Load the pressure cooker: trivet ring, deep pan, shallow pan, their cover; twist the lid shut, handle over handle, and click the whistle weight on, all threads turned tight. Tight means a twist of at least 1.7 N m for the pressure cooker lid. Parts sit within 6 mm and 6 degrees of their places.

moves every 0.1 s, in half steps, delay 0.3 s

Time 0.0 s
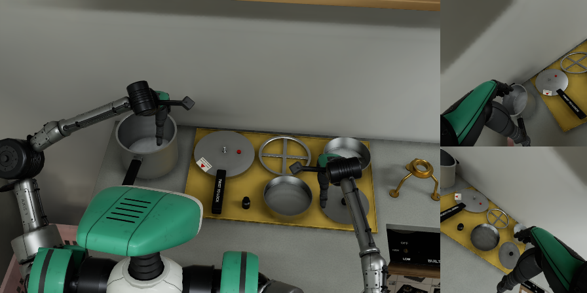C549 R567778458499600500509500600096t515488623i521606624m504606625r487607622l472604602e573745352 L462755493500600501492501400096t515512623i521394624m504394625r487393622l472396602e382738449

hold
R499490498e513512502 L501490498e507516517
R501474496502500499500e530522508 L500472494502500499500e523538535
R501464498e535514510 L501462496e534542538
R499468498e527500513 L500466500e539540532
R499482502e519498513 L499484504e539542526
R499498504498500501500e512504511 L500504506498500501500e526534517
Re504506507
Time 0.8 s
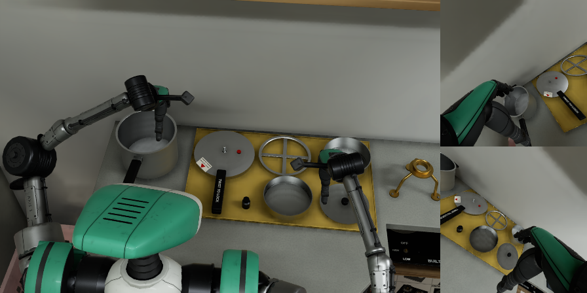C549 R567771458500600501509499600096t515488623i521606624m504606625r487607622l472604602e579748354 L462747492501600501492502400096t515512623i521394624m504394625r487393622l472396602e389746456

hold
hold
hold
B500500504
R500500500 B500500517
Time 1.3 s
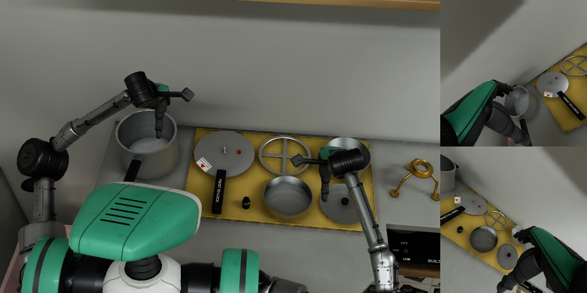C549 R567771459499600500509500600096t515488623i521606624m504606625r487607622l472604602e581749355 L462748493500600500492500400096t515512623i521394624m504394625r487393622l472396602e392751458

B500500535
B500500550
B500500556
B500500552
L499498498 B500500541
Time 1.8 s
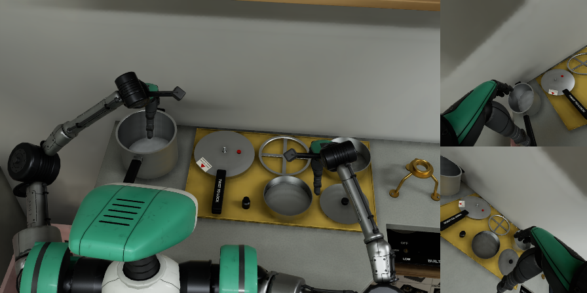C549 R558771468499600500500500600096t515488623i521606624m504606625r487607622l472604602e581749367 L450748492500600501502501400096t515512623i521394624m504394625r487393622l472396602e383750451

B500500523
hold
hold
hold
hold
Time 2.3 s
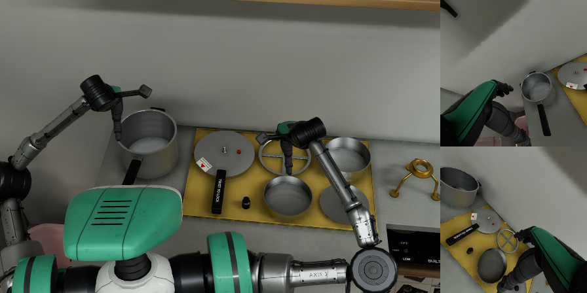C549 R543771480499600500487500599096t515488623i521606624m504606625r487607622l472604602e579749382 L434748490500600501514501401096t515512623i521394624m504394625r487393622l472396602e373750442

hold
hold
Ri499500500m500491500r500498500
Ri497500500m500470494r500475500l501490505
Ri495500500m501447474r501445484l504460505
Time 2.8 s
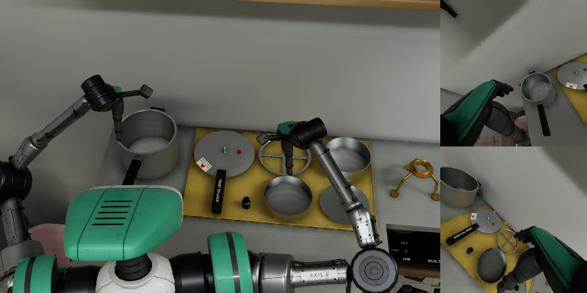C549 R544771480499600500488500599096t515488623i521606624m504606625r487607622l472604602e579749382 L434748490500600501514501401096t515512623i521394624m504394625r487393622l472396602e373750442

Ri495500500m502450453r502441459l507438483
Rm502470457r502462446l506448456
Rr501488462l503476456
Rr501499484l500498474
Rm500500498l500501494
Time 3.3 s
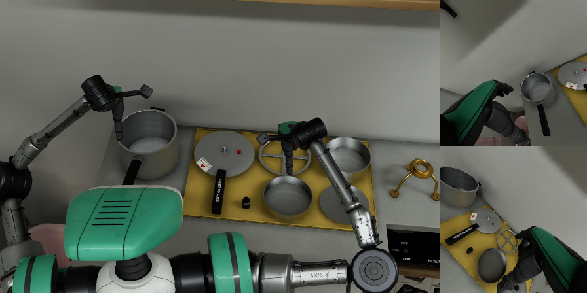C549 R544771480499600500488500599072t515488623i515605624m506545582r489541583l478541587e579749382 L434748490500600501514501401096t515512623i521394624m504394625r487393622l472396602e373750442

Rr500500499l501500498
Rr500500499l501500498
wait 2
R503518516500496500500t500502501i500494502 L478500496e478498490
R507538536500490500500t500507502i500487502 L454500493e450490473
R511556555498484499500t500512501i500484498 L433500493e434488462
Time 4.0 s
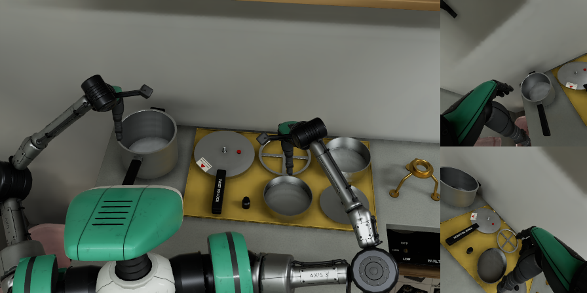C549 R544771480499600500488500599072t515488623i515605624m506544574r490540566l479539560e579749382 L434748490500600501514501401096t515512623i521394624m504394625r487393622l472396602e373750442

R513568569498480499500t500513501i500488496 L422498492e429484453
R514578575499478498500i500491489 L417500490e429488446
R514580575500478500500i501489485 L417498490e431484437
R516578574500480500500t500501497i501491487 L417498490e440488439
R516578574499480498500t500505493i500497493 L419498489e447496443
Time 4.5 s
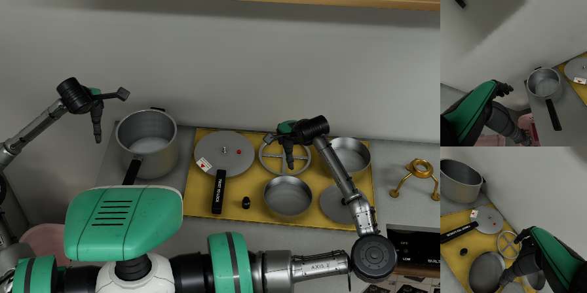C549 R547787495500600498473502596046t515503626i515585620m506544574r490540566l479539560e582757395 L417748488500600501514501401096t515512623i521394624m504394625r487393622l472396602e357747431

R514582575499478498500t500510485i500499498 L434500491
R514580575501478498500t501511484 L452498494
R516582573499480498500t501509492i501497499 L474500497
R515582571499480498500t500508503i501491497m500500498r500500498l500500498
R514582567499478498500t500501498i500501500m500500501r500501500l500500499
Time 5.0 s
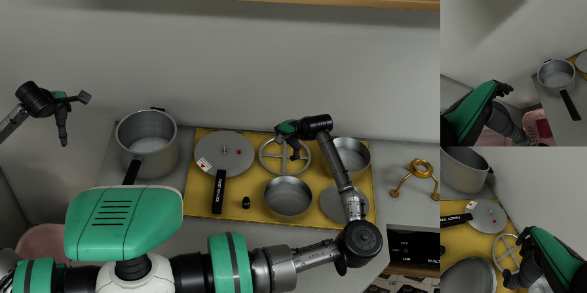C549 R551808515501600497454503589031t516514612i516577608m506544574r490540566l479539560e578777416 L398748486500600501514501401096t515512623i521394624m504394625r487393622l472396602e344747418

R512580561501480498500t500502497i500498500m500500499r500500499
R508566546501486498500t500498495i499505502m500500501r500500501l500500501
R504548528501492498500
R504524513502496499500
Rt500499499
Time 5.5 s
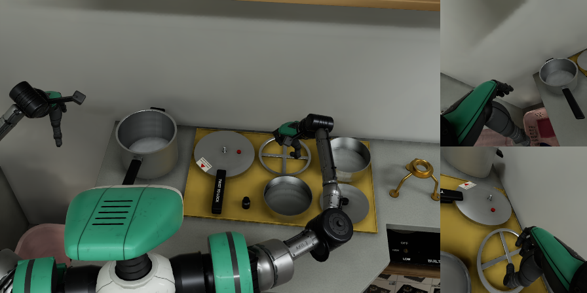C549 R554829531502600496439505579024t516519608i517573607m506544574r490540565l479539559e566790433 L397748486500600501514501401096t515512623i521394624m504394625r487393622l472396602e344748418

hold
hold
hold
hold
R500498500
hold
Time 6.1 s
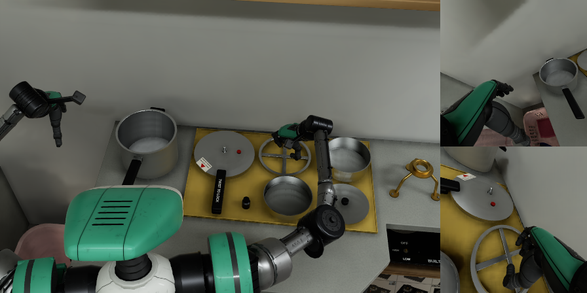C549 R554832533503600497438504578027t516518606i516576608m506544574r490540566l479539560e564791435 L397748486500600501514501401096t515512623i521394624m504394625r487393622l472396602e344747418

R500498500
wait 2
R500500500
R500506500
R501510502
R501510502
R501510502500498500500
R499510502
R498510501
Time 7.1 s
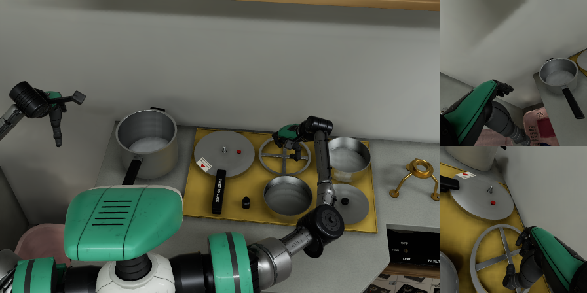C549 R555834534503600497438504578027t516518606i516576608m506544574r490540566l479539560e564792435 L397748486500600501514501401096t515512623i521394624m504394625r487393622l472396602e344748418

R500510500
R502510499
R500510500
R500510500
R500510500
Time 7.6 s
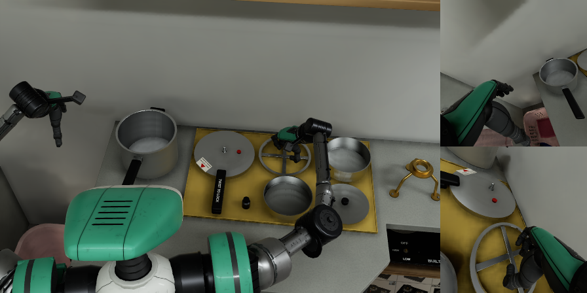C549 R555837534503600497437504578027t516518606i516576608m506544574r490540566l479539560e563793436 L397748486500600501514501401096t515512623i521394624m504394625r487393622l472396602e344747418

R500510500
R499510498
R499510498
R500512500
R500498500
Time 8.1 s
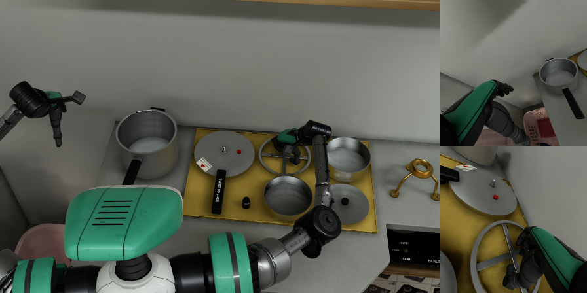C549 R555840534503600497437504578027t516518606i516576608m506544574r490540566l479539560e562794436 L397748486500600501514501401096t515512623i521394624m504394625r487393622l472396602e344747418

hold
hold
hold
hold
hold
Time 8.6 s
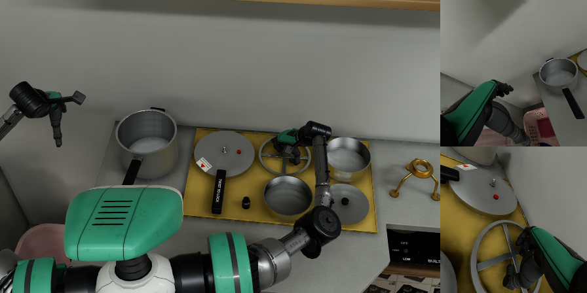C549 R555840534503600497437504578027t516518606i516576608m506544574r490540566l479539560e562794436 L397748486500600501514501401096t515512623i521394624m504394625r487393622l472396602e344748418

Rt501505500i501495500
hold
Ri501495500
Rt500502500i500495500
Ri500495500
Rt500501500i501495500
Rt500503500i500495500
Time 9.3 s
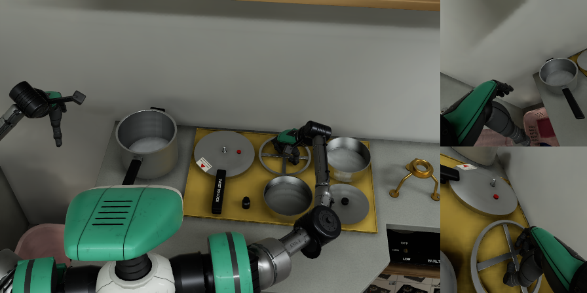C549 R555840534503600497437504578020t517522606i517571608m506544574r490540566l479539560e562794436 L397748486500600501514501401096t515512623i521394624m504394625r487393622l472396602e344747418

Rt500504500i500495500
Rt501504500i500499500
Rt501504500i500501500
Rt501504500
Rt500501499i501497499
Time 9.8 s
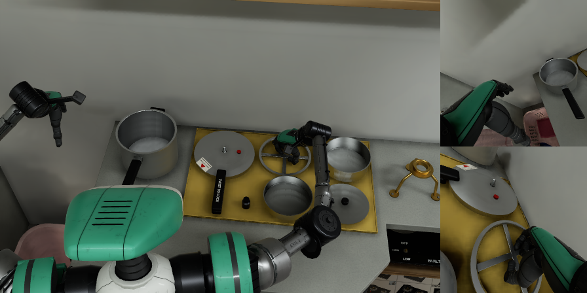C549 R554840534503600497437504578013t517526606i518564608m506544574r490540566l479539560e562794436 L397748486500600501514501401096t515512623i521394624m504394625r487393622l472396602e344747418

R499502498t501508496i502489495m500500498r500500498l500501498
Rt501514493i503483491m500500497r500500497l501500497
R502504499t502517493i503483491m500500497l501500497
Rt502519491i503481489m500500497r500500497l501501497
R500506500t502521490i504479488m500500497r500500497l501500497
Rt501521489i502479487m500500497l500500498
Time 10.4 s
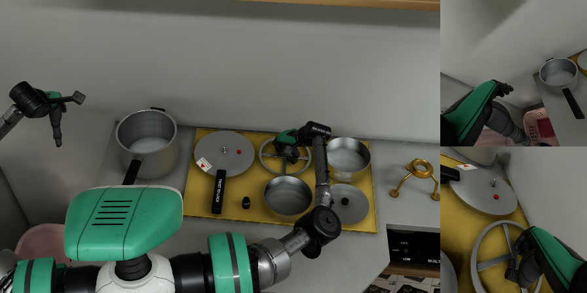C549 R554840534503600497437504577010t517528606i518564608m506544572r490540563l479539557e562794436 L397748486500600501514501401096t515512623i521394624m504394625r487393622l472396602e344747418

Rm500500497r500500497l500500498
Rt503521489m500500497l500500498
hold
Rm500500497r500501498l500501498
hold
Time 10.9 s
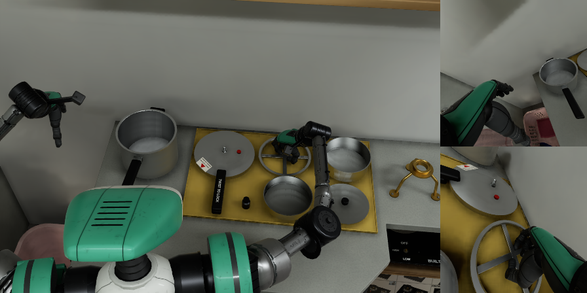C549 R554840534503600497437504577010t517529607i519564608m506544567r490540559l479540553e562794436 L397748485500600501514501401096t515512623i521394624m504394625r487393622l472396602e344748418

R500490500
R501470502m500501498r499501499l500501499
R499440502
R489412499t503522487r499501499
R477396499500502500500
R463396501
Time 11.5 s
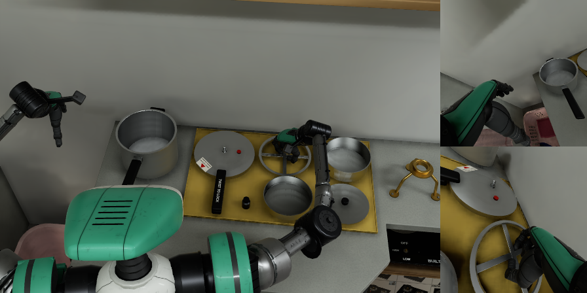C549 R554837534503600496437505577010t517528607i519564608m506544563r490541557l478541551e563792436 L397748486500600501514501401096t515512623i521394624m504394625r487393622l472396602e344748418

R446406502499502498500
R432416502499504498500
R421428501498504501500
R410438500
R404448500500502500500e477486526
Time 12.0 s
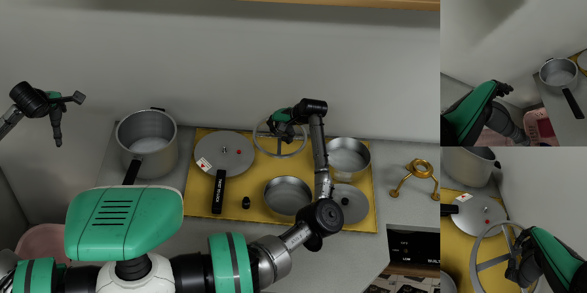C549 R545811534504600496438505579010t517529607i519564608m506545562r490542556l478541551e562786440 L397748486500600501514501401096t515512623i521394624m504394625r487393622l472396602e344747418

R400458501500502500500e473488527
R398466502500502500500e468492531
R394474501498502501500
R392480502498504501500
R392486502
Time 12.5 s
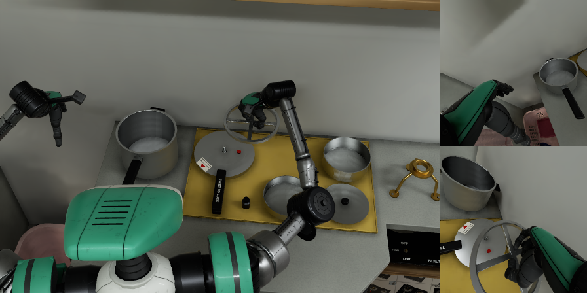C549 R520797534504600495440506580010t517529607i519564609m506545562r490542556l478541551e555783447 L397748486500600501514501401096t515512623i521394624m504394625r487393622l472396602e344747418

R393490499500502500500
R393494499500502500500
R392498502500502500500
R392504502500504500500
R394506501
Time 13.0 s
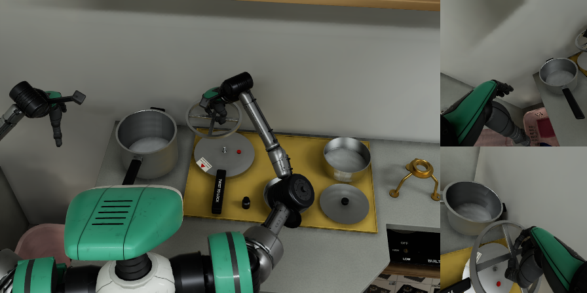C549 R491794535504600494443507582010t517529607i519564609m506545562r490542556l478541551e541782456 L397748486500600501514501401096t515512623i521394624m504394625r487393622l472396602e344748418

R393510499500502500500e437492519
R395516498500502500500e432490518
R399520499e433494512
R412524500501502502500t504521487r500501499e440500508
R437524500
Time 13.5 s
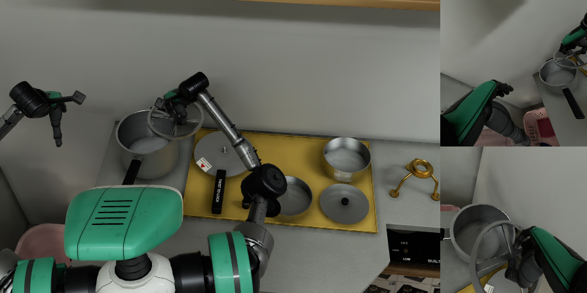C549 R462796535504600493445508583010t517529607i519564609m506545562r490542556l478541551e523780462 L397748486500600501514501401096t515512623i521394624m504394625r487393622l472396602e344747418

R465520500
R485508500
R498500499
hold
hold
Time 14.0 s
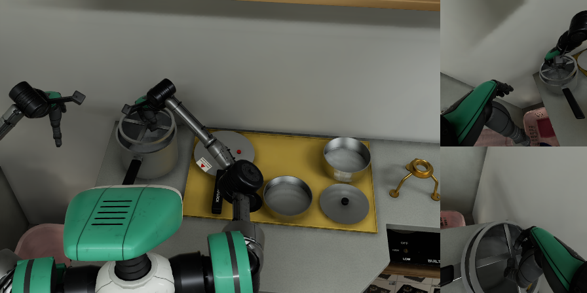C549 R444802536504600493446508584010t520529607i519564609m506545562r490543556l478541551e513781463 L397748486500600501514501401096t515512623i521394624m504394625r487393622l472396602e344747418

R498514501
R496534501
R498552501
R500560500
R499564498
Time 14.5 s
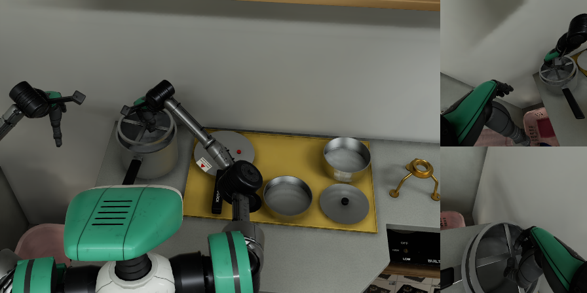C549 R444805536504600494446507584010t520529607i519564609m506545562r490543556l478541551e513783463 L397748486500600501514501401096t515512623i521394624m504394625r487393622l472396602e344747418

R499564498
R500564500
R502566499
R501562498
R501556498e505518494
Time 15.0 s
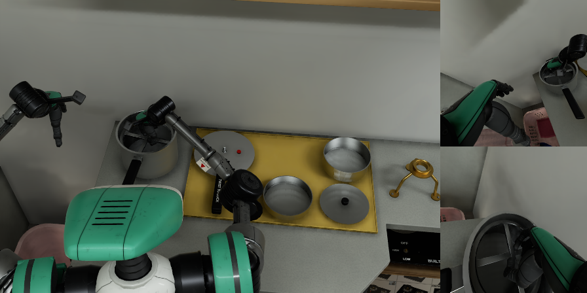C549 R444822536504600494446507584010t520529607i519564609m506545562r490543556l478541551e514791460 L397748486500600501514501401096t515512623i521394624m504394625r487393622l472396602e344747418

R500544500
R500534500
R498518499
R499504498
hold
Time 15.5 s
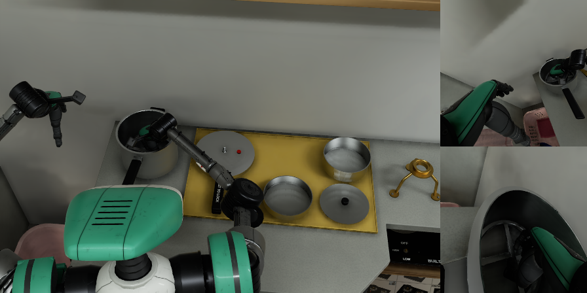C549 R444837536504600494446508584010t520529607i519564609m506545562r490543556l478541551e514797459 L397748486500600501514501401096t515512623i521394624m504394625r487393622l472396602e344747418

hold
hold
R500502500
R500506500
R499510498
R499510498
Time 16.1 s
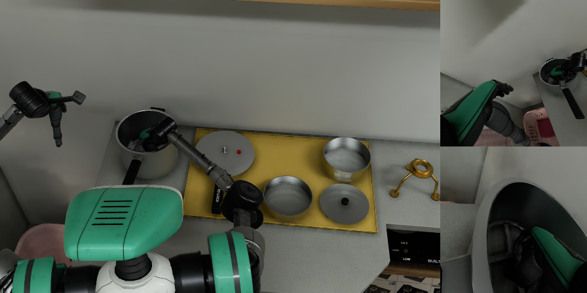C549 R444839536504600494446507584010t520529607i519564609m506545562r490543556l478541551e514797458 L397748486500600501514501401096t515512623i521394624m504394625r487393622l472396602e344747418

R502510499
R502498499
Rt500521487
hold
hold
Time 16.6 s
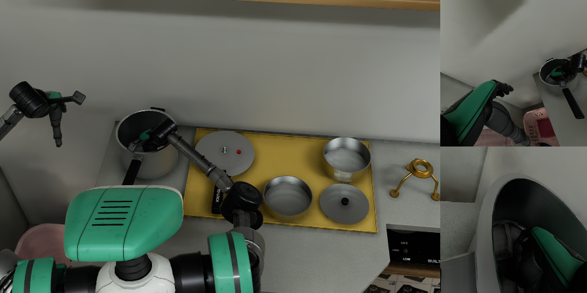C549 R444841536503600494446507584010t520529607i519564608m506545562r490543556l478541551e514798458 L397748485500600501514501401096t515512623i521394624m504394625r487393622l472396602e344747418

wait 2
Rt500514493i502486493
Rt500502499i500497499
Rt500499500i500501500
Rt500498500i500502500
Rt500497500i500503500
Rt500497500i500503500
Rt498494500i499507500m500499503r500499502l500499501
Rt496491500i498510499m500499506r500499503l500499503
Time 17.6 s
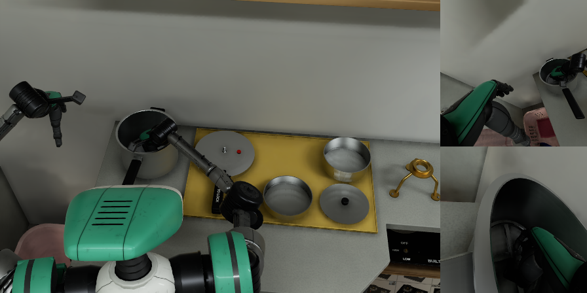C549 R444840536504600494446507584012t520527608i518565608m506545562r490543556l478541551e514798458 L397748486500600501514501401096t515512623i521394624m504394625r487393622l472396602e344747418

Rt496493499m500500507r500498507l501497504
Rt498496499m500500506l501499506
Rm500500506r500499503l500500504
Rr500500502l500500502
R500490500r500500502l500500502
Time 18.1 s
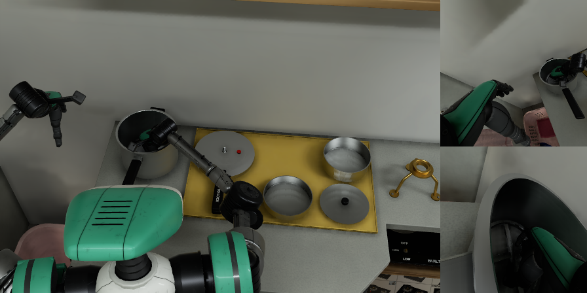C549 R444840536504600494446507584027t516518607i516576608m506544569r490541561l478539554e514798458 L397748486500600501514501401096t515512623i521394624m504394625r487393622l472396602e344747418

R500468500
R500440500r500500502l501500502
R500416500r500500502
R500398500
R499392498499500498500
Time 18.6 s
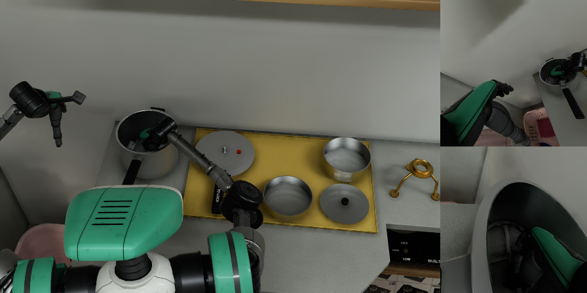C549 R444836536504600494446507584028t516517607i516576607m506544574r490540564l478539559e514796459 L397748486500600501514501401096t515512623i521394624m504394625r487393622l472396602e344747418

R504392499499502498500
R515398500500504500500
R535412498500508500500e521458506
R570442496500512500500
R598468493500516500500
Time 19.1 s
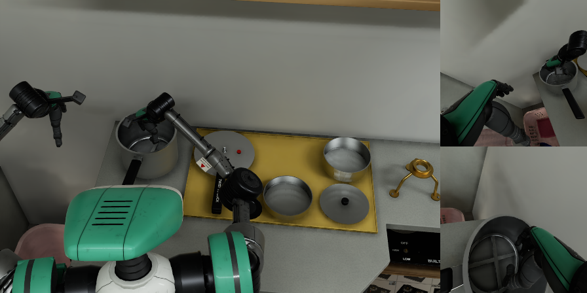C549 R444809536504600494447507584028t516517607i516576607m506544574r490540566l479539560e513784462 L397748486500600501514501401096t515512623i521394624m504394625r487393622l472396602e344747418

R609486494502518499500
R609492494502518499500
R608498492500518500500
R608500492500518500500
R608504492500518500500e573502465
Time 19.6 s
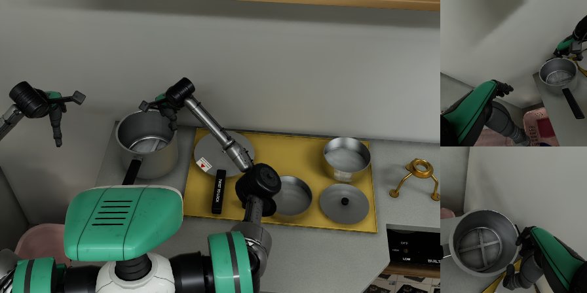C549 R466797534503600495458506591028t516517607i516576607m506544574r490540566l479539560e531783459 L397748486500600501514501401096t515512623i521394624m504394625r487393622l472396602e344747418

R610504492500518500500
R608506492502518499500
R606508493501518498500
R606508493499518498500
R608508492500518500500
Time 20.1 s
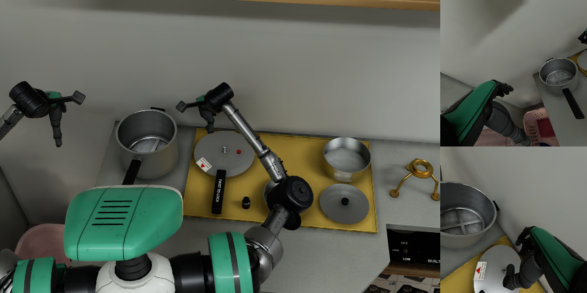C549 R496798532502600495474505597028t516517607i516576607m506544574r490540566l479539560e551785450 L397748486500600501514501401096t515512623i521394624m504394625r487393622l472396602e344747418

R608510492500518500500
R608510492502518499500
R606512493502518499500e542486454
R606512493502518499500
R608512492502520499500
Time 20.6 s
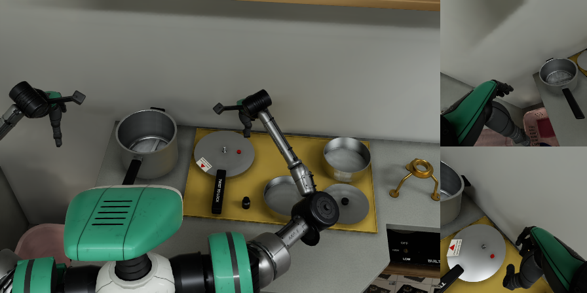C549 R525801530501600496491504600028t516517607i516576607m506544574r490540566l479539560e564785438 L397748486500600501514501401096t515512623i521394624m504394625r487393622l472396602e344747418

R606514493500518500500
R606516493500518500500
R606516493502518499500
R606518493502518499500
R606518493502518499500
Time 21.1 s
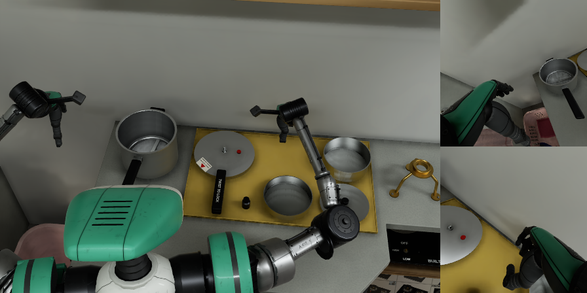C549 R554804529500600497508503600028t516517607i516576607m506544574r490540566l479539560e573781427 L397748486500600501514501401096t515512623i521394624m504394625r487393622l472396602e344747418

R606520493502518499500
R604522491501518498500
R600524493501518498500
R590524494502516499500
R567524494
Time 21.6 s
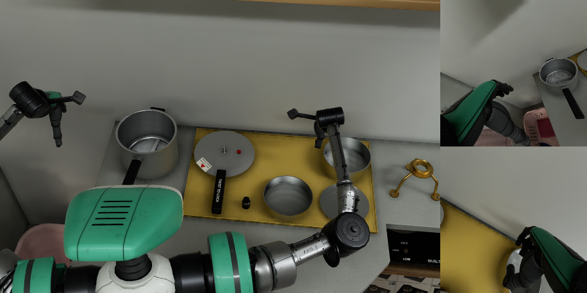C549 R583810527500600499525501597028t516517607i516576607m506544574r490540566l479539560e576779421 L397748486500600501514501401096t515512623i521394624m504394625r487393622l472396602e344747418

R541520496
R518510499
hold
hold
hold
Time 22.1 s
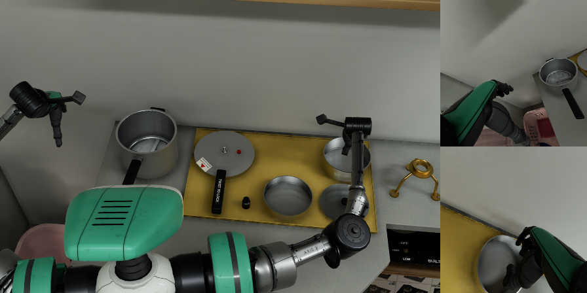C549 R601816526500600500533500594028t516517607i516576607m506544574r490540566l479539560e576780421 L397748486500600501514501401096t515512623i521394624m504394625r487393622l472396602e344747418

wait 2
Rt501499502i500502504m500500503
Rt502493511i500510513m499503518r500498509l500499503
Rt502483516i502521516m498516538r499507535l501497519
Rt497476514i503522512m498548546r496532552l498517543
Rt500479506i505516504m499558532r498558544l493553543
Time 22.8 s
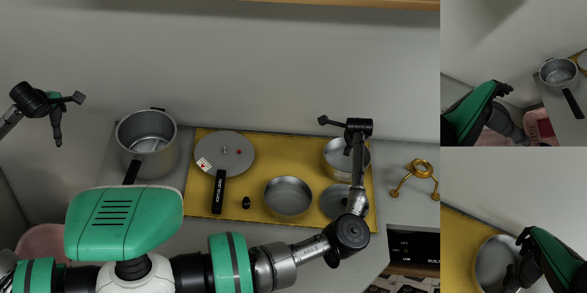C549 R601816526500600500533500594029t517516608i516578610m506543576r490540566l479539560e576780421 L397748486500600501514501401096t515512623i521394624m504394625r487393622l472396602e344747418

Rt498487500m500544512r499553521l490564522
R500500500500502500500i502503499m500521500r500535503l495544500
Rr500517498l500517494e502494499
Rt499501500i500498500m500500499r500503498l501502499
R499508496t499504501i500495501m500495500l500501500
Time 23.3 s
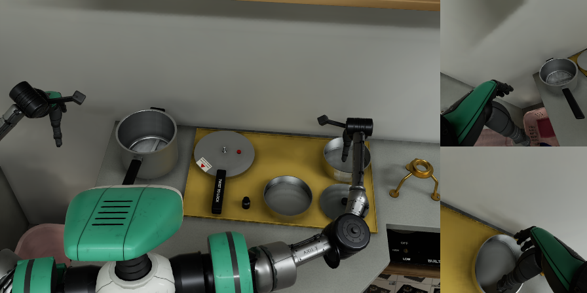C549 R601816526500600500533500594096t516489623i521605625m504602626r488595624l471592608e576780421 L397748486500600501514501401096t515512623i521394624m504394625r487393622l472396602e344747418

R496522493t499506501i500497500
R496532493t500506501m500495500r500497500l500499500
R497536497
R498536499
R500536500i500507498
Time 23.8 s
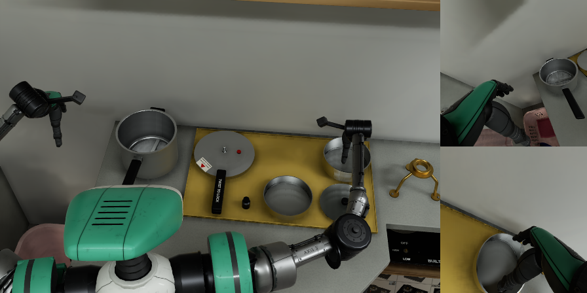C549 R600819525500600500534500594090t515493624i521596627m504601625r488601621l472600605e577780419 L397748486500600501514501401096t515512623i521394624m504394625r487393622l472396602e344747418

R500534500t500506501i500505499m500498500
R499530498t500499500i500504498m500499500
R499518498t500499500i500501499m500500501
R500506500m500501500
R500500500i500499500
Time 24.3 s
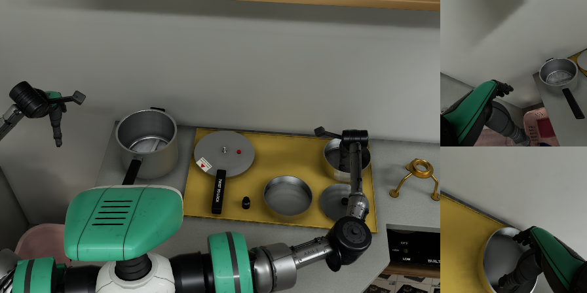C549 R600829525500600499534500594085t515498625i521599626m504598625r488599622l473595607e576782419 L397748486500600501514501401096t515512623i521394624m504394625r487393622l472396602e344747418

hold
Rt499495499i500501500r500505500
Rt498484495i502517494r499515496
Rt497478491r499515496
Ri502516493r499513496
Rt498483491i501509496r499511496
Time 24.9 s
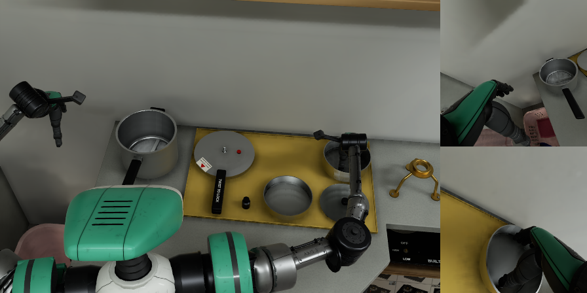C549 R600830525500600500534500594091t515493624i521600625m504598625r487602622l473595607e576782419 L397748486500600501514501401096t515512623i521394624m504394625r487393622l472396602e344747418

Rt497484491i501509495r498515493
Rt493483489i501511494r497516492
Rt491481487i501516491r496516492
Ri501511494r495516492
Rt500480490i502508496r495516491
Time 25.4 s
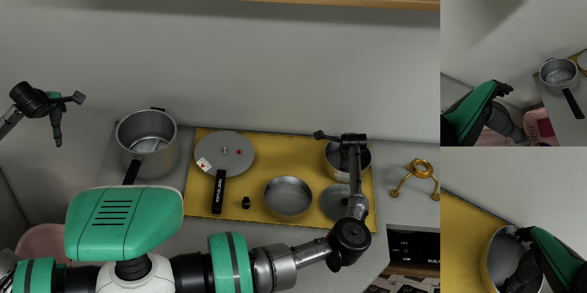C549 R600831525500600500534500594096t507487622i522612622m504598625r487613619l473596607e576782419 L397748486500600501514501401096t515512623i521394624m504394625r487393622l472396602e344747418

hold
hold
R500476500
R496450501
R485424500500496500500t510482494i504509495r501505498l500501500
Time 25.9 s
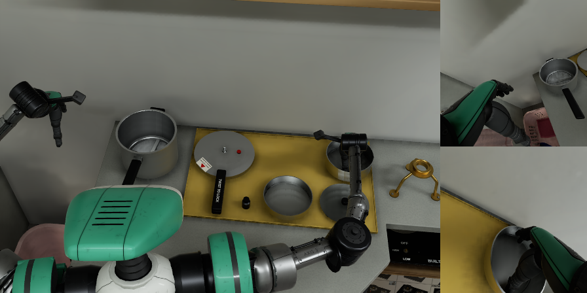C549 R600830525500600500534500594096t500490621i520614620m504598625r486617617l473596607e576782419 L397748486500600501514501401096t515512623i521394624m504394625r487393622l472396602e344747418

R469410501500492500500t515479493i506510495
R451412502499488498500t515480492i507509495r501506498
R432422504500484500500t511480491i506508495r499509496
R418434504500480500500t508480490i504512493r496514493
R411444504500480500500t507480490i502515491r491516492
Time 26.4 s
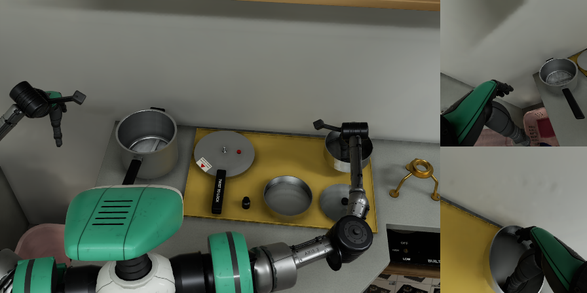C549 R596814525500600500530500595096t510488623i523615620m504598625r488614619l472596606e577779419 L397748486500600501514501401096t515512623i521394624m504394625r487393622l472396602e344747418

R407454503500480500500
R403460504500480500500e491498519
R401464505501480502500
R399468506499480502500
R397474506498480501500
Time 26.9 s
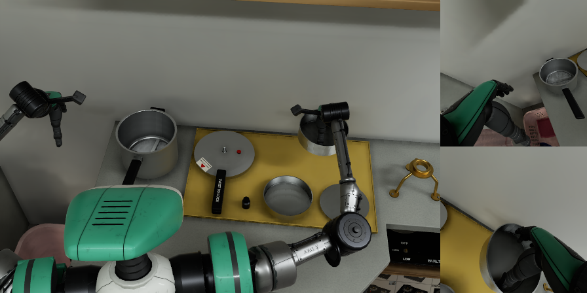C549 R573799526501600500513500599096t517491624i523618619m504598625r488615619l472597606e575778423 L397748486500600501514501401096t515512623i521394624m504394625r487393622l472396602e344747418

R397478506500480500500
R397480504501480502500
R397482504501480502500
R397484506500480500500
R397488504500480500500
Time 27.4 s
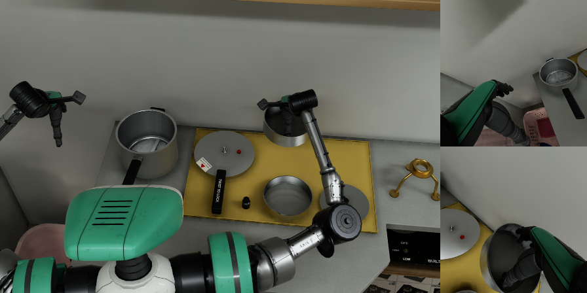C549 R545792528501600499494501600096t517492624i523618618m504598625r488616619l472597606e569780432 L397748486500600501514501401096t515512623i521394624m504394625r487393622l472396602e344747418

R397488504501480502500e464502540
R397490504501480502500e462500539
R397492506500480500500e456500541
R395494507500480500500
R395494505501480502500
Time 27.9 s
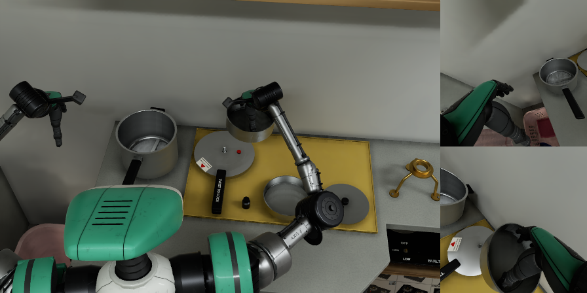C549 R517789529500600499476501597096t517492624i523618618m504598625r488616619l472597606e559782443 L397748486500600501514501401096t515512623i521394624m504394625r487393622l472396602e344747418

R395496505501480502500
R397498504500480500500
R397500504502480499500
R397500504502480501500
R397502504501480502500
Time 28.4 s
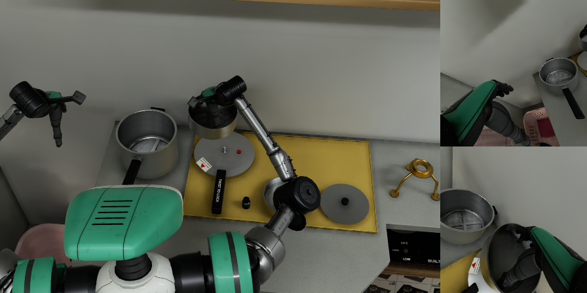C549 R489788531500600499458501591096t517492624i523618618m504598625r488616619l472597606e544782454 L397748486500600501514501401096t515512623i521394624m504394625r487393622l472396602e344747418

R395504505501480502500
R397506504500480500500
R401510503500484500500e434486518
R407512503502488501500
R428516503
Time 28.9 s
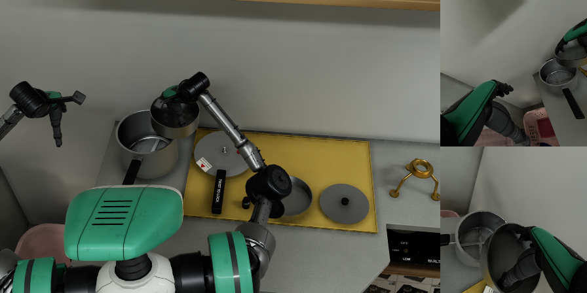C549 R461789532500600499441501581096t517492624i523618618m504598625r488616619l472597606e526780461 L397748486500600501514501401096t515512623i521394624m504394625r487393622l472396602e344747418

R452514502
R477508501
R494502500500498500500
hold
hold
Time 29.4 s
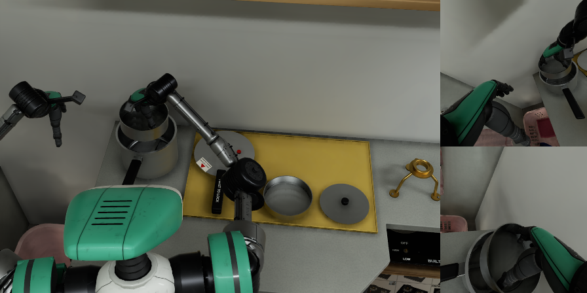C549 R441793533501600500436501577096t517492624i523618618m504598625r488616619l472597606e514779463 L397748486500600501514501401096t515512623i521394624m504394625r487393622l472396602e344748418

R506504498501502496500
R510514499502502493500
R508534500502500493500
R504550499
R502562499
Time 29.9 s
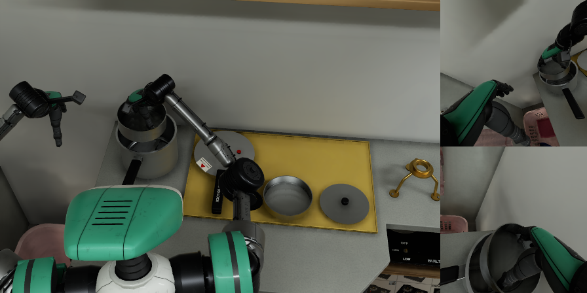C549 R442794533503600500436502576096t517492624i523618618m504598625r488616619l472597606e514779463 L397748486500600501514501401096t515512623i521394624m504394625r487393622l472396602e344748418

R500566500
R499566498
R501566498
R502564499
R500560500e506522492
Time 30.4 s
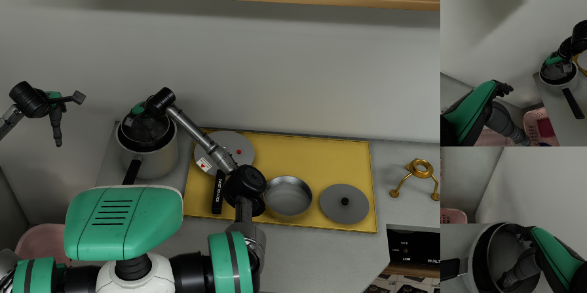C549 R443810533505600501435503576096t517492624i523618618m504598625r488616619l472597606e517788462 L397748486500600501514501401096t515512623i521394624m504394625r487393622l472396602e344748418

R499546498e505514494
R499532498
R499526498
R500522500
R500512500
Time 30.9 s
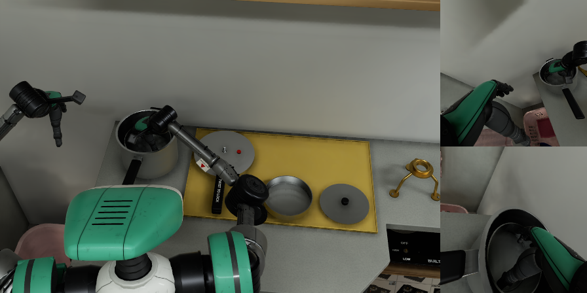C549 R443825533505600501435503576096t517492624i523618618m504598625r488616619l472597606e518794459 L397748486500600501514501401096t515512623i521394624m504394625r487393622l472396602e344747418

hold
hold
Rt503497499i499492504r500493502
Rt504504500i498493503r500489503
hold
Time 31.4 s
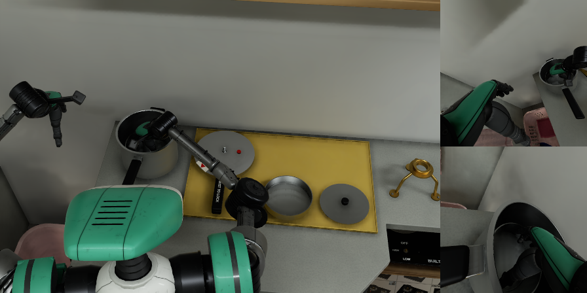C549 R443829533505600501435503576096t517492624i523618618m504598625r487616619l472597606e518795459 L397748486500600501514501401096t515512623i521394624m504394625r487393622l472396602e344747418

R501500498i499498501r500494502
hold
hold
hold
hold
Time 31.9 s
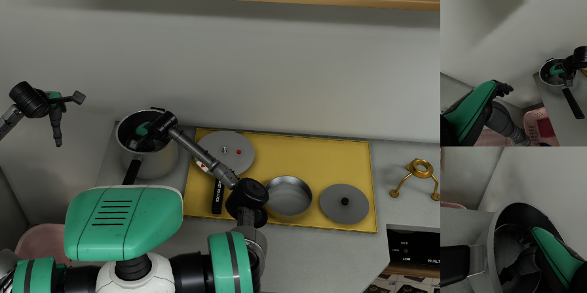C549 R443829533505600501435503576095t521495624i521612622m504598625r487604622l472597606e518795459 L397748486500600501514501401096t515512623i521394624m504394625r487393622l472396602e344747418

R500498500
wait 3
R500476500t494501500i500489503m500494500r500497499l500497501
R500448500t494507500i500484503m500488500r500492499l500492503
R500418500i500484502m500488500r500491499
R500402500t498505499i500486501m500488500r500489500l500490502
R503394497t499504498i500487500m500488500r500488500
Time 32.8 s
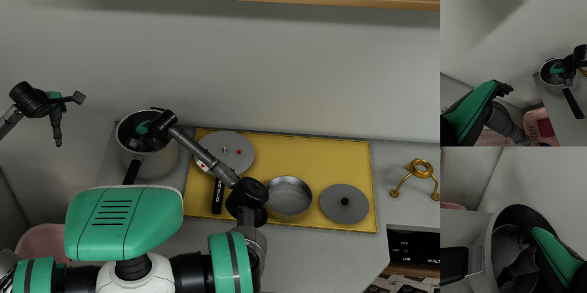C549 R443824533505600501435503576083t517498626i521601625m504593625r487600622l472593608e518793460 L397748486500600501514501401096t515512623i521394624m504394625r487393622l472396602e344747418

R514398492500502500500t500509499i500487500m500495500r500488500
R545420482500504500500t500511500i500489500m500495500r500489500l500497499e536468502
R576446468498506501500t500510500i500495500m500498500r500495500l500497500
R597472460498508501500t500504500i500496500r500495500l500497500
R602490458501508502500t500503500l500498500
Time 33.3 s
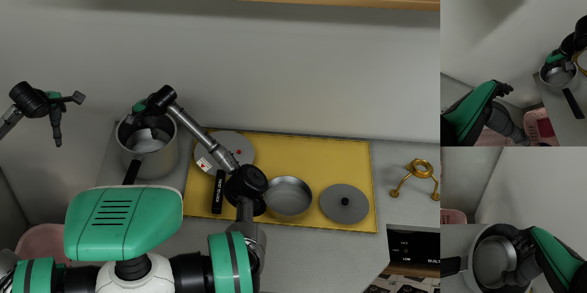C549 R447799531505600501437502577053t515511624i521580625m504579625r487582622l473582609e520783462 L396748486500600501514501401096t515512623i521394624m504394625r487393622l472396602e344747418

R602502458501506502500t500504500i500496500m500498500
R600508457498506501500t500501500i500499500m499500500
R600512457498506499500t500505500i500498500m500499500
R602516457498506501500t500499500i500501500m500501500e588504440
R602520457498506501500t500499500
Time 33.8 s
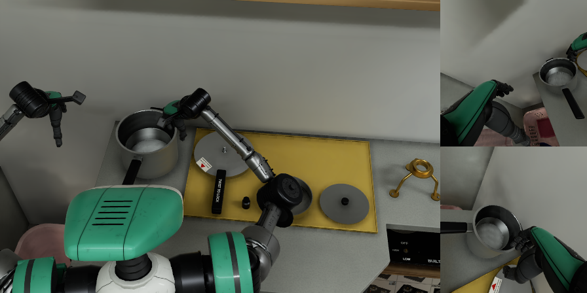C549 R473796521503600501442501581042t515518624i521575625m504576625r487577622l473579609e544787453 L397748486500600501514501401096t515512623i521394624m504394625r487393622l472396602e344747418

R600522457498508501500
R598524458498508501500i500501500
R598526458498506501500
R598526458498506501500
R595526456500506500500
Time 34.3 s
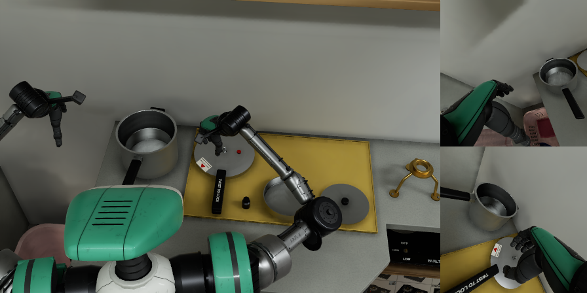C549 R500801509502600500447501585044t515517624i521576625m504576625r487577622l473579609e566787434 L397748486500600501514501401096t515512623i521394624m504394625r487393622l472396602e344747418

R595528456500506500500
R594530459498506501500
R595532461498506501500e515390404
R595534461498506501500e500410418
R593536461500508500500
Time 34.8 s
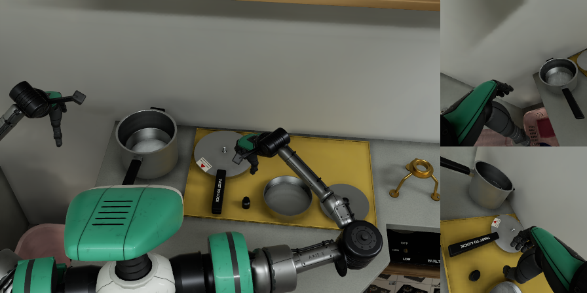C549 R526809498501600500452501588044t515517624i521576625m504576625r487577622l473579609e582766406 L397748486500600501514501401096t515512623i521394624m504394625r487393622l472396602e344747418

R585538464500506500500
R564538470
R542530481500502500500
R520518492
hold
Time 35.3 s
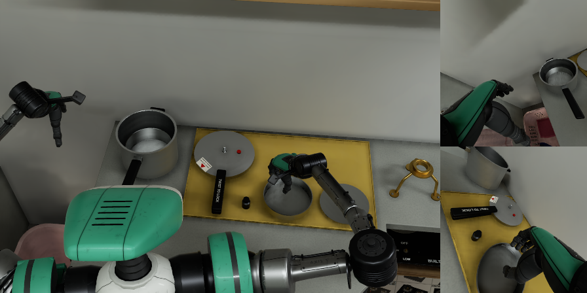C549 R548818488501600500457500590044t515517624i521576625m504577625r487577622l473579609e580750389 L397748486500600501514501401096t515512623i521394624m504394625r487393622l472396602e344747418

R500500500
hold
hold
hold
R498500501
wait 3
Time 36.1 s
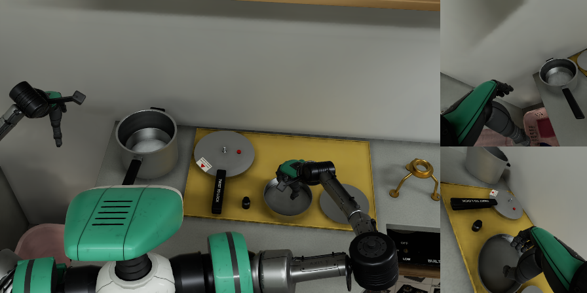C549 R551821487501600500457500590044t515517624i521576625m504576625r487577622l473579609e580749388 L397748486500600501514501401096t515512623i521394624m504394625r487393622l472396602e344747418

Rt500494500i500506500m500505500r500505500l500505500
Rt500489500i500511500m500511500r500511500l500511500
Rt500484500i500516500m500516500r500515500l500512499
Rt500483500i500516500m500517500r500516500l501511497
Rt500482499i500514500m500517500r500514500l500513494
Rt500486499i500510500m500514500r500513500l500511495
Ri500507499
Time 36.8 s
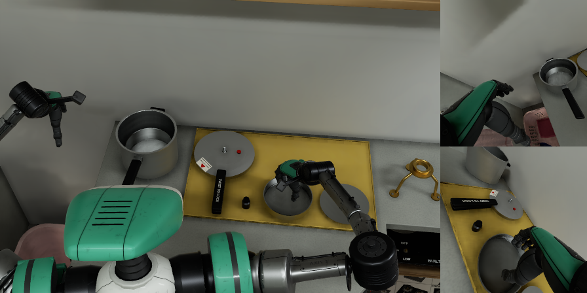C549 R551821487501600500457500590071t515504625i521590626m504590625r487590622l472591609e580749388 L397748486500600501514501401096t515512623i521394624m504394625r487393622l472396602e344747418

Ri500504499r500505499l499505497
hold
hold
hold
Rl500499501
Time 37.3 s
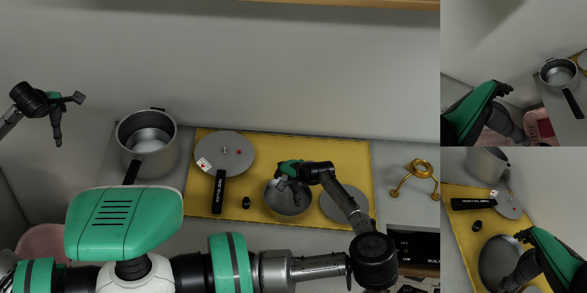C549 R551821487501600500457500590096t515488623i521605625m504606625r487606622l472604603e580749388 L397748486500600501514501401096t515512623i521394624m504394625r487393622l472396602e344747418

hold
R499506498t500507502i500496501m500495500r500495500l500497502
R500522500i500495501r500494500l500497502
R498536501i500495501r500494500l500497502
R498540501m500501500l500497502
R500540500t500506501i500497501m500499500
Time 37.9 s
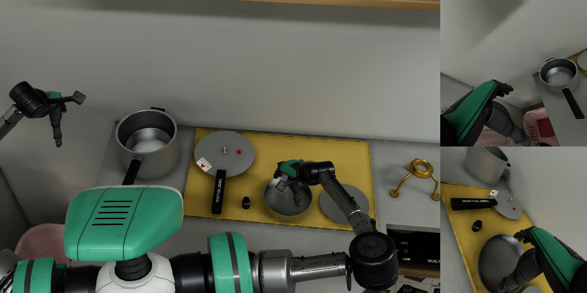C549 R551822487501600500457500590096t515491624i521603625m504604625r487604621l472603603e580750389 L397748486500600501514501401096t515512623i521394624m504394625r487393622l472396602e344747418

R500540500t500500499i500499500m500499500l500499500
R500530500t500502500m500499500
R499516498t500510501i500495500m500497500
R499504498t500499500i500500499l500502499
hold
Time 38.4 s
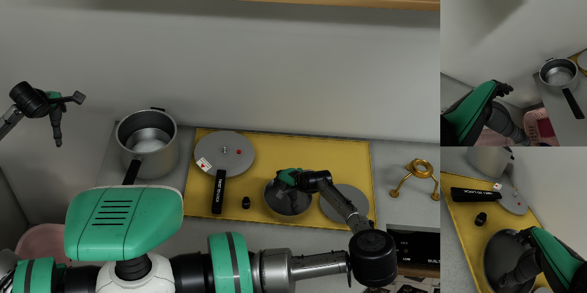C549 R551833488501600500457500590088t515497625i521598626m504601625r487599621l472597606e581752392 L397748486500600501514501401096t515512623i521394624m504394625r487393622l472396602e344747418

hold
Rt498487497i500503500r500509499
Rt497480493i501515495r499514497
Rt497479492i501515495r499513496
Rt498486493i501513495r499511497
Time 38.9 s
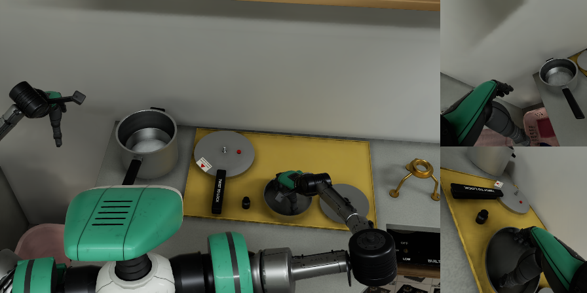C549 R551834487501600500457500590087t515496625i521598625m504599625r487600621l473596606e581753392 L397748486500600501514501401096t515512623i521394624m504394625r487393622l472396602e344747418

Rt499484492r499513495
Rt499483490i501507497r498516493
Rt502481490i502508497r497516492
Rt505481490i502509496r497516492
Rt511479489i503511495r496516492
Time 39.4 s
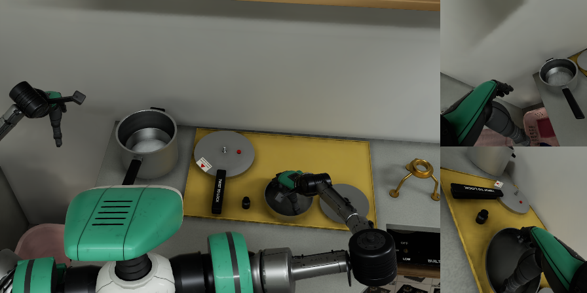C549 R551834487501600500457500590096t509484621i522610621m504599625r487610620l473597606e581753392 L397748486500600501514501401096t515512623i521394624m504394625r487393622l472396602e344747418

Rt513479488i504513493r495516492
hold
hold
R500476500
R496450501
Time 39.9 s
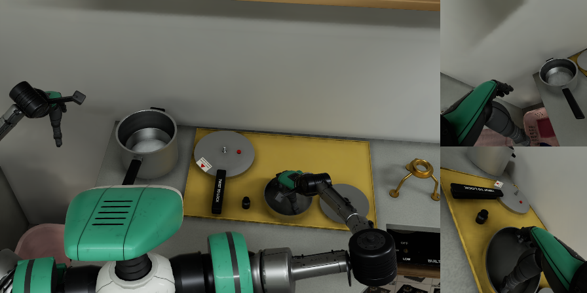C549 R551834488501600500457500590096t514487622i522613620m504599625r487612619l473597606e581753392 L397748486500600501514501401096t515512623i521394624m504394625r487393622l472396602e344747418

R483426507500498500500
R467412514
R448414522500496500500
R431426527498494501500
R420440533499492502500
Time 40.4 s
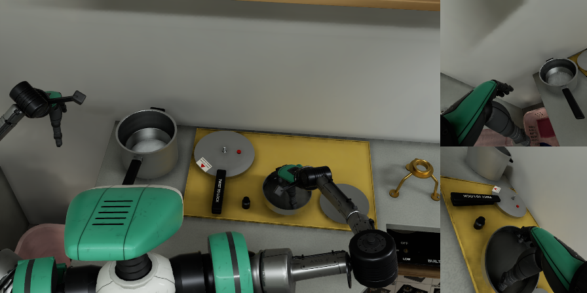C549 R548822489501600500457500590096t517488623i522615620m504599625r488612619l473597606e581751390 L397748486500600501514501401096t515512623i521394624m504394625r487393622l472396602e344747418

R415448536501492502500
R412456539
R410462540502496499500
R408468541501494502500e457608611
R403470540501492502500
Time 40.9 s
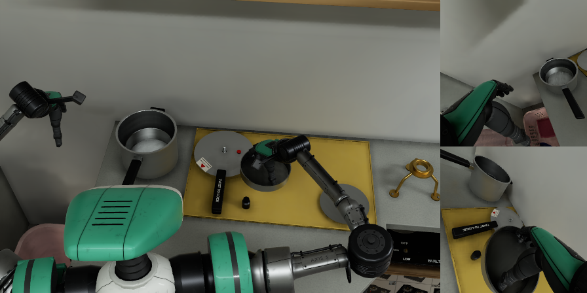C549 R528805497501600499451501587096t517488623i522615620m504599625r488612619l472597606e581767407 L397748486500600501514501401096t515512623i521394624m504394625r487393622l472396602e344747418

R401474538500492500500
R401480538500492500500
R401482538502494499500
R401484538502494499500
R401486540501492502500
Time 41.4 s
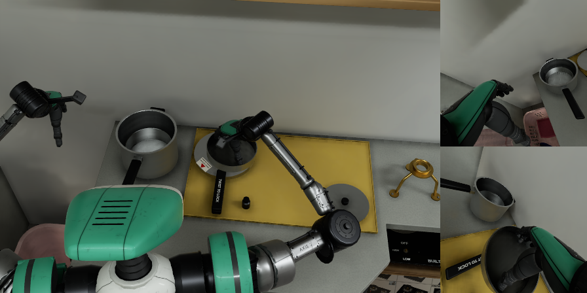C549 R503797508500600499446501584096t518488623i522615620m504599625r488612619l472597606e565787435 L397748486500600501514501401096t515512623i521394624m504394625r487393622l472396602e344747418

R401488540501492502500
R401492540502494499500
R401494540502494499500
R401496540502494501500
R401498540502492501500
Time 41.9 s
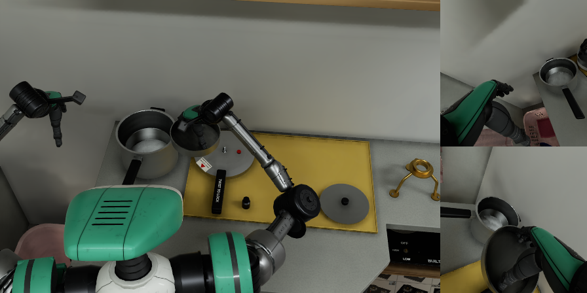C549 R476794519501600499441501581096t518488623i522615620m504599625r488612619l472597606e543787454 L397748486500600501514501401096t515512623i521394624m504394625r487393622l472396602e344747418

R405504537501492502500
R410510536
R432514529502498501500
R456516520
R480510510
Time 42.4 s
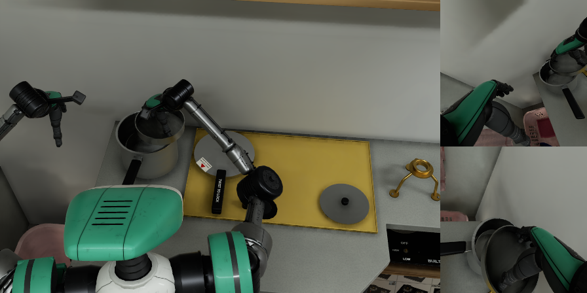C549 R450794529501600499436502577096t518488623i522615620m504599625r488612619l472597606e519783462 L397748486500600501514501401096t515512623i521394624m504394625r487393622l472396602e344747418

hold
hold
hold
hold
hold
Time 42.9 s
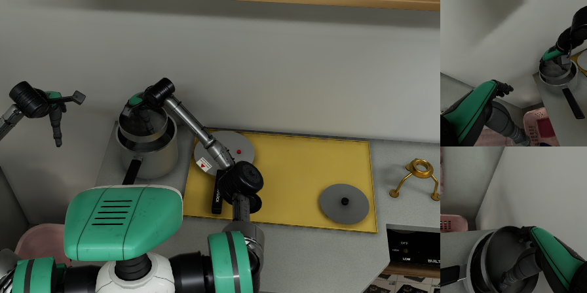C549 R441796533501600500435501576096t518488623i522615620m504599625r488612619l472597606e514782463 L397748486500600501514501401096t515512623i521394624m504394625r487393622l472396602e344747418

R504514499501500498500
R506530500503500495500
R504548501e513518496
R502558499
R501562498
R499558498
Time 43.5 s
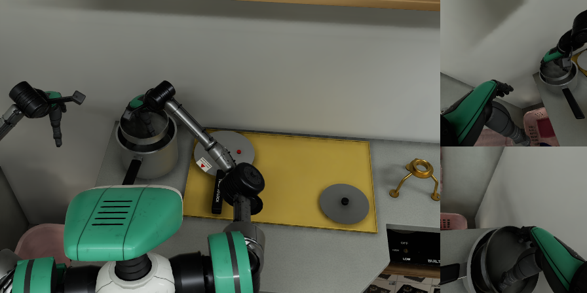C549 R442801533503600501436501576096t518488623i522615620m504599625r488612619l472597606e515785462 L397748486500600501514501401096t515512623i521394624m504394625r487393622l472396602e344747418

R499546498
R499534498
R500526500
R500522500
R500512500
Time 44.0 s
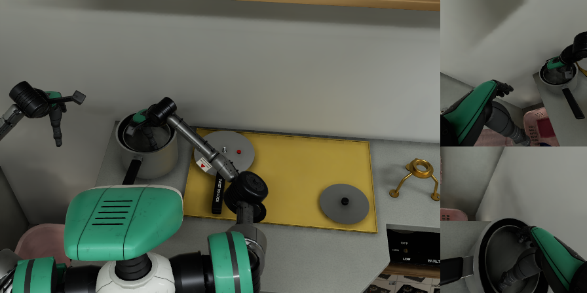C549 R442816533503600501435501576096t518488623i522615620m504599625r488612619l472597606e517792460 L397748486500600501514501401096t515512623i521394624m504394625r487393622l472396602e344747418

R500502500
R501498502
R499498502
hold
hold
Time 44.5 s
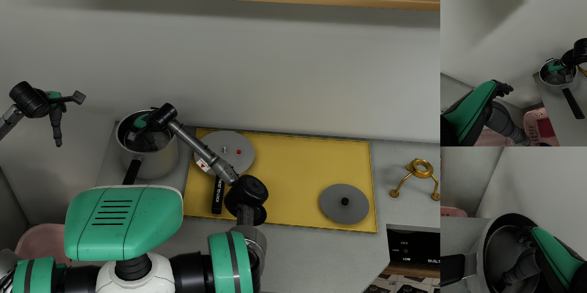C549 R442820533503600501436501576096t518488623i522615620m504599625r488612619l472597606e517793460 L397748486500600501514501401096t515512623i521394624m504394625r487393622l472396602e344747418

hold
Rt505505502i498493504r500492504
Rt505504501r500490505
hold
R502500499r500495501
Rr500502499
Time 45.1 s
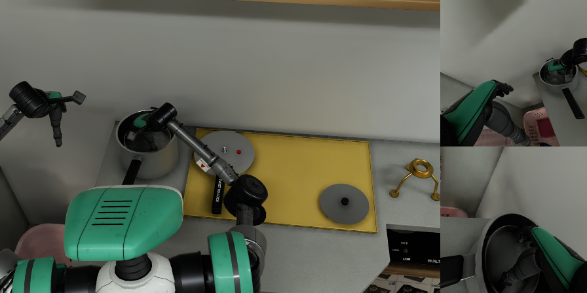C549 R442820534503600501435501576096t520488623i522613621m504599625r487610621l472597606e517793460 L397748486500600501514501401096t515512623i521394624m504394625r487393622l472396602e344747418

Rr500504498
Rr500504498
hold
hold
hold
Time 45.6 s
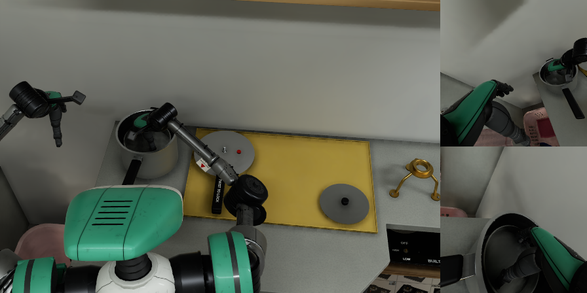C549 R442820534503600501435501576095t523493625i521608623m504599625r487605622l472597606e517793460 L397748486500600501514501401096t515512623i521394624m504394625r487393622l472396602e344747418

R500476500t492505501i500496502m500498500r500497500l500497501
R500448500t492511501i500490502m500492500r500491500l500492503
R500420500t494514501i500488502m500488500r500487500l500488503
R508408498t498511500i501491500m500488500r500487500l499487501
R536416487500502500500t500510500i501495499m500488500r500487500
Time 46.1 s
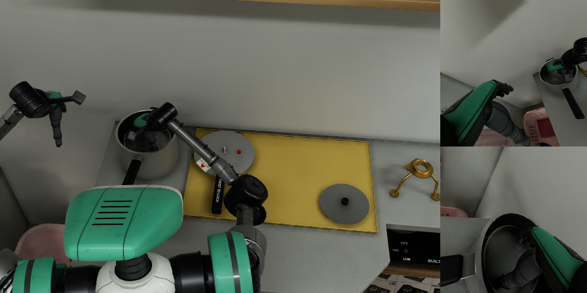C549 R442817534503600501436501576091t518495624i520605625m504598625r487604621l473594607e517791461 L397748486500600501514501401096t515512623i521394624m504394625r487393622l472396602e344747418

R568436477500504500500t500510500i500493499m500488500r500487500l500493499e557480495
R592462472498506501500t500510500i500490500m500489500r500488500e579496486
R601482469498506501500t500509500i500490500m500495500r500489500
R605498466498504501500t500502500i500490500m500497500r500495500
R603500467500504500500t500503500i500490500r500496500
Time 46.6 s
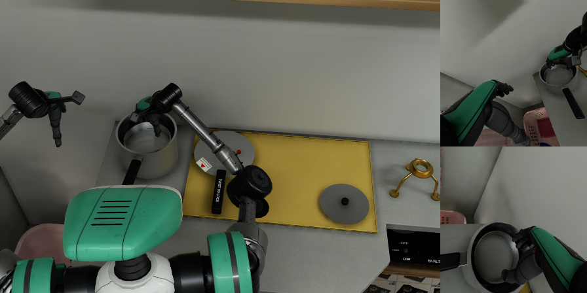C549 R452797531503600502437501578055t515513625i521589626m504578626r488583621l472577609e526784461 L397748486500600501514501401096t515512623i521394624m504394625r487393622l472396602e344747418

R605506466499506498500t500504499i500499500m500498500
R605510466498506501500t501515497i500496499m500496499
R605512466498504501500t500501500m500500499
R603514467498504501500i500496500m500501500
R603516467498504499500e575490431
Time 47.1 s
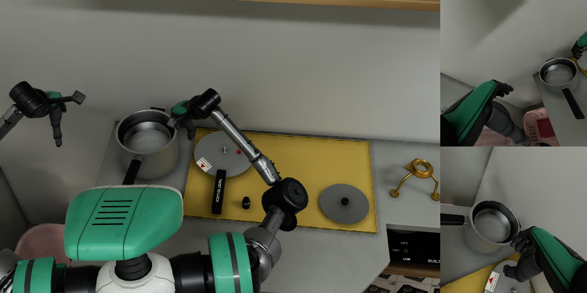C549 R479796522502600501441500581039t515521624i521577626m504573625r488574621l473576609e549789450 L397748486500600501514501401096t515512623i521394624m504394625r487393622l472396602e344748418

R603518467499504498500t500497500
R601518467500506500500
R600520465498506501500
R601520467498504501500
R599520468498504501500
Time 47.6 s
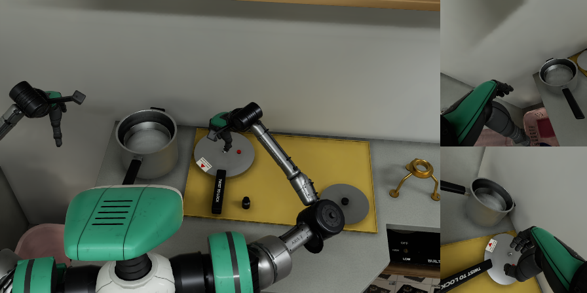C549 R507801513502600501444500583037t515521624i521573626m504573625r488574621l473576609e569786430 L397748486500600501514501401096t515512623i521394624m504394625r487393622l472396602e344747418

R599520468500506500500
R598522466
R598524466498504499500e513402425
R599524468498506499500e501424441
R601524469500506500500e497444449
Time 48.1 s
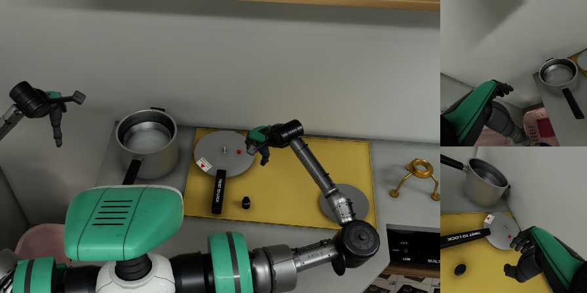C549 R534806504501600501449500586037t515521624i521573626m504573625r488574621l473576609e581766406 L397748486500600501514501401096t515512623i521394624m504394625r487393622l472396602e344747418

R601526467500504500500
R599526468498504501500
R597528468498504501500
R597530468500506500500
R597532468500506500500
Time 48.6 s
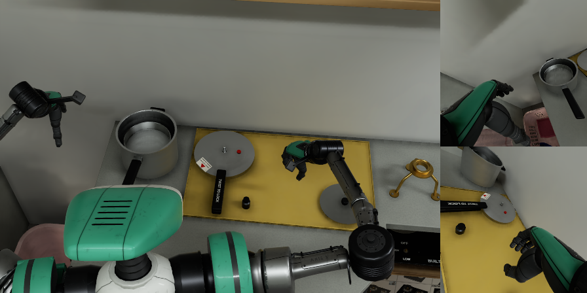C549 R561813496501600500452500588037t515521624i521573626m504573625r488574621l473576609e581752393 L397748486500600501514501401096t515512623i521394624m504394625r487393622l472396602e344747418

R595534469
R587534471499504498500
R566532478
R543526485
R521516494498500501500
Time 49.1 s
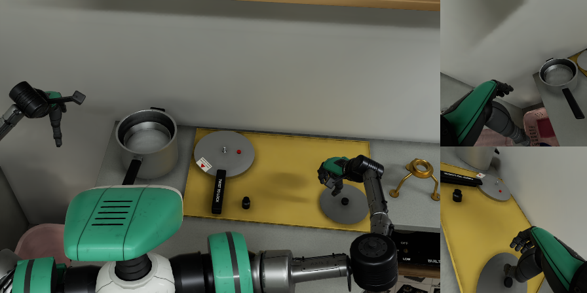C549 R587822487500600500456500590037t515521624i521573626m504573625r488574621l473576609e581753388 L397748486500600501514501401096t515512623i521394624m504394625r487393622l472396602e344747418

hold
R500500500
hold
hold
hold
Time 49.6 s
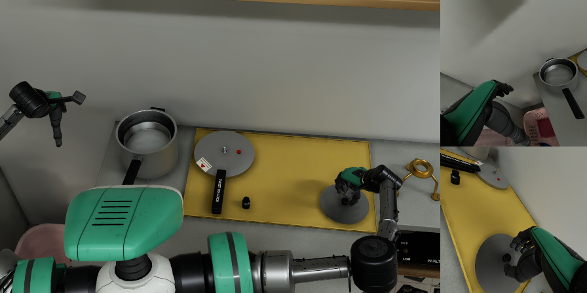C549 R595827485500600499457501590037t515521624i521573626m504573625r488574621l473576609e582755389 L397748486500600501514501401096t515512623i521394624m504394625r487393622l472396602e344747418

R500502500
R500506500
R499508502
R499508502
R501510502
R500510500
R500510500
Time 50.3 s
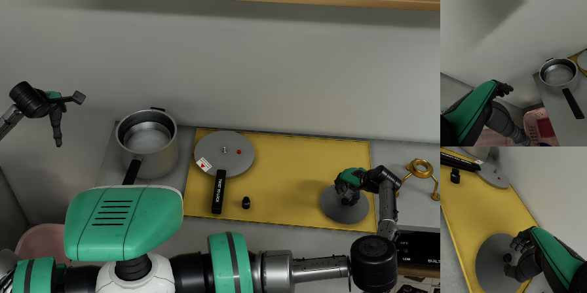C549 R595828485500600499457501590037t515521624i521573626m504573625r488574621l473576609e582756390 L397748486500600501514501401096t515512623i521394624m504394625r487393622l472396602e344747418

R500510500
R500510500
R500510500
R500508500
R500508500
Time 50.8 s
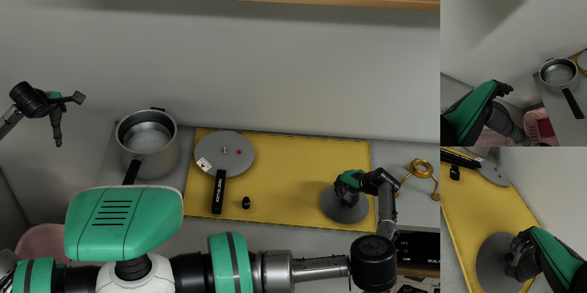C549 R595831485500600499457501590037t515521624i521573626m504573625r488574621l473576609e582757391 L397748486500600501514501401096t515512623i521394624m504394625r487393622l472396602e344747418

R500510500
R500510500
R500510500
R500510500
R499498498i500501500
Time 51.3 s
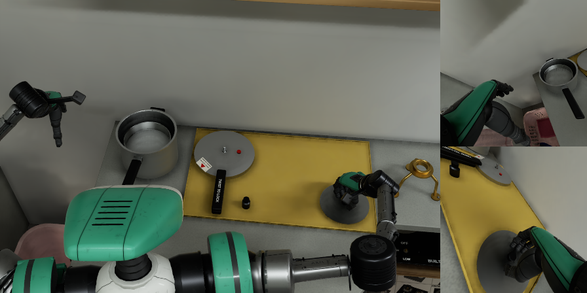C549 R595834485500600499457501591037t515521624i521573626m504573625r488574621l473576609e582758391 L397748486500600501514501401096t515512623i521394624m504394625r487393622l472396602e344747418

hold
hold
R500500500
hold
hold
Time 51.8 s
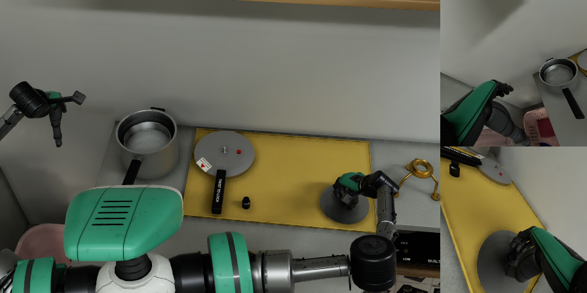C549 R595834485500600499457501591037t515521624i521573625m504573625r488574621l473576609e582758391 L397748486500600501514501401096t515512623i521394624m504394625r487393622l472396602e344747418

Rt500505500i500495500m500495500r500495500l500495500
hold
Ri500495500m500495500r500495500l500495500
Rt500504500i500495500m500495500r500495500l500495500
Rt500504500i500495500m500495500r500495500l500495500
Rt500504500i500495500m500495500r500495500l500495500
Rt500504500i500494500m500495500r500495500l500495500
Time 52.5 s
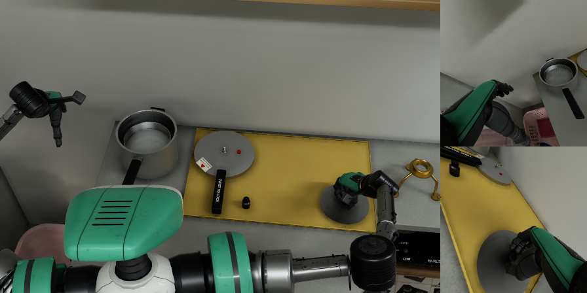C549 R595834485500600499457501590026t515526624i521567626m504567625r488568621l473570609e582758391 L397748486500600501514501401096t515512623i521394624m504394625r487393622l472396602e344747418

Rt500504500i500494500m500495500r500495500l500495500
Rt500499500i500494500m500495500r500495500l500495500
Rt500502499i500498499m500499499r500494500l500494500
Rt500509498i500497499m500499499
Rt501516496i500496498m500499499
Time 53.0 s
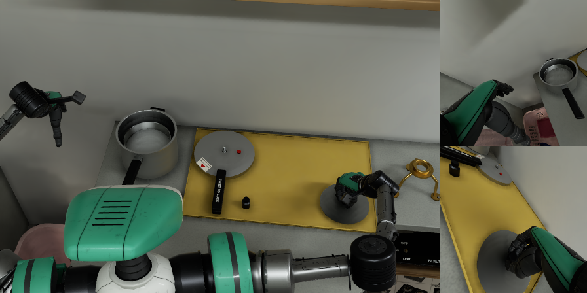C549 R595834485500600499457501591016t515529625i521560626m504561626r488560622l472562609e582758391 L397748486500600501514501401096t515512623i521394624m504394625r487393622l472396602e344747418

Rt501516496i499494498m500497499
Ri499492497m500494498r500499500l500499500
Ri499491497r500498500l500498500
hold
hold
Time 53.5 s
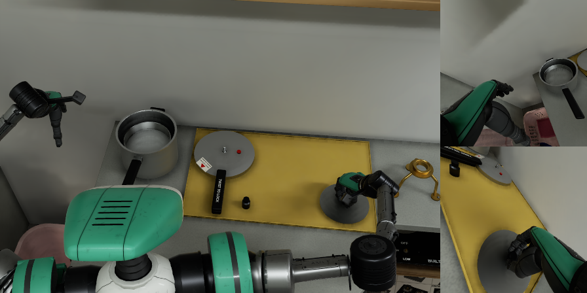C549 R595834485500600499457501590014t515531624i521560626m504561626r488555622l472557609e582758391 L397748486500600501514501401096t515512623i521394624m504394625r487393622l472396602e344747418

R498476501
R492450502
R466434510
R437434519500498500500
R418440527500496500500
R409450530500494500500
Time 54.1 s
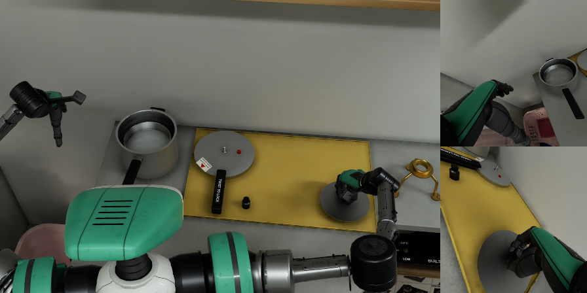C549 R594827486501600499458501591014t515531624i521560625m503561626r488554621l472555609e582755390 L397748486500600501514501401096t515512623i521394624m504394625r487393622l472396602e344747418

R404458529500494500500
R402462530502494501500
R403466532
R403468532501496502500
R401470532500494500500
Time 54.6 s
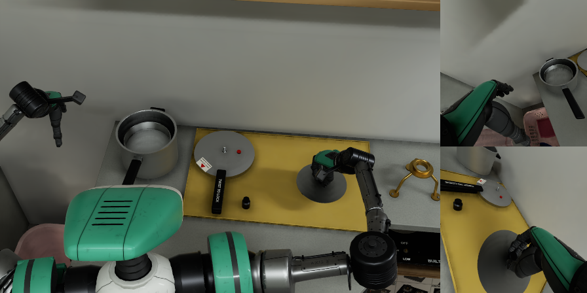C549 R571814493501600499454501589014t515531624i521560625m503561626r488554621l472555609e581753392 L397748486500600501514501401096t515512623i521394624m504394625r487393622l472396602e344747418

R401470532500494500500
R401472532501494502500
R401474532
R401476532502496501500
R401476532502496501500
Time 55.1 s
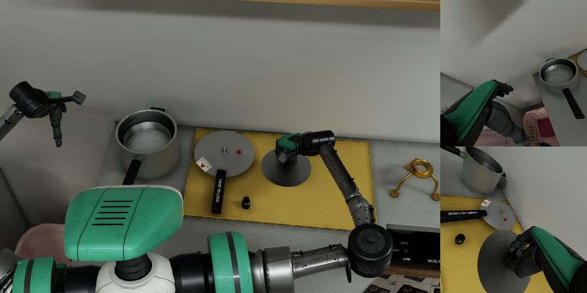C549 R544806502501600499449501586014t515531624i521560625m503561626r488554621l472555609e582765405 L397748486500600501514501401096t515512623i521394624m504394625r487393622l472396602e344747418

R399476533500494500500
R397478533500494500500
R397480533500494500500
R399482531500494500500
R399482531502494501500
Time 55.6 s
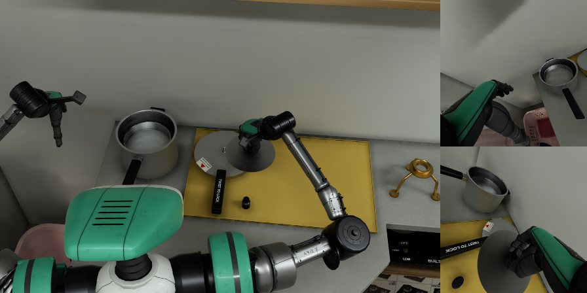C549 R517800511500600500445500584014t515531624i521560625m503561626r488554621l472555609e570785429 L397748486500600501514501401096t515512623i521394624m504394625r487393622l472396602e344747418

R397484531502494501500
R397484531
R397486533500496500500
R399488533500494500500
R399490531502494501500
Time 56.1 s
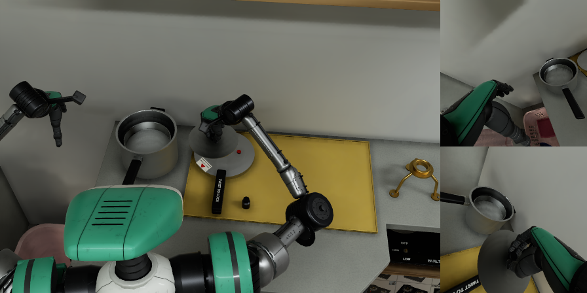C549 R489795520500600500441500581014t515531624i521560625m503561626r488554621l472555609e551788448 L397748486500600501514501401096t515512623i521394624m504394625r487393622l472396602e344747418

R397492531502494501500
R397496531501494502500
R401502532501494502500
R409510530
R429518522
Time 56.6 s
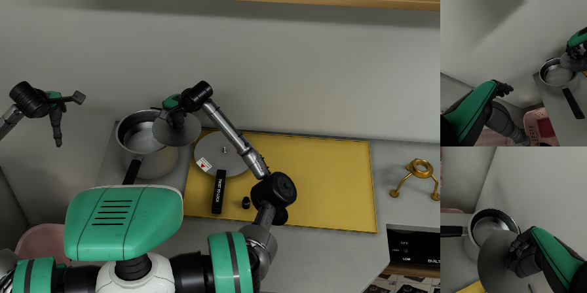C549 R461792529500600500437500578014t515531624i521560625m503561626r488554621l472555609e528784460 L397748486500600501514501401096t515512623i521394624m504394625r487393622l472396602e344747418

R456522513
R481516508
hold
hold
hold
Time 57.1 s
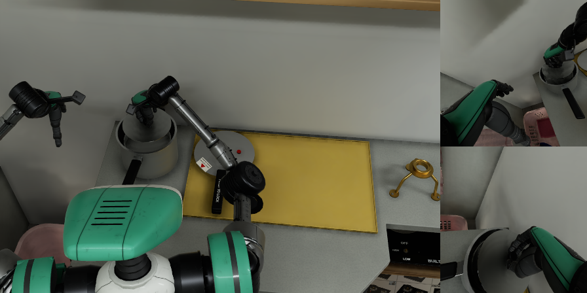C549 R442796534500600500435500576014t515531624i521560625m503561626r488554621l472555609e514782463 L397748486500600501514501401096t515512623i521394624m504394625r487393622l472396602e344747418

hold
Rm501493497
hold
R502498499
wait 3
R499514498
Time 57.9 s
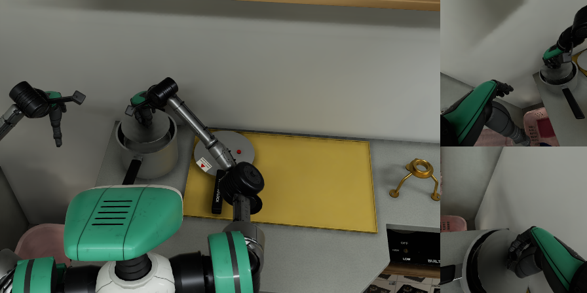C549 R442797535500600500435500576014t515531624i521560625m504561626r488554621l472555609e514782463 L397748486500600501514501401096t515512623i521394624m504394625r487393622l472396602e344747418

R499532498e510512497
R501546498
R501548498
R499544498
R500534500
R500518500
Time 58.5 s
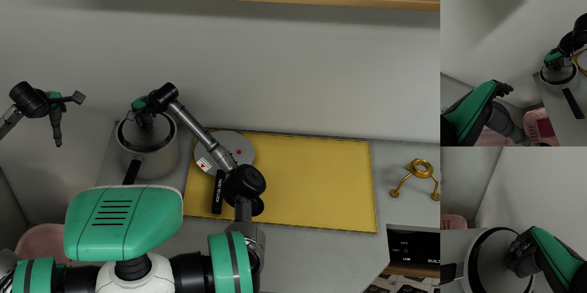C549 R443804535500600500435500576014t515531624i521560625m504561626r488554621l472555609e516787462 L397748486500600501514501401096t515512623i521394624m504394625r487393622l472396602e344747418

hold
hold
R499500498
R499504498
R502508499
R502508499
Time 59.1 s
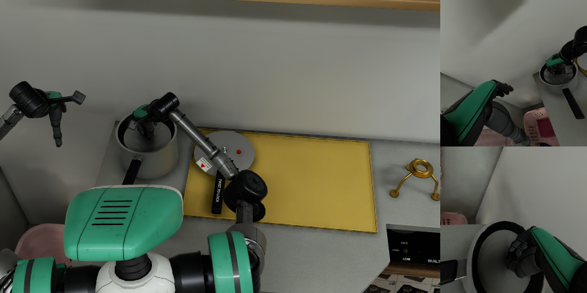C549 R442811535500600500435500576014t515531624i521560625m504561626r488554621l472555609e516789461 L397748486500600501514501401096t515512623i521394624m504394625r487393622l472396602e344747418

R500508500
R500510500
R499510498
R500498500
R502498499
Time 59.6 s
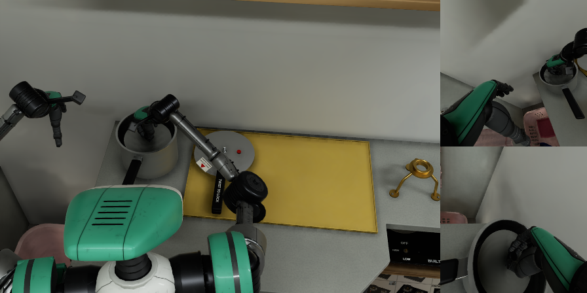C549 R442813535500600500435500576014t515531624i521560625m504561626r488554621l472555609e517790461 L397748486500600501514501401096t515512623i521394624m504394625r487393622l472396602e344747418

hold
hold
hold
hold
Rt500512497i500493498m500494498 L514508498500508500500t500499500i500501500m500502500r500502500l500501501
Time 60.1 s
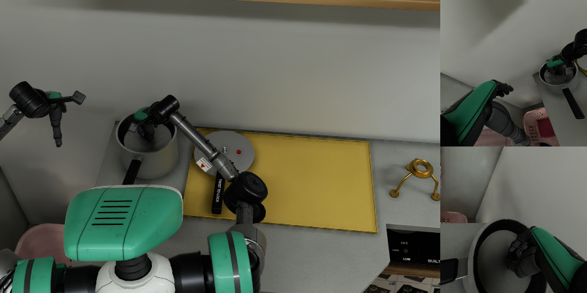C549 R443813534500600500435500576014t515531624i521560625m504561625r488554621l472555609e517790461 L397748486500600501514501401096t515512623i521394624m504394625r487393622l472396602e344747418

Rt500505499i500497499m500498499 L530520497500518500500t500493501i500507501m500507500r500507500l500505503
Rt500499500i500501500m500501500 L545530497500526500500t500489501i500512501m500512500r500512500l500508504
Rt500499500r500501500l500501500 L555536496500532500500t500485501i500514501m500512500r500512500l500508504
Rt500498500i500502500m500502500r500503500l500503500 L559540495500536500500t500487500i500512500m500512500r500512500l501508504
R500496500t500498500i500502500m500502500r500504500l500504500 L561542494500536500500t500488500i500511500m500512500r500512500l501507503
R500478500t500496500i500505500m500505500r500506500l500506500 L561542494499536498500t500494500i500509500m500511500r500511500l501510502
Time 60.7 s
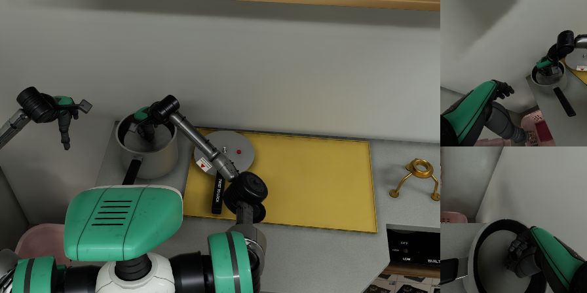C549 R443813534500600500435500576017t515529625i521561626m504562626r488554621l472555609e517790461 L406754485500600501496501400080t515501624i521407626m504405625r488405622l472403606e344750420

R501456498500498500500t500491500i500510500m500509500r500511500l500510500 L561542496499536498500t500494500i500505500m500505500r500505500l500505501e506516513
R517440493500492500500t500487500i500514500m500514500r500516500l500517501 L561540496500536500500t500499500i500500499m500499500r500503500l500505500
R537432485500486500500t500488500i500514500m500513500r500519500l499516501 L561540494500536500500t500490500i500503500m500501500l499503500
R563448474499478498500r500514500l500515500 L561542494499536498500t500499500i500501500m500502500l500501500
R580466467500472500500r500508500l501508499 L561544496499536498500t500495500i500504500l500501500
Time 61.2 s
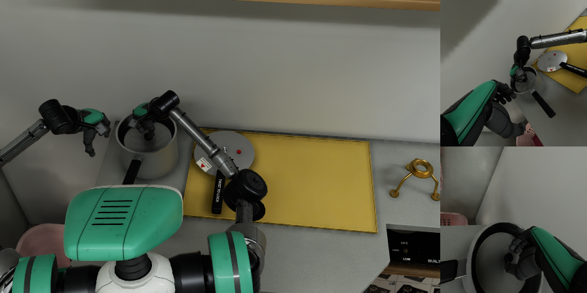C549 R444805534500600500434500575036t515521625i521572626m504572626r488566621l472568610e517787461 L422766484500600500463500407056t515489624i521419625m504417625r488418622l473415609e347755424

R591484464500470500500 L561544496500538500500t500502500i500499500
R595492463500470500500 L559542495502536499500t500502500i500499500m500501500
R595496461499470498500 L559540495502536499500i500499500
R592502459498470499500 L559542495499536498500
R590508460498470499500 L561542496499536498500e531520526
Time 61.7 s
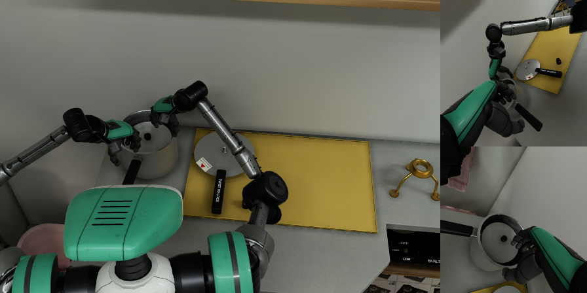C549 R465797526500600501418499557052t515513625i521580626m504580626r487581622l473583609e534788457 L439777483500600500433500426051t515485624i521420625m504419625r488419622l473417609e352762431

R592516459498470501500e564508462 L561542496500536500500
R590524460498470501500 L560542497500536500500
R586532459499470498500 L559542495499536498500
R578548460499470498500 L559544495499536498500
R564562464498472501500 L559544495502536499500
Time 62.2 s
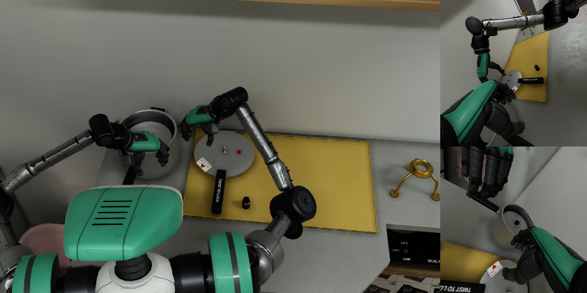C549 R489799515500600501405500532052t515513625i521581626m504580626r487581622l473583609e551791447 L455789483500600500412500452052t515487624i521420625m504420625r488419622l473417609e361768438

R540576473498480501500 L560544497502536499500
R514580483 L560544497500536500500
R495568491499496498500 L560544497500536500500
R489548497 L559544495501536498500
R491524499 L561548494501532498500e560518513
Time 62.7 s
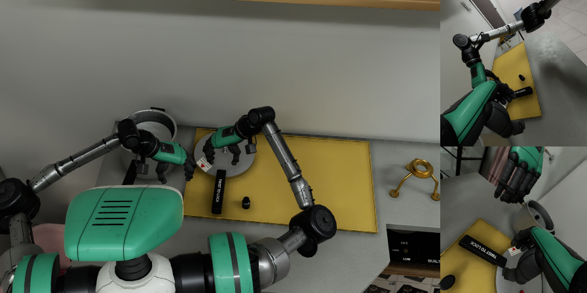C549 R502816507500600501401500512052t515513625i521581626m504580626r487581622l473583609e560796436 L471801482500600500401500485052t515487624i521420625m504420625r488419622l473417609e375775445

L565552495500528500500
L572558495500516500500
L571560493
L555552496502500499500
L535538498
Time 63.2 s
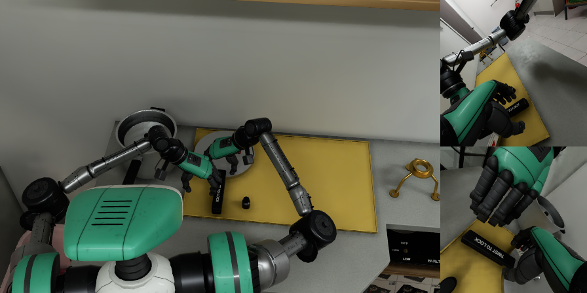C549 R501823507501600501401500511052t515513625i521581626m504580626r487581622l473583609e560799435 L489815481500600499401500512052t515487624i521420625m504420625r488419622l473417609e393781448

L516520497
hold
L500498500
hold
R500502500 L500500500
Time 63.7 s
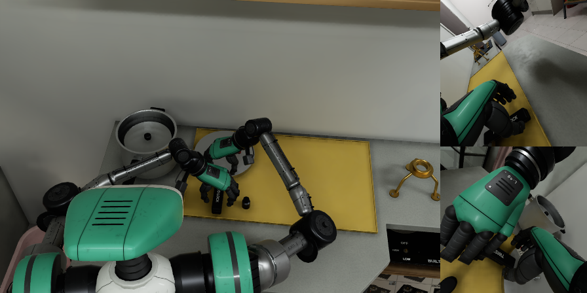C549 R501823507501600500401500511052t515513625i521581626m504580626r487581622l473583609e560799435 L498824480500600500401500512052t515487624i521420625m504420625r488419622l473417609e400785448

R496512501 L497512503
R492524500 L494526508500498500500
R494530500500498500500 L494534508
R496528499 L495532504
R498524499 L498530501
R499522498 L500526500e499506498
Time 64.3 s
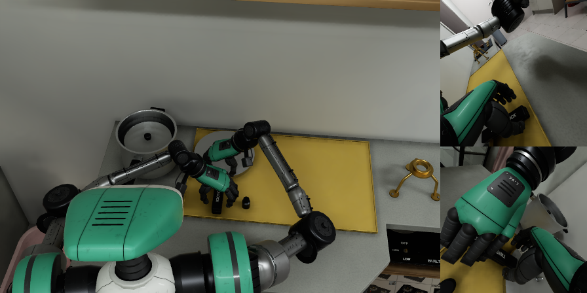C549 R500827507501600500401501511052t515513625i521581626m504580626r487581622l473583609e559800435 L497829481500600500401500511052t515487624i521420625m504420625r488419622l473417609e400787447

R500514500 L499516498
L500504500
hold
hold
Rt500505500i500497500m500496500r500497500l500497500 Lt500497500i500503500m500503500r500503500l500502500
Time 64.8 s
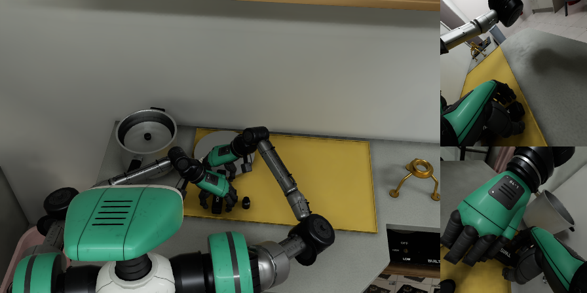C549 R500832507500600500401500511052t515513625i521581626m504580626r487581622l473583609e559802434 L497834481500600500401500511052t515487624i521420625m504420625r488419622l473417609e400789447

Rt500507500i500495500m500494500r500495500l500495500 Lt500495500i500505500m500505500r500505500l500504500
Ri500495500r500495500l500495500 Lt500495500m500505500r500505500
Rt500505500i500494500m500494500r500495500l500495500 Lt500496500i500505500m500505500r500505500l500504500
Rt500504500i500494500m500494500r500495500l500495500 Lt500496500i500505500m500505500r500505500l500504500
Rt500504500i500494500m500494500r500495500l500495500 Lt500496500i500505500m500505500r500505500l500504500
Rt500505500i500494500m500494500r500495500l500495500 Lt500496500i500504500m500505500r500505500l500504500
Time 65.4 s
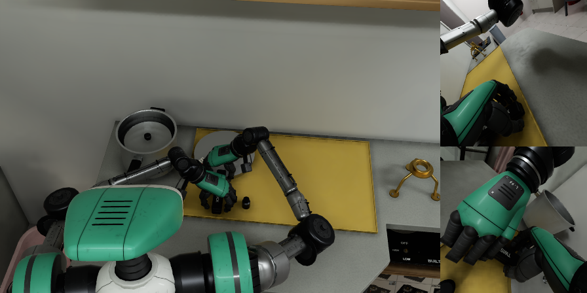C549 R500832507500600500401500511039t515520625i521575626m504574626r488575622l473577609e559802434 L497834481500600500401500511042t515482624i521425625m504425625r488424622l473422609e400789447

Rt500501500i500494500m500494500r500495500l500495500 Lt500496500i500504500m500505500r500505500l500504500
Ri500494500m500494500r500495500l500495500 Lt500496500i500504500m500505500r500505500l500504500
Rt500499499i500494499m500494499r500495500l500495500 Lt500495500i500504500m500505500r500505500l500504500
Rt500503499i500498499m500498499r500494500l500494500 Lt500495500i500505500m500500499r500505500l500505500
Rt501520495i499492497m501495497r500493500l500493500 Lt500492498i500503499m500503499r500502499l500507500
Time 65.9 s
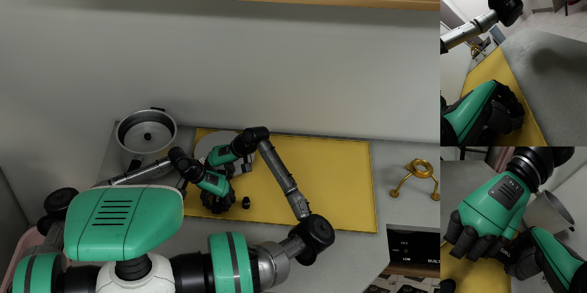C549 R500832507500600500401500511028t515522625i521566626m504565626r488567622l472569609e559802434 L497834481500600500401500511029t515476625i521432625m504432626r488432622l473428609e400789447

Rt503535488i499485494m501492496r500493499 Lt502476492i500511496m500507497r500504499
Rt505543482i499479492m501488495r501493498 Lt504462484i499518493m500511496r500506498
Rr501492497 Lt505460482i499520493m500512496l500503499
Lt504460482i499521493m500513496
hold
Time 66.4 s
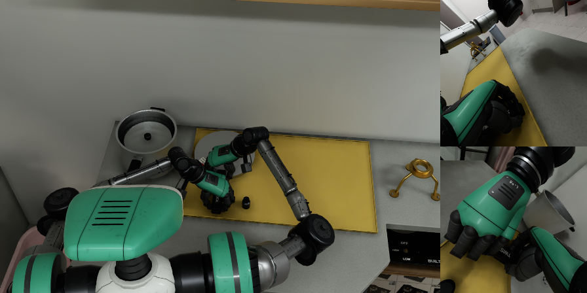C549 R500832507501600501401500510024t515525624i521563625m504564625r487563622l472560609e559802434 L497834481500600500401500511024t515473624i521435625m504434625r487434622l472435610e400789447

Lr501507498
Lt505460481m501512495
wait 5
R498476499 L500476500
R498450499 L500450500
R498422499500498500500e499472519 L502426499500494500500
R498404499500492500500e496466526 L503414497500490500500
R498398499500486500500 L510408497500486500500e500448508
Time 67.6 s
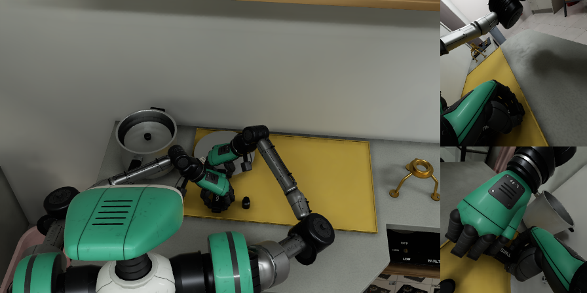C549 R500828507501600500401501510024t515525624i521563625m504564626r487564623l472560609e559801435 L497829481500600500401500511024t516473624i521434625m504434626r487434622l472437609e400787447

R498404499498484501500 L512412498498480501500e502432508
R494408500498482499500r501490496 L510414499498478501500e500430506
R485412500498480499500 L504416499498478499500e497442503
R473416502498480499500 L494420502496478499500
R465420502498480501500e460454541 L485424505496478501500
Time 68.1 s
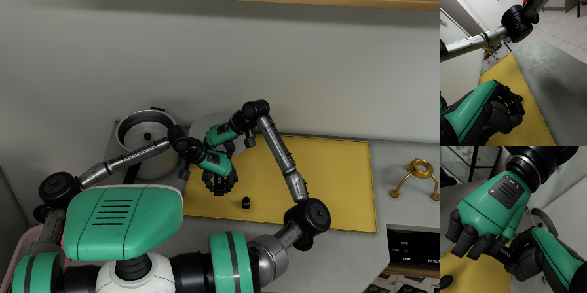C549 R499804507501600499400501497024t515525624i521564625m504564626r487564622l472560609e555792444 L499806481500600499400500498024t516473624i521434625m504434626r487434622l473437609e400772449

R455430503498480499500e461446537 L475436506498476501500
R449440505499480498500e462440533 L466446506498476499500t503461482i499522492m501513495
R441452505500480500500e461442529 L459458508498478499500
R435464505498482501500e452454527 L455468510496478501500
R431476506498482501500e441468526 L451482511496478501500
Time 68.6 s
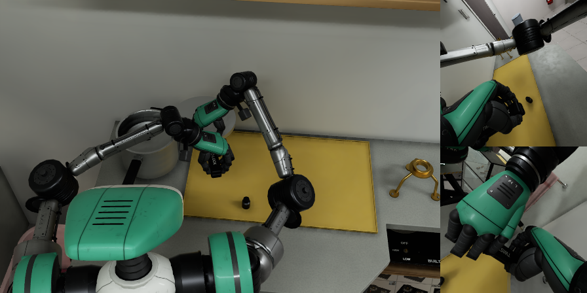C549 R489786508502600497403501477024t516525624i521563625m505564626r488563622l472560609e544779455 L495787483502600497402501478024t515473624i520434625m504434626r487434622l472437609e396761449

R431486506500480500500 L447492512498478499500
R430498509499480498500 L447504512498478499500
R430508509499482498500 L448514514496478501500
R434520510500482500500 L451524517496478501500e462520493
R440526508498482501500 L455532516498480501500
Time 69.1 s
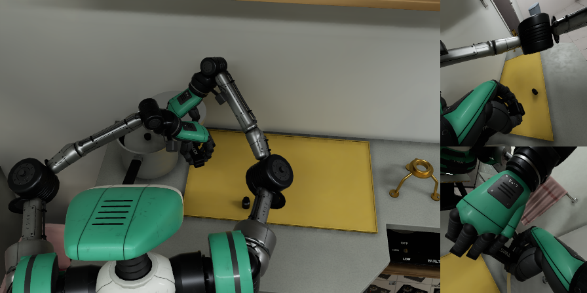C549 R471782510503600495409501459024t516525624i521563625m505564626r488563622l472560609e527770462 L482782486503600496409501460024t515473624i520434625m504434626r487434622l472437609e384759447

R453530504500488500500 L462538507498488501500
R467528502 L471536500498494501500
R485514500 L485522498
R498500499
hold
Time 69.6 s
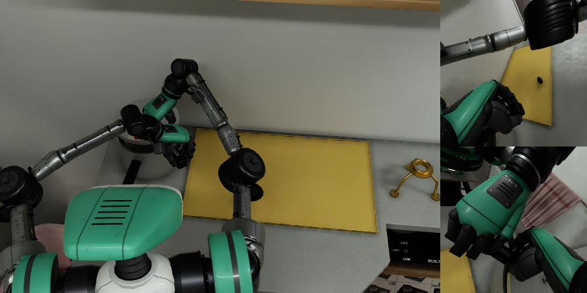C549 R457790512504600494415501447024t516525624i521563625m505564626r488563622l472560609e513770464 L470790490504600494415500448024t515473624i520434625m504434626r487434622l472437609e375764445

hold
R501502502500498500500 L504510501500496500500
R501512504500496500500 L506520505500494500500
R501518502 L505526503
R501518498 L503526497
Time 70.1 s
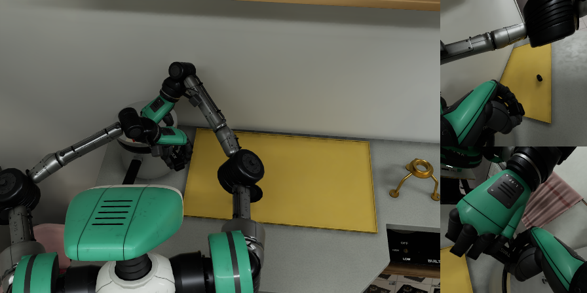C549 R457791512504600495416500446024t516525624i521563625m505564626r488563622l472560609e513771464 L470792490504600495415500447024t515473624i520434625m504434626r487434622l472437609e374765445

R504514493502502501500 L504522493
R505508490 L507520488502498501500
R506512492505500503500 L507524489
R502518493506500505500 L504530493503500503500
R501522498506502505500 L501536496506500505500
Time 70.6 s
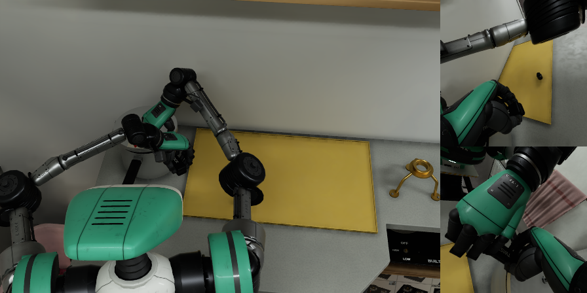C549 R458797511504600495416500446024t516525624i521563625m505564626r488563622l472560609e515775463 L471798490503600495416500446024t515473624i520434625m504434626r487434622l472437609e374768445

R501520498505502503500e520514496 L501534496e496504499
R501512498e514506498 L501520496502498501500
R500504500e506502498
Re502504499
hold
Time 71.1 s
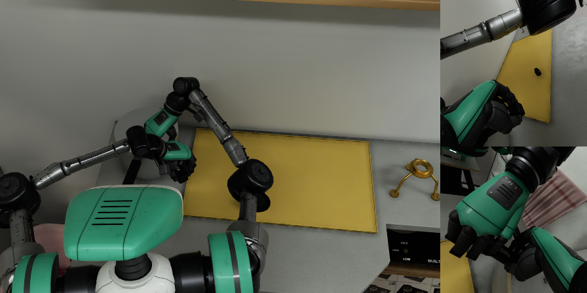C549 R458802510501600500416501445024t516525624i521563625m505564625r488563622l472560609e520779463 L472804489501600501416501446024t515473624i520435625m504434626r487434622l472437608e373769444

R500504500500502500500 L499506498496500499500
R495502497500508500500 L489506493496506499500
R489502493500516500500 L477506486496514499500t505461482l499500501
R483500491498524501500 L464504479496520501500
R478498488498528501500 L455502476496524501500
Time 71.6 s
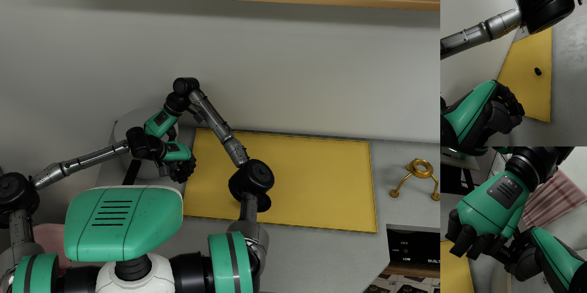C549 R457802510501600500415501447024t516525624i521563625m505564625r488563622l472560609e521780463 L471804489501600501415501447024t515473624i520435625m504434626r487434622l472438608e372770444

R480498489500524500500 L461502481496522499500l499501500
R486496494500518500500i499481493m500489496r501490496 L471500486498516499500
R493496496 L483500493496508501500
L494500495496502501500
L499500498
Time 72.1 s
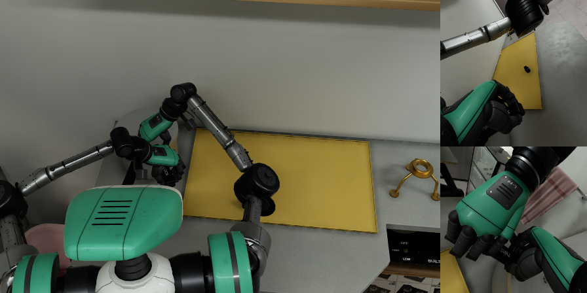C549 R453802508501600500407501464024t515525624i522563625m504564626r488564622l472560609e524783461 L462804484501600501407501465024t515473624i520435625m504434626r487434622l472438608e364773440

hold
R499494498
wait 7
Rt505539484m500489496r501492497 Lt504462483i500520492m500512495
R499498498500500500500t502520495i499491497m500495498r500495498 Lt502481494i501510497m500506498r500503499l499500500
Rt500499500i500501500m501500500r499500500 Lt500501500i500500501m501500500r500499500l500499500
Rm500501500r500501500l500501500 Li500499500m501499500
Rt500499500i500502500m500502500r500502500l500502500 Lt500501500i499498500m500498500r500498500l500498500
Rt500499500i500502500m500502500r501502500l500503500 Lt500501500i500498500m500498500r500498500l500497500
Rt500498500i500503500m500503500r500503500l500504500 Lt500502500i500497500m500497500r500497500l500496500
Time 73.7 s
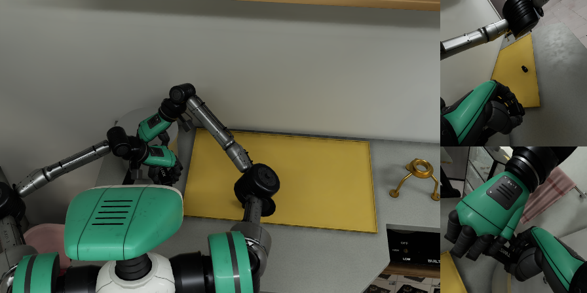C549 R452802508501600499406500465027t515523625i522565625m505565626r487564622l472560609e524783461 L461804484501600500406501466027t515475624i520433626m504433626r487433622l472438608e364773440

Rt500494499i500508500m500509499r500509500l499513500 Lt500508500i500492500m500492500r500492500l498486501
Ri500509500m500510499r500510500l499515500 Li501492500r500492500l499487501
Rt500497500i499507500l500512500 Lt500505500l501489500
Rm500503500 Lt500501500
Rl501502500 Ll501499500
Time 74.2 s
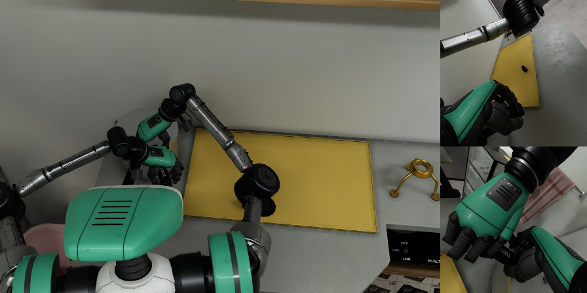C549 R452802508501600499406501465041t515517624i522573626m504574625r488573622l471573609e524783461 L461805483500600499406500465042t515482625i520425626m504425626r487425622l471425609e364773440

Rt500501500
R502488499 L500484500
R502468499 L499464498
R506458500496508501500 L486456494497494497500
R515464502492518502500 L467464489493484492500
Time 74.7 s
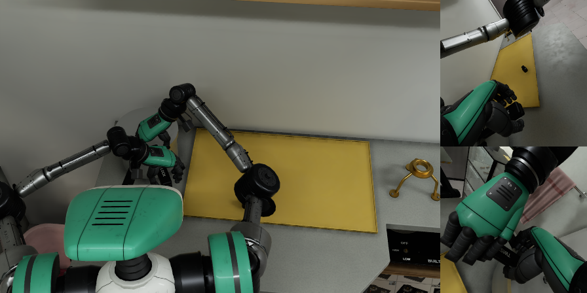C549 R452802508501600499406501465044t515517624i521576625m504577625r488576622l472579609e524782461 L461804484501600499406500465045t515483624i521423626m504424626r487423622l472421609e364772440

R522478504489524503500 L451476484490476488500
R526488504485528507500 L442488480488472487500
R531492505483532507500 L438492483485470486500
R533494505483534505500 L441496491485468486500e445504450
R530494501485532505500 L446500502485468486500
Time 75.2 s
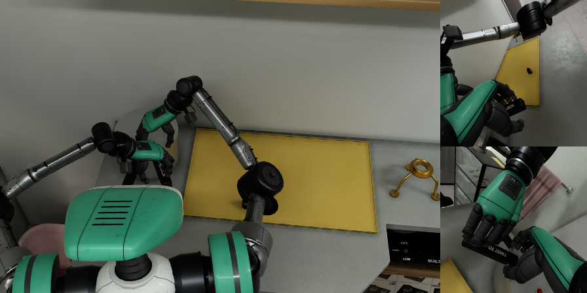C549 R456794508497600491402495481044t515517624i521576625m504577625r488577622l472579609e528781461 L452795480509599494413505451045t515483624i521423626m504424626r487423622l472421609e354772434

R527498498485532507500 L449504511485468486500
R521500494485532507500 L451508519485470486500
R517502488483532505500 L453508523487470485500
R514504485483532505500e543512476 L455508524487468485500
R514504485485532507500 L455508524487468485500
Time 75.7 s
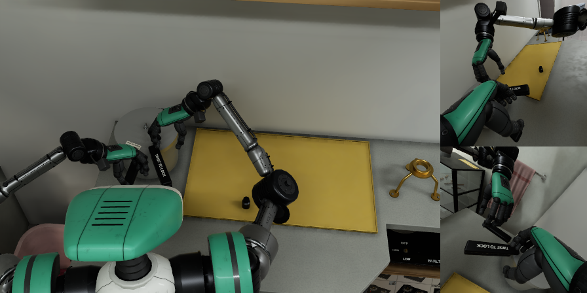C549 R463793508487597479401489513044t515517624i521576625m504577625r488577622l472579609e538785457 L438796481526595486432508427045t515483624i521423626m504424626r487423622l472421609e343774421

R514506485485532507500 L454508522487470485500
R514504485483532507500 L454508522487470485500
R514504485483532505500 L453510523486468488500
R514504485485532505500 L453508523485468486500
R516504485485532505500 L462516518486472481500
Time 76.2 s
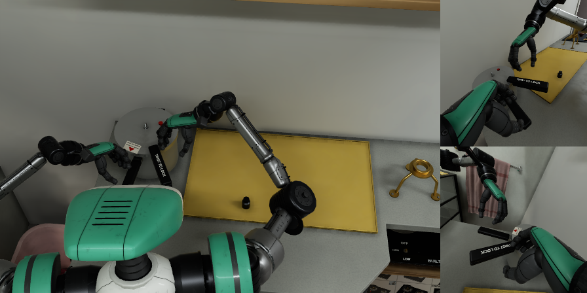C549 R467794503474592471411488544044t515517624i521576625m504577625r488577622l472579609e549788450 L426798487544588485458506410045t515483624i521423626m504424626r487423622l472421609e337776412

R516504485483532507500 L473528514489480476500e487508472
R514506483483532507500 L488542508489488470500
R514506483485530507500 L499550502490496466500
R514504485485530505500 L506552498492498467500
R514504485483532505500e535484464 L508546498493498471500
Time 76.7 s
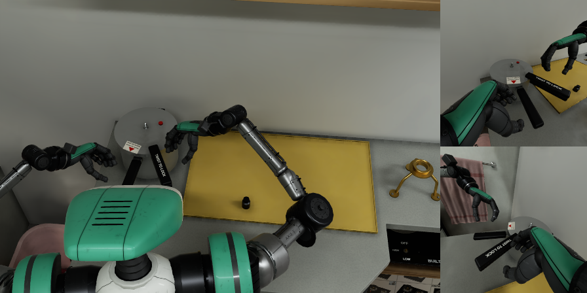C549 R470796499459585468429493570044t515517624i521576625m504577625r488577622l472579609e560790441 L418804491564576486479500402045t515483624i521423626m504424626r487423622l472421609e333779405

R512512486483526512500 L515534495496500478500
R507522488481518518500 L524518495498500488500
R500532492480510525500 L522508496
R495536497482504531500 L511502497499500498500
R481532491485502527500
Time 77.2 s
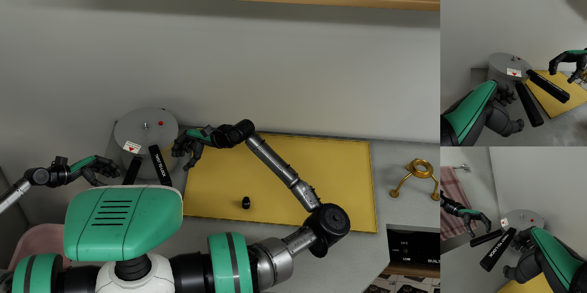C549 R472798495443575467449500586044t515517624i521576625m504577625r488577622l472579609e568788431 L422814491580558483479500402045t515483624i521423626m504424626r487423622l472421609e334786403

R459522481489504520500
R446512475493506511500
R446504475497510503500
R450500480500510500500
R451498482500510500500
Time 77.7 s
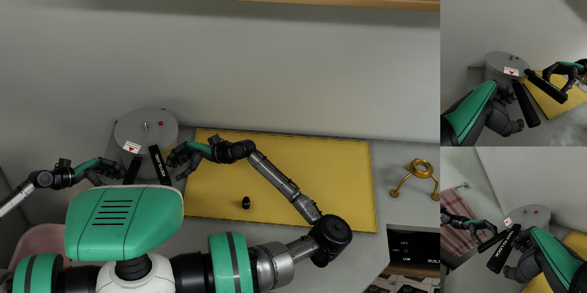C549 R464805492428558461453500588044t515517624i521576625m504577625r488577622l472579609e568794428 L423814490580557483479500402045t515483624i521423626m504424626r487423622l472421609e334787403

R452498485500510500500i501501500
R452498487500510500500
R459500488500512500500
R467498489502514499500e493500511 Li501499500
R477498492502510501500i502503501e495498510
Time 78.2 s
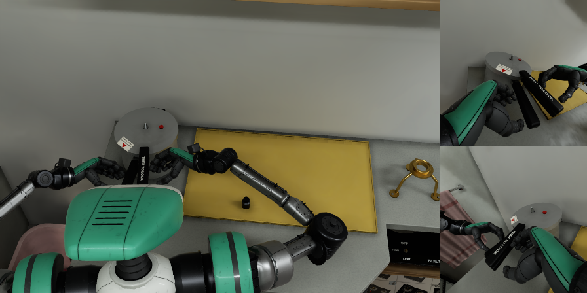C549 R452805488425558469462501593043t515517624i520575625m504577625r488577622l472579609e565795431 L423814490580557483479500402044t515483624i520424626m504424626r487423622l472421609e334787403

hold
hold
Ri502504501 Li501497500
Ri502505501
R493496496500498500500i503505501
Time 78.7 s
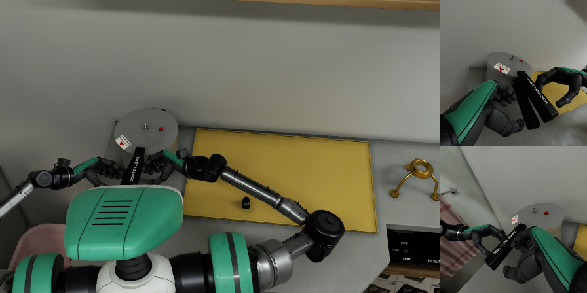C549 R448805488422558475470500595043t515517624i520574625m504577625r488577622l472579609e565795433 L423814490580557483480500402044t515483624i520425625m504424626r487423622l472421609e334787403

R490496495500500500500 Li502497500
R486496496500502500500i503506500
R486496496500502500500 Li502496501
R488496495502502501500
R489496497502502501500
R487496498501502502500
R487496498500502500500i503506501
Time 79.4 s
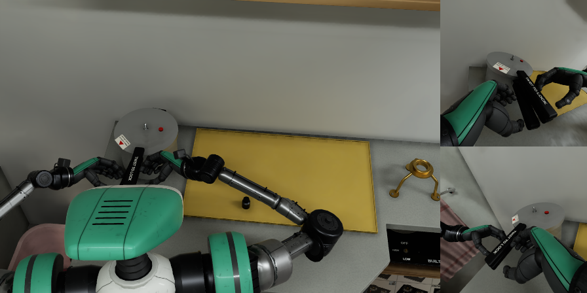C549 R447805487422558477472501596044t515517624i521575625m504577625r488577622l472579609e564796433 L422814491580557483480500402044t515483624i521425625m504424626r487423622l472421609e334787403

R487496498502502499500 Li502495501
R487496498502502501500
R487496498502504501500
R489494497
R489494497500502500500i503507501
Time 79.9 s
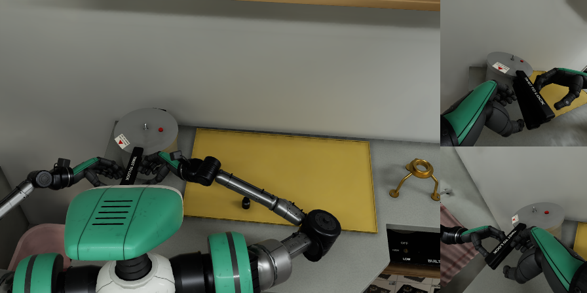C549 R445805487421558480476501597044t515517624i521575625m504577625r488577622l472579609e562797434 L422814490580557484480500402044t515483624i521425625m504424626r487423622l472421609e334787403

R487494500501502502500 L508498498i501495501
R487496500502502501500
R487496500502502501500 Li501494501
R489496499501504502500i503507501
R489496499 Li502494500
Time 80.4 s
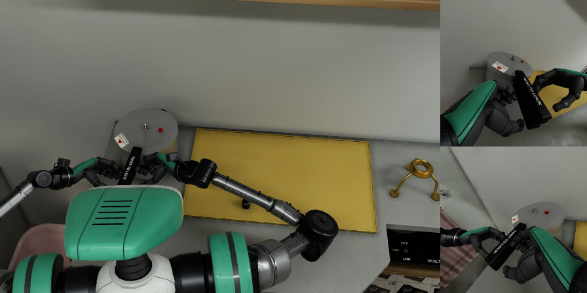C549 R443805487420558483480501598044t515517624i521576625m504577625r488577622l472579609e561799435 L422814490580557484480500402044t515483624i521425626m504424626r487423622l472421609e334787403

R487496500502502499500
R487496500502504499500
R487496498
R487496498501502502500
R485496500502502501500i503508501
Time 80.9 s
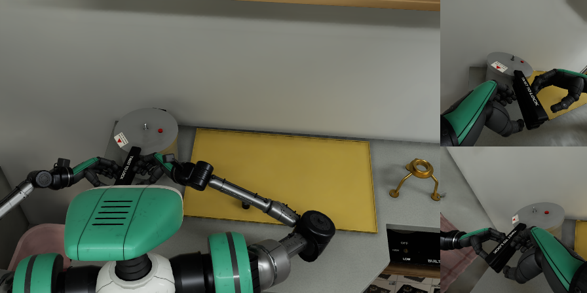C549 R441805487420558487484501599044t515517624i521575625m504577625r488577622l472579609e559800436 L422814491580558484480500402044t515483624i521424625m504424626r487423622l472421609e334787403

R483496499502502501500i503509501
R483496499
R500500500500498500500i504511501 L500500500500500500500t502499500i503494501
R501498498
R500498500i504510501
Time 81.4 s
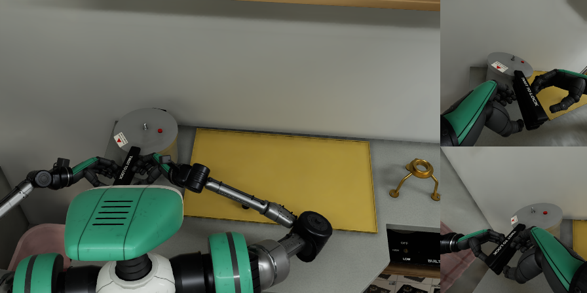C549 R440805487419558490489500599043t515517624i520574625m504577625r488577622l472579609e558802436 L422814491580558484480500402044t514483624i520424625m504424626r487423622l472421609e334787402

Ri502509500
Ri502508500 Li501499501
hold
R498496501502498499500 L502500499i500500501
R509492501505496494500i501507500 L486498502i500501500
R523488501507492488500 L469498507t499500500
R538488501511486480500i499501500 L456492513i499502499
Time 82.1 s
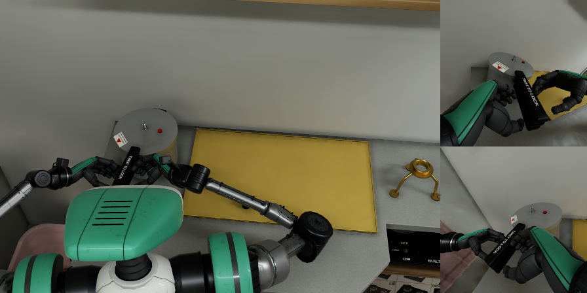C549 R440805487419558490488501599045t515517624i522578626m504577625r488577622l472579609e559801436 L421814491580558484481500402045t515482624i522421626m504424626r487423622l472421609e334787402

R550490499511484474500i498494500 L452484515i499502499
R556490500512484471500i498493500 L452476515
R558492499512482471500 L454472514
R558494497512482471500i500497500 L462474512
R556498498512482471500 L469478509
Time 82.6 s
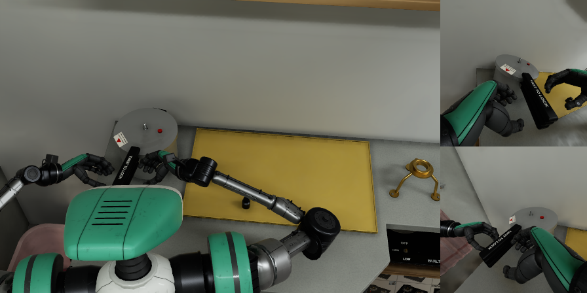C549 R450803487431571487478496597046t515517624i522580626m504577625r488577622l472579609e565792434 L411812494580558484481500402044t515482624i521423626m504424626r487423622l472421609e333786401

R556500498514482471500 L482488503
R556502500514482471500
R556502498512482471500
R556504498512482471500
R556506498512482471500
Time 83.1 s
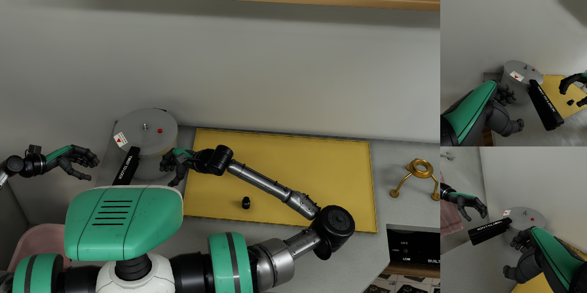C549 R466803486454588487460493591044t515517624i521576626m504577625r488577622l472579609e571784429 L404807496580558484481500402044t515482624i521424625m504424626r487423622l472421609e332785400

R555508496512482471500
R555508496512484471500
R555510496512484471500
R562514498511484474500
R570518497510486478500 L500498500
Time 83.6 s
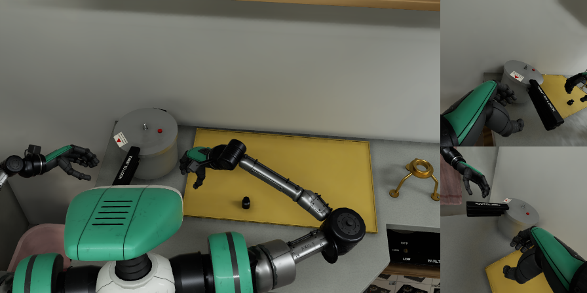C549 R482805486481598493444495583044t515517624i521576626m504577625r488577622l472579609e575779423 L404807496580558484480500402044t515482624i521424625m504424626r487423622l472421609e332785400

R582522496506492486500
R593526495
R593532497
R585536497500500500500
R562536498
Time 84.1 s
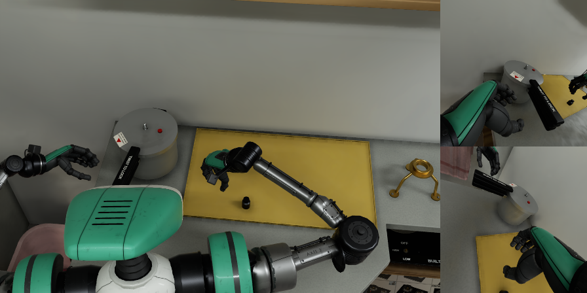C549 R502810485500600500435500576044t515517624i521576626m504577625r488577622l472579609e581769408 L404807496580558484480500402044t515482624i521424625m504424626r487423622l472421609e332785400

R540532500
R517518501
hold
R499500498
hold
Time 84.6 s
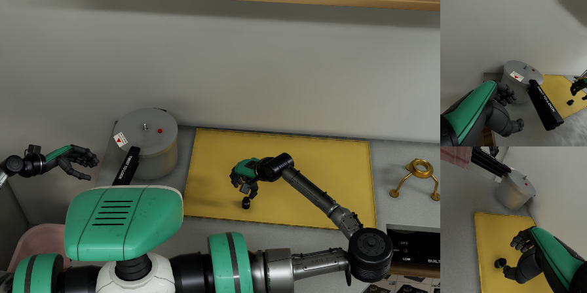C549 R520819485500600500435500576044t515517624i521576626m504577625r488577622l472579609e582762398 L404807496580558484480500402044t515482624i521424625m504424626r487423622l472421609e332785400

R500502500
R498516501
R496534501
R498542501
R500544500
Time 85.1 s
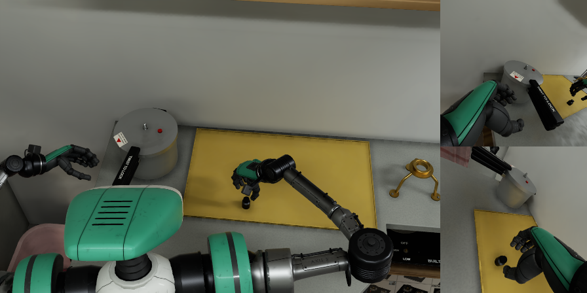C549 R520821485500600500435500576044t515517624i521576626m504577625r488577622l472579609e582762398 L404807496580558484480500402044t515482624i521424625m504424626r487423622l472421609e332785400

R499542498
R499538498
R500522500
hold
hold
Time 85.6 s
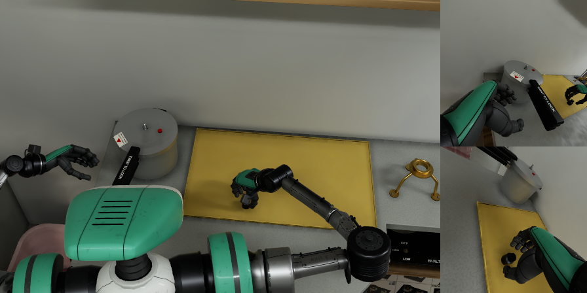C549 R519832485500600500435500576044t515517624i521576626m504577625r488577622l472579609e582764401 L404807496580558484480500402044t515482624i521424625m504424626r487423622l472421609e332785400

hold
Rt500505500i500494500m500495500r500494500l500496500
hold
Ri500494500m500495500r500494500l500496500
Rt500504500i500494500m500495500r500494500l500495500
Rt500504500i500494500m500495500r500494500
Rt500504500i500494500m500495500r500494500l500495500
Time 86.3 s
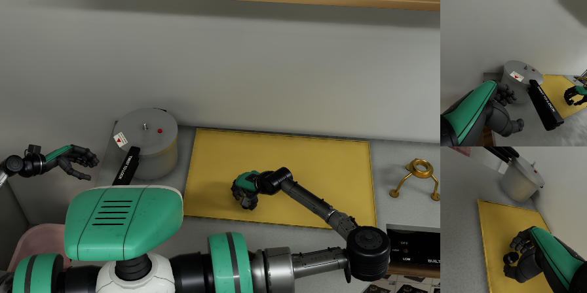C549 R519833485500600500435500576035t515521624i521571626m504572625r488571622l472576609e582764401 L404807496580558484480500402044t515482624i521424625m504424626r487423622l472421609e332785400

Rt500504500i500494500m500495500r500494500l500495500
Rt500504500i500494500m500495500r500494500l500495500
Rt500504500i500493500m500495500r500494500l500494500
Rt499500500i500498499m500495500r500494499l500494500
Rt500502500i500497499m500499500l500493500
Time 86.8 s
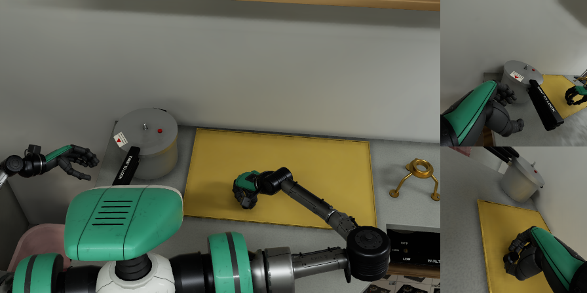C549 R519833485500600500435500576022t515526624i521562626m504565625r488562622l472568609e582764401 L404807496580558484480500402044t515482624i521424625m504424626r487423622l472421609e332785400

Rt501512497i499493498m500499499l501493500
Rt502521494i499489497m500497498
Rm500496498
Ri499488496m500494498r500498500l500498500
hold
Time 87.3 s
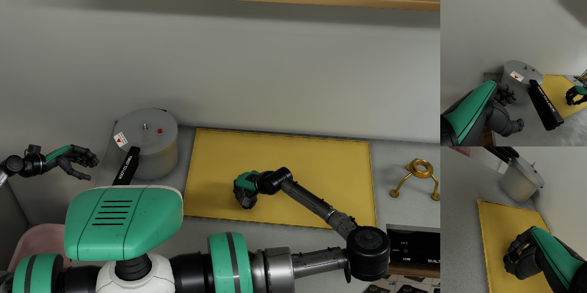C549 R519833485500600500435500576018t515528624i521559626m504562626r488556621l472558609e582764401 L404807496580558484480500402044t515482624i521424625m504424626r487423622l472421609e332785400

Rt502518495m500493498
Rt502519494
hold
Rt503520494i499488495
Ri499487495m501493497
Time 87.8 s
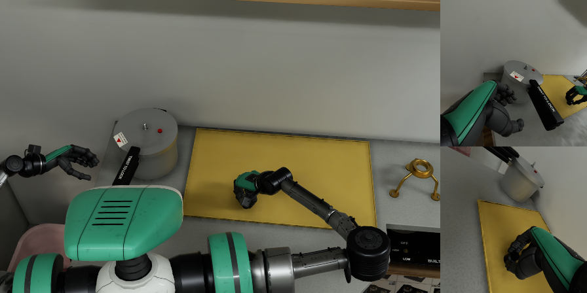C549 R519833485500600500435500576016t515529624i521559626m504562626r488554621l473556609e582764401 L404807496580558484480500402044t515482624i521424625m504424626r487423622l472421609e332785400

Rt503521493
hold
R500500500t502522493
hold
Rt502523493i499486495
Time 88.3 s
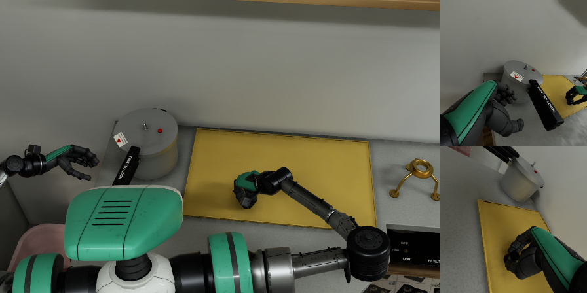C549 R519833485500600500435500576016t515529624i521558626m504562626r488554621l473555609e582764401 L404807496580558484480500402044t515482624i521424625m504424626r487423622l472421609e332785400

R500496500t503523492m500492497
R500476500t503524492
R497452503i499485494m500492496
R483428512
R467414521
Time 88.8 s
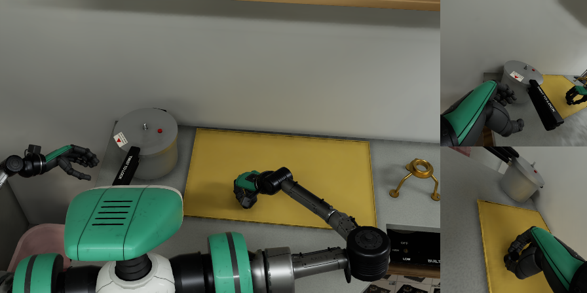C549 R519832485500600500435500576016t515529624i521559626m504562626r488554621l473555609e582764400 L404807496580558484480500402044t515482624i521424625m504424626r487423622l472421609e332785400

R451414532
R439424539
R428432545e472558594
R425438548
R421444549
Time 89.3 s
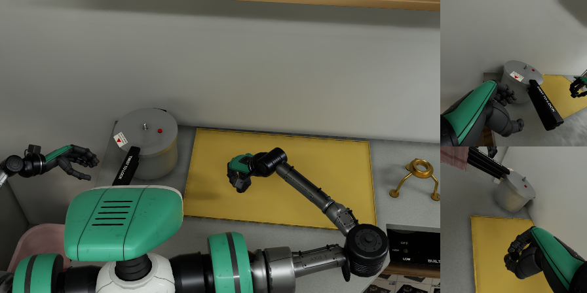C549 R511813490500600500435500576015t515530624i522558626m503562625r488554621l473555609e580772411 L404807496580558484481500402044t515482624i521424625m504424626r487423622l472421609e332785400

R419450550
R417454550
R415458551
R413460551
R414464553501500502500
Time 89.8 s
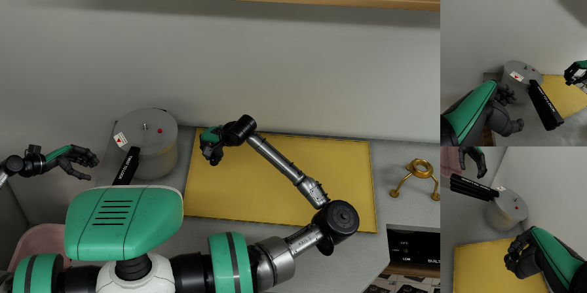C549 R490797503500600499434501576015t515530624i522558626m503562625r488554621l473555609e564781439 L404807496580558484480500402044t515482624i521424625m504424626r487423622l472421609e332785400

R414468553
R412472554e413474551
R410476555e411470544
R410480555e409470536
R412492554
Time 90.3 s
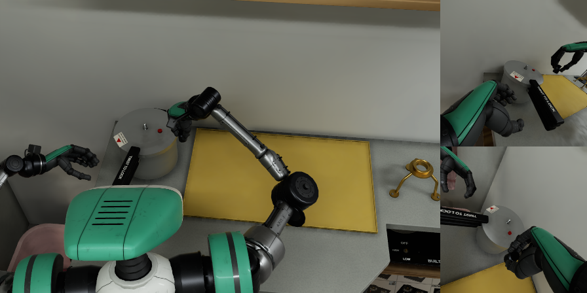C549 R467788518500600499434501575015t515530624i522558626m503562625r488554621l473555609e541777457 L404807496580558484480500402044t515482624i521424625m504424626r487423622l472421609e332785400

R420502552
R441516539t502523492m501491496
R463526524
R485520511
hold
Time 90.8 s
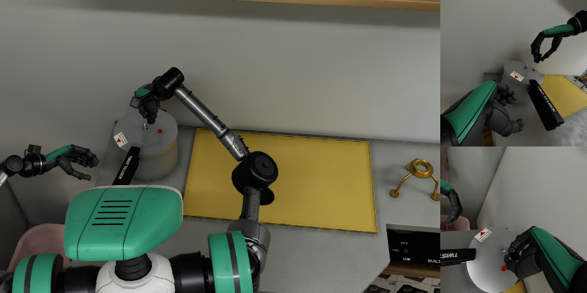C549 R444785532500600499434501576015t515530624i522558626m503562625r488554621l473555609e517771464 L404807496580558484480500402044t515482624i521424625m504424626r487423622l472421609e333785400

hold
R502498499
hold
hold
R502504501
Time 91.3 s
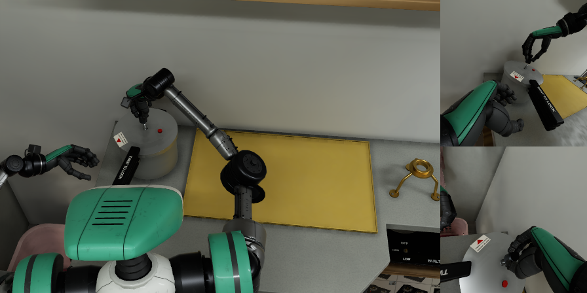C549 R441789534500600500435500576015t515530624i522558626m504562625r488554621l473555609e515772464 L404807496580558484480500402044t515482624i521424625m504424626r487423622l472421609e333785400

R504510501
R504514501
R504512501
R502512501
R500512500
R500512500
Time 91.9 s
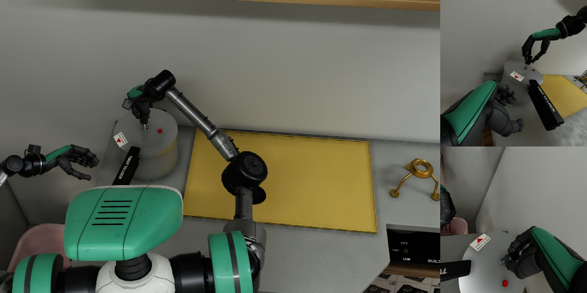C549 R441791534500600500435500576015t515530624i522558626m504562625r488554621l473555609e516774464 L404807496580558484480500402044t515482624i521424625m504424626r487423622l472421609e332785400

R502514499
R501514502
hold
hold
hold
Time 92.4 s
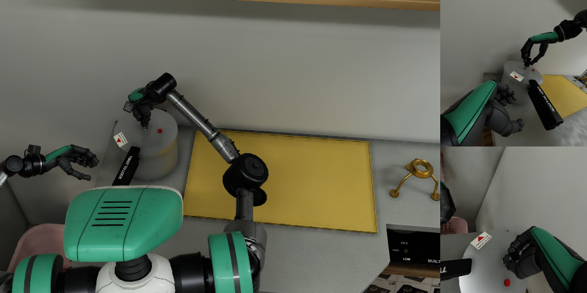C549 R442794534500600500435500576015t515530624i522558626m504562625r488554621l473555609e517775464 L404807496580558484481500402044t515482624i521424625m504424626r487423622l472421609e332785400

R501506502t503526490i498485494m501490495
R501512502t503528489i498484493m501489495
R501516502i498483493
R501516502
R501520504
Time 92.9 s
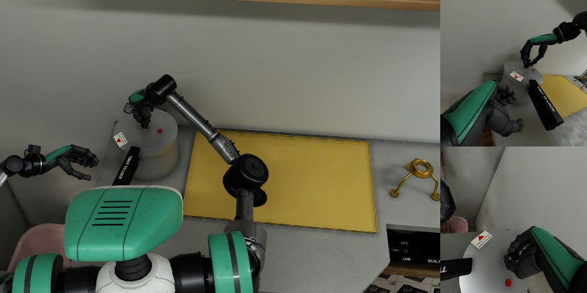C549 R442795534500600500434500576015t515530624i521558626m504562625r488554621l473555609e517776463 L404807496580558484480500402044t515482624i521424625m504424626r487423622l472421609e332785400

R503524503
R503524503i499484494
hold
Rt503529488i499483493m500492497
hold
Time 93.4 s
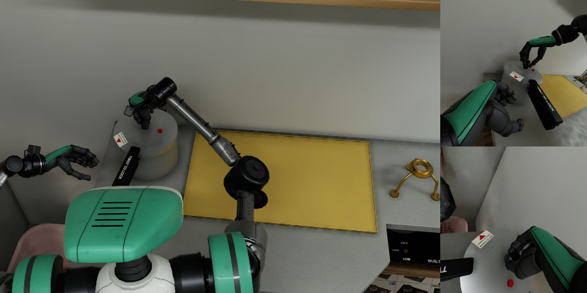C549 R441796534499600501434499575014t516530624i521558625m504562625r488554621l473555609e517777463 L404806495580558484480500402044t515482624i521424625m504424626r487423622l472421609e333785400

hold
R504518505
R504512505
R504508505
R504502505
R504498505
R504494505
hold
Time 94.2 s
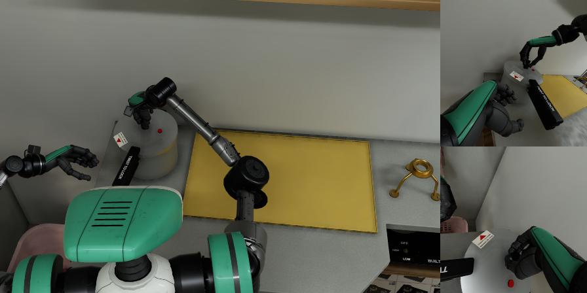C549 R441796534499600500434499575014t516530624i520557625m503562625r488554621l473555609e517777463 L404807496580558484480500402044t515482624i521424625m504424626r487423622l472421609e332785400

Rt501529489
hold
hold
R500500500500500500500
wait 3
R500498500
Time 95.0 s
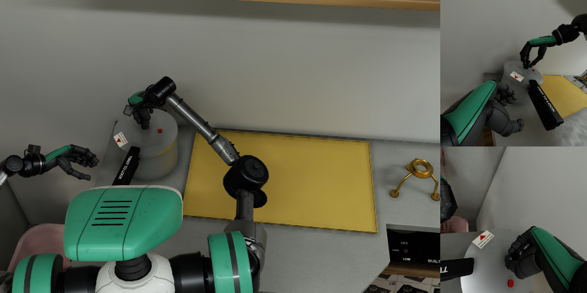C549 R441796534500600500434500575014t516530624i520557625m503562625r488554621l473555609e517776463 L404807496580558484480500402044t515482624i521424625m504424626r487423622l472421609e333785400

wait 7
Rt500523491i500487495m501493497
Rt500509497i500495498m501497499
Rt500499500i500501500m500501500
Rt500499500i500501500m500501500r500502500l500502500
Rt500499500i500502500m500502500r500503500l500503500
Rt500499500i500502500m500502500r500503500l500503500
Rt500497500i499506500m500505500r500506500l500506500
Rt500491500i500513500m500510500r500512500l499513500
Rt499490500i501514500m501511500r500517500l500517500
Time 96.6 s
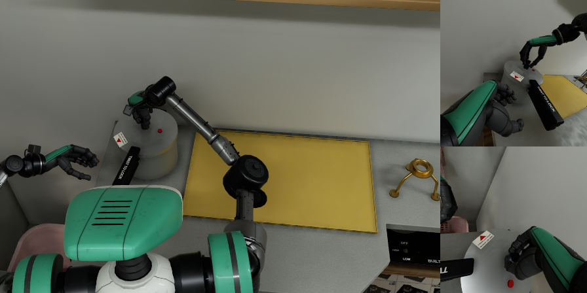C549 R441796534500600500434500575020t516527624i520560625m503564625r488556621l473558609e517776463 L404807496580558484480500402044t515482624i521424625m504424626r487423622l472421609e332785400

Rt499494500m501507500l500513500
Rr500509500l501508500
hold
hold
R502482501
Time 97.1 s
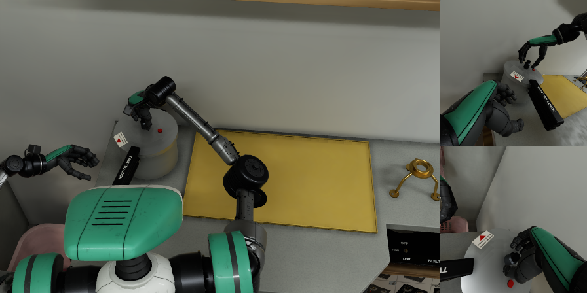C549 R441796534500600500434500575042t515518624i520575626m504575625r488573621l472576610e517776463 L404807496580558484480500402044t515482624i521424625m504424626r487423622l472421609e333785400

R505460503
R506446500
R508442493
R519446480
R533452463
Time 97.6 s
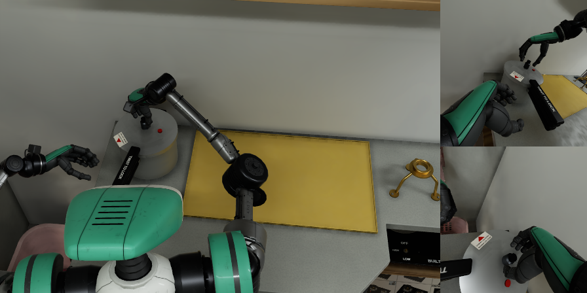C549 R442790534500600500434500575043t515518624i521575626m504575625r488576621l473578610e516773464 L404807496580558484480500402044t515482624i521424625m504424626r487423622l472421609e333785400

R547462448
R556468437
R557474434e570504483
R554476436
R543480449
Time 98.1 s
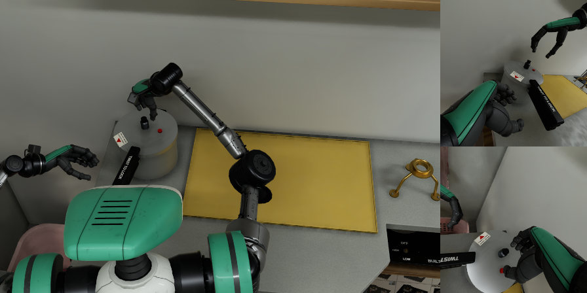C549 R450778525500600500434500575043t515518624i521575626m504575625r488576621l473578610e526771462 L404807496580558484480500402044t515482624i521424625m504424626r487423622l472421609e333785400

R531486463
R515494481
hold
R499500498
hold
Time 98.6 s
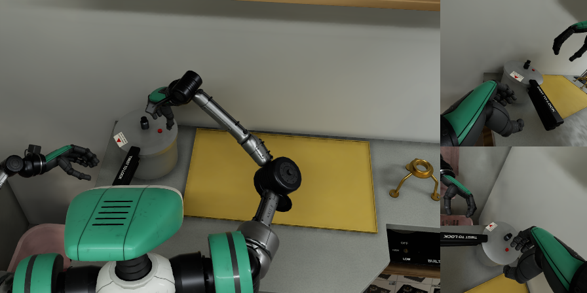C549 R461773512499600500434500575043t515518624i521575626m504575625r488576621l473578610e538772458 L404807496580558484480500402044t515482624i521424625m504424626r487423622l472421609e332785400

hold
hold
hold
hold
hold
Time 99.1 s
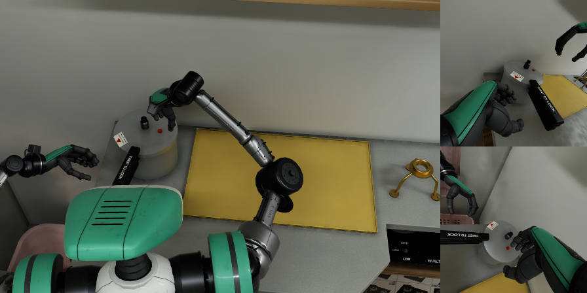C549 R461773512500600499434500575043t515518624i521575626m504575625r488576621l473578610e538772459 L404807496580558484480500402044t515482624i521424625m504424626r487423622l472421609e332785400

hold
hold
hold
hold
hold
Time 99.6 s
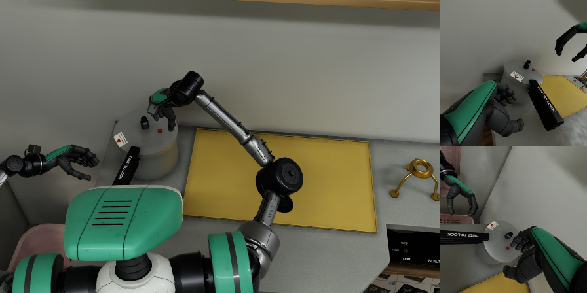C549 R461773512500600499434500575043t515518624i521575626m504575625r488576621l473578610e538772459 L404807496580558484480500402044t515482624i521424625m504424626r487423622l472421609e332785400

done
